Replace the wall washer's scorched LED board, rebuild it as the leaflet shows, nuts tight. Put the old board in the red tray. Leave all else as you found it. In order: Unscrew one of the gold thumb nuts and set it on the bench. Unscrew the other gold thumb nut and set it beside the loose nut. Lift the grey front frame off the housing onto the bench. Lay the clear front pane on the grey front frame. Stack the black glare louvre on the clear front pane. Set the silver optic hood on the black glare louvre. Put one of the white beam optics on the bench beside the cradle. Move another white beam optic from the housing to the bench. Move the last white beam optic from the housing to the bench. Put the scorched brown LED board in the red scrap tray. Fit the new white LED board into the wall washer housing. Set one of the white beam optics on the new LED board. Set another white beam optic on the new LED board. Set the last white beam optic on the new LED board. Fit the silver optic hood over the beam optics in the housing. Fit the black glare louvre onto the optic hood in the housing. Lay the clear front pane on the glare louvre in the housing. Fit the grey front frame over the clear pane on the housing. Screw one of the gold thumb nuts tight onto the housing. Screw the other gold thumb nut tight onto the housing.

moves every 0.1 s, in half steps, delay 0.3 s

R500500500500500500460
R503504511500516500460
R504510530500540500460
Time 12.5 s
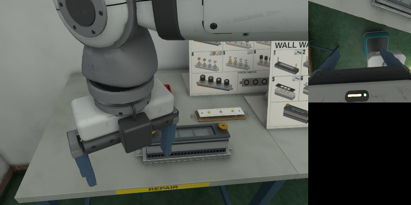C539 R493565294499600500590500544110e578502257

R506524552500566500460
R508538569500588500460
R511550578500600500460
R511558580501604498465
R511560578502604499500
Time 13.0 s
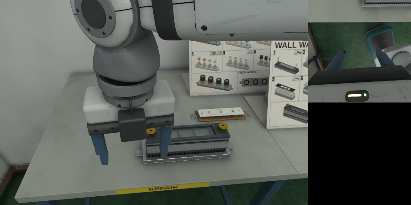C539 R494569302499600500600501509081e577502258

R511560578502604501500
R511556578502604501500
R511550578500604500500
R511542580500602500500
R511532578502602499500
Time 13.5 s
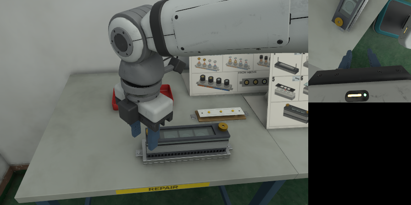C539 R497584323500600500564500423042e569504267

R509524569502592499500
R507516556502576501500
R505506535502548501500
R502500515500520500500
R499500502
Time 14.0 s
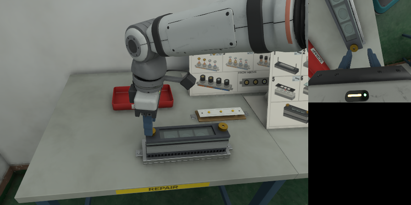C539 R499594343500600499480500402042e562509279

hold
hold
R501504498
R501514498
R501528498
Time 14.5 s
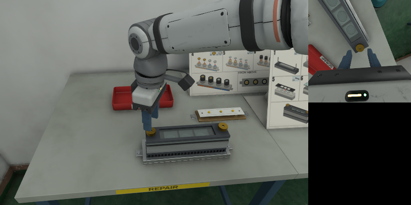C539 R499594346500600499465499406042e561510282

R499542498502500501500
R498542499
R500530500
R500516500
R501506498500500500460
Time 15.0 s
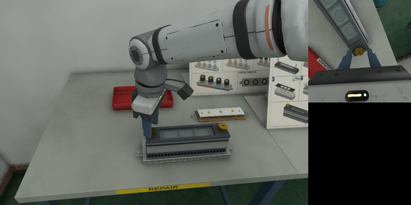C539 R499601346500600500465500406042e560511283

R500502500500500500460
R500500500500500500460
R500500500500500500462
hold
hold
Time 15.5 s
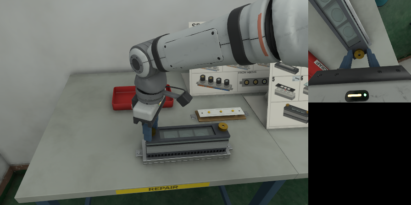C539 R499604346500600500465500406033e559511284

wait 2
R500500500500450500500
R500500500500400500500
R500500500498380499500
R501500498498378499500
R501500498498378499500
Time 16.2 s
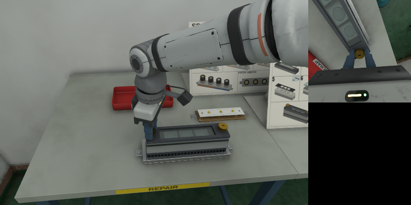C539 R499604346500600500478500402026e559511284

R501500498498378499500
R501500498498378499500
R501500498498378499500
R501500498498378499500
R501500498498378499500
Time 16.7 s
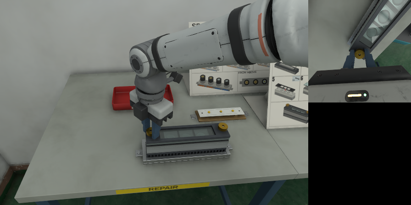C539 R499604346500600501571501430026e559511284

R501500498499378498500
R501500498499378498500
R501500498498378499500
R501500498498378499500
R501500498498378499500
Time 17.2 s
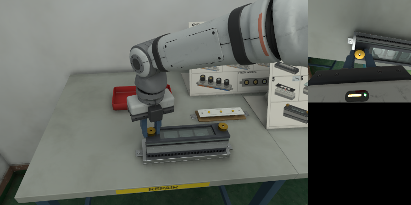C539 R499604346500600500590500544026e559511284

R501500498498378499500
R501500498500380500500
R501500498498380499500
R500500500498378499500
R500500500498378499500
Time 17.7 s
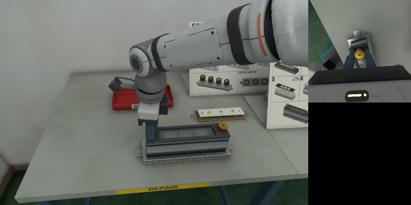C539 R499604346500600500499500600026e559511284

R500500500498378499500
R500500500498378499500
R500500500498378499500
R500500500498394499510
R500500500500478500506
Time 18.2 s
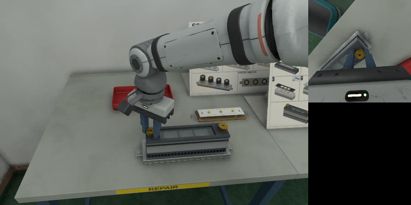C539 R499604346500600500409500542026e559511284

R500500500500568500500
R501498498501612498500
R500500500501622498500
R500500500500622500500
R502500501500622500500
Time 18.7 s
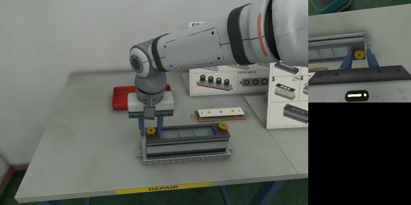C539 R499604346500600500400500502035e559511284

R502498501500622500500
R500500500502622501500
R500500500502622499500
R501500498500622500500
R500500500500622500500
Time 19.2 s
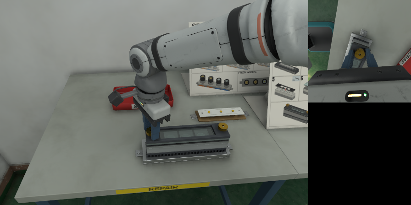C539 R499604346500600500459500591032e559511284

R500498500500622500500
R498498499500620500500
R500500500500620500500
R500500500500622500500
R500500500500622500500
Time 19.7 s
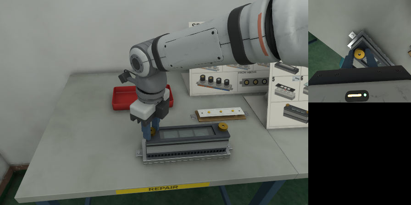C539 R499604346500600500565500576032e559511284

R500500500500622500500
R500500500502622499500
R500500500502622499500
R501500498500622500500
R502500501500622500500
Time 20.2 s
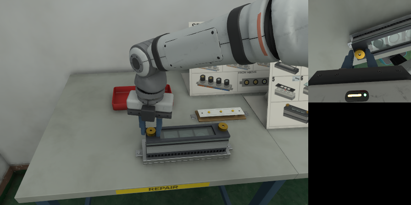C539 R499604346500600500597500475032e559511284

R500498500502620501500
R500498500502620501500
R501500498500606500468
R500500500500522500500
R500500500500432500500
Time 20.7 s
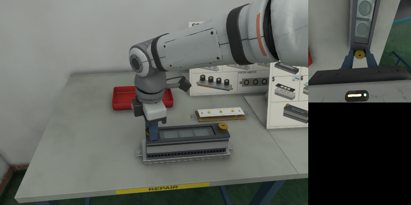C539 R499604346500600500519500402032e559511284

R500498500500388500500
R500500500500380500500
R500500500498378499500
R500500500498378499500
R500500500498378499500
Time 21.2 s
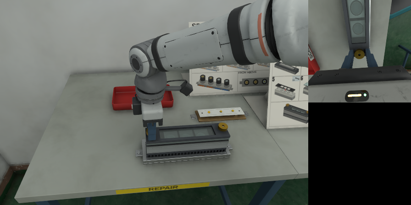C539 R499604346500600500523500403032e559511284

R500500500498378499500
R500500500498378499500
R500500500498378499500
R500500500498378499500
R500500500498378499500
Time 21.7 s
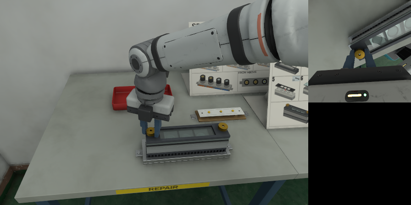C539 R499604346500600500598500478026e559511284

R500500500498378499500
R500500500498378499500
R500500500498378499500
R500500500498378501500
R500500500498380501500
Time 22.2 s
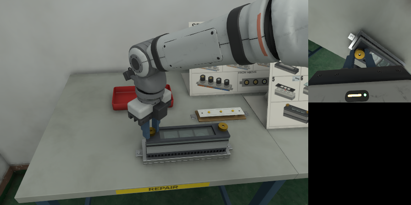C539 R499604346500600500561500579026e559511284

R500500500498380499500
R502500501498378499500
R502500501498378499500
R502500501498378499500
R502500501498378499500
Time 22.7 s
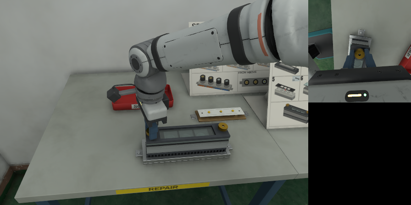C539 R499604346500600500456500590026e559511284

R500500500498378499500
R500500500498386499500
R500500500500428500500
R500500500500474500500
hold
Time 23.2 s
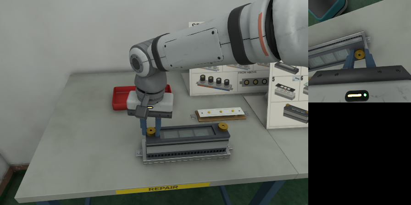C539 R499604346500600500400500499026e559511284

hold
R500500500500550500510
R500500500500600500506
R500500500501620498500
R500498500501620498500
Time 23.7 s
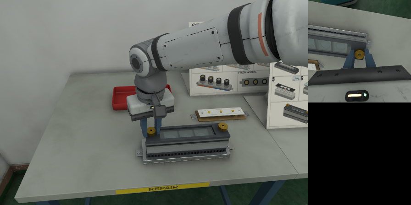C539 R499604346500600500405500467026e559511284

R500498500502622501500
R502500501502622501500
R502500501500622500500
R500500500500622500500
R500500500500622500500
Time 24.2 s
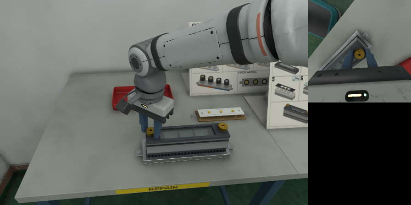C539 R499604346500600500416500555032e559511284

R501500498500622500500
R500500500501622498500
R500498500501620498500
R498500499502620501500
R500500500502622501500
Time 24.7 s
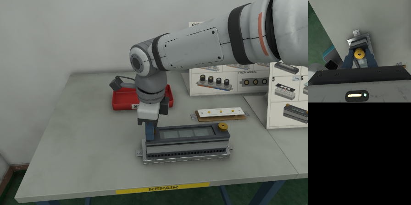C539 R499604346500600500525500597032e559511284

R501500498500622500500
R500500500500622500500
R500500500500622500500
R500498500502622501500
R500498500502622501500
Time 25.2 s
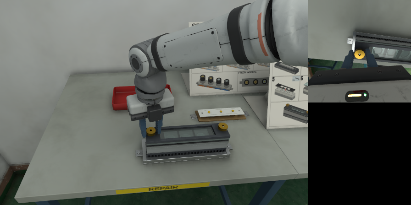C539 R499604346500600500598500520032e559511284

R500500500500622500500
R500500500500622500500
R500500500500620500500
R501498498502620501500
R500500500502606501468
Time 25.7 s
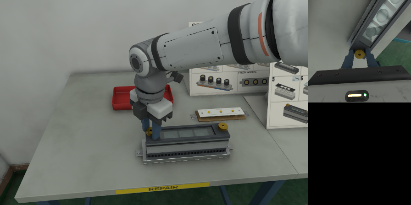C539 R499604346500600500560500420032e559511284

R500500500500522500500
R500500500500432500500
R500500500500388500500
R500500500500378500500
R500500500498378499500
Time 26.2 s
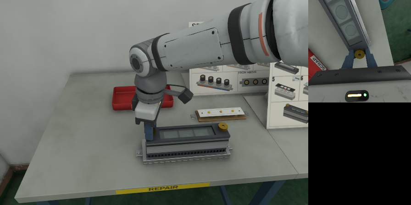C539 R499604346500600500482500402027e559511284

R500500500498378499500
R500500500498378499500
R500500500498378499500
R500500500498378499500
R500500500498378499500
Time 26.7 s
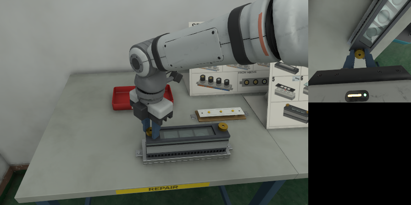C539 R499604346500600500578500438026e559511284

R500500500500378500500
R500500500500378500500
R500500500500378500500
R500500500500378500500
R500500500500378500500
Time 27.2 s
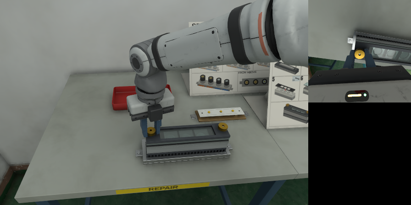C539 R499604346500600500590500544026e559511284

R500500500498378499500
R500500500498378499500
R500500500500380500500
R500500500500380500500
R500500500498378499500
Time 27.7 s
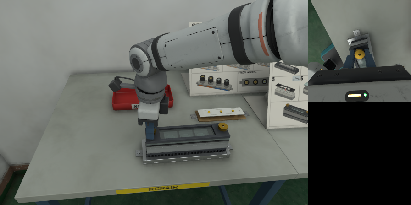C539 R499604346500600500510500600026e559511284

R500500500498378499500
R500500500498378499500
R500500500498378499500
R500500500498394499510
R500500500500478500506
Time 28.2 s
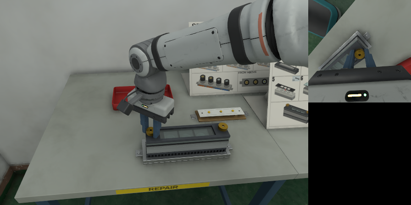C539 R499604346500600500409500542026e559511283

R500500500500568500500
R500498500500612500500
R500498500501622498500
R500500500501622498500
R501500498500622500500
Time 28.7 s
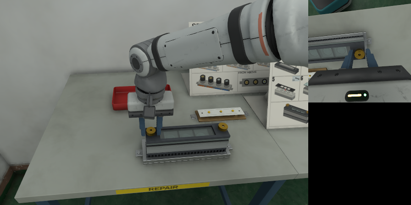C539 R499604346500600500400500502032e559511284

R502500501502622501500
R502500501502622501500
R500500500500622500500
R500498500500622500500
R500500500500620500500
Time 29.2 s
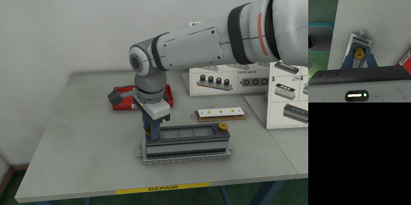C539 R499604346500600500459500591032e559511284

R501500498500620500500
R501500498500622500500
R500498500500622500500
R500500500500622500500
R500500500500622500500
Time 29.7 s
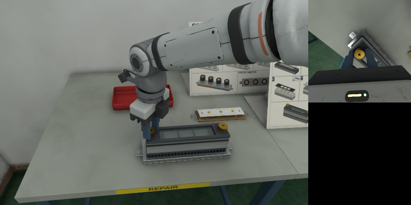C539 R499604346500600500564500577032e559511284

R500500500501622498500
R500498500502622499500
R500500500502622501500
R500500500502622501500
R500500500500622500500
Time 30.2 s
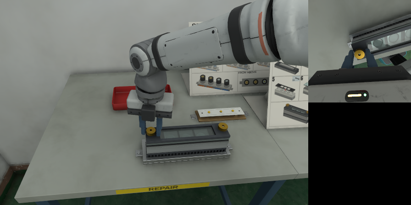C539 R499604346500600500599500486032e559511284

R500500500500620500500
R500498500502620501500
R500500500502614501500
R501500498500572500500
R500500500500526500500
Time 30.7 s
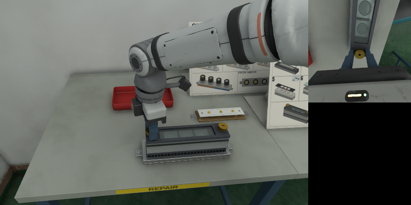C539 R499604346500600500519500402032e559511284

R500500500500504500500
hold
R500500500500492500468
R500498500500450500500
R500498500500404500500
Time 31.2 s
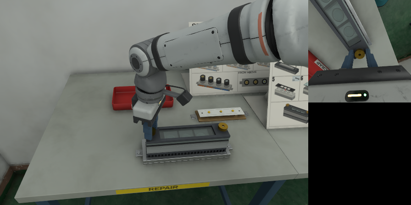C539 R499604346500600500466500406032e559511284

R500498500500382500500
R500498500500380500500
R500498500498378499500
R500498500498378499500
R500498500498378499500
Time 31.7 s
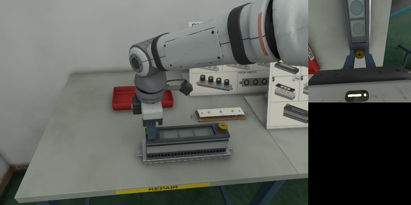C539 R499604346500600500523500403025e559511283

R500498500498378499500
R500498500498378499500
R500498500498378499500
R500498500498378499500
R500498500498378499500
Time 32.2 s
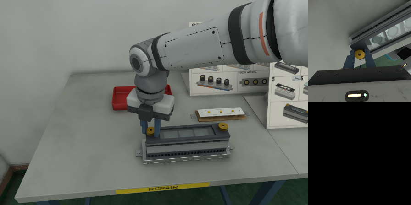C539 R499604346500600501598500478025e559511283

R500498500498378499500
R500498500500378500500
R500498500500378500500
R500498500500380500500
R500498500498380499500
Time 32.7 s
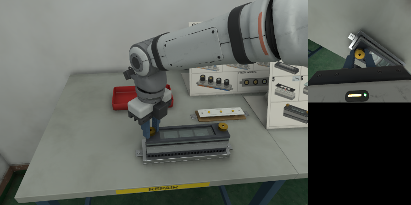C539 R499604346500600500561500579025e559511284

R500498500498378499500
R500498500498378499500
R500498500498378499500
R500498500498378499500
R500498500498378499500
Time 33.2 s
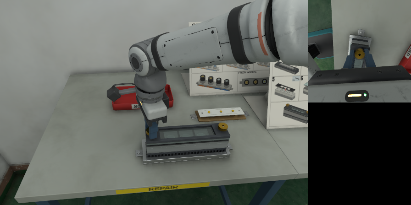C539 R499604346500600500456500590025e559511284

R500498500498378499500
R500498500498394499510
R500498500500478500507
R500498500500568500500
R501500498500612500500
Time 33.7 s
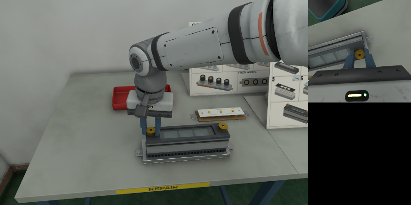C539 R499604346500600500400500499025e559511283

R501502498500622500500
R501500498500622500500
R502500501500622500500
R502500501500622500500
R500500500500622500500
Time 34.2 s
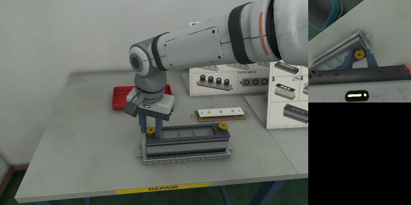C539 R499604346500600500411500545032e559511283

R500498500501622498500
R500500500501622498500
R500500500500622500500
R500500500500620500500
R500500500500620500500
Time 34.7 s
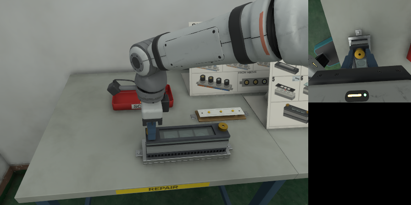C539 R499603346500600500503500600032e559511283

R500500500502622501500
R500498500502622501500
R501498498500622500500
R500500500500622500500
R500500500500622500500
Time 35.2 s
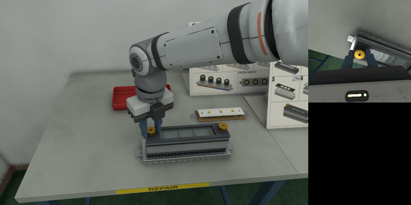C539 R499604346500600500591500541032e559511284

R500500500500622500500
R500500500500622500500
R500500500502622501500
R500498500502620499500
R501498498501620498500
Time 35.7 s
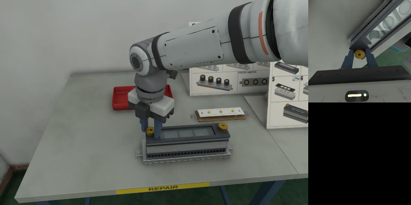C539 R499604346500600500576500435032e559511284

R500500500500606500468
R500500500500522500500
R500500500500432500500
R500500500500388500500
R500500500499380502500
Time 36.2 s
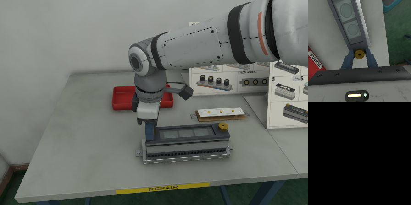C539 R499604346501600500487500401032e559511284

R500500500498378501500
R500500500498378499500
R500500500500378500500
R500500500500378500500
R501500498498378499500
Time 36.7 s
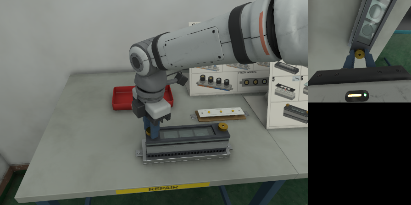C539 R499603346500600500563500422026e559511284

R501500498498378499500
R501500498498378499500
R501500498498378499500
R501500498498378499500
R501500498498378499500
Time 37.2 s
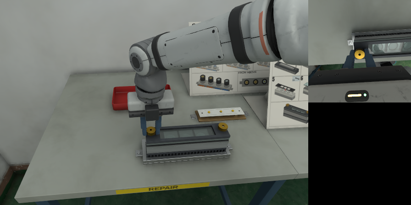C539 R499603346500600500597500523026e559511283

R501500498498378499500
R502500499498378499500
R502500501498378499500
R502500501498378499500
R502500501498378499500
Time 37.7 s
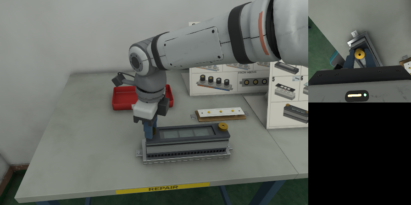C539 R499603346500600500532500595026e559511283

R502498501498378499500
R502498501498380499500
R502498501498380499500
R502496501498378499500
R500496500500386500500
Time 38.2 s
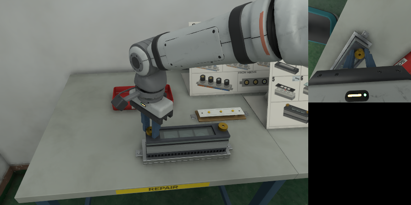C539 R499603346500600500421500561026e559511283

R500496500500428500500
R500496500500472500500
hold
hold
R500500500
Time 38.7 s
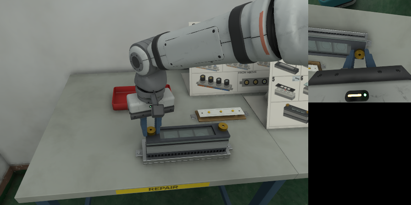C539 R499603346500600500405500469026e559511283

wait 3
R500498500501550498510
R500498500501600498506
R500498500502620501500
R500500500502622501500
R502500501500622500500
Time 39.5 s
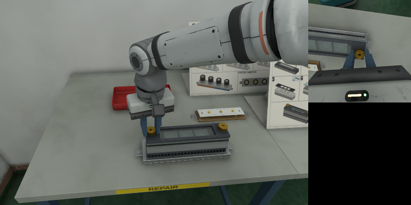C539 R499603346500600500402500480026e559511284

R500500500501622498500
R500500500501622498500
R501502498500606500468
R500502500500522500500
R500500500500432500500
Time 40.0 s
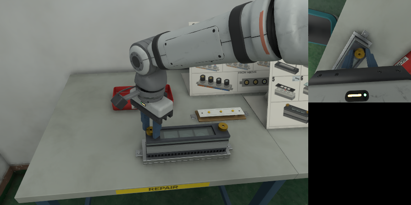C539 R499603346500600500439500579032e559511283

R502500501500386500500
R500500500500378500500
R500498500498378499500
R500498500498378499500
R500498500499378502500
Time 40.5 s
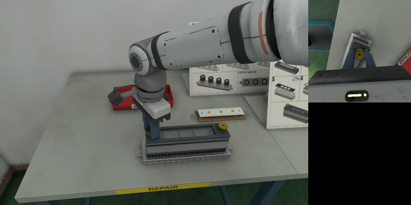C539 R499603346500600500446500584026e559511283

R500498500499386502500
R502498501500428500500
R500498500
hold
hold
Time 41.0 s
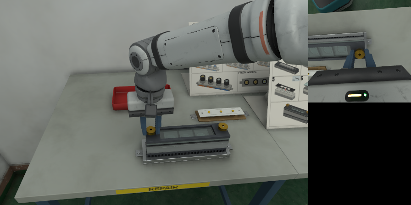C539 R499603346500600500402500478026e559511283

R500484500500500500500
R504470499500502500500
R519470499500518500500
R537478500500540500500
R560488500500564500500
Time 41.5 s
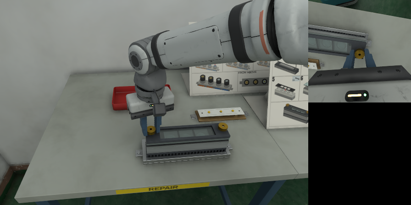C539 R499602346500600500406500467026e559511283

R579494500500580500500
R587498500500588500500
R587498500501590498500
R585500499501590498500
R585500499501590498500
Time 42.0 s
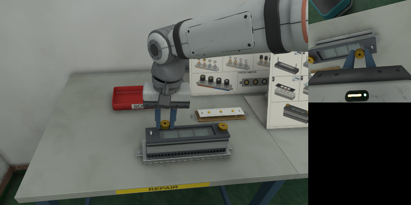C539 R511597346500600500401500510026e567507279

R585498499501590498500
R585498499501590498500
R585498499500590500500
R585500499500590500500
R585502499501590498500
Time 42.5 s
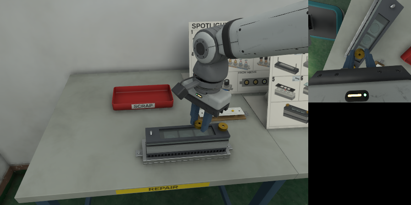C539 R535597346500600500441500581026e578504272

R585510499501590498500
R587532500501590498500
R583558501501586498500
R566578500500570500500
R548586499500552500500
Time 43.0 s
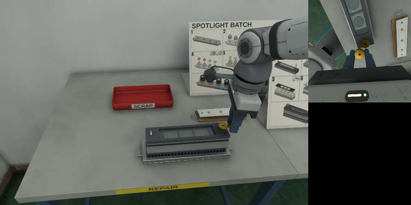C539 R558598346500600500521500598026e585502266

R527578499501528498500
R508564500
R500544500500500500500
R499526498
R500510500
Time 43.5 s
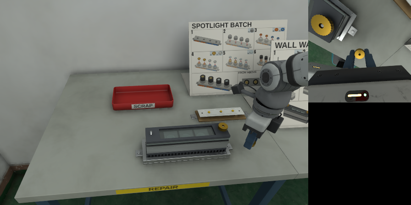C539 R573617346500600500571500571026e586503273

R500502500
R500500500
hold
hold
R500504500
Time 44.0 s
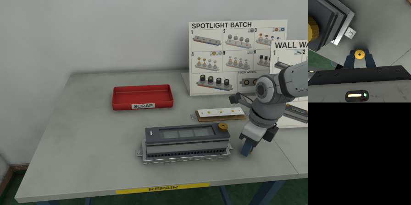C539 R574624346500600500571500571026e585505277

R500508500
R500512500
R500512500
R500510500
R500500500
hold
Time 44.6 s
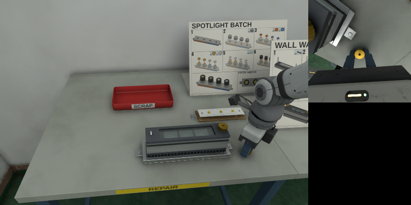C539 R573626346500600500571500571026e585505279

hold
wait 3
R500500500500500500516
hold
R500498500
hold
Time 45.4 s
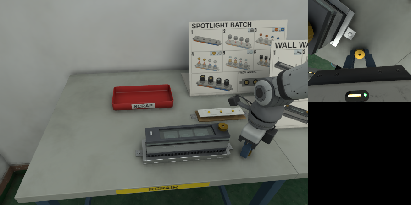C539 R573626346500600500571500571026e585505279

hold
R500498500
R500496500
R500484500
R500468500500502500500
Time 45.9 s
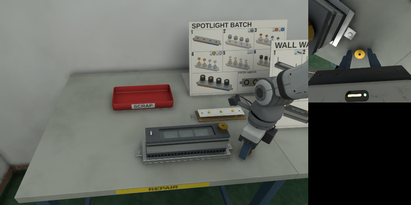C539 R573626346500600500571500571042e585505279

R496444501500522500500
R489422503500546500500
R482410503500572500500
R477408506500592500500
R476420506500602500500
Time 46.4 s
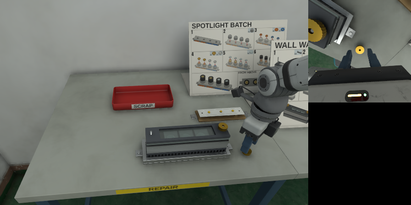C539 R573617347500600500578500563042e586504274

R474436505500604500500
R476462506500604500500
R475484507500602500500
R476498506500602500500
R474500505500604500500
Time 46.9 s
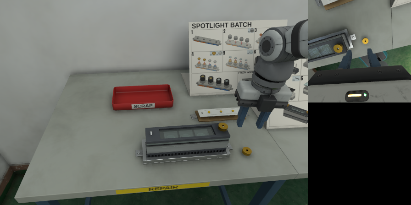C539 R567596348500600501598500481042e586502264

R474500505500604500500
R476500506500604500500
R476500506500604500500
R476500504500602500500
R476500506500602500500
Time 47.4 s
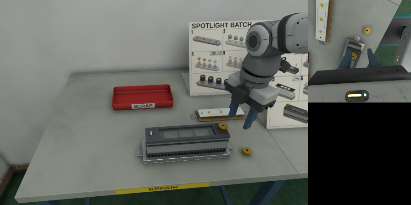C539 R560595349500600500541500409042e585502266

R476500506502602501500
R480500505502588499500
R485500502500566500500
R491500502500538500500
R496500501500514500500
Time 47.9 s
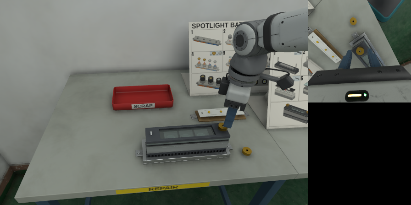C539 R553595350500600500451500413042e583503269

hold
hold
R502508501
R502518501
R502532501
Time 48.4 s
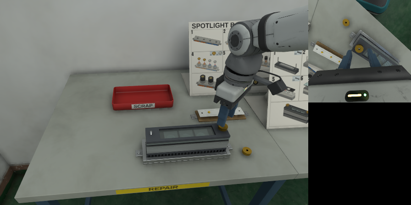C539 R551595351500600500432500427042e582503270

R500538500
R500532500
R500522500
R500512500
R500506500500502500460
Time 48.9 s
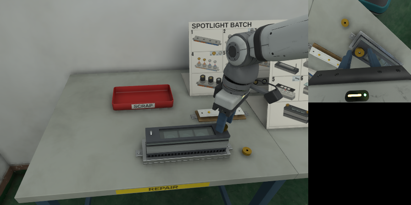C539 R552601351500600500432500427042e582504272

R500500500500502500460
R500500500500500500460
R500500500500500500461
hold
hold
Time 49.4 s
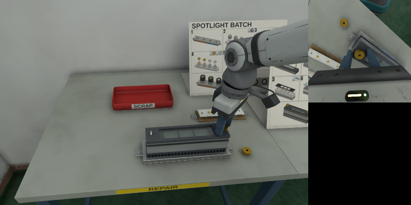C539 R552604351500600500431500427035e581504274

hold
hold
R500500500500450500500
R500500500500400500500
R500500500499378502500
R500500500499378502500
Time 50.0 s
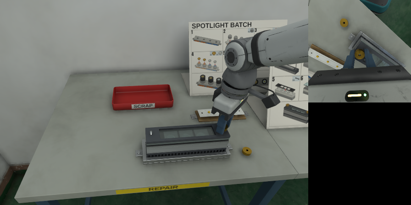C539 R552605351500600500431500427025e581504274

R500500500500378500500
R501500498498378499500
R501500498498378499500
R501500498498378499500
R501500498498378499500
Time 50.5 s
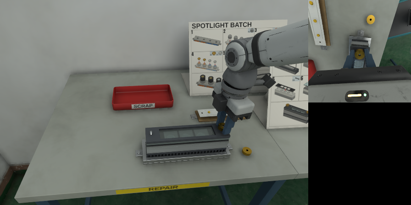C539 R552605351500600501538501407025e581504274

R501500498498378499500
R501500496498378499500
R501500496498378499500
R501500496498380499500
R502500499498380499500
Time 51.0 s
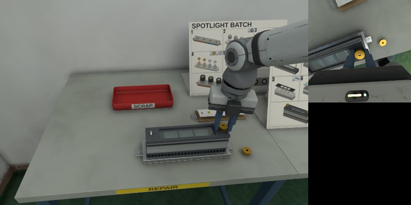C539 R551604351500600501600500494025e581504274

R502500499498378499500
R502500499500378500500
R502500499500378500500
R502500499500378500500
R504500499500378500500
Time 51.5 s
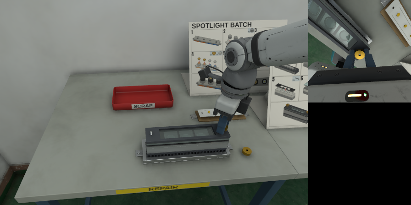C539 R551604351500600500549500587025e581504274

R504500501500378500500
R504500501500378500500
R504500501500378500500
R502500501500378500500
R502498501500394500510
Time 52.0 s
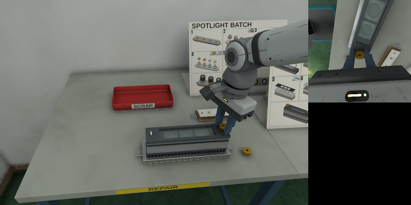C539 R551604351499600500452500587025e581504274

R501500502500478500507
R501500502500568500500
R501500502501614498500
R500498500501622498500
R500498500500622500500
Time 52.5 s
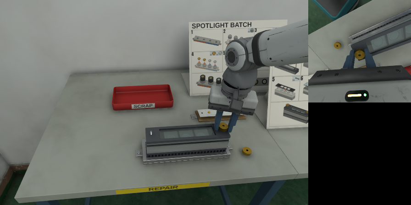C539 R552604351500600500405500531030e581504273

R500500500500622500500
R500500500500622500500
R500500500500622500500
R501500498500622500500
R500500500500622500500
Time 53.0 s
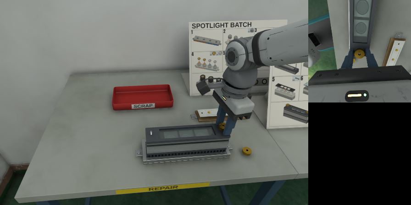C539 R552604351500600500476500597032e581504274

R500500500500620500500
R500500500500620500500
R500500500500622500500
R500498500500622500500
R500498500500622500500
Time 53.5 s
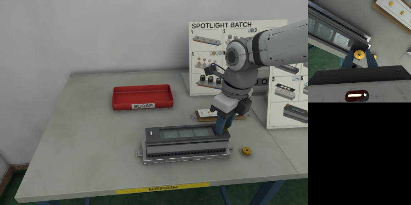C539 R552604351500600500583500555032e581504274

R500500500500622500500
R500500500500622500500
R500500500500622500500
R500500500500622500500
R500500500500622500500
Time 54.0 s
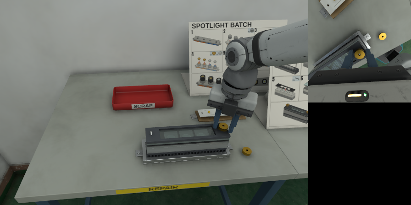C539 R552604351500600500586501448032e581504273

R500500500500620500500
R501500498500620500500
R501500498500622500500
R500498500500606500468
R500498500500522500500
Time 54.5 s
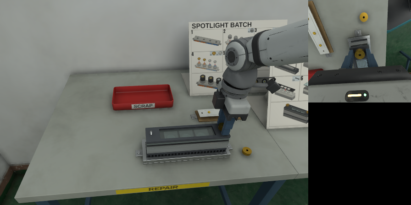C539 R552604351500600500491500400032e581504274

R500500500500432500500
R500500500500388500500
R500500500500378500500
R500500500500378500500
R500500500500378500500
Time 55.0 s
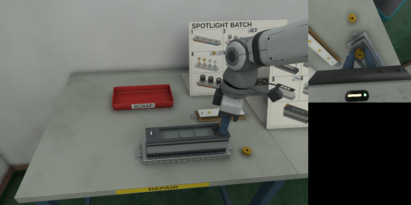C539 R552604351500600500471500404026e581504273

R500500500500378500500
R500500500500378500500
R500500500500378500500
R500500500500378500500
R501500498500378500500
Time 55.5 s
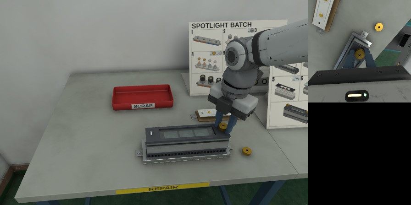C539 R552604351500600500574500433026e581504273

R501500498498378499500
R501500498498378499500
R501500498498378499500
R502500499500378500500
R502500499498378499500
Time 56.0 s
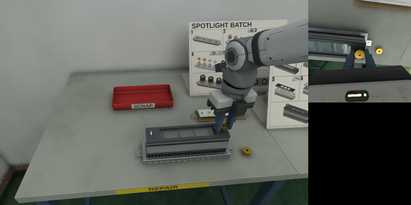C539 R552604351500600500596500528026e581504273

R502500499498378499500
R502500501498378499500
R502500501498378499500
R502500501498380499500
R502500501498380499500
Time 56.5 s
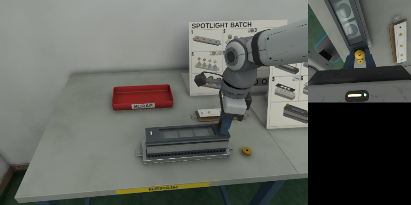C539 R551604351500600501505499600026e581504273

R502500501498378499500
R502500501498378499500
R502500501500386500500
R502500501500428500500
R502500501500472500500
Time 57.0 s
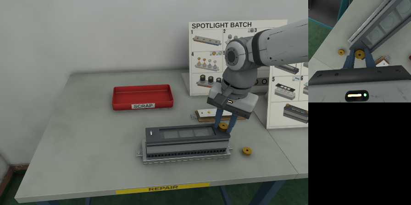C539 R551604351500600500412500548026e581504273

hold
hold
R502500501500552500510
R502500501500602500506
R500500500500622500500
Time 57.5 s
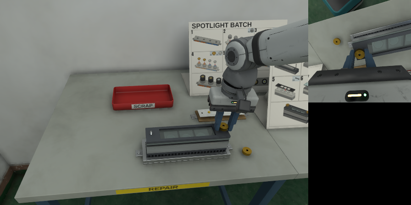C539 R552604351500600500400500506026e581504273

R498500499500622500500
R500500500500622500500
R500500500501622498500
R500500500501622498500
R500500500500622500500
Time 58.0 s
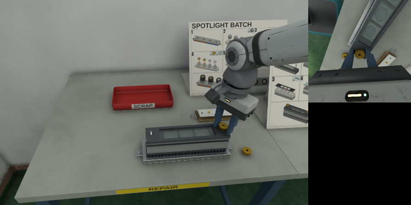C539 R552604351500600500445500583032e581504273

R502500501500622500500
R500498500500620500500
R498498499500620500500
R500500500500622500500
R500500500500622500500
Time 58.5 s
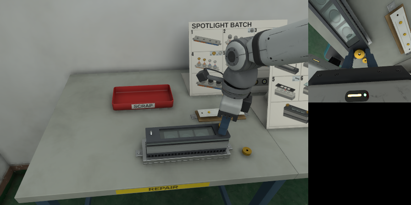C539 R552604351500600500551500586032e581504273

R500500500500622500500
R500500500501622498500
R500500500501622498500
R500500500500622500500
R500498500500622500500
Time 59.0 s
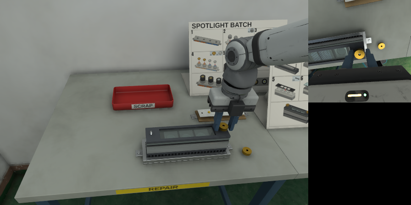C539 R552604351500600500600500491032e581504273

R500500500500622500500
R500500500502620501500
R500500500502620499500
R500498500501622498500
R500500500500622500500
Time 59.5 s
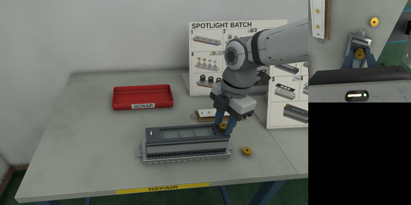C539 R552604351500600500545500411032e581504274

R500500500500606500468
R500500500500522500500
R500500500500432500500
R500500500500388500500
R502500501500378500500
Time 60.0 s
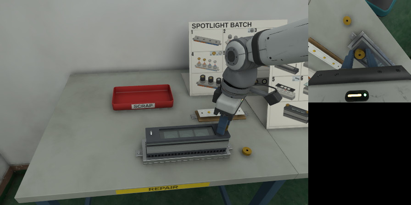C539 R552604351500600500440500420032e581504274

R502500501499376502500
R502500501499378502500
R502500501500378500500
R502500501500378500500
R502500501500378500500
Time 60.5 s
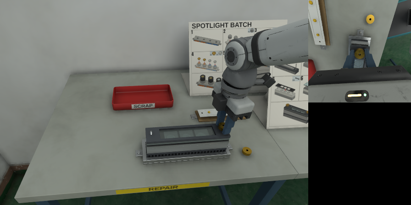C539 R551604351500600500538500408026e581504274

R502498501500378500500
R502500501500378500500
R502500501500378500500
R500500500500378500500
R500500500498378499500
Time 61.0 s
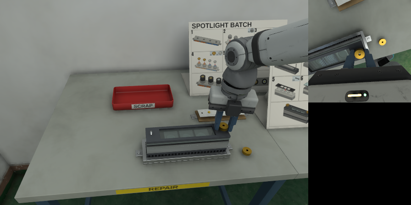C539 R552604351500600500600500494026e581504273

R500500500498380499500
R500500500500380500500
R500500500499378502500
R500500500498378501500
R500500500498378499500
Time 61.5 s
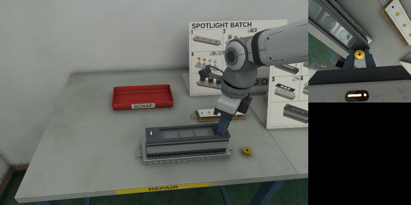C539 R552604351500600500549500587026e581504273

R500500500498378499500
R500500500498378499500
R500498500498378499500
R500498500498378499500
R501498498498394499510
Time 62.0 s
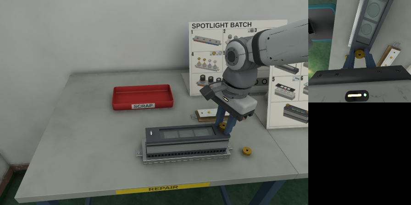C539 R552604351500600501442500582026e581504273

R501500498498478499506
R501500498500568500500
R500498500500612500500
R500498500500622500500
R500500500500622500500
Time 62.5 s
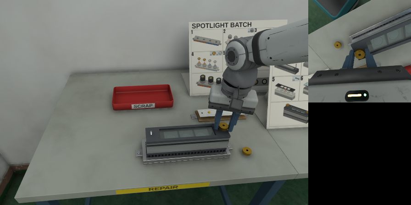C539 R552604351500600500405500531032e581504273

R500500500500622500500
R500500500500622500500
R500500500498622499500
R500500500498622499500
R500500500501622498500
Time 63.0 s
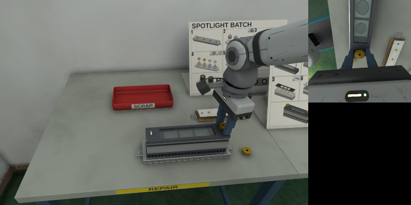C539 R552604351500600501475499597032e581504273

R500500500501622498500
R500500500500622500500
R500500500500622500500
R500500500500620500500
R500498500500620500500
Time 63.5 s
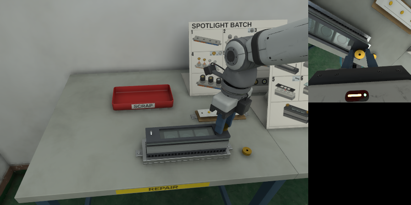C539 R552604351500600500584500555032e581504274

R500498500501622498500
R500500500501622498500
R500500500502622501500
R502500501502622501500
R501500498500622500500
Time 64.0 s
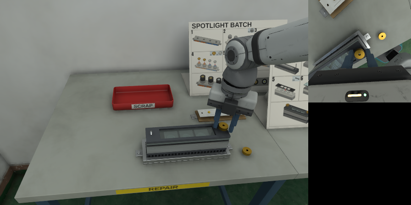C539 R552604351500600500586499448032e581504274

R500500500500622500500
R500500500500622500500
R500498500501620498500
R500500500501612498500
R500500500500572500500
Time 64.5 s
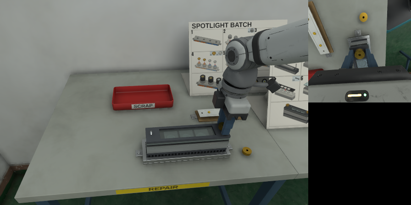C539 R552604351500600500501500400032e581504273

hold
R500500500500504500500
hold
hold
R500498500500450500468
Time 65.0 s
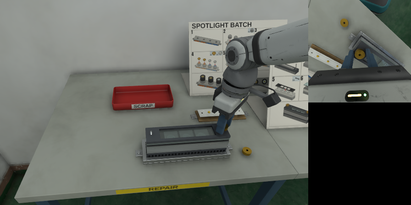C539 R552604351500600500432500427032e581504274

R500498500500400500500
R500500500500380500500
R500500500499378502500
R500500500499378502500
R500500500500378500500
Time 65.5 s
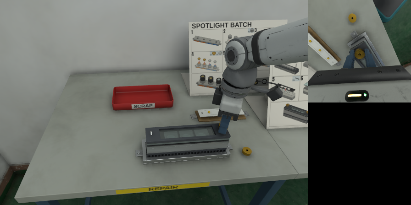C539 R552604351500600500472500404026e581504274

R500500500500378500500
R500500500500378500500
R500500500500378500500
R500500500498378499500
R500500500498380499500
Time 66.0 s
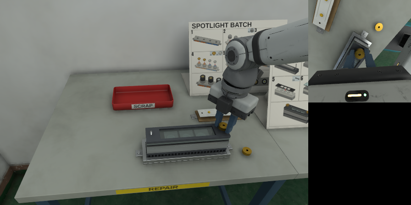C539 R552604351500600500574500433025e581504273

R500500500500380500500
R500500500500378500500
R500500500498378499500
R500500500498378499500
R500500500500378500500
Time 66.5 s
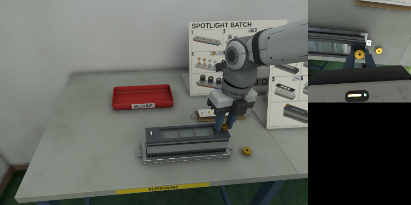C539 R552604351500600501593500538025e581504273

R500500500499378502500
R500500500498378499500
R500500500500378500500
R500500500498378499500
R500500500498378499500
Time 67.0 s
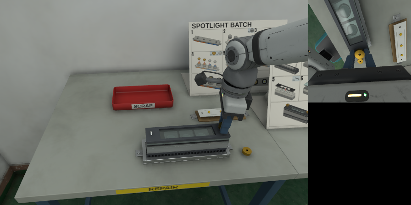C539 R552604351500600500506500600025e581504273

R500500500499378502500
R500500500498378501500
R500500500498394499510
R500500500500478500507
R500500500500568500500
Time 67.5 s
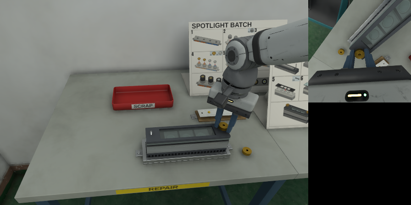C539 R552604351500600500412500548025e581504273

R500500500500614500500
R500500500500622500500
R500500500501622498500
R500500500501622498500
R500500500500622500500
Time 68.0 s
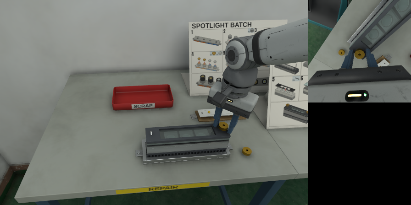C539 R552604351500600500428500569032e581504273

R502498499500622500500
R502498501500622500500
R500500500500620500500
R500500500500620500500
R500500500501622498500
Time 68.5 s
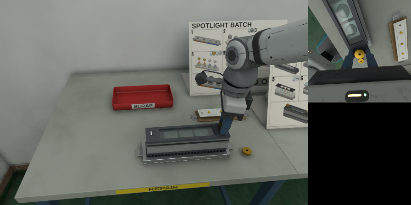C539 R552604351500600500531500595032e581504273

R500500500501622498500
R498500499500622500500
R500500500500622500500
R500500500500622500500
R500500500500622500500
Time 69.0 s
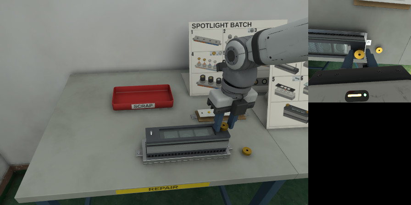C539 R552604351500600500597500524032e581504273

R500498500502622501500
R500498500501622498500
R501500498500620500500
R500502500500620500500
R500500500500622500500
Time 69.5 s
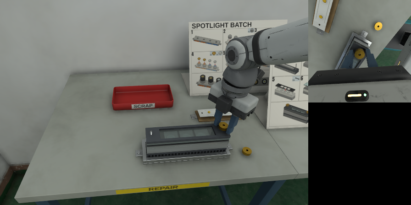C539 R552604351500600500564500423032e581504273

R500498500501622498500
R500500500501606498468
R500500500502522501500
R500500500500432500500
R500498500500388500500
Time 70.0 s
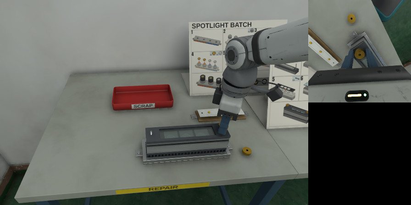C539 R552604351500600500449500414032e581504274

R500498500500378500500
R500498500499378502500
R500498500498378501500
R500498500500378500500
R500498500500378500500
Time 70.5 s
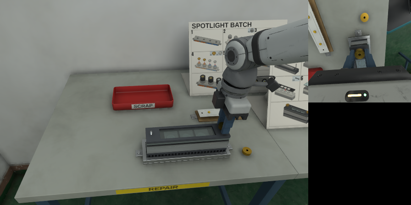C539 R552604351500600500516500401026e581504273

R500498500498378499500
R500498500500378500500
R500498500500378500500
R500498500500378500500
R500498500500378500500
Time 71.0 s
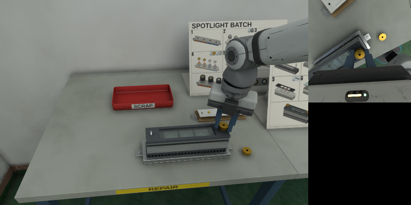C539 R552604351500600500596500472026e581504273

R500498500500378500500
R500498500498378499500
R500498500498378499500
R500498500500378500500
R500498500499378502500
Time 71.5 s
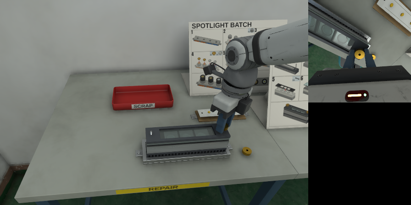C539 R552604351500600500567500575026e581504273

R500498500498378501500
R500498500500380500500
R500496500500380500500
R500496500498378499500
R500496500500378500500
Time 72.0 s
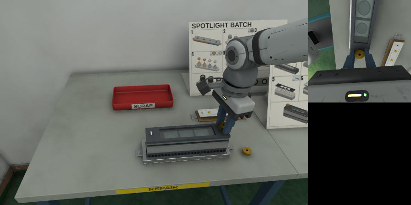C539 R552604351500600500461500592026e581504273

R501496498500386500500
R501496498500428500500
R500498500500472500500
hold
hold
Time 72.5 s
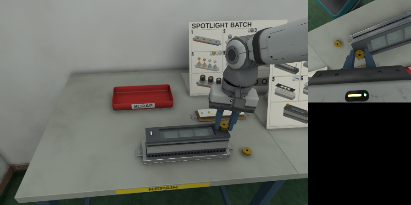C539 R552603351500600500401500512026e581504273

R500486500
R502472501500502500500
R511470505500510500500
R522480510498522499500
R543500523498544499500
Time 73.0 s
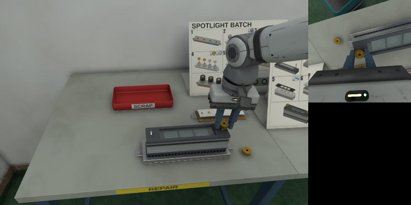C539 R552602351500600500400500506026e582504272

R562522530500562500500
R571550535500570500500
R569572534501568498500
R551578525501550498500
R531572515501532498500
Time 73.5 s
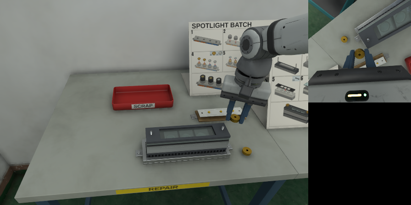C539 R560600356500600500407500536026e583504274

R515562506
R506554502502504501500
R501542498
R499530498500500500500
R498520499
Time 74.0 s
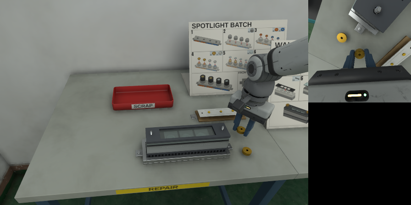C539 R572620362500600499428501570026e584507286

R500514500
hold
hold
R500502500500500500516
R500500500
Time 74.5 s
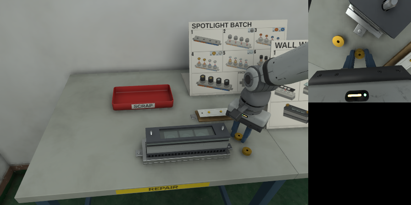C539 R572626361500600500429500570026e583509291

R500498500
R500494500
R500482500
R500466500500500500528
R500440500
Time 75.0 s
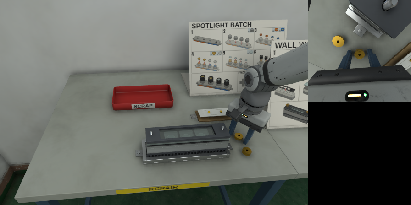C539 R572626361500600500429500570042e583509290

R498420499
R485410496500506500500
R465414490500516500500
R435434481500530500500
R405456475498542499500
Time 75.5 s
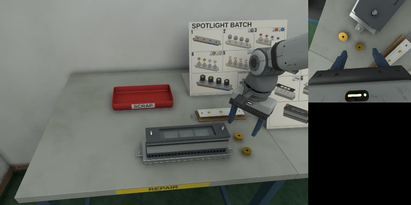C539 R572612361500600500429500570070e584506284

R382480469498552499500
R372494466500556500500
R377500465500554500500
R390500469500548500500
R419502479499536502500
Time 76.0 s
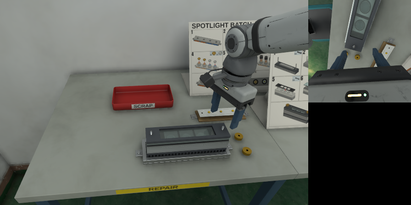C539 R552599356500600500453500588070e581504275

R450502486499524502500
R477500493
hold
R500502500
hold
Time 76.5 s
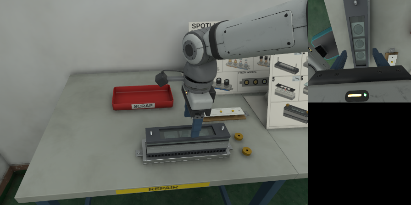C539 R527599348500600500491500600070e574505276

hold
hold
R498516501
R496532501
R496536501
R496528501
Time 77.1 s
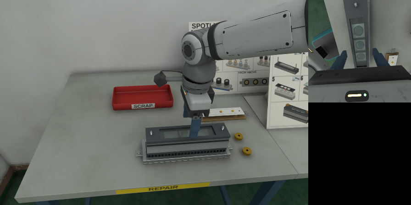C539 R526599348500600500491500600070e573506276

R498518499
R498508499500500500460
R500500500500500500460
R500500500500500500460
R500500500500500500460
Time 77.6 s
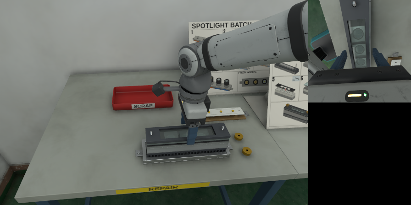C539 R525607349500600500491500600070e571507279

R500500500500500500460
R500498500502500501490
R500498500502500501490
R500498500500500500490
hold
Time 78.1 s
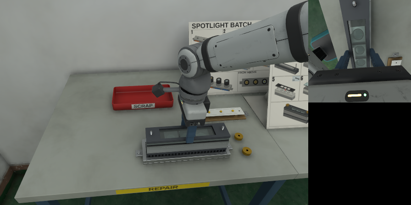C539 R525607349500600500491500600053e571507280

hold
hold
hold
hold
R500490500
R500478500
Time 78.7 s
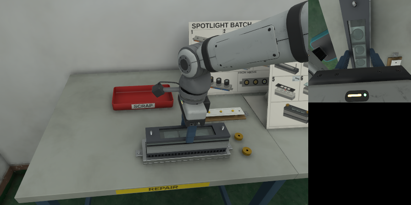C539 R525607349500600500491500600053e571507279

R500464500
R498456499
R486464498
R466478495
R433492494
R403496491
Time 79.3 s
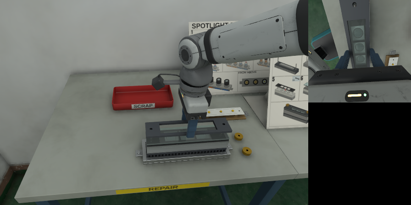C539 R525601349500600500491500600053e573506277

R380500489
R371500486
R366500487
R365500487
R365504487
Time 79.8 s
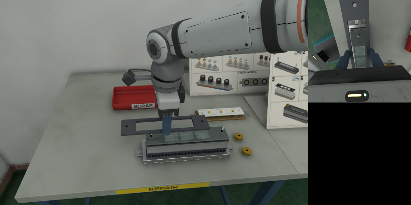C539 R505597346501600500491500600053e563509281

R367510485
R377532488
R391558490
R421578492
R452586495
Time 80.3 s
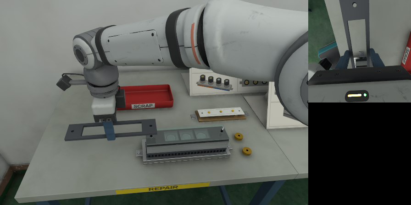C539 R469598342501600500491500600053e542521288

R478578498
R494566500
R502544501
R502526501
R502510501
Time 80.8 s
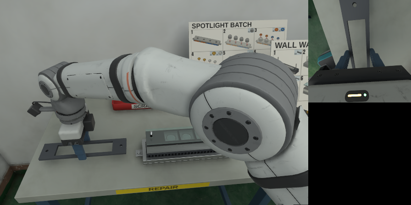C539 R451617340500600500491500600053e526535292

hold
hold
hold
R500500500
R500504500
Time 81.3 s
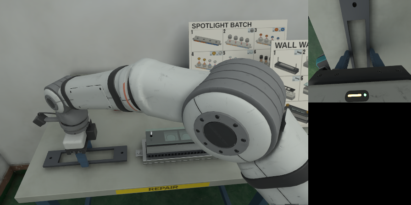C539 R451624340500600500491500600053e525536293

R500508500
R501510498
R501510498
R500510500
R500498500
hold
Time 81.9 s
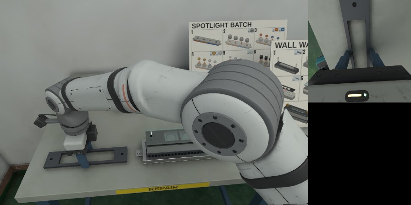C539 R451626340500600500491500600053e525537293

hold
hold
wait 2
R500498500500500500517
hold
hold
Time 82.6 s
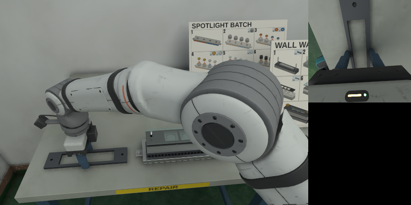C539 R451626340500600500491500600053e525537293

R502496501
R502490501
R502482501500500500504
R515466500
R534452504
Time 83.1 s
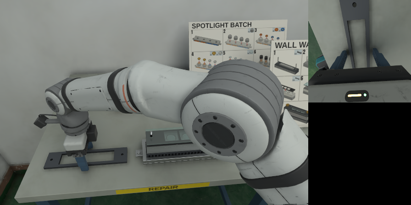C539 R451626340500600500491500600070e525537293

R569440507
R597436509
R620436511
R630444512
R634460513
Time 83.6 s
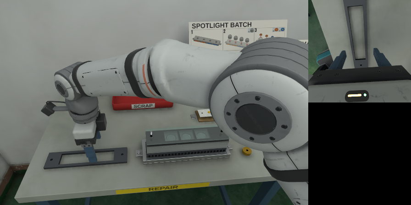C539 R461614342500600500491500600074e532530291

R635474513
R635488513
R634496513
R623500512
R609500512
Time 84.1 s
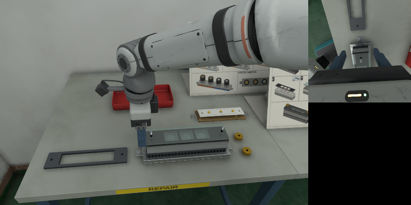C539 R492604345499600500491500600074e555513285

R581504508
R551510504
R522520502
R508528502
R502526501
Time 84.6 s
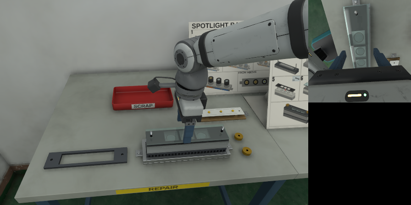C539 R524604348499600500491500600074e571507279

R500516500
R498508499
R498504499500500500460
R500502500500500500460
R502500501500500500460
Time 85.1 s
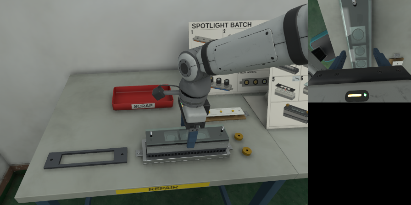C539 R525609348500600500491500600074e571507280

R500500500500500500460
R500500500500500500460
R500500500500500500490
R500500500500500500490
R500500500500500500490
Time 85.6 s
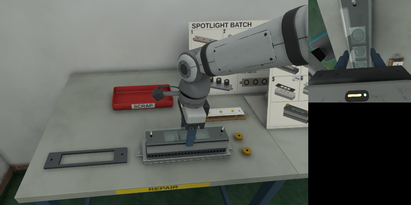C539 R525610348500600500491500600057e570507280

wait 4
R500490500
R500478500
R500460500
R500450500
R500458500
R498472499
R486486498
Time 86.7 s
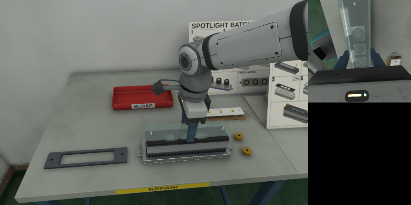C539 R525604349500600500491500600057e572506279

R468496497
R435500494
R407500492
R385500488
R373500487
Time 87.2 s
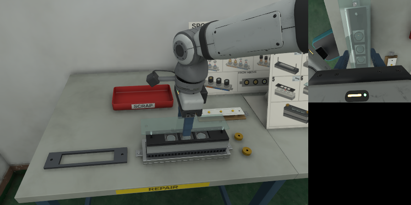C539 R522599348500600500491500600057e572506277

R369500486
R368502488
R370506488
R370516488
R379540488
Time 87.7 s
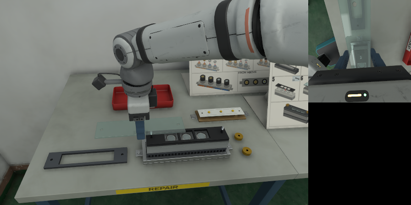C539 R488599344501600500491500600057e556512284

R394564491
R425574493
R454572495
R480562498
R496552499
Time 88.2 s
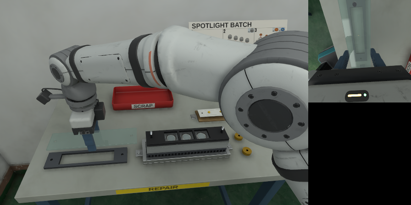C539 R457609341501600500490500600057e534527290

R502542501
R502532501
R500522500
R502512501
hold
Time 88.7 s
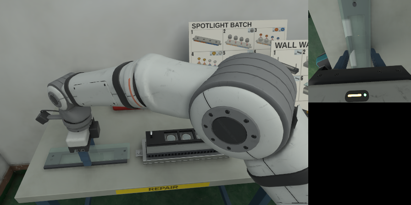C539 R453624341500600500490500600057e527535293

R500500500
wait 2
R500500500500500500517
R500498500
hold
R500494500
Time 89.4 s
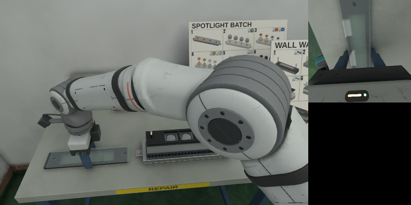C539 R453626341500600500491500600057e526536293

R500482500
R504466499500500500494
R516440501
R532422503
R563426505
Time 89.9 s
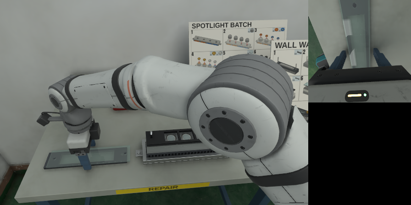C539 R453623341500600500491500600074e526535293

R593444508
R615468512
R627488513
R630500512
R632500512
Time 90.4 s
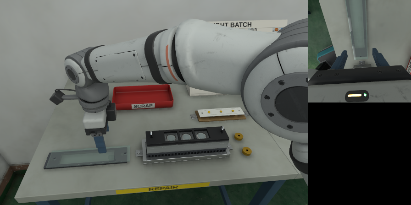C539 R469607342500600500490500600068e538524289

R632498512
R629498514
R620500511
R606500509
R577502507
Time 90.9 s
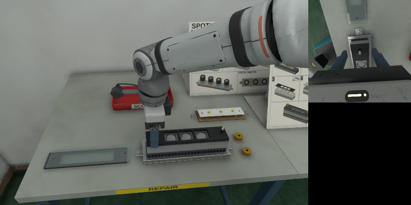C539 R504606346499600500491500600068e559511284

R546506505
R520514504
R506518502
R500514500
R500506500500500500460
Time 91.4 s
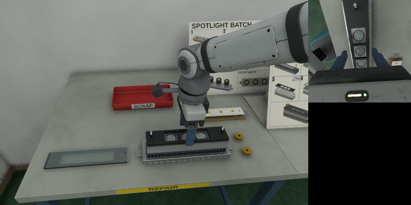C539 R525607348500600500490500600068e571507279

R500502500500500500460
R500500500500500500460
R500500500500500500460
R500500500500500500460
R500500500500500500460
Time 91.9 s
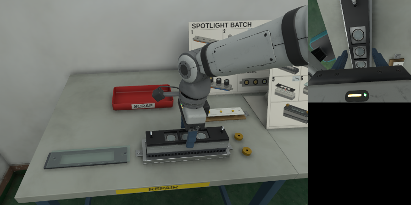C539 R525610348500600500490500600061e570507280

R500500500500500500490
R500500500500500500490
R500500500500500500490
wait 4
R500490500
R500478500
R500460500
R500448500
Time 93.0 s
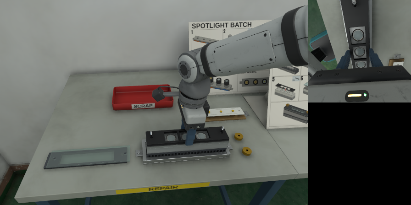C539 R525610348500600500490500600049e570507281

R500452500
R496462499
R484478499
R466492496
R433500494
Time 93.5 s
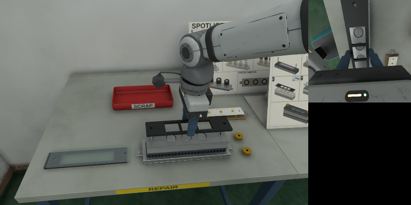C539 R525599348500600500490500600049e573506277

R403500491
R380500489
R371500486
R366500487
R366500487
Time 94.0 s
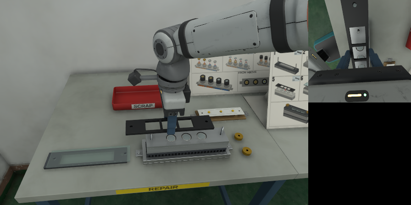C539 R512597347500600500490500600049e567508279

R366504487
R366512487
R377536488
R391558490
R421570492
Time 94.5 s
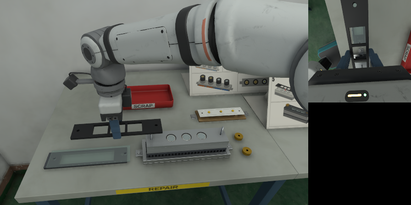C539 R473598343501600500490500600049e546518287

R452570495
R480562498
R496554501
R502542501
R502532501
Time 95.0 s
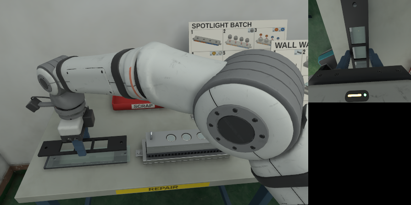C539 R451614340500600500490500600049e528533292

R500520500
R500512500
R502506501
hold
hold
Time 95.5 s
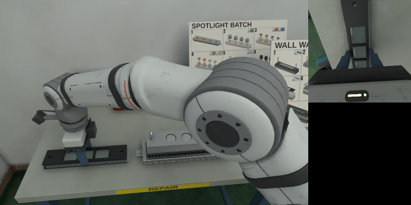C539 R451623340500600500490500600049e525536293

R500502500500500500519
R500500500
R500498500
R502494501
R502482501
R502466499500500500504
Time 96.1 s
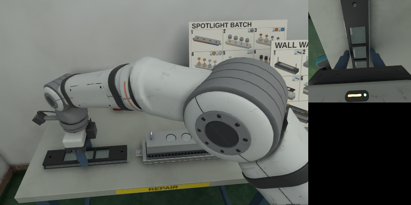C539 R451623340500600500490500600060e525536293

R515442500
R534426504
R566436508
R597460509
R620482511
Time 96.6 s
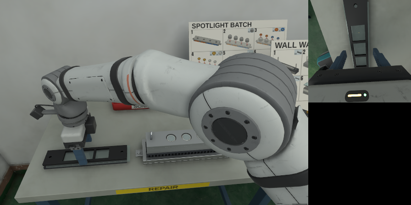C539 R452616340500600500490500600072e527533292

R630492512
R634498513
R634500513
R634500513
R632498512
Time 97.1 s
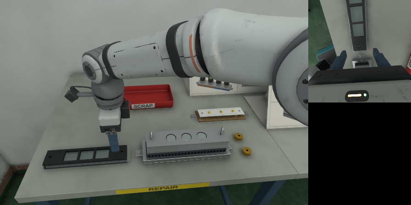C539 R478606343499600500490500600072e546518288

R623498512
R609500510
R579500508
R548502505
R522518504
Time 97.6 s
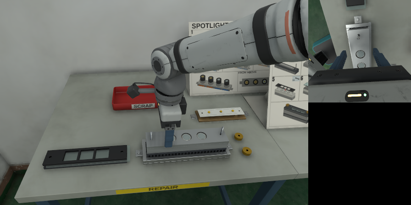C539 R513606347499600500490500600072e566508281

R508534502
R500536500
R499528498
R500516500
R500508500500500500460
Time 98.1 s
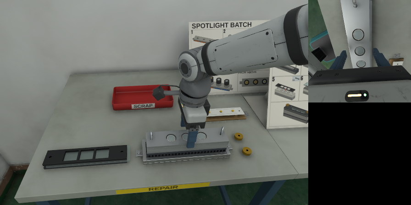C539 R525610348500600500490500600072e570507281

R500502500500500500460
R500500500500500500460
R500500500500502500460
R500500500500502500490
R500500500500500500490
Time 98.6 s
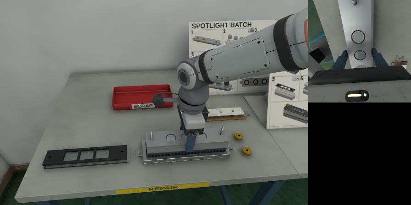C539 R525615348500600500490500600060e569508282

R500500500500500500490
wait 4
R500490500
R500478500
R500460500
R500444500
R500438500
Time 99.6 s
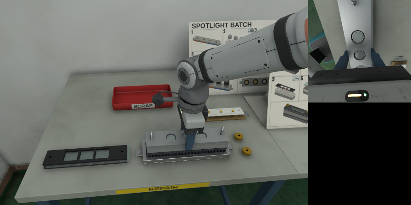C539 R525613348500600500491500600056e569508282

R500438500
R500448500
R498456499
R484474498
R466488496
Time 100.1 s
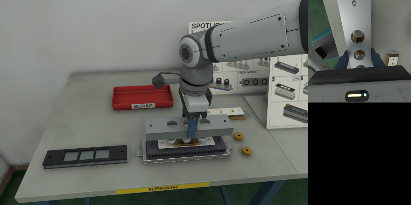C539 R525600348500600500491500600056e573506277

R433498494
R403498491
R380498489
R371500486
R366500487
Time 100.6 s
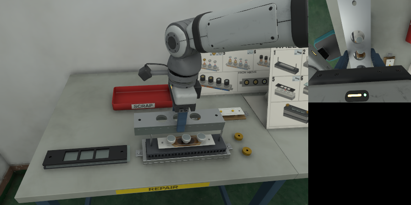C539 R515594347500600500491500600056e570506277

R365500487
R366500487
R368506488
R377526488
R389548489
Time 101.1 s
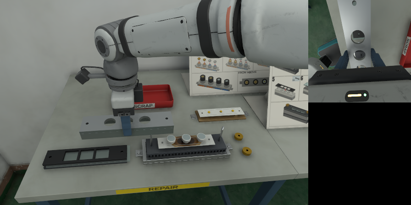C539 R484594344501600500491500600056e552515285

R419562492
R451566497
R480560498
R496552501
R502542501
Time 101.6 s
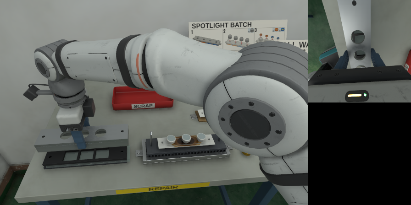C539 R452605340500600500491501600056e530530291

R502532501
R500520500
R502510499
R502504499
hold
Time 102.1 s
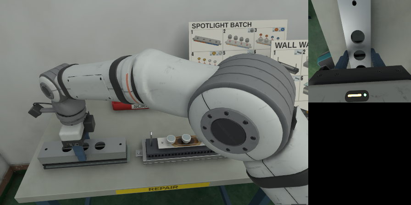C539 R451617340500600500491500600056e526535292

hold
R500500500502500501516
hold
R500498500500500500500
R500496500
R500482500
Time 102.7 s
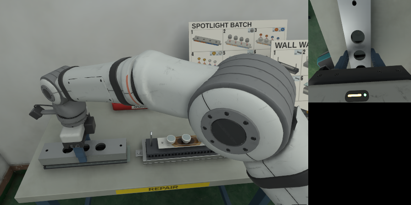C539 R451618340500600500491500600056e526535292

R500466500500500500469
R500446500
R502438501
R512452501
R528474504
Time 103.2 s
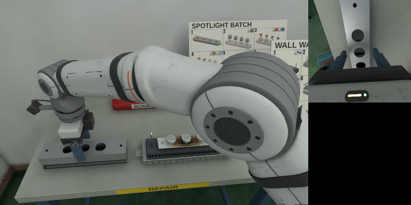C539 R451614340500600500491500600072e527534292

R552492506
R577496507
R600498507
R613498511
R620498511
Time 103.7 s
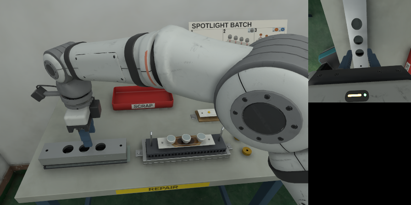C539 R457605341500600500491500600041e532528290

R620498511
R620498511
R617500512
R605500511
R589500509
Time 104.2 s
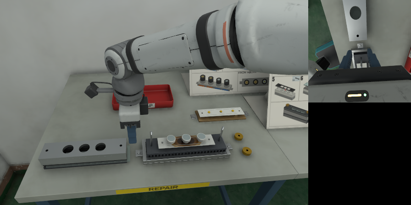C539 R486604344499600500491500600041e552515286

R563498505
R538498505
R516500502
hold
hold
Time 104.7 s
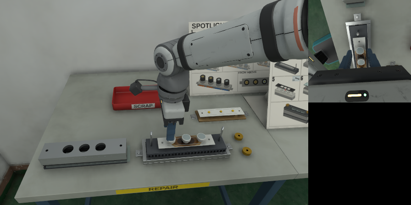C539 R512604347499600500491500600041e566508281

hold
hold
R500508500
R500518500
R500530500
R501538498
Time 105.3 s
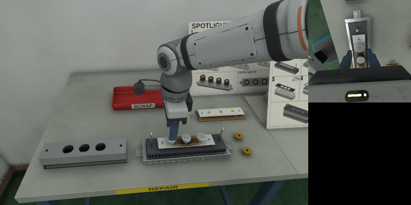C539 R514604347500600500491500600041e566508281

R501534498
R500522500
R500510500
R500504500500500500482
hold
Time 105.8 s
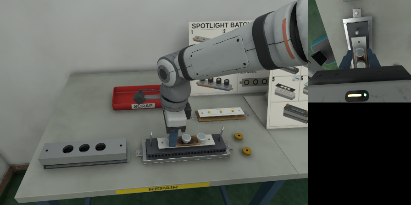C539 R514612347500600500491500600041e564509283

hold
hold
hold
hold
R500484500
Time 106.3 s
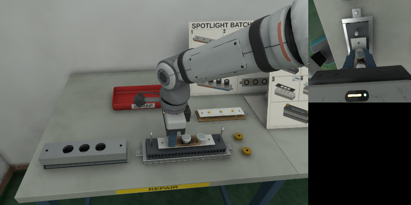C539 R514614347500600500491500600026e564510284

R502468501
R507460506
R513464514
R523478529
R534494543
R546510557
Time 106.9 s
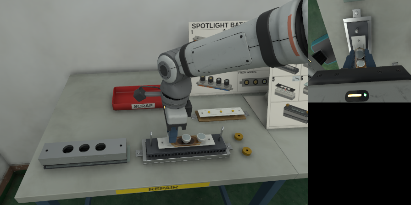C539 R514608348500600500491500600026e566509282

R553526563
R550544560
R540560551
R528562535
R517554519
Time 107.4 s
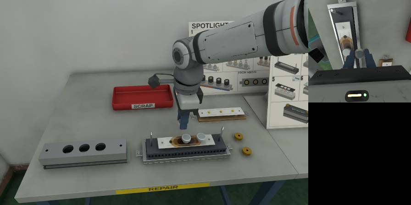C539 R523607358500600500491500600026e568510288

R509540507
R503532503
R500520500
R501514498
hold
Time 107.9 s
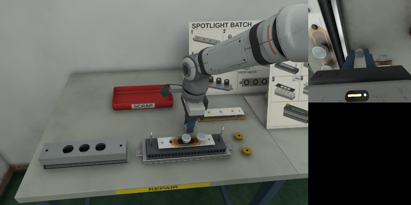C539 R531621368500600500491500600026e566515298

hold
R500502500500500500515
R500500500
R500498500
R500496500
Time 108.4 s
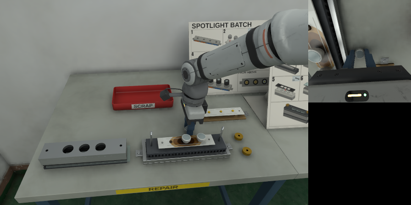C539 R531625369500600500491500600026e566516299

R500488500
R500478500
R500460500
R501444498
R496436491
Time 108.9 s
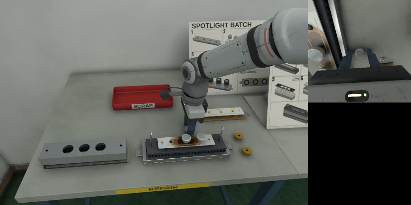C539 R531624369500600500491500600041e566516298

R494440477
R487454457
R484472439
R480486430
R482496432
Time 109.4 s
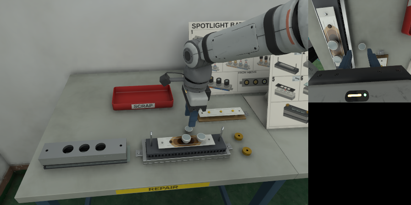C539 R530609365500600501491499600041e569512292

R487502451
R492508469
R496520484
R497530495
R500530500
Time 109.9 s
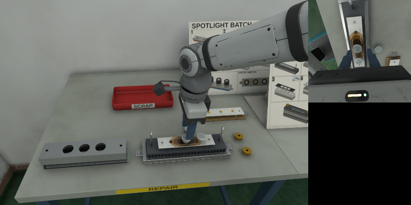C539 R526607350500600501491499600041e571507280

R500520500
R500510500
R500506500500500500482
hold
hold
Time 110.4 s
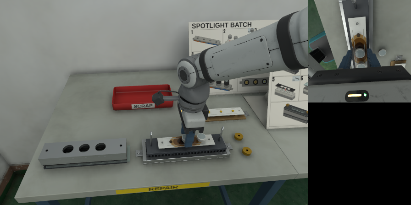C539 R525613348500600500491500600041e570508281

hold
hold
hold
hold
hold
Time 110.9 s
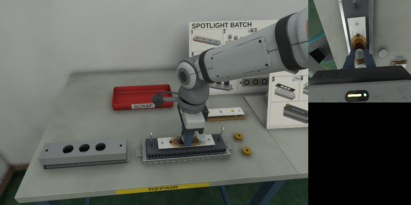C539 R525614348500600500491500600026e570508282

R500484500
R501468502
R507460506
R510462515
R521476529
R532492542
R544512556
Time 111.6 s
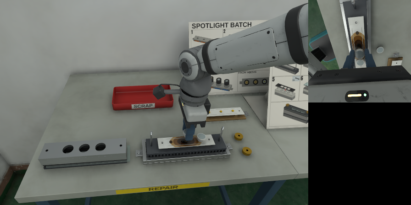C539 R526607349500600500491500600026e571507280

R550524564
R547546561500500500500
R538560550
R526562532
R515552519
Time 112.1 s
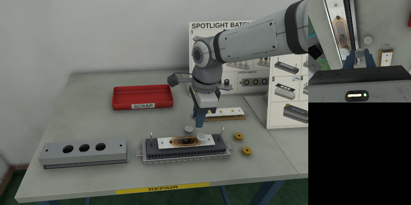C539 R536609363500600500491500600026e572509286

R508542508
R501534502
R500522500
R500512500
hold
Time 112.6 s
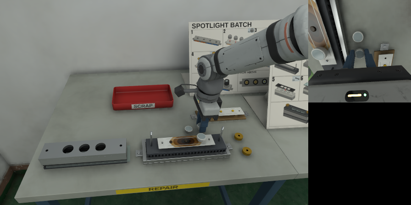C539 R542623370500600500491500600026e571514297

R501502498
hold
hold
R500500500500500500515
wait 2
R500496500
R500488500
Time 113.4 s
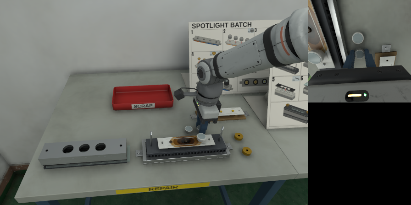C539 R541625370500600500491500600026e570515298

R500478500
R500460500
R499444498
R497436489
R496438478
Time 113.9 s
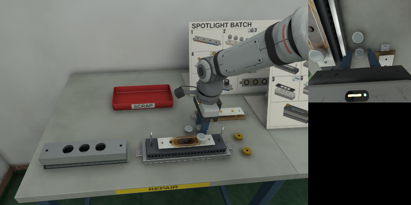C539 R541624370500600500491500600041e571514297

R491452458
R486470440
R482486431
R484496433
R489502449
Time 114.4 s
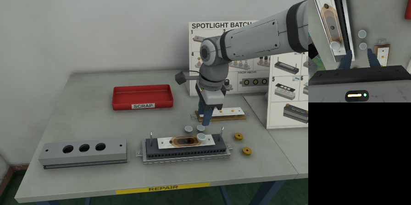C539 R540608365500600501491499600041e574509288

R494508469
R496522486
R499532496
R500528500
R500520500
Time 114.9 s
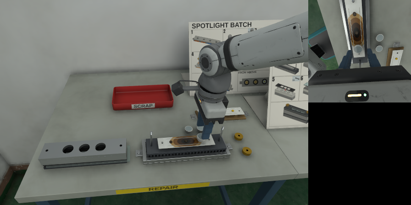C539 R537607350500600501491499600041e576505277

R500510500
R500504500500500500482
hold
R500500500
hold
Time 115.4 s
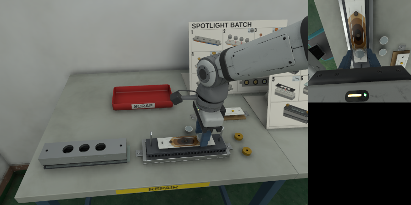C539 R537613349500600500491500600041e574506280

hold
hold
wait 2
R500486500
R502472501
R505472505
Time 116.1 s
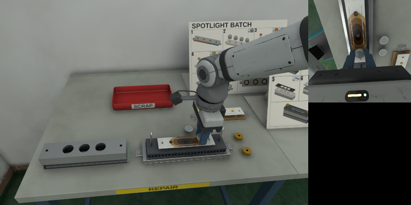C539 R537614350500600500491500600026e574506280

R511484513
R521494529
R529498544
R540502557
R547510563
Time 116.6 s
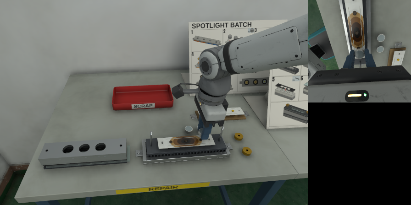C539 R538609351500600500491500600026e576506279

R544530558
R536548550
R524554534
R515552521
R506542508500500500500
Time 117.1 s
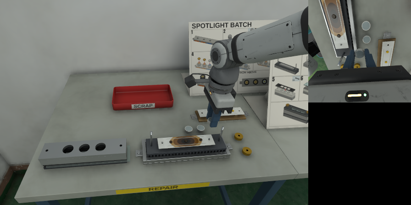C539 R548611365500600500491500600026e576509288

R501532502
R501522498
R501514498
hold
hold
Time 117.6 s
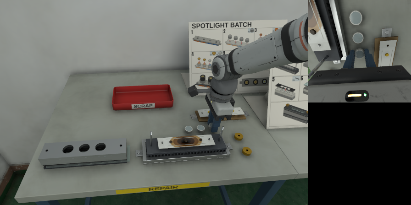C539 R552623371500600500491500600026e575513297

R500502500500500500515
R500500500
R500498500
R500496500
R500486500
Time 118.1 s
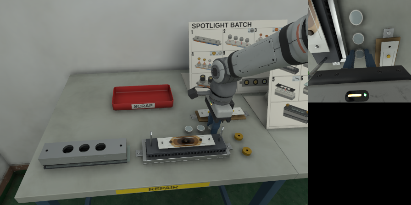C539 R552625370500600500491500600026e575514298

R500474500500500500513
R500456500
R498438499
R491424489
R477426477
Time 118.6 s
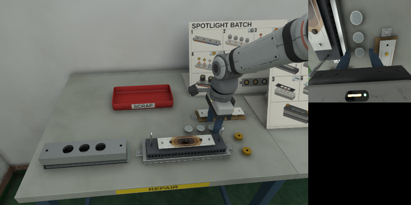C539 R552622371500600500491500600053e575513297

R454436456
R433450435
R426474425
R429498428
R447524445
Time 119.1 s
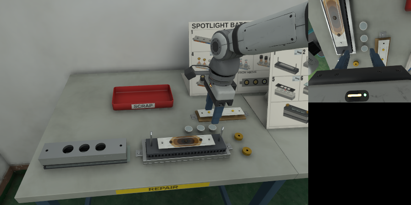C539 R547605365500600500491500600054e576508286

R466544465
R485556485
R495556495
R500542500
R500526500
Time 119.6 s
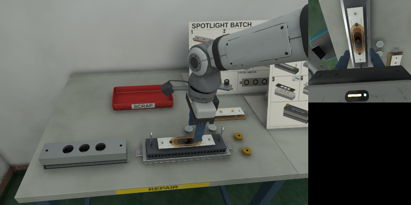C539 R531608349500600500491500600054e574506278

R500512500
R500504500500500500460
R500500500500500500460
R500500500500500500460
R500500500500500500460
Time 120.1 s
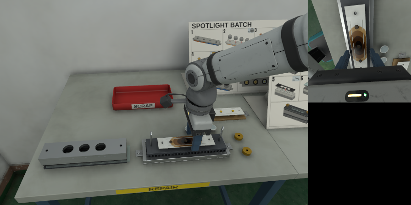C539 R530616349500600500491500600054e571508282

R500500500500500500490
R500500500500500500490
R500500500500500500490
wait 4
R500496500
R500488500
R501478498
R499472502
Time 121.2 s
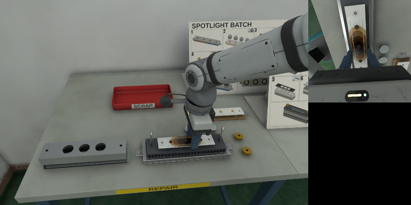C539 R530616349500600500491500600039e571508282

R496476513
R492484529
R484492558
R475496582500498500500
R468502605
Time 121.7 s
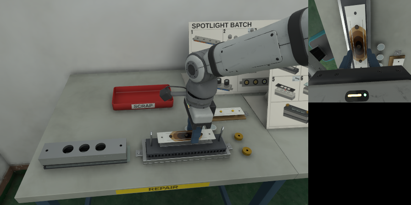C539 R530611350500600500491500600039e572507281

R465502617
R464502621502498501500
R464502621
R463508623
R464514621502498501500
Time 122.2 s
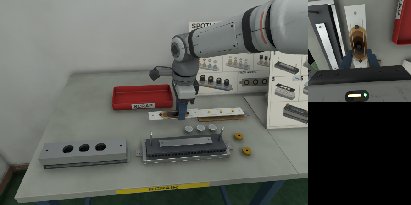C539 R522610376500600499490501599039e564516298

R466520611
R473520596
R480516569
R489510540
R493502517
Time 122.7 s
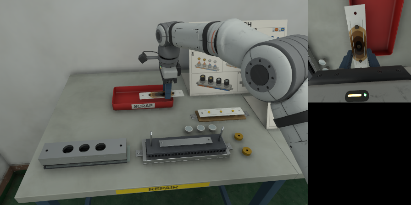C539 R512613407500600500488500599039e554539322

hold
hold
hold
R500498500
hold
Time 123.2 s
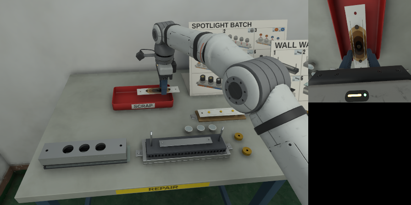C539 R510615415500600500488500599039e551553331

R498498499
R492498498
R478498496
R464500494500502500500
R458500494
R456500494500504500500
R462502493
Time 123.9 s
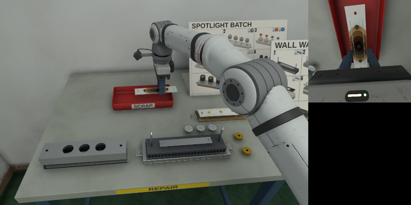C539 R507615414500600500488500599039e550554331

R474506495500502500500
R486518498
R494536498
R500542500
R500530500
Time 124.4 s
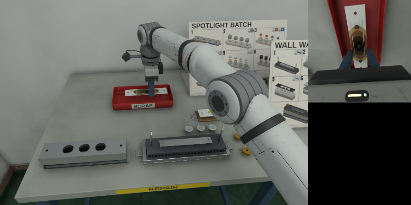C539 R498616413500600500491500600039e544561332

R500518500
hold
hold
hold
hold
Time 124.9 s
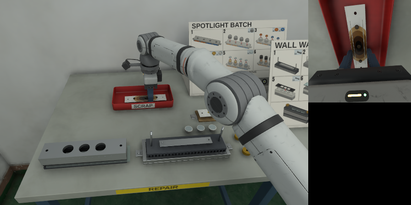C539 R497624413500600500491500600039e543562332

hold
R500504500
R500508500
R501512498
R501510498
R502512499
R500500500
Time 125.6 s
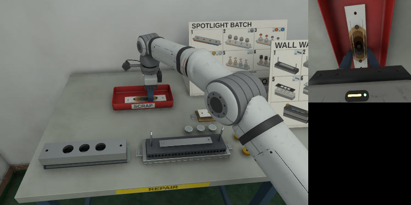C539 R497625413500600500491500600039e543562332

hold
hold
hold
hold
hold
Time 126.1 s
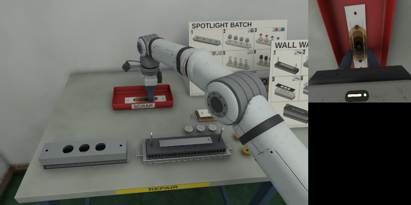C539 R497626413500600500491500600039e543562332

R500500500500500500515
hold
R502500501
hold
R500500500
hold
R500496500
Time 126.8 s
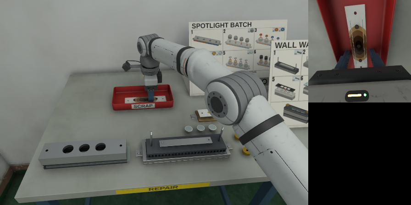C539 R497625413500600500491500600054e543562332

R500484500
R500470500
R500456500
R501446498
R511458497
R527480491
R557494483
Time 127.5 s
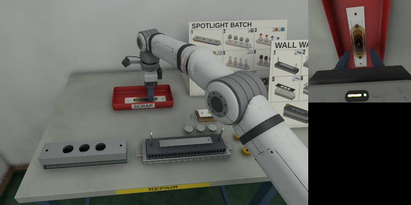C539 R497620413500600500491500600054e543562332

R583496472
R608496464
R622498460
R626500459
R626500459
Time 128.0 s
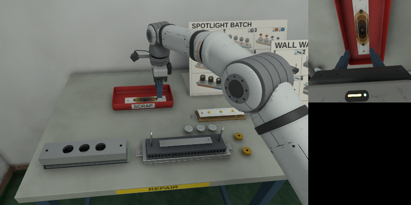C539 R508614409500600500491500600054e551547327

R624500458
R624498458
R617498460
R605500465
R578506474
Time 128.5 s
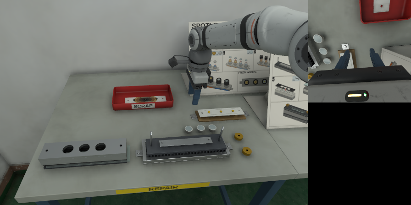C539 R541614399500600501491499600054e569526315

R551510483
R525510493
hold
hold
hold
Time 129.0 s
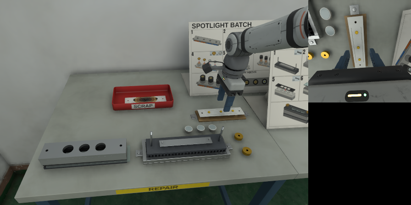C539 R566615391500600501491499600054e580518307

R494500498
R488502497
R486516498
R488530499
R492534498
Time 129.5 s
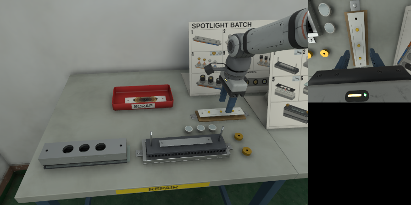C539 R566616391500600500491500600054e580518307

R499528498
R500516500
R500506500498500499460
R500500500500500500460
R500500500500500500460
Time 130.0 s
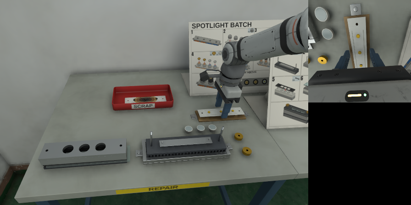C539 R564622390500600500491500600054e579520309

hold
R500500500500500500460
R500500500500500500490
R500500500500500500490
R500500500500500500490
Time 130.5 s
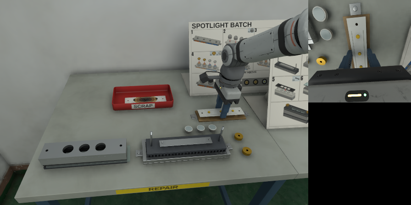C539 R564623390500600500491500600040e579520310

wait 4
R500488500
R499474498
R491450489
R479432478
R459422455
R438422434
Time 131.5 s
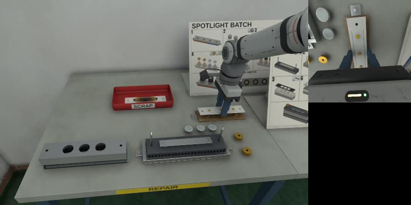C539 R564620390500600500491500600039e579520309

R423432418
R415446410
R412470406
R412488406
R418502414
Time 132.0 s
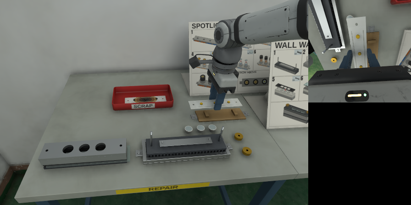C539 R549601374501600500491500600039e577511293

R430510426
R449530446
R468546466
R485552485
R495546495
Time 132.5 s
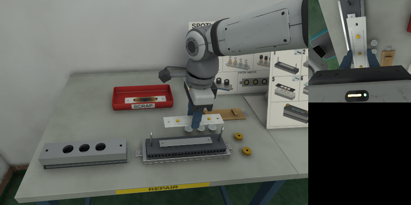C539 R528600351501600500491500600039e573506279

R500534500
R500520500
R502510501
hold
hold
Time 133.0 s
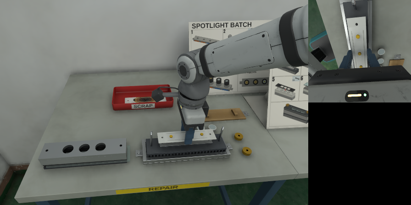C539 R525611349500600500491500600039e570507281

hold
R500502500
R500506500
R500510500
R498510499
R501510498
R501510498
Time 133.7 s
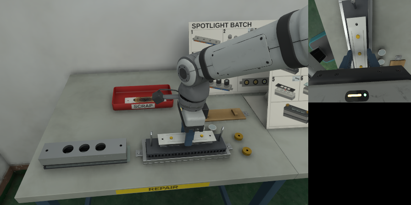C539 R525612349500600500491500600039e570508282

R500512500
R500512500
R500510500
hold
R500504500
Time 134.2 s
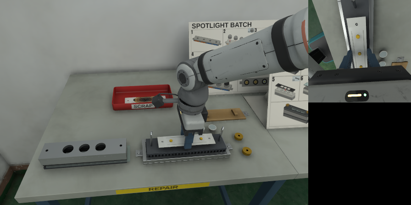C539 R525616348500600500491500600039e569508283

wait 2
R500502500500500500515
R500500500
R500498500
R500494500
R500482500
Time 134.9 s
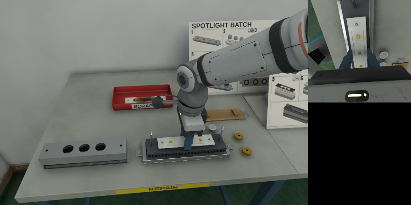C539 R525616349500600500491500600039e568508283

R500472500
R500470500
R502476501500500500487
R509486507
R520496516
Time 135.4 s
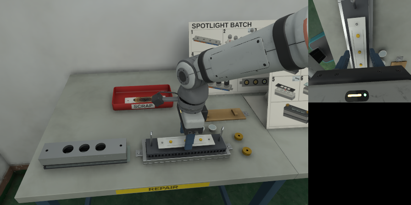C539 R525613349500600500491500600054e569508282

R537500529
R554500544
R571500558
R580500564
R576500561
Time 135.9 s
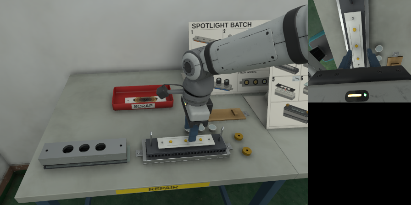C539 R529610352500600500491500600041e571507282

R564502552
R544514535
R527524522
R512528510
R504522501
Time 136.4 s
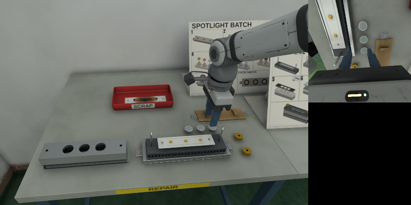C539 R548610367500600500491500600041e576509290

R501512498
hold
hold
hold
R500506500
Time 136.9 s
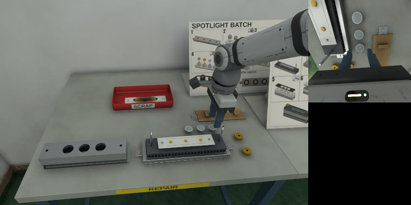C539 R552616370500600500491500600041e576511294

R500518500
R500532500
R500538500
R500532500
R501522498
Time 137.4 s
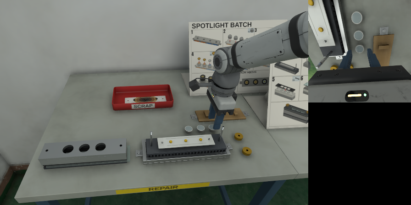C539 R552618370500600500491500600041e576512294

R501510498
R500504500500500500482
hold
hold
hold
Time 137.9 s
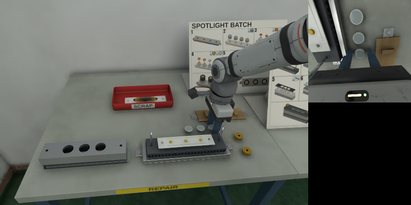C539 R552625370500600500491500600041e575513298

hold
hold
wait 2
R500484500
R499466498
R493440490
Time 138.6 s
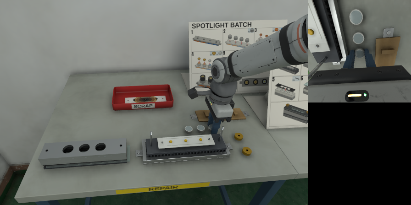C539 R552625370500600500491500600026e575513298

R483428479
R467438455
R453460437
R447480429
R449494431
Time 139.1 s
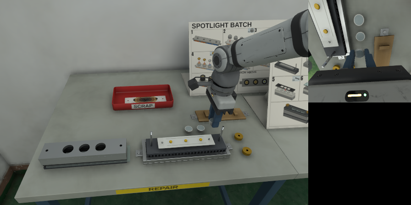C539 R550614368500600500491500600026e576510291

R461504447
R476510468
R490518485
R497524495
R500522500
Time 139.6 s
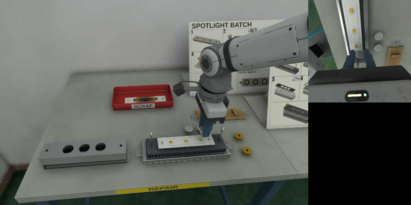C539 R538609351501600500491500600026e575506279

R502514501
hold
hold
R500502500500500500515
R500500500
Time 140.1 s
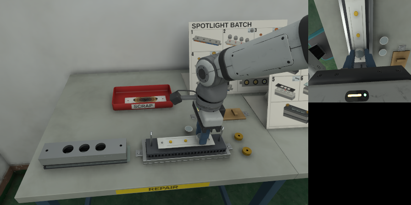C539 R537614349500600500491500600026e574506280

R499498502
R499494502
R500482500
R500470500
R500468500
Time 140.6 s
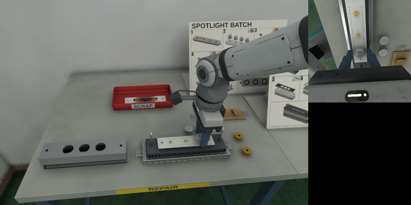C539 R537613350500600500491500600041e574506280

R502474501
R503486505
R504496514
R506500529
R509502540
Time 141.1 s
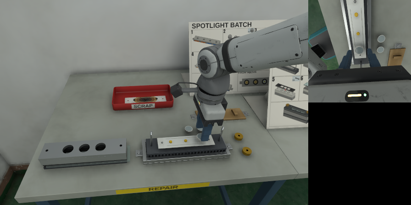C539 R537607350500600500491500600041e576505277

R512504553
R516510561
R515528558
R512542547
R508540531
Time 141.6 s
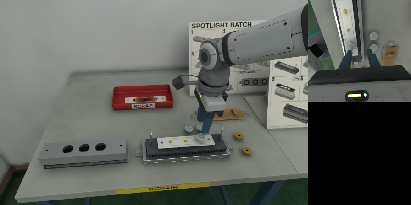C539 R539607358500600500491500600041e574507283

R505526518
R504512507
R501502502
hold
hold
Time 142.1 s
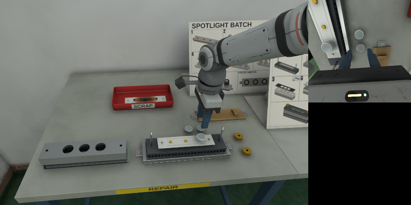C539 R541615369500600500491500600041e572512294

R498508499
R500518500
R500532500
R500538500
R501534498
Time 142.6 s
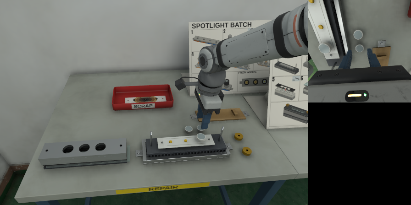C539 R542617370500600500491500600041e572512295

R501522498
R500510500
R500504500500500500482
R500502500
hold
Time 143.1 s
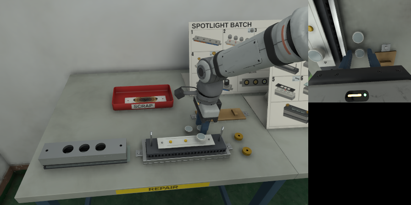C539 R542624370500600500491500600041e571514298

hold
hold
hold
hold
hold
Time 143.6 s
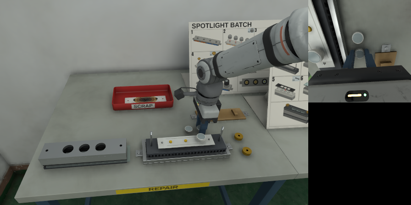C539 R542625370500600500491500600026e570515298

R500486500
R499470498
R493446490
R481430478
R464426457
R452438436
R444462426
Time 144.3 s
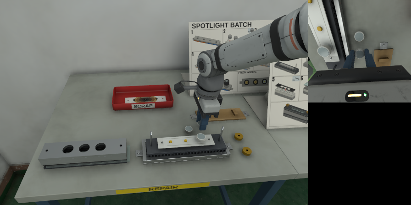C539 R540617368500600500491500600026e571513295

R445488430
R458514449
R474532468
R488534484
R495528495
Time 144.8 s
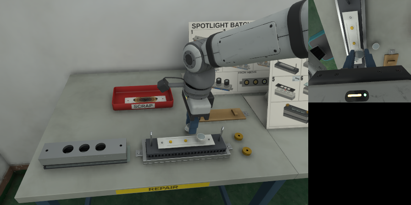C539 R527607351500600500491500600026e572507281

R500518500
R502512501
hold
hold
hold
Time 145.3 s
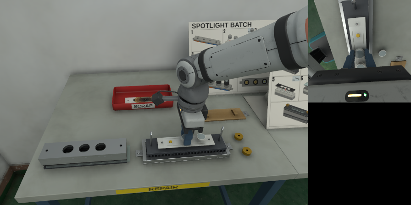C539 R525614349500600500491500600026e569508282

R500500500500500500515
hold
R500498500
R500496500
R500488500
R502480501
R502472501
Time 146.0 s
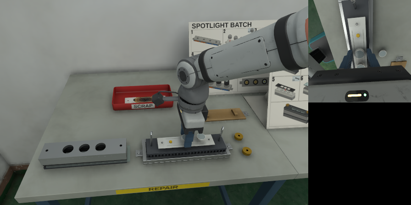C539 R525614348500600500491500600041e569508282

R501468502
R502476509
R506490523
R513500543
R519504559
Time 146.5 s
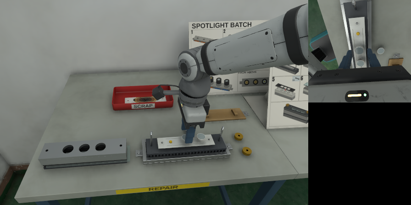C539 R525608349500600500491500600041e571507280

R520514568
R519526566
R515534550
R510534532
R504526514
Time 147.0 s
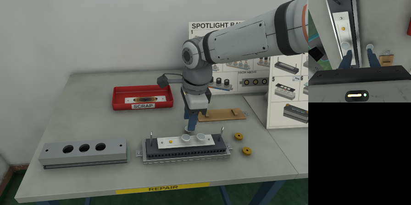C539 R529608361500600500491500600041e570510288

R501516504
R500506500
hold
hold
R501508498
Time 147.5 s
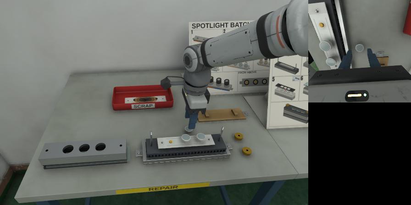C539 R531615369500600500491500600041e568514295

R501518498
R502532501
R502538501
R500534500
R500522500
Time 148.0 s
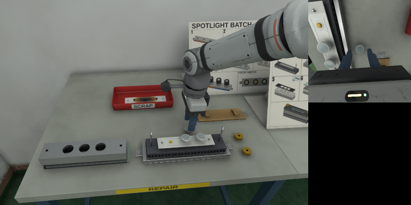C539 R531618368500600500491500600041e567514296

R501510498
R500504500500500500482
hold
R500500500
hold
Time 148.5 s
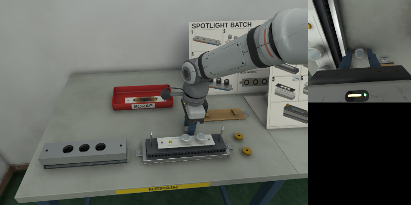C539 R531625369500600500491500600041e566516299

hold
R500500500
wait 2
R500488500
R499470498
R493446490
R481430478
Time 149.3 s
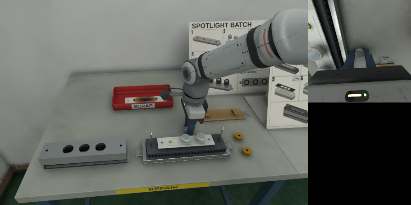C539 R531625369500600500491500600026e566516299

R463426456
R447436437
R440462427
R441488429
R456514448
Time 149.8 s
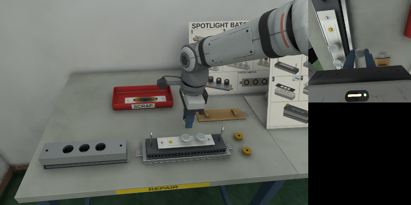C539 R527611364500600500491500600026e568511291

R474530468
R488534484
R495528495
R500518500
R502512501
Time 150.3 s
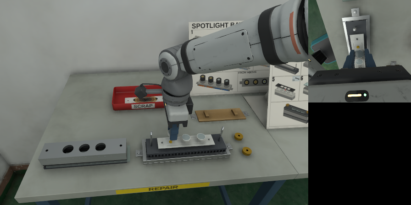C539 R514609348500600500491500600026e565509283

hold
hold
R500502500500500500515
R500498500
hold
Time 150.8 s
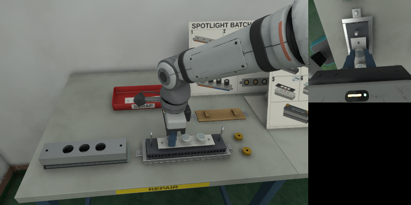C539 R514613347500600500491500600026e564510284

R500494500
R500484500
R500472500
R500472500
R498478499500500500531
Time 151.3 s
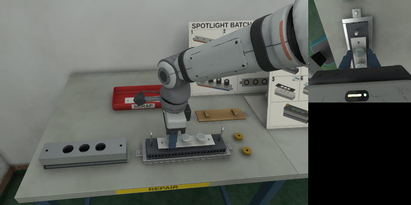C539 R514613347500600500491500600041e564510284

R488488499
R474496497
R447502495
R423500493
R401500489
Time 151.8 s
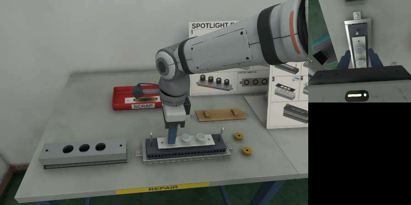C539 R512607347500600500491500600053e565509282

R389500489
R382500490
R381500487
R381500487
R383502488500502500500
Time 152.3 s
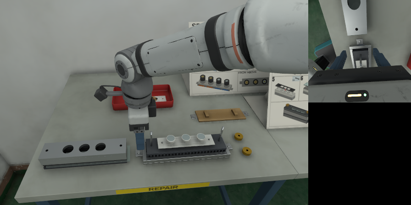C539 R488607345500600500491500600072e554514286

R395502489
R412500489
R438498493
R461500497
R484500499
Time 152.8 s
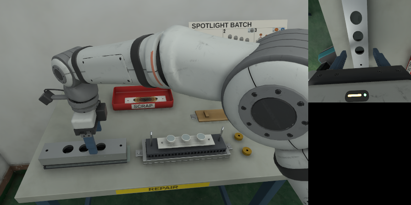C539 R460607341501600500492500600072e534527290

hold
hold
hold
hold
R500508500
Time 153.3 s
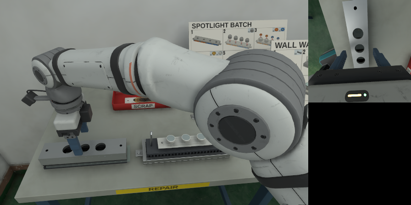C539 R451607340500600500492500600072e528533291

R500520500
R501536498
R502544499
R500536500
R500524500
R500512500
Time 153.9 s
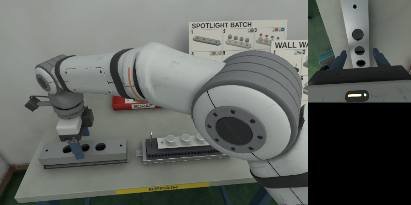C539 R451613340500600500492500600072e527533292

R500506500502498501460
R500502500502498501460
R501500498500500500460
hold
R500498500500500500460
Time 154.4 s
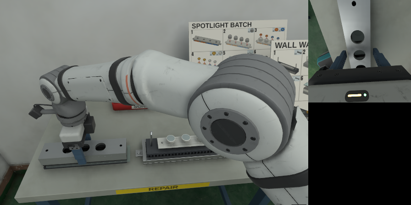C539 R451618340500600500491500600072e526535292

R500498500500500500460
R500498500500500500490
R500498500500500500490
R502498501500500500490
hold
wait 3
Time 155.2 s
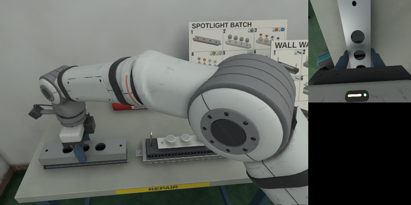C539 R451618340500600500491500600056e526535292

hold
hold
hold
R501496498
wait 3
R500484500
R500464500
R500436500
R502418501
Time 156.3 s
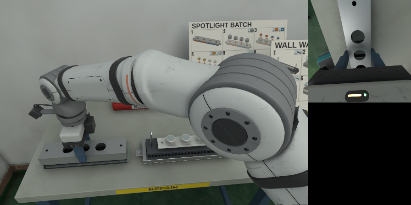C539 R451617340500600500491500600056e526534292

R516416502
R534428504
R567452506
R597476509
R620492511
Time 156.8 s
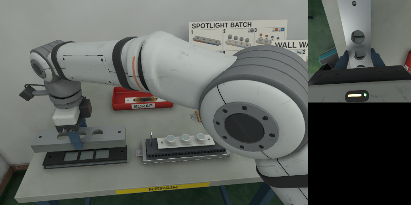C539 R452601340500600500491500600056e530531290

R629496514
R634498513
R635498513
R634498513
R632498512
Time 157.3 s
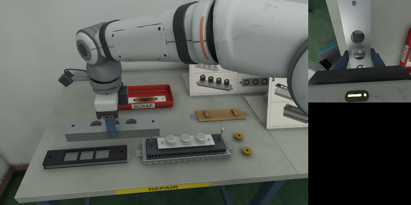C539 R474595343500600500491500600056e548516286

R623498512
R611498511
R580498510
R548500505
R520510504
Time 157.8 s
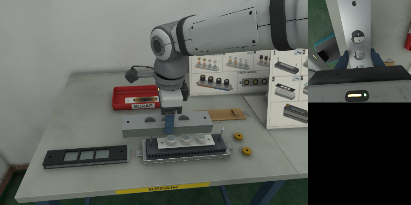C539 R513595347499600500491500600056e568507278

R506522502
R499526502
R500526500
R501516498
hold
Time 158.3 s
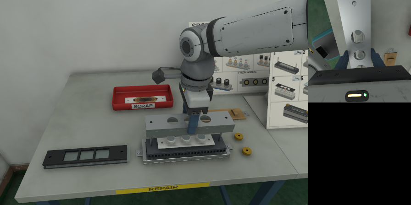C539 R525597348500600500491500600056e573506276

hold
hold
hold
R499502502
R499508502
R500510500
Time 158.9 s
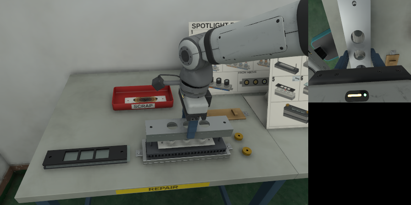C539 R525602348500600500491500600056e572506277

R501510498
R501510498
R500510500
R500510500
R500510500
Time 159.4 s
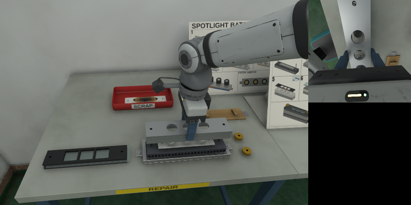C539 R525604349500600500491500600056e572506278

R500510500
R500510500
R502510501
R502512501
R502514501
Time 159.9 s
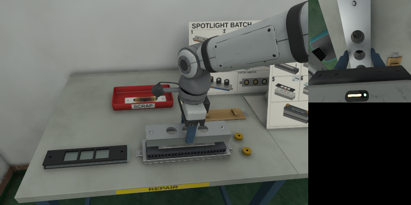C539 R525607349500600500491500600056e571507279

R502514501
R501514498
R500498500500500500500
hold
R500498500501500498500
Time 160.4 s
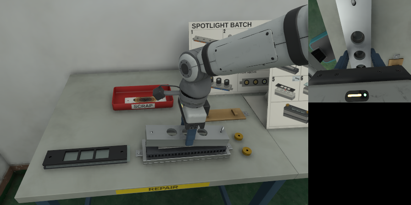C539 R525609349499600500491500600056e571507280

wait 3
R500500500
R501502502
R502502501
hold
R502502499
R501502498
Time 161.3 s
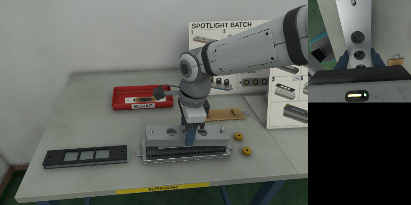C539 R525609349499600500491500600056e571507280

hold
R498502499499500498500
R500502500
hold
R500500500
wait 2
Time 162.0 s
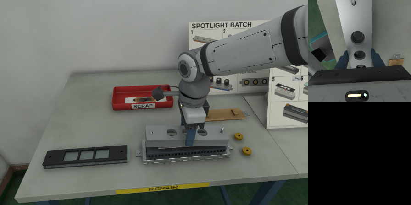C539 R525610349500600500491500600056e570507281

R500500500
R500506500
R500510500
R500510500
R500510500
R500512500
R500514500
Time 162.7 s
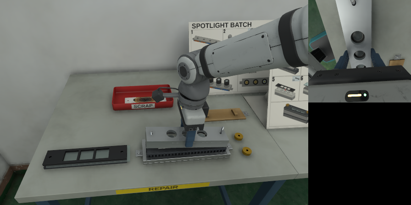C539 R525611349500600500491500600056e570508281

R501512498
R501512498
R500508500
R500498500500500500500
R500498500499500502500
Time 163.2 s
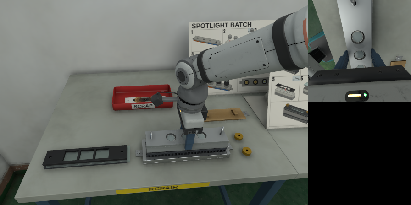C539 R525614349501600500491500600056e569508282

hold
hold
hold
hold
R500500500500500500516
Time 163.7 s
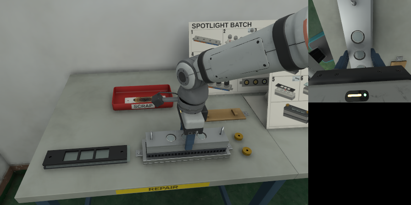C539 R525614349501600500491500600056e569508282

R500500500499500502500
R500498500
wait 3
R500498500
R500492500
R500486500
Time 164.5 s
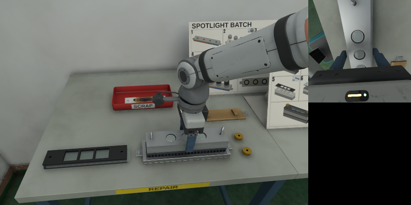C539 R525614349500600500491500600072e569508282

R500476500
R498468499500500500496
R488470499
R472478496
R440490493
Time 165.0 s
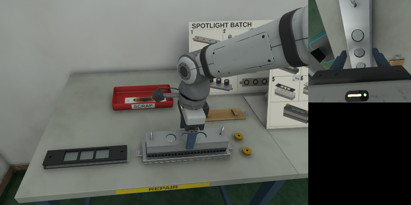C539 R525610349500600500491500600072e570507281

R409498491
R384500490
R373500487
R367502485
R366508487
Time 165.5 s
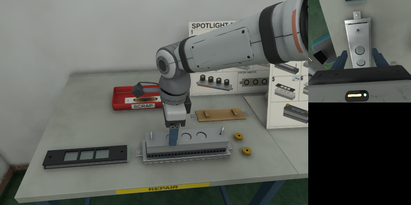C539 R510606347500600500491500600068e566509282

R366518487
R366530487
R373534487
R385530488
R415520492
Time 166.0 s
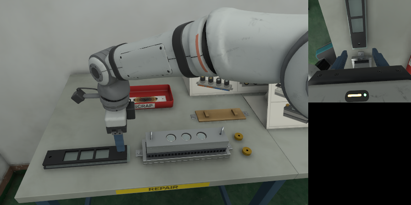C539 R475609343500600500491500600068e546519288

R445514495
R473506499
R492502500
hold
hold
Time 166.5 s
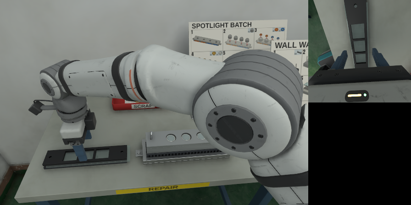C539 R452615340500600500490500600068e527533292

R500506500
R500514500
R500526500
R502532501
R502528501
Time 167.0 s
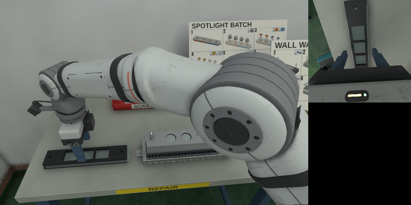C539 R451616340500600500491500600068e527534292

R500518500
R500510500
R501504498501500498460
R501500498501500498460
R500500500500500500460
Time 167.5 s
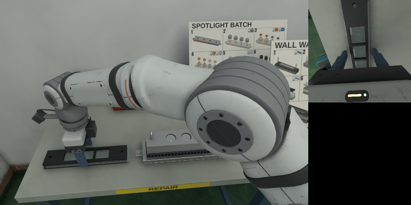C539 R451622341500600500491500600068e526536293

R500500500500500500460
R500500500500500500460
R500500500500500500490
R502500501500500500490
R500500500500500500490
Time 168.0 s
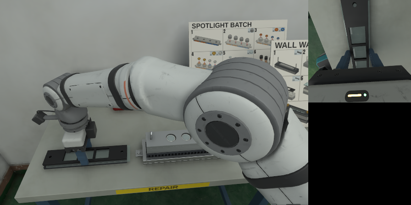C539 R451623340500600500491500600049e525536293

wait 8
R500486500
R500466500
R500438500
R502418499
R516412501
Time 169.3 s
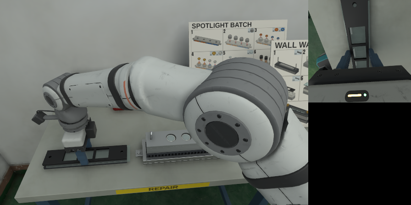C539 R451622340500600500491500600049e525536293

R534420504
R566442508
R597468511
R620488511
R632496512
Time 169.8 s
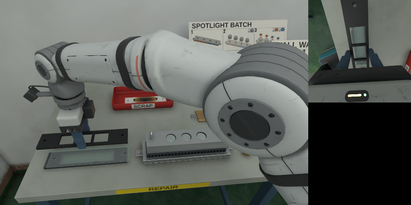C539 R454602341500600500491500600049e531530290

R634498511
R635498513
R634498513
R634500513
R623498512
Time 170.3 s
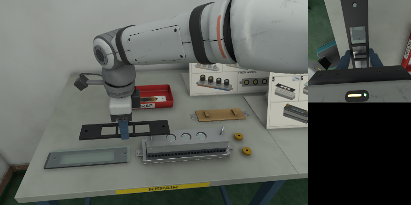C539 R485598344500600500491500600049e552514285

R609498510
R579500508
R548500505
R522498504
hold
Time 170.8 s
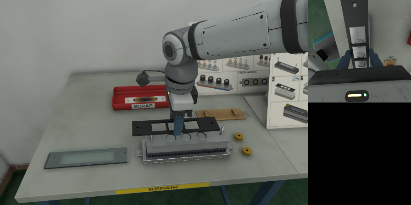C539 R519598348500600500491500600049e570506278

hold
hold
R500502500
R500508500
R500510500
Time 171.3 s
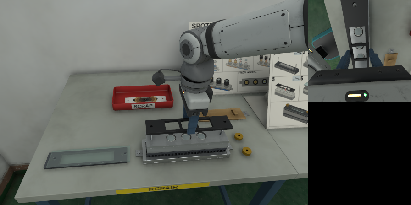C539 R525598349500600500491500600049e573506277

R500510500
R500510500
R500512500
R500512500
R500510500
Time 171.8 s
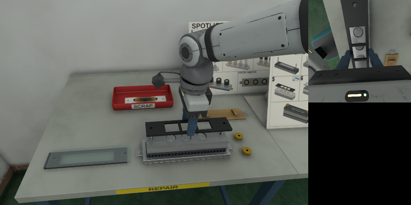C539 R525600349500600500491500600049e573506277

R500510500
R500510500
R501510498
R501510498
R500512500
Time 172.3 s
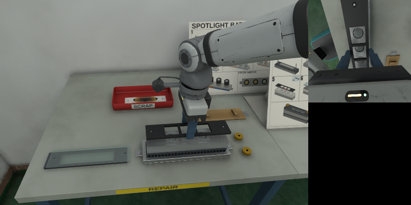C539 R525603349500600500491500600049e572506278

R500512500
R500512500
R500510500
R500510500
R500510500
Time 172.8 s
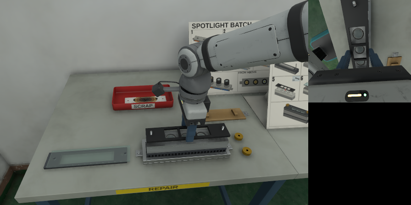C539 R525607349500600500491500600049e571507279

R500510500
R500510500
hold
R500500500
hold
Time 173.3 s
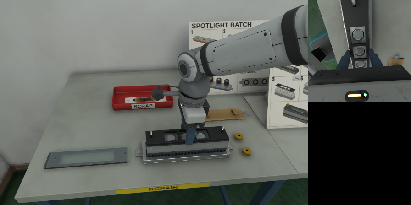C539 R525609349500600500491500600049e570507280

hold
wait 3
R502498501500500500519
hold
R500498500
R498496499
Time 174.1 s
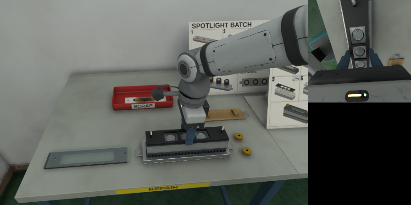C539 R525610349500600500491500600049e570507280

R500492500
R498486499500500500506
R488486499
R472488496
R448494494
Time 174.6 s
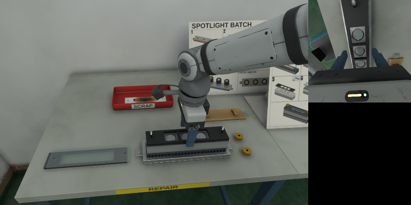C539 R525608349500600500491500600072e571507280

R423498493
R401500491
R387502489
R381508487
R380518489
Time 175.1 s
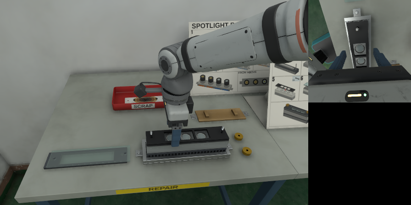C539 R512606347500600500491500600074e566508281

R380530489
R383538488
R395536489
R411530491
R437520495
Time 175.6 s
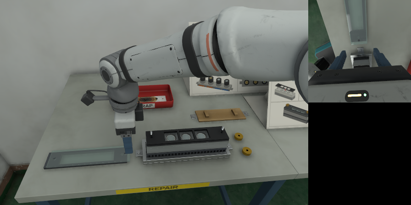C539 R480611344501600500491500600074e548517288

R461512497
R484504499
hold
hold
hold
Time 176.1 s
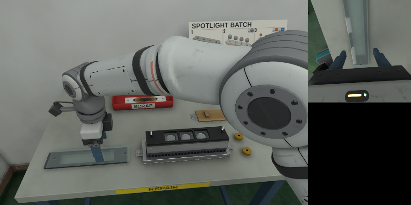C539 R462617342501600500491500600074e534528291

hold
R484508498
R466518496
R455532496
R462538495
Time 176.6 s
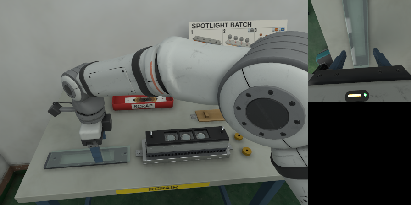C539 R462617342500600500491500600074e534528291

R476530497
R490518499
R500510500
R502506499500500500460
R502502501500500500460
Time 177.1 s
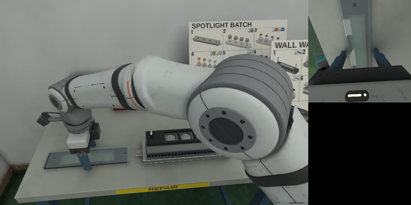C539 R453625341500600500491500600074e526535293

R500498500502500501460
R500498500500500500460
R500498500500500500460
R500500500500500500490
R501498498500500500490
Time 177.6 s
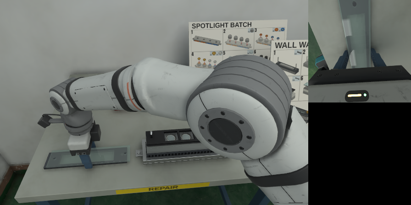C539 R453626341500600500491500600058e526535293

R500498500500500500490
hold
hold
hold
hold
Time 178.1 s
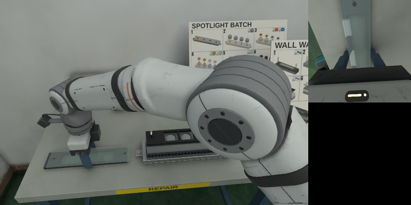C539 R453626341500600500491500600057e526535293

hold
R501484498
R501464498
R500438500
R502420501
R514412502
R534414504
R565436506
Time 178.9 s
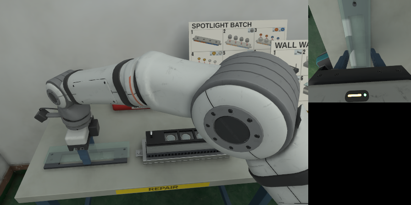C539 R453619341500600500491500600057e527533292

R593462510
R615484512
R626494511
R630498512
R632498512
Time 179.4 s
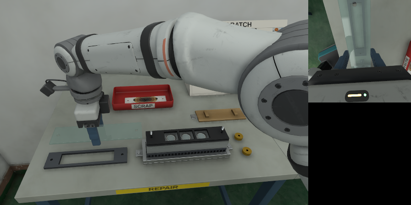C539 R466600342500600500491500600057e539523288

R632500512
R630500512
R620498511
R605498511
R576498509
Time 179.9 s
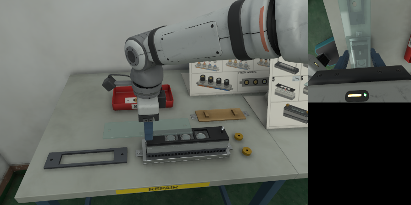C539 R501600346500600500491500600057e561510282

R546500505500500500500
R520500502
hold
hold
hold
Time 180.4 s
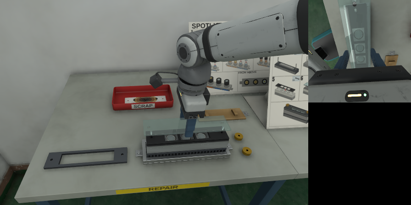C539 R525600348500600500491500600057e572506277

hold
hold
R499504502
R499508502
R500510500
R500510500
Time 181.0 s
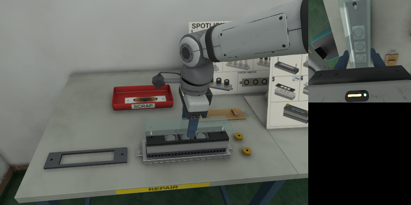C539 R525600348500600500491500600057e573506277

R500510500
R500510500
R500510500
R500512500
R500512500
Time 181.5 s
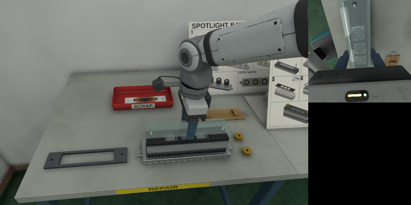C539 R525603349500600500491500600057e572506278

R501510498
R501510498
R500512500
R500512500
R500510500
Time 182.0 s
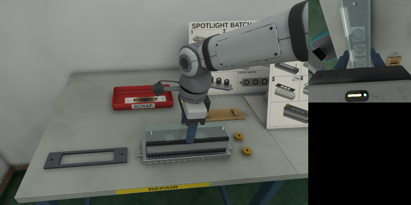C539 R525606349500600500491500600057e571507279

R500510500
R500510500
R500506500
hold
hold
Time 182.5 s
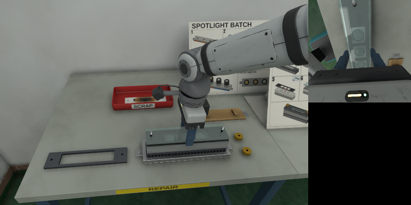C539 R525610349500600500491500600057e571507280

R500502500500500500517
R500500500
R500498500
R500496500
R500490500
R500482500
R500472500
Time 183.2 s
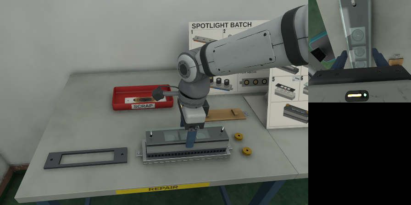C539 R525610349500600500491500600068e570507280

R498470499500500500496
R486478498
R466490496
R433498494
R403500489
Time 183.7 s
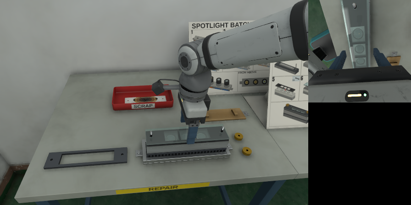C539 R525604349500600500491500600074e572506279

R381502487
R371508486
R366520487
R366534487
R366544487
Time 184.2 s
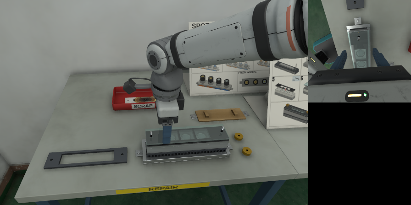C539 R509603347501600500491500600070e562510282

R366550487
R375546487
R391538490
R421524492
R451514497
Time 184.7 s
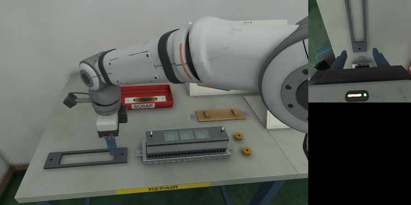C539 R469612342501600500491500600070e539523290

R478504498
hold
hold
R502500501
hold
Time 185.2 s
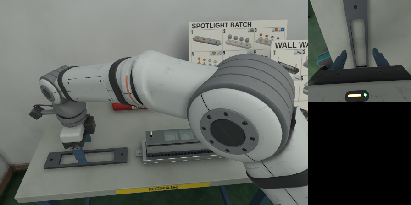C539 R451618340500600500491500600070e526535292

hold
R500506500
R500514500
R500526500
R500532500
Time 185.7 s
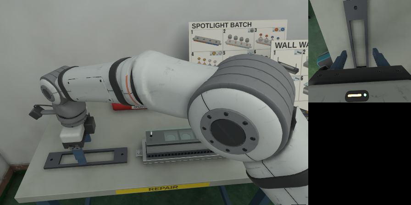C539 R451618340500600500491500600070e526535292

R500528500
R500518500
R500510500
R500504500500500500460
R501500498500500500460
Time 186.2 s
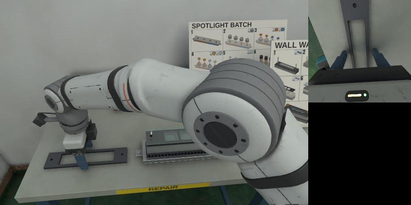C539 R451625340500600500491500600070e525536293

R501500498500500500460
R500500500500500500460
R500500500500500500490
R500500500500500500490
R500500500500500500490
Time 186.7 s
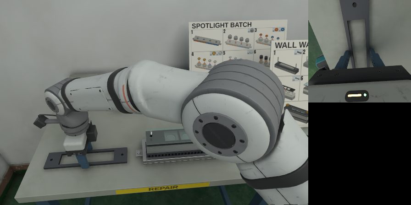C539 R451626340500600500491500600054e525537293

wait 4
R502484501
R500466500
R500436500
R502418501
R516406502
R534410504
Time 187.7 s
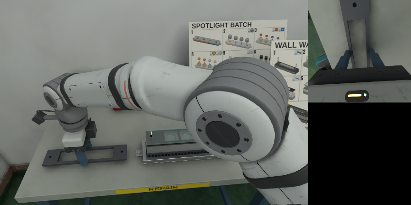C539 R451621340500600500491500600053e525536293

R567428506
R597452509
R620474511
R630490512
R634498513
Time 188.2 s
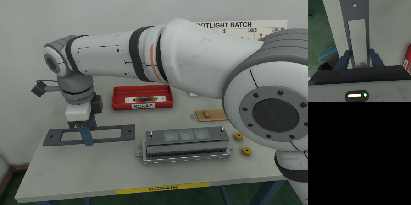C539 R461600342500600500491500600053e534527290

R635500513
R635498513
R632498512
R623498512
R609498512
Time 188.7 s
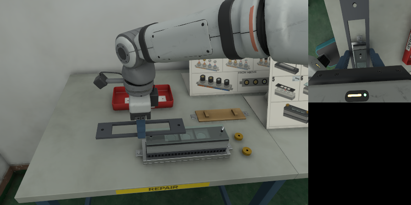C539 R492598345499600500491500600053e557512283

R578498510
R548500505
R522500502
hold
hold
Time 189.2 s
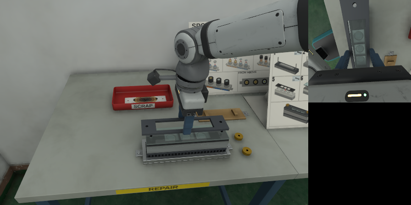C539 R524598348500600500491500600053e572506277

hold
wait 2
R500504500
R500508500
R500510500
R500510500
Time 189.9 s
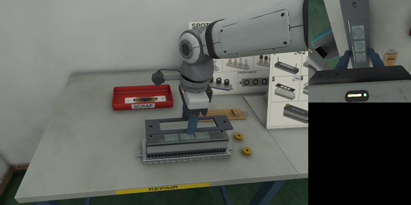C539 R525598349500600500491500600053e573506277

R500510500
R500510500
R501510498
R500510500
R500510500
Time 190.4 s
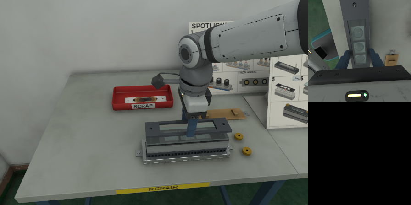C539 R525601349500600500491500600053e572506278

R500510500
R500510500
R502510501
R502516501
R500500500
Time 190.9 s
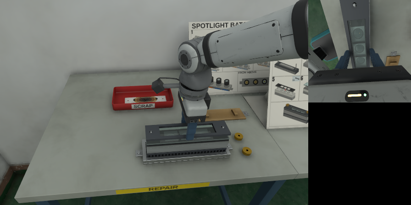C539 R525604349500600500491500600053e572506278

hold
R500498500
hold
hold
hold
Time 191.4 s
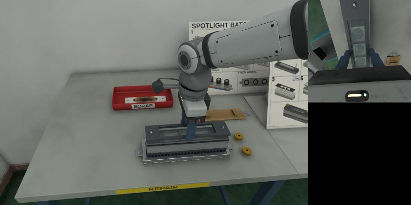C539 R525604349500600500491500600053e572506279

R500500500
R501502502
R502502501
hold
R501498498
R499498498
hold
R498500501
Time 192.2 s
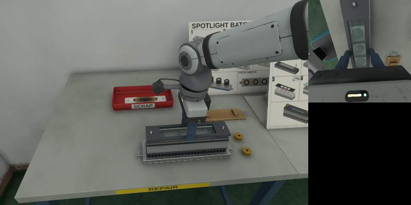C539 R525605349500600500491500600053e572506279

R499500502
hold
hold
R500500500
R500506500
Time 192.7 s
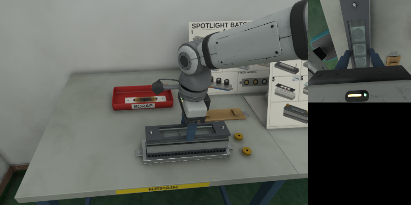C539 R525605349500600500491500600053e571506279

R500510500
R500510500
R500506500
hold
hold
R500500500
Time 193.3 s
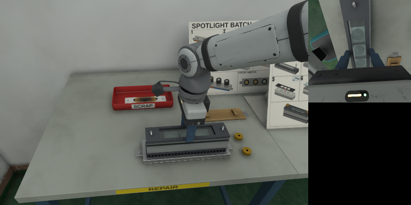C539 R525606349500600500491500600053e571507279

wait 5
R500500500500500500517
R500498500
hold
R500494500
R502482501
R502470501500500500472
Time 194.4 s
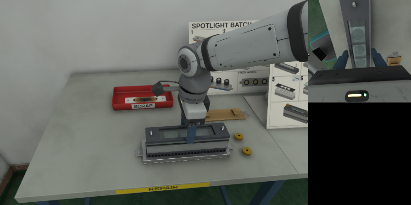C539 R525606349500600500491500600066e571507279

R508462500500496500500
R517462505500490500500
R537474510500482500500
R554492513500474500500
R572500518498466499500
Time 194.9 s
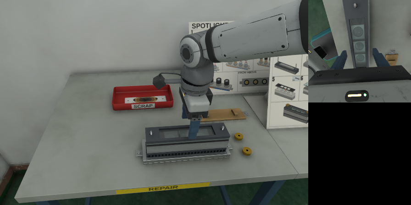C539 R526599349500600500489500599065e573506277

R585500522500458500500
R593508524500454500500
R595518523500454500500
R593542524500454500500
R591566524500456500500
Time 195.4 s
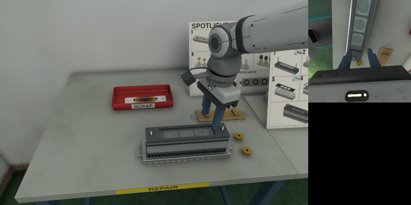C539 R542597353500600500464500593042e578504275

R579572522501462498500
R562564516501468498500
R541546510501478498500
R525526507500486500500
R512512503
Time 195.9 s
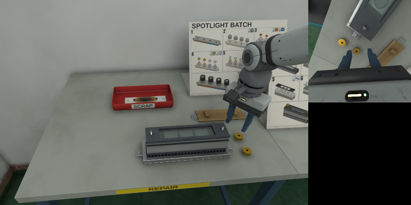C539 R567612360500600500428500569042e583506281

hold
hold
hold
R501508498
R501518498
R500530500
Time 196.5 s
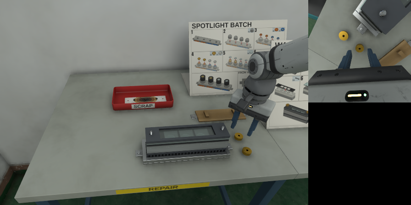C539 R572617361500600499422500563042e584507285

R500538500
R498534499
R500522500
R500510500
R500504500502500501460
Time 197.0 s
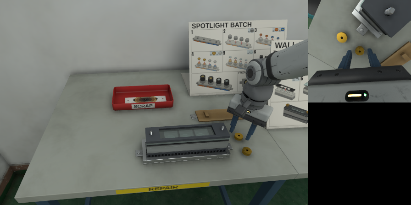C539 R572622361500600500422500563042e584508289

R500502500502500499460
R501500498500500500460
R500500500500500500464
hold
hold
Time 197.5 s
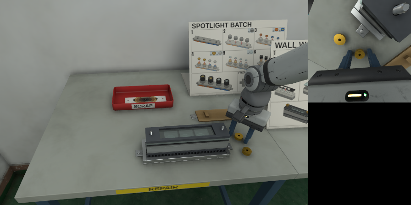C539 R572626361500600500422500563036e583509290

hold
hold
R500484500
R498464499
R493438496500492500500
R486420492498482499500
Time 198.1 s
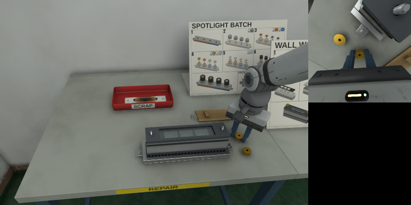C539 R572626361500600500422500563026e583509290

R473410486498466499500
R460408480500452500500
R445414474499436502500
R438426468499426502500
R442452471498430499500
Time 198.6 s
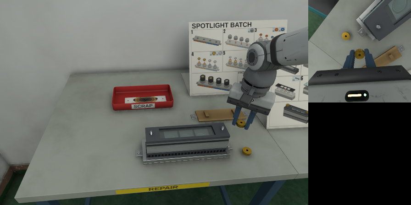C539 R568607359500600500412500547026e584505280

R451476476498442499500
R467494484499460502500
R480498490499476502500
R491500495500488500500
hold
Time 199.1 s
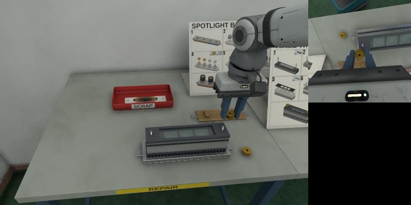C539 R553593352501600500400501490026e583503270

R500500500
hold
R500500500
R500504500
R502508501
R502510501
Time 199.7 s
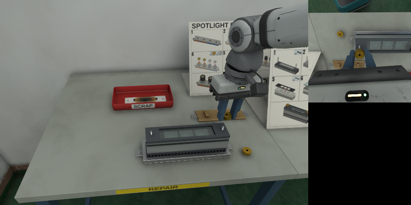C539 R551593351500600500402500482026e583503269

R500512500
R500512500
R500512500
R500510500
R500510500
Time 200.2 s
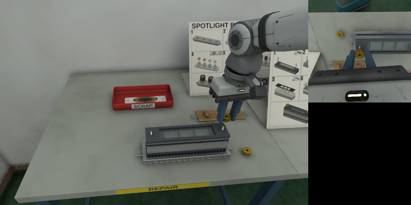C539 R552595351500600500402500483026e582503270

R500512500
R502512499
R501510498
R500510500
R500510500
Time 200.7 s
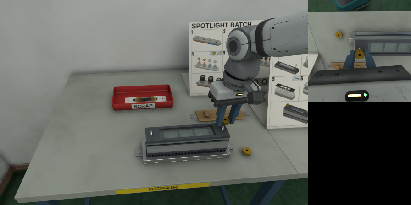C539 R552599351500600500402500483026e582503271

R500510500
R500510500
R500512500
R500512500
hold
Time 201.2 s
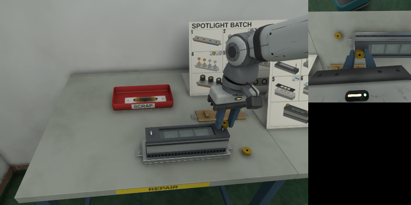C539 R552602351500600500402500483026e581504272

R500500500
hold
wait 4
R500500500500550500500
R500500500500600500500
R500500500500620500500
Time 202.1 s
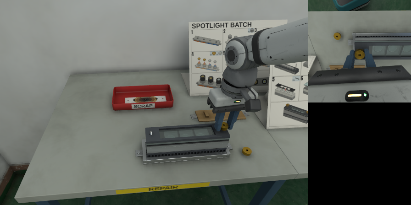C539 R552603351500600500402500483026e581504273

R500500500502622501500
R502500501500622500500
R502500501500622500500
R502500499501622498500
R502500499501622498500
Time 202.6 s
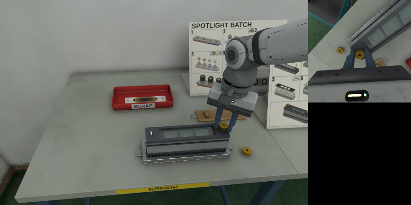C539 R551603351500600500419500559026e581504273

R502500499501622498500
R502500499501622498500
R502500499501622498500
R502500499500622500500
R502500499500622500500
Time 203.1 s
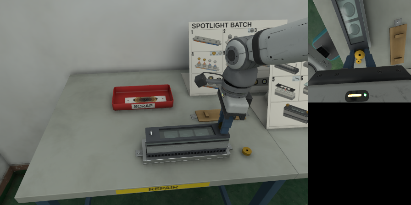C539 R551604351500600500518500598026e581504273

R501500498501620498500
R501500496501620498500
R501500496500622500500
R501500496498622499500
R501500498498622499500
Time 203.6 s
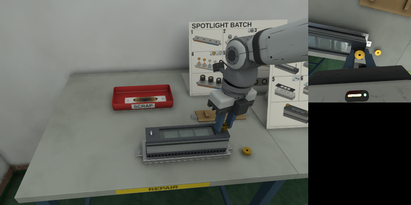C539 R552604351500600500597500526026e581504273

R499500498500622500500
R499500498500622500500
R499500498500622500500
R499500498500622500500
R499500498500622500500
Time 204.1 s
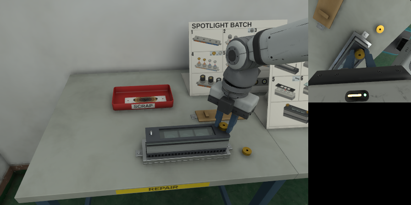C539 R552604351500600500573500432026e581504273

R498500499498606499510
R498500499498522499506
R498500499500432500500
R500500500500386500500
R500498500500378500500
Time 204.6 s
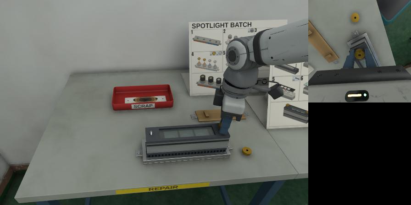C539 R552604351500600500471500404026e581504273

R500500500500378500500
R500500500499378502500
R500500500499378502500
R502500501500380500500
R501498498500378500500
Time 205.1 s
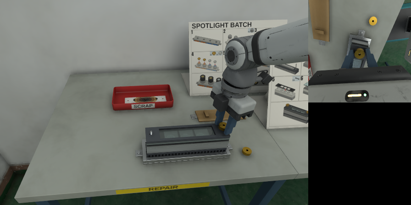C539 R551604351500600500539500408032e581504273

R500498500500378500500
R500500500500378500500
R500500500500378500500
R500500500500378500500
R500500500500380500500
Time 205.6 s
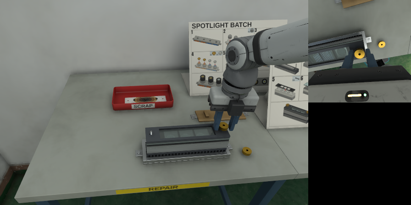C539 R552604351500600500600500507032e581504273

R500500500500380500500
R500500500500378500500
R500500500500378500500
R500500500500378500500
R500500500500378500500
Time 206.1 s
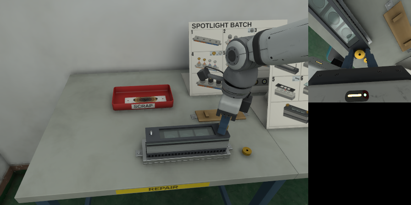C539 R552604351500600500537500593032e581504273

R500498500500378500500
R500498500500378500500
R500500500500378500500
R500500500500378500500
R501500498500396500468
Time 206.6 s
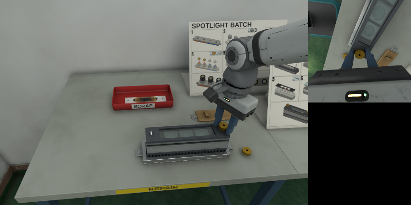C539 R552604351500600500432500573032e581504273

R501500498500478500500
R500500500500568500500
R500500500500614500500
R500500500500622500500
R502500501500622500500
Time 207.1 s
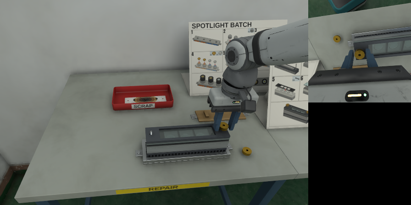C539 R552604351500600500400500499031e581504273

R502500501500622500500
R502500501500622500500
R502500501501622498500
R502500499501622498500
R502500499500620500500
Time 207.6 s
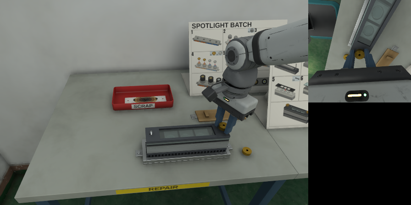C539 R551604351500600500453500588025e581504273

R502500499500620500500
R502500499501622498500
R502500499501622498500
R501500496500622500500
R501500496500622500500
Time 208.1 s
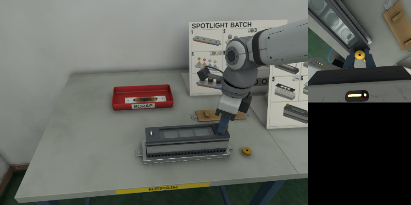C539 R551604351499600500559500581025e581504273

R501500496498622499500
R501500496498622499500
R501500496498622499500
R499500498498622499500
R499500498499622498500
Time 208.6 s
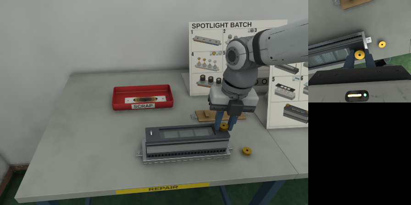C539 R552604351499600500598501481025e581504273

R499500498499622498500
R499500498500622500500
R499500498500620500500
R498500499500612500500
R498500499500572500500
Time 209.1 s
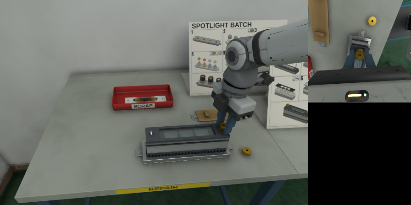C539 R552604351500600500536500407025e581504273

R498500499500528500500
hold
hold
R498500499500450500510
R498500499500398500507
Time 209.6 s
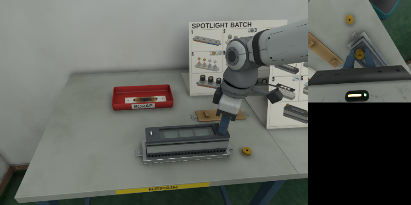C539 R552604351500600500451500413025e581504273

R498500499500378500500
R500500500500378500500
R502498501499378502500
R500498500499378502500
R500500500500378500500
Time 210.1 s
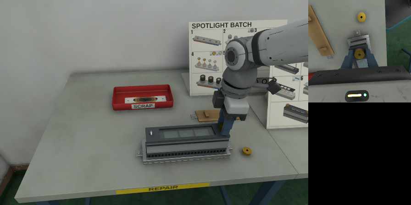C539 R552604351500600500495500400033e581504273

R500500500500378500500
R500500500500378500500
R500500500500378500500
R500500500500378500500
R500500500498378499500
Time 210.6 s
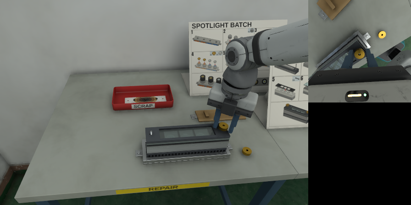C539 R552604351500600500588500453032e581504273

R500500500498378499500
R500500500500378500500
R500498500500380500500
R500498500500380500500
R500500500499378502500
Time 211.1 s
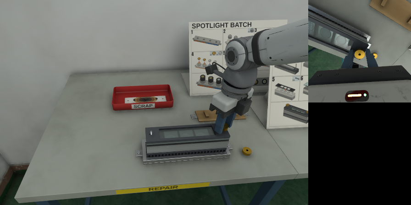C539 R552604351500600500573500568032e581504274

R500500500499378502500
R500500500500378500500
R500500500500378500500
R501500498500378500500
R500500500500378500500
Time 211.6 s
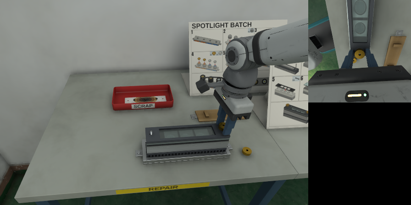C539 R552604351500600500471500596032e581504273

R500500500500378500500
R500500500499396502468
R500498500500478500500
R500498500500568500500
R500500500500614500500
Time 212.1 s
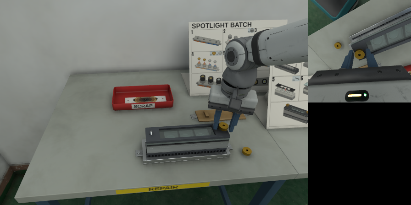C539 R552604351500600500401500514032e581504273

R500500500500622500500
R500500500500622500500
R500500500500622500500
R501500498501622498500
R501500498501622498500
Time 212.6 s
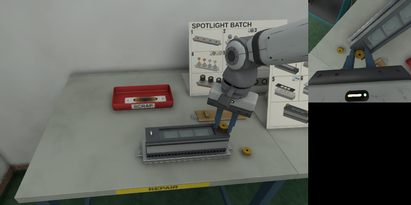C539 R552604351500600500419500559026e581504273

R501500498500620500500
R501500498500620500500
R501500498500622500500
R501500498500622500500
R501500498501622498500
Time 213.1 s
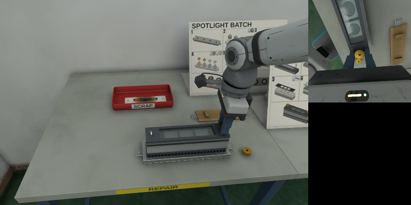C539 R552604351500600500518500598026e581504273

R501500498501622498500
R501500498500622500500
R501500498500622500500
R501500498501622498500
R501500498501622498500
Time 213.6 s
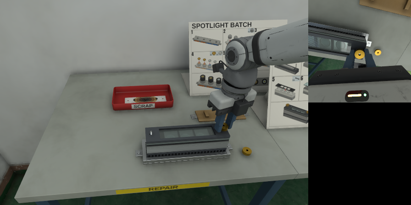C539 R552604351500600500597500526026e581504273

R501500498500622500500
R501500498500622500500
R501500498500622500500
R501500498500622500500
R501500498500622500500
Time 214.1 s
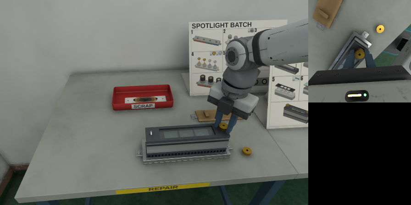C539 R552604351500600500573500432026e581504273

R501500498500604500510
R501500498500522500506
R501500498500432500500
R501500498500386500500
R500500500500378500500
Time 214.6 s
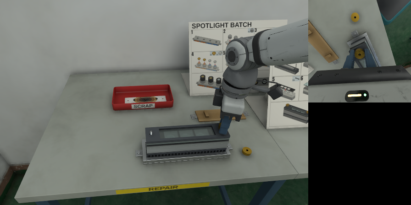C539 R552604351500600500464500407026e581504273

R499500502500378500500
R500500500498378499500
R500500500498378499500
R500500500500378500500
R500500500499378502500
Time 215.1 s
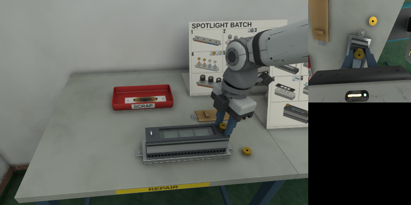C539 R552604351500600500549500413032e581504273

R500500500499378502500
R500500500500380500500
R500498500500380500500
R500498500500378500500
R500500500500378500500
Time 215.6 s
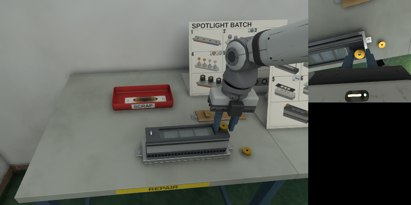C539 R552604351500600500600500507032e581504273

R500500500500378500500
R500500500500378500500
R500500500500378500500
R500500500500378500500
R500500500500378500500
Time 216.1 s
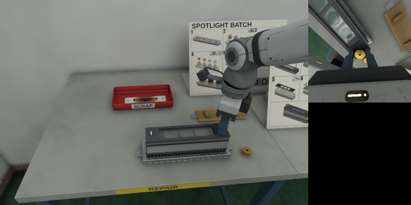C539 R552604351500600500537500593032e581504273

R502500501500378500500
R500500500500380500500
R500500500500380500500
R500498500500378500500
R501498498498386499500
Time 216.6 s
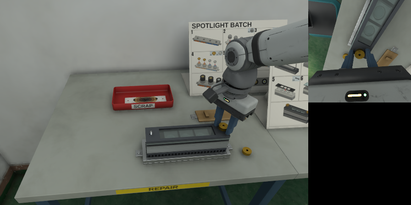C539 R552604351500600500432500573032e581504273

R501500498500428500500
R500500500499474502500
hold
R500500500500500500500
R500500500500508500468
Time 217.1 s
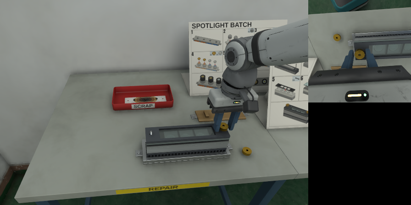C539 R552604351500600500401500488032e581504273

R500500500500550500500
R500500500500596500500
R500500500501616498500
R500500500501620498500
R500500500501622498500
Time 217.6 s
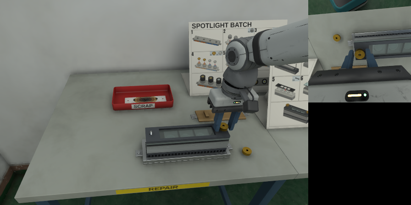C539 R552604351500600500401500489032e581504273

R500500500500622500500
R502500501500622500500
R502500501500622500500
R502500499500622500500
R502500499501622498500
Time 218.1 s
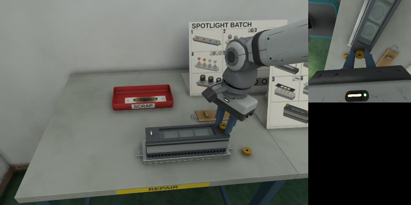C539 R551604351500600500453500588025e581504273

R502500499501622498500
R502500499501622498500
R501500498501622498500
R501500498501622498500
R501500498500622500500
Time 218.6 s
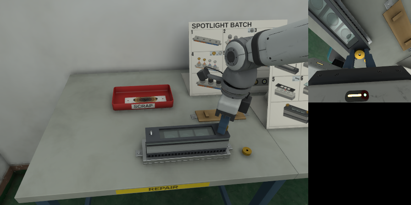C539 R552604351500600500559500581025e581504273

R501500498500622500500
R501500498501622498500
R501500498501622498500
R501500498500622500500
R501500498500622500500
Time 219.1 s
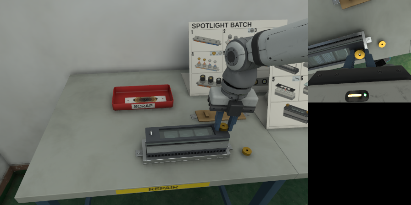C539 R552604351500600500598500481025e581504274

R501500498500622500500
R501500498500622500500
R501500498500622500500
R501500498500604500510
R500500500500522500507
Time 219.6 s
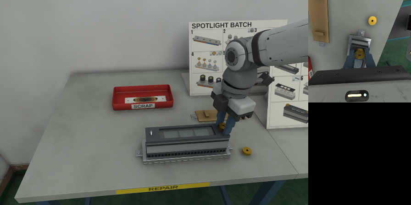C539 R552604351500600500526500403025e581504274

R500500500500432500500
R500500500500388500500
R500500500500378500500
R500498500500378500500
R500498500500378500500
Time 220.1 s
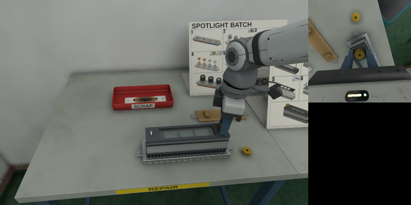C539 R552604351500600500484500401032e581504274

R500500500500378500500
R500500500498378499500
R500500500498378499500
R500500500500378500500
R500500500499380502500
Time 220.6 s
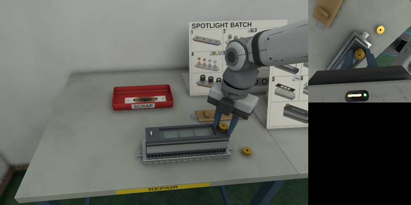C539 R552604351500600500582500443032e581504273

R500500500500380500500
R500500500500378500500
R501498498500378500500
R500498500498378499500
R500500500498378499500
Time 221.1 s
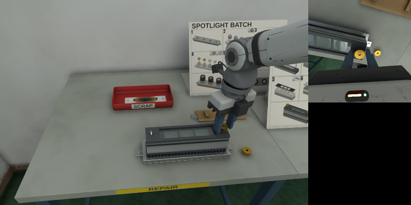C539 R552604351500600500587500549032e581504273

R500502500500378500500
R500500500499378502500
R500498500500378500500
R500500500500380500500
R501500498500380500500
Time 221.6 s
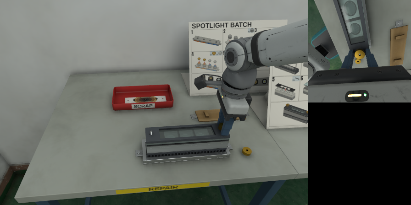C539 R552604351500600500492500600032e581504273

R500500500499378502500
R500500500499378502500
R500500500500394500468
R500500500500474500500
R500498500500562500500
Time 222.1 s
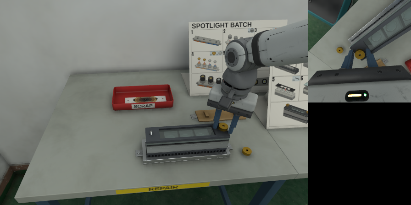C539 R552604351500600500407500536032e581504273

R502500501500606500500
R500498500501614498500
R500500500501614498500
R500500500500614500500
R500500500500614500500
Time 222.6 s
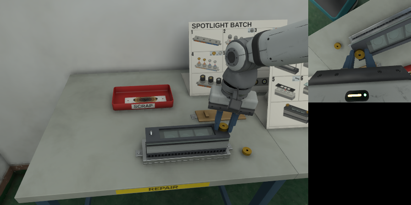C539 R552604351500600500407500536026e581504273

R502498501500614500500
R502498499501614498500
R502500499501614498500
R502500499501614498500
R502500499500614500500
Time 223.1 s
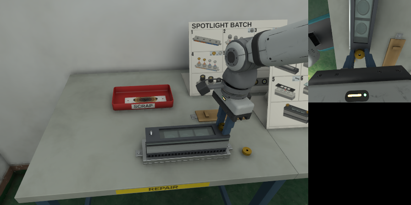C539 R551604351500600500485500599026e581504274

R501500498501614498500
R501498498501614498500
R501498498501614498500
R501500498501614498500
R501500498501614498500
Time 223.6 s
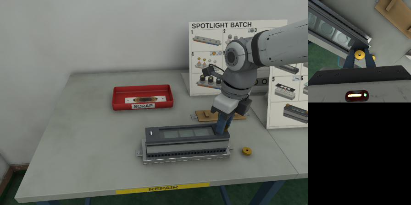C539 R552605351500600500578500562026e581504274

R501500498501614498500
R501500498501614498500
R501498498501614498500
R501500498500614500500
R501500498500614500500
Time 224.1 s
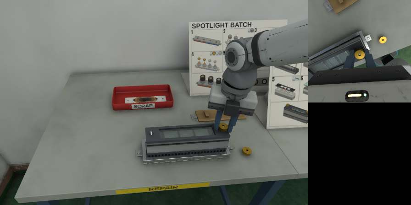C539 R552605351500600500593500462026e581504274

R501500498500614500500
R501500498500606500500
R501500498500566500500
R501500498500524500500
hold
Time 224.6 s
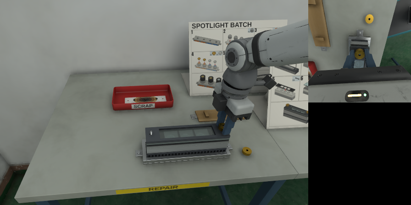C539 R552605351500600500513500401026e581504274

hold
R500498500500530500500
R500498500501560498500
R500500500501572498500
R500500500500568500500
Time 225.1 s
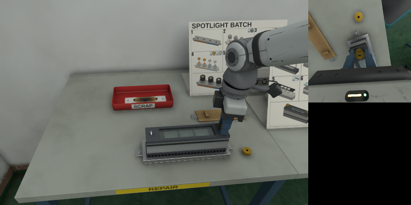C539 R552605351500600500484500401026e581504274

R500500500500544500500
R500500500500518500500
hold
hold
R500500500500520500500
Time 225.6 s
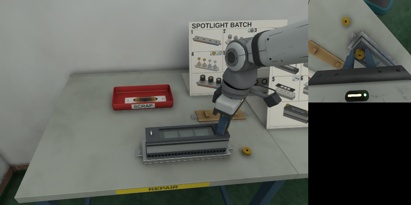C539 R552605351500600500437500423026e581504274

R500500500500538500500
R500500500500546500500
R500500500500546500500
R500500500500530500500
hold
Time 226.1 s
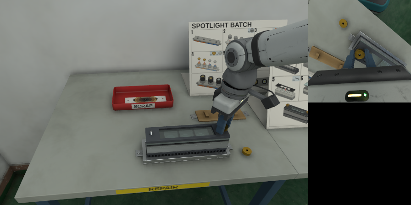C539 R552605351500600500426500432025e581504274

hold
R501498498500504500517
hold
R500496500
R500494500
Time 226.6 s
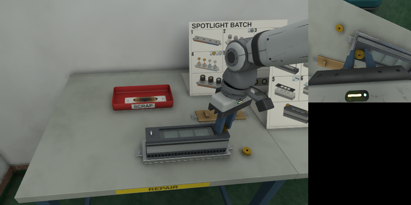C539 R552605351500600500414500449025e581504274

R500482500
R500470500
R500466500
R502472501500496500500
R507484498500472500500
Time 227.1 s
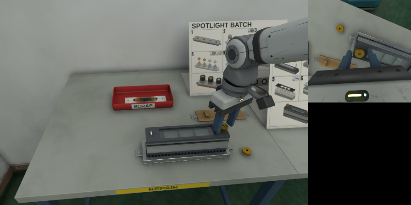C539 R552602351500600500413500450042e581504273

R514494496500446500500
R522500496500418500500
R526500495500400500500
R529500494500392500500
R529500494500390500500
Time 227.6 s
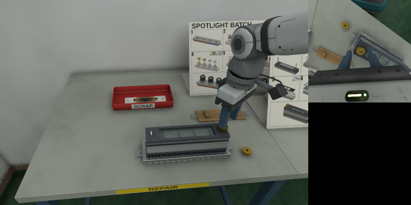C539 R554597350500600500430500428042e583503270

R528500496498390499500
R528500496498390499500
R527508493500390500500
R527518493500390500500
R529544494500390500500
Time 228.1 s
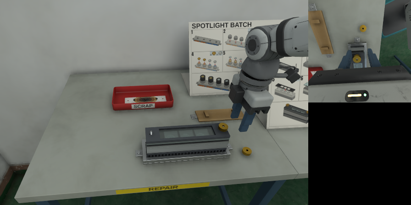C539 R561597349500600500523500403042e585502267

R529568494500390500500
R529572494500390500500
R527562493498392499500
R523544494500408500500
R518526497500428500500
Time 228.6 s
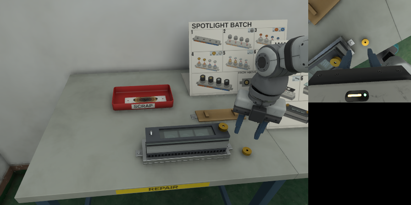C539 R569608347500600500595500468042e586503268

R511512497500460500500
R502504501500486500500
hold
R500498500
R500500500
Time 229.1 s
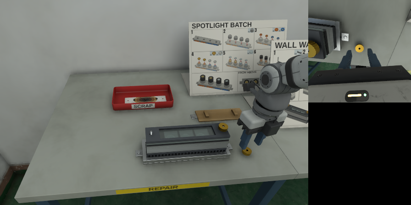C539 R574617346500600500595500530042e586503273

R500508500
R500518500
R500530500
R501538498
R500534500
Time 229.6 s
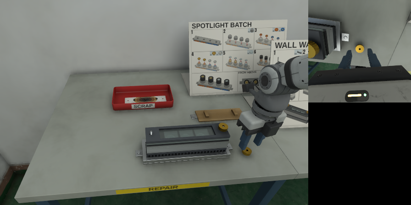C539 R573618347500600500595500531042e586503273

R500522500
R500510500
R500504500500500500460
R500502500500500500460
R500500500500500500460
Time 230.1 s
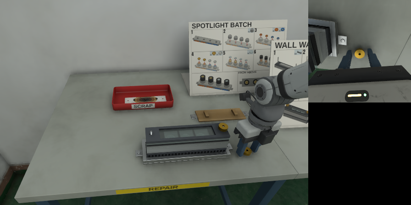C539 R573626346500600500595500531042e585505278

R500500500500500500460
hold
hold
hold
hold
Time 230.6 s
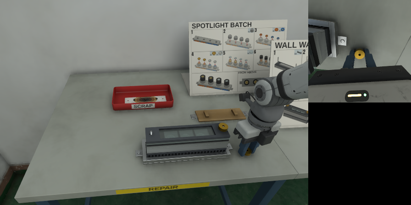C539 R573626347500600500595500531026e585505279

R500484500
R500464500
R500438500
R496420501500496500500
R481410501500476500500
R465408500500454500500
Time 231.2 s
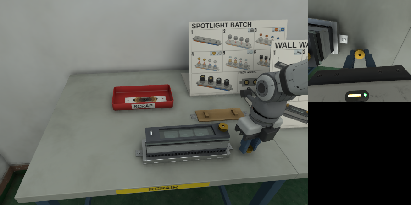C539 R573623347500600500595500531026e585504277

R446414501498428499500
R431426501498410499500
R425452502500402500500
R425478500499400502500
R425494500499400502500
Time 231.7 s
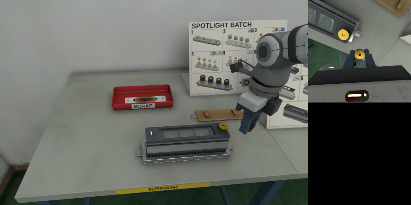C539 R564598346500600500575500566026e586502265

R425500502499400502500
R425500502499400502500
R425500502499400502500
R423500501500400500500
R423500499500400500500
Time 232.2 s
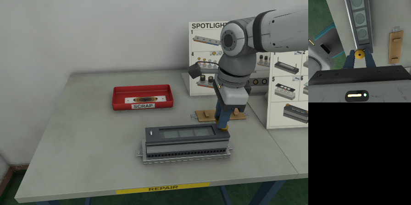C539 R544593346500600500492500600026e582503267

R425500500499400502500
R427500500499400502500
R425500500499400502500
R423500499499400502500
R425500502500400500500
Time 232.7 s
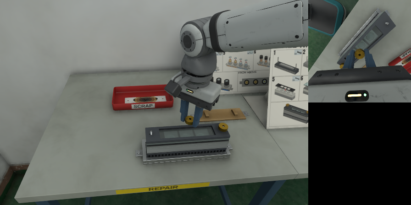C539 R526593346500600500420500560026e575505274

R427500500500402500500
R438500499499418502500
R454498500499438502500
R477498500500466500500
R494500500500488500500
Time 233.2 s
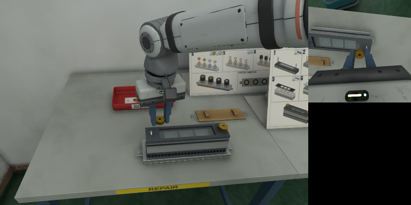C539 R504593346501600500406501465026e564508280

R500500500
hold
hold
R500504500
R500508500
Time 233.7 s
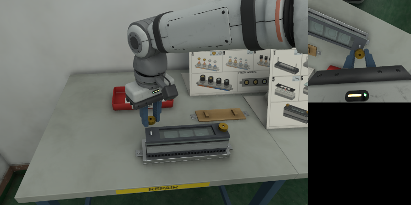C539 R499593346500600500416500446026e561510281

R500512500
R502512499
R502510499
R500510500
R500510500
R500512500
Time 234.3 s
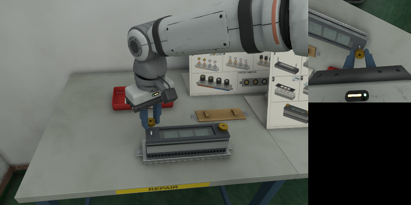C539 R499596346500600500416500446026e561510282

R500510500
R500510500
R500510500
R501510498
R501512498
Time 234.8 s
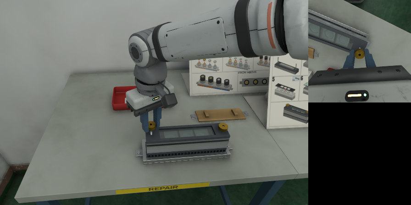C539 R499599346500600500416500446026e560511283

R500512500
R500510500
R500510500
R500510500
R500508500
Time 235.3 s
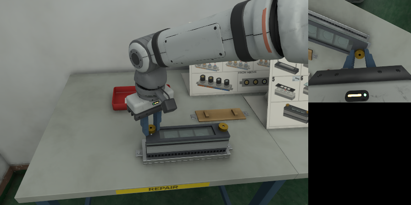C539 R499602346500600500416500446026e559511283

R500500500
hold
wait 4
R500500500500550500500
R500500500500600500500
R500500500500620500500
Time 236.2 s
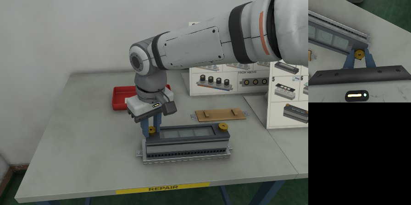C539 R499603346500600500416500446025e559511283

R500500500500620500500
R500500500500622500500
R502500501501622498500
R502500501501622498500
R502500501501622498500
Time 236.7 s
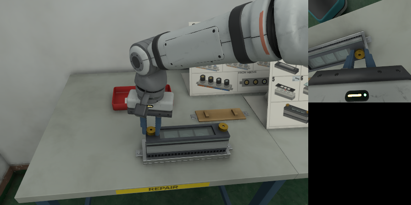C539 R499603346500600500403500523025e559511284

R502500501501622498500
R502500501501622498500
R502500501501622498500
R502500501500622500500
R502500501500622500500
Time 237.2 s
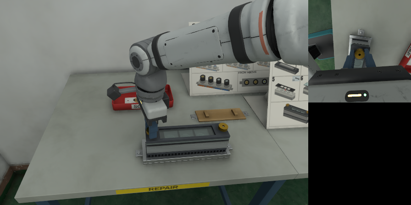C539 R499603346500600500479500598025e559511284

R502500501501622498500
R502500501501622498500
R502500501501622498500
R500500500501620498500
R500500500501620498500
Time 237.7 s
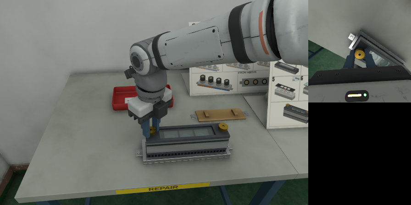C539 R499603346500600500579501561025e559511284

R500500500501622498500
R500500500501622498500
R500500500501622498500
R500500500500622500500
R500500500500622500500
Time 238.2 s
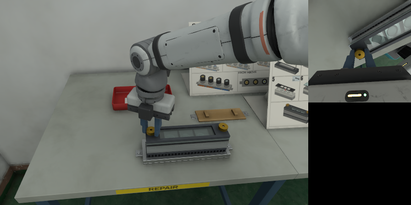C539 R499603346500600500589500455025e559511284

R500500500500606500510
R500500500500522500507
R500500500500432500500
R500500500500388500500
R500500500500378500500
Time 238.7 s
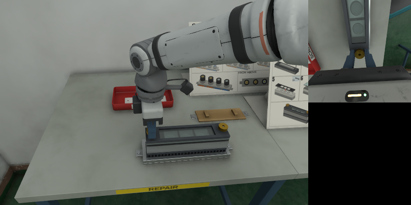C539 R499604346500600500511500401025e559511284

R500500500500378500500
R501500498498378499500
R501498498498378499500
R500498500500378500500
R500500500500378500500
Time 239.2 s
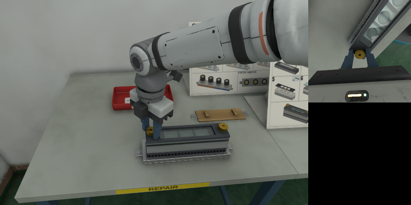C539 R499604346500600500579500439032e559511284

R500500500500378500500
R500500500498378499500
R500500500498380499500
R500500500500380500500
R500500500499378502500
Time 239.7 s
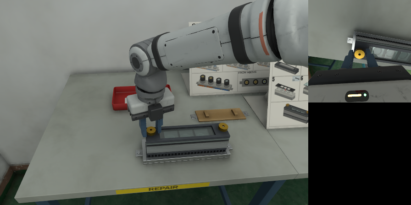C539 R499604346500600500589500545032e559511283

R500498500499378502500
R500500500500378500500
R500500500500378500500
R500500500500378500500
R500500500500378500500
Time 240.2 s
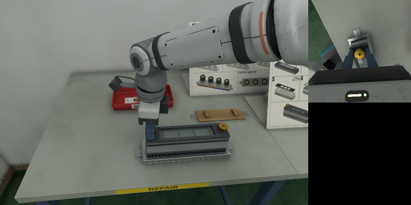C539 R499604346500600500509500600032e559511284

R501498498500378500500
R501498498500378500500
R500500500500380500500
R500500500500380500500
R500500500498394499468
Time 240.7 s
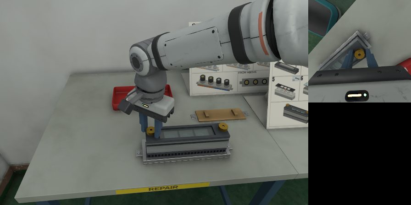C539 R499604346500600500409500541032e559511284

R502500501500478500500
R500500500500568500500
R500498500500612500500
R500498500500622500500
R500498500502622501500
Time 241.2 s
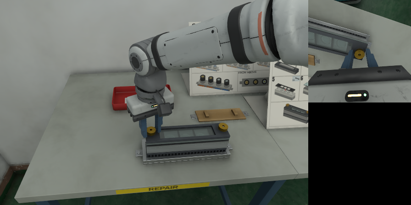C539 R499604346500600500408500461031e559511284

R500498500500622500500
R500498500500622500500
R500498500501622498500
R500498500501622498500
R500498500500622500500
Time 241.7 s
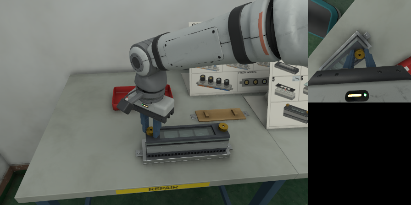C539 R499604346500600500416500554026e559511284

R500498500500622500500
R500498500501622498500
R500498500501622498500
R500498500502622501500
R500498500502622501500
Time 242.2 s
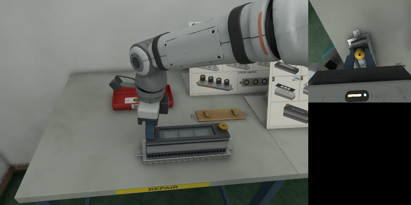C539 R499604346500600500512500599026e559511284

R500498500501622498500
R500498500501622498500
R500498500501620498500
R500498500501620498500
R500498500501622498500
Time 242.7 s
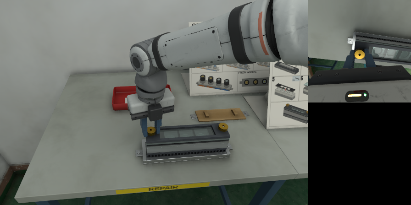C539 R499604346500600500595500531026e559511284

R500498500501622498500
R500498500501622498500
R500498500501622498500
R500498500501614498500
R500498500500572500500
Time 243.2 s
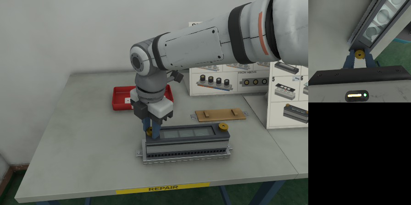C539 R499604346500600500561500421026e559511284

R500498500500526500500
hold
hold
hold
hold
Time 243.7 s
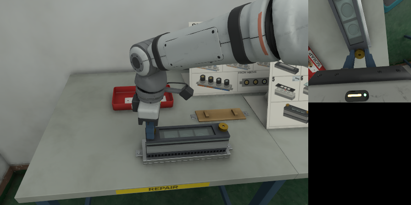C539 R499604346500600500489500401026e559511284

hold
R500496500
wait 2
R500496500500452500510
R500496500500402500506
R500498500500380500500
R500500500500378500500
R500500500498378499500
R501500498498378499500
R500502500500378500500
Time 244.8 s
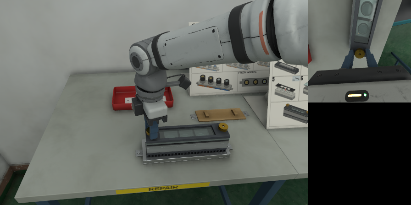C539 R499603346500600500545500410032e559511284

R500500500500378500500
R500498500500378500500
R500500500498378499500
R502500499498378499500
R502500501500378500500
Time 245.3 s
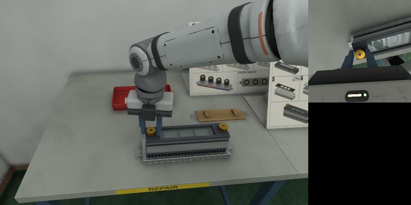C539 R499603346500600500600500502032e559511284

R500498500499380502500
R500500500500380500500
R500500500500378500500
R501500498500378500500
R500498500500378500500
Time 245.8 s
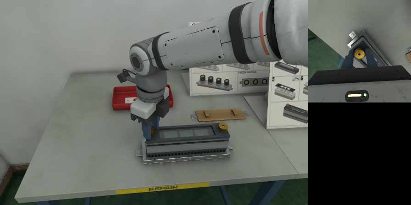C539 R499603346500600500542500591032e559511284

R500500500500378500500
R500500500498378499500
R500500500498378499500
R500500500500378500500
R500500500500378500500
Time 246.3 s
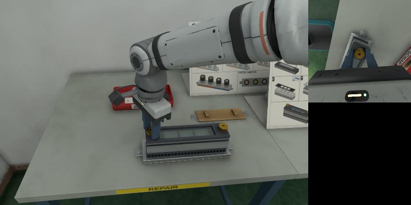C539 R499603346500600500436500577032e559511283

R500498500500378500500
R500500500499396502468
R501500498499478502500
R500500500500568500500
R500498500501614498500
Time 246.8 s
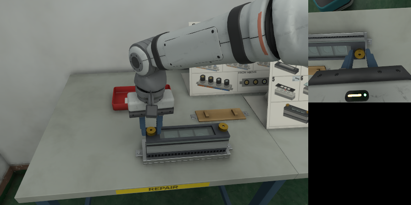C539 R499604346500600500403500475032e559511284

R500498500500622500500
R500498500500622500500
R500500500501622498500
R500500500501622498500
R500500500501622498500
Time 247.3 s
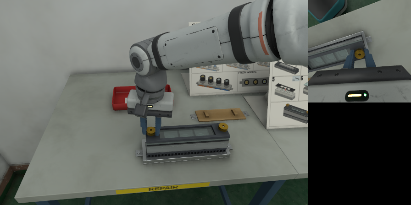C539 R499604346500600500403500523025e559511284

R500500500501622498500
R500500500501622498500
R500500500500622500500
R500500500500622500500
R500500500500622500500
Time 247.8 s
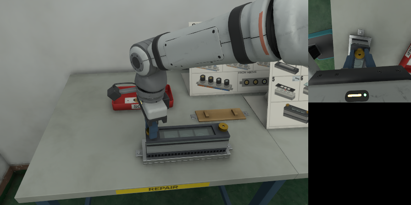C539 R499604346500600500479500598025e559511284

R500500500502622501500
R500500500502622499500
R500500500501620498500
R500500500500620500500
R500498500500622500500
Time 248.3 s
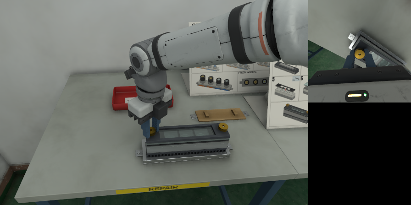C539 R499604346500600500579500561025e559511284

R500498500501622498500
R500498500501622498500
R500500500501622498500
R500500500501622498500
R500500500501622498500
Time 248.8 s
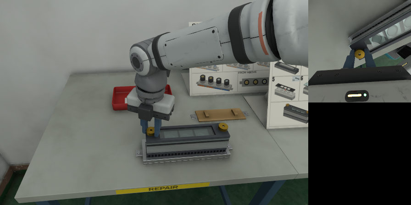C539 R499604346500600500594500466025e559511284

R500500500500606500510
R500500500500522500507
R500498500500432500500
R500500500500388500500
R500500500500378500500
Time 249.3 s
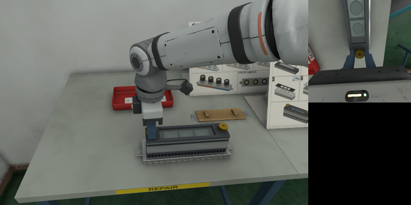C539 R499604346500600500503500400025e559511284

R500500500500378500500
R500498500500378500500
R501498498500378500500
R501500498498378499500
R500500500498378499500
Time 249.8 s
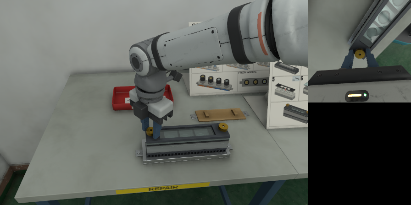C539 R499604346500600500579500439032e559511284

R501500502500378500500
R502500501500378500500
R501500498500380500500
R498500499498380499500
R500500500498378499500
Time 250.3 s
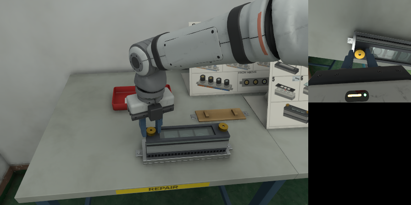C539 R499604346500600500589500545032e559511284

R500500500500378500500
R500498500499378502500
R500498500499378502500
R500500500500378500500
R500500500500378500500
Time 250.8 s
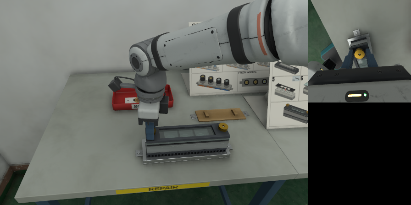C539 R499604346500600500498500600032e559511284

R500500500500378500500
R502500501500378500500
R501500498500378500500
R501500498500380500500
R500500500500388500500
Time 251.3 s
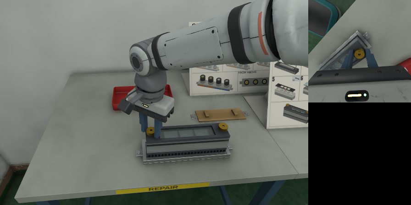C539 R499604346500600500409500541032e559511284

R500498500500428500500
hold
R500500500500496500500
hold
R500500500500508500468
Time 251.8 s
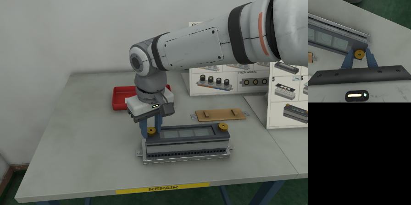C539 R499604346500600500415500448032e559511284

R500500500500550500500
R500500500500596500500
R500500500500618500500
R500500500500620500500
R500500500500622500500
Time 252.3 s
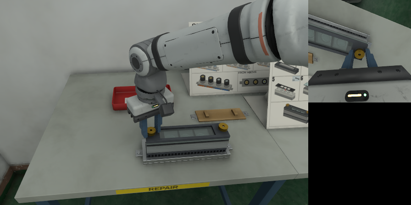C539 R499604346500600500413500451031e559511284

R500500500500622500500
R500500500500622500500
R500500500501622498500
R500500500501622498500
R500500500501622498500
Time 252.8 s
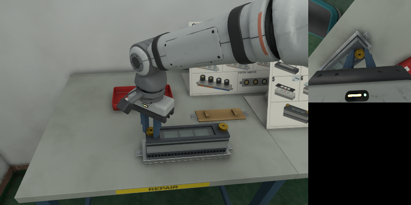C539 R499604346500600500422500563025e559511284

R500500500500622500500
R500500500502622501500
R500500500502622499500
R500500500501620498500
R500500500500620500500
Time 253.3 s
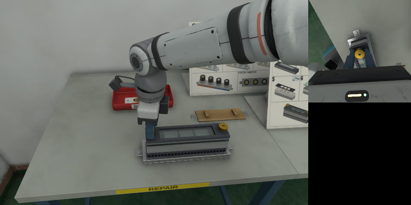C539 R499604346500600499513501599025e559511284

R500500500500622500500
R500500500501622498500
R500500500501622498500
R500500500501622498500
R500500500501622498500
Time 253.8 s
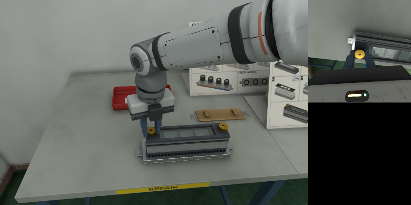C539 R499604346500600500598500521025e559511284

R500500500501622498500
R500500500501622498500
R500500500500622500500
R500500500500606500510
R500500500500522500507
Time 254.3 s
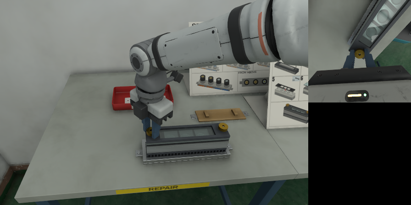C539 R499604346500600500561500421025e559511284

R500500500500432500500
R500498500500388500500
R500498500500378500500
R500500500499378502500
R501500498499378502500
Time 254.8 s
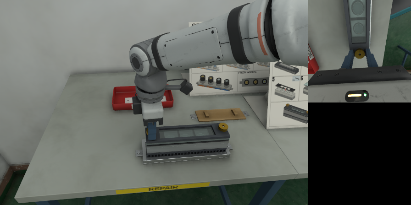C539 R499604346500600500524500403032e559511284

R500500500500378500500
R500500500500378500500
R500500500498378499500
R502500501500378500500
R500500500500378500500
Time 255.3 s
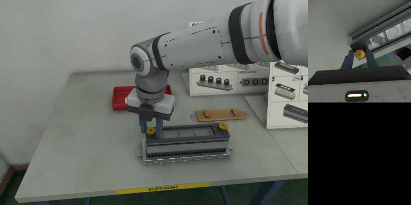C539 R499604346499600500595501469032e559511284

R500498500500378500500
R500500500500378500500
R500500500500380500500
R501500498500380500500
R500500500500378500500
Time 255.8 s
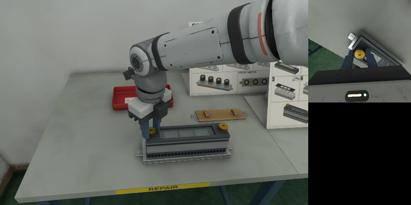C539 R499604346500600500560500580032e559511284

R500498500498378499500
R500498500498378499500
R500500500500378500500
R500500500499378502500
R500500500499378502500
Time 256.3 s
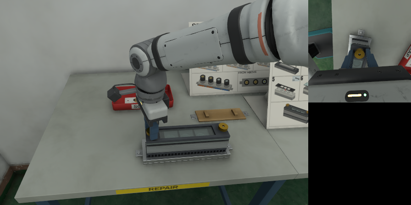C539 R499604346500600500455500589032e559511284

R500500500500378500500
R501498498500380500500
R500500500500396500468
R502500501500474500500
R500500500500562500500
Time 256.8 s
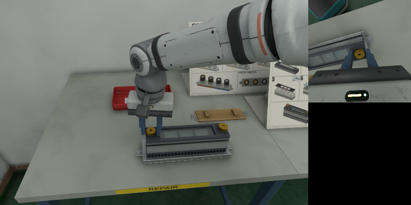C539 R499604346500600500400500508032e559511284

R500500500500606500500
R500500500500614500500
R500500500500614500500
R500500500500614500500
R500500500500614500500
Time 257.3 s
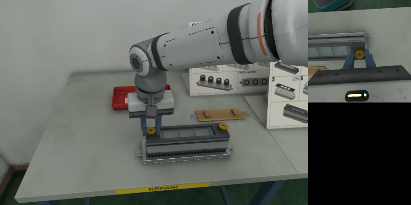C539 R499604346500600500401500487026e559511284

R500500500501614498500
R500500500501614498500
R500500500501614498500
R500500500500614500500
R500500500501614498500
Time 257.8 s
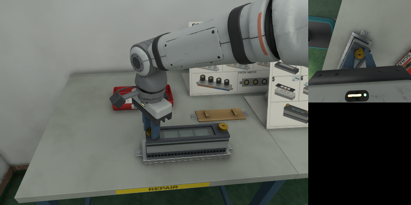C539 R499604346500600500448500585026e559511284

R500500500501614498500
R500500500501612498500
R500500500502612501500
R500500500502614499500
R500500500501614498500
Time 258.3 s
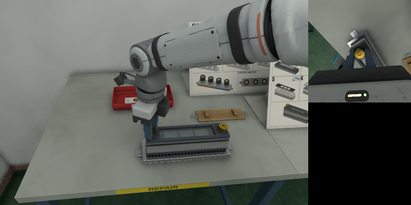C539 R499604346500600499549501587026e559511284

R500500500501614498500
R500500500501614498500
R500500500501614498500
R500500500501614498500
R500500500501614498500
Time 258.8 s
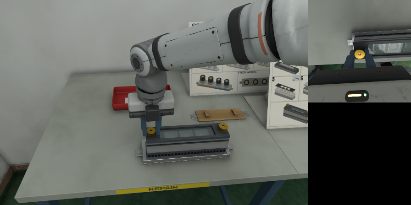C539 R499604346499600500600501502026e559511284

R500500500501614498500
R500500500501606498500
R500500500500568500500
R500500500500526500500
hold
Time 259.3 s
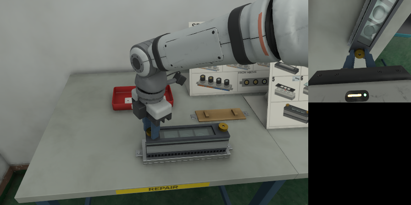C539 R499604346500600500551500414026e559511284

hold
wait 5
R500502500500522500500
R500502500500544500500
R500502500500552500500
R502502501500550500500
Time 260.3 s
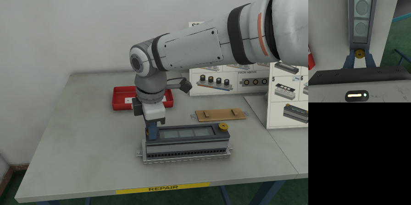C539 R499604346500600500524500403026e559511284

R502500501500532500500
R500500500
hold
R500500500500502500500
R500500500500506500500
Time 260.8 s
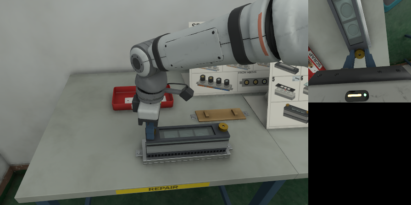C539 R499604346500600500487500401025e559511284

R500500500500522500500
R500500500500540500500
R500500500500550500500
R500500500500550500500
R500500500500534500500
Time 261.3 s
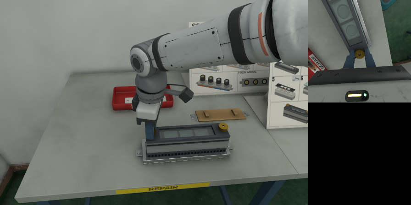C539 R499604346500600500477500403025e559511284

hold
hold
R500500500500502500516
hold
hold
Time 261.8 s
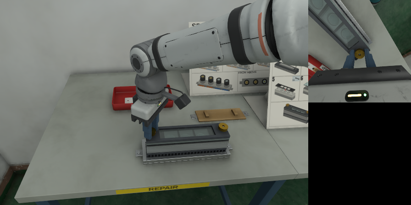C539 R499604346500600500451500413026e559511284

R500498500
hold
hold
R500496500
R500484500
R500468500500500500518
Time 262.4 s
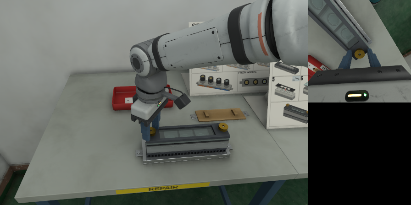C539 R499604346500600500451500413042e559511284

R500444500
R500426500
R500424500
R500434500
R500454500
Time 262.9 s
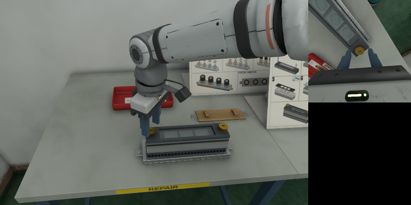C539 R499597346500600500451500413050e560510282

R500472500
R500486500
R500496500
hold
hold
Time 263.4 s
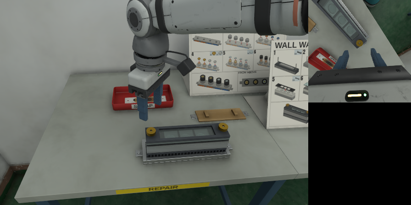C539 R499582346499600500451500413060e563509280

hold
hold
hold
hold
hold
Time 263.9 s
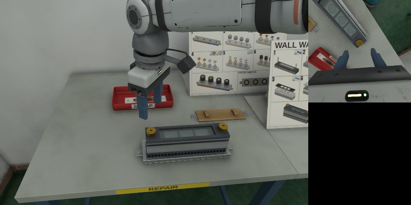C539 R499582346500600500451500413060e563509280

hold
hold
hold
hold
hold
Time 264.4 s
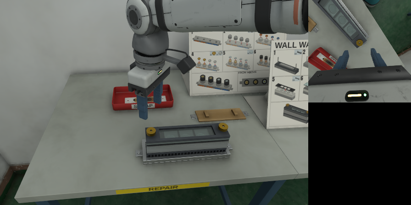C539 R499582346500600500451500413060e563509280

done
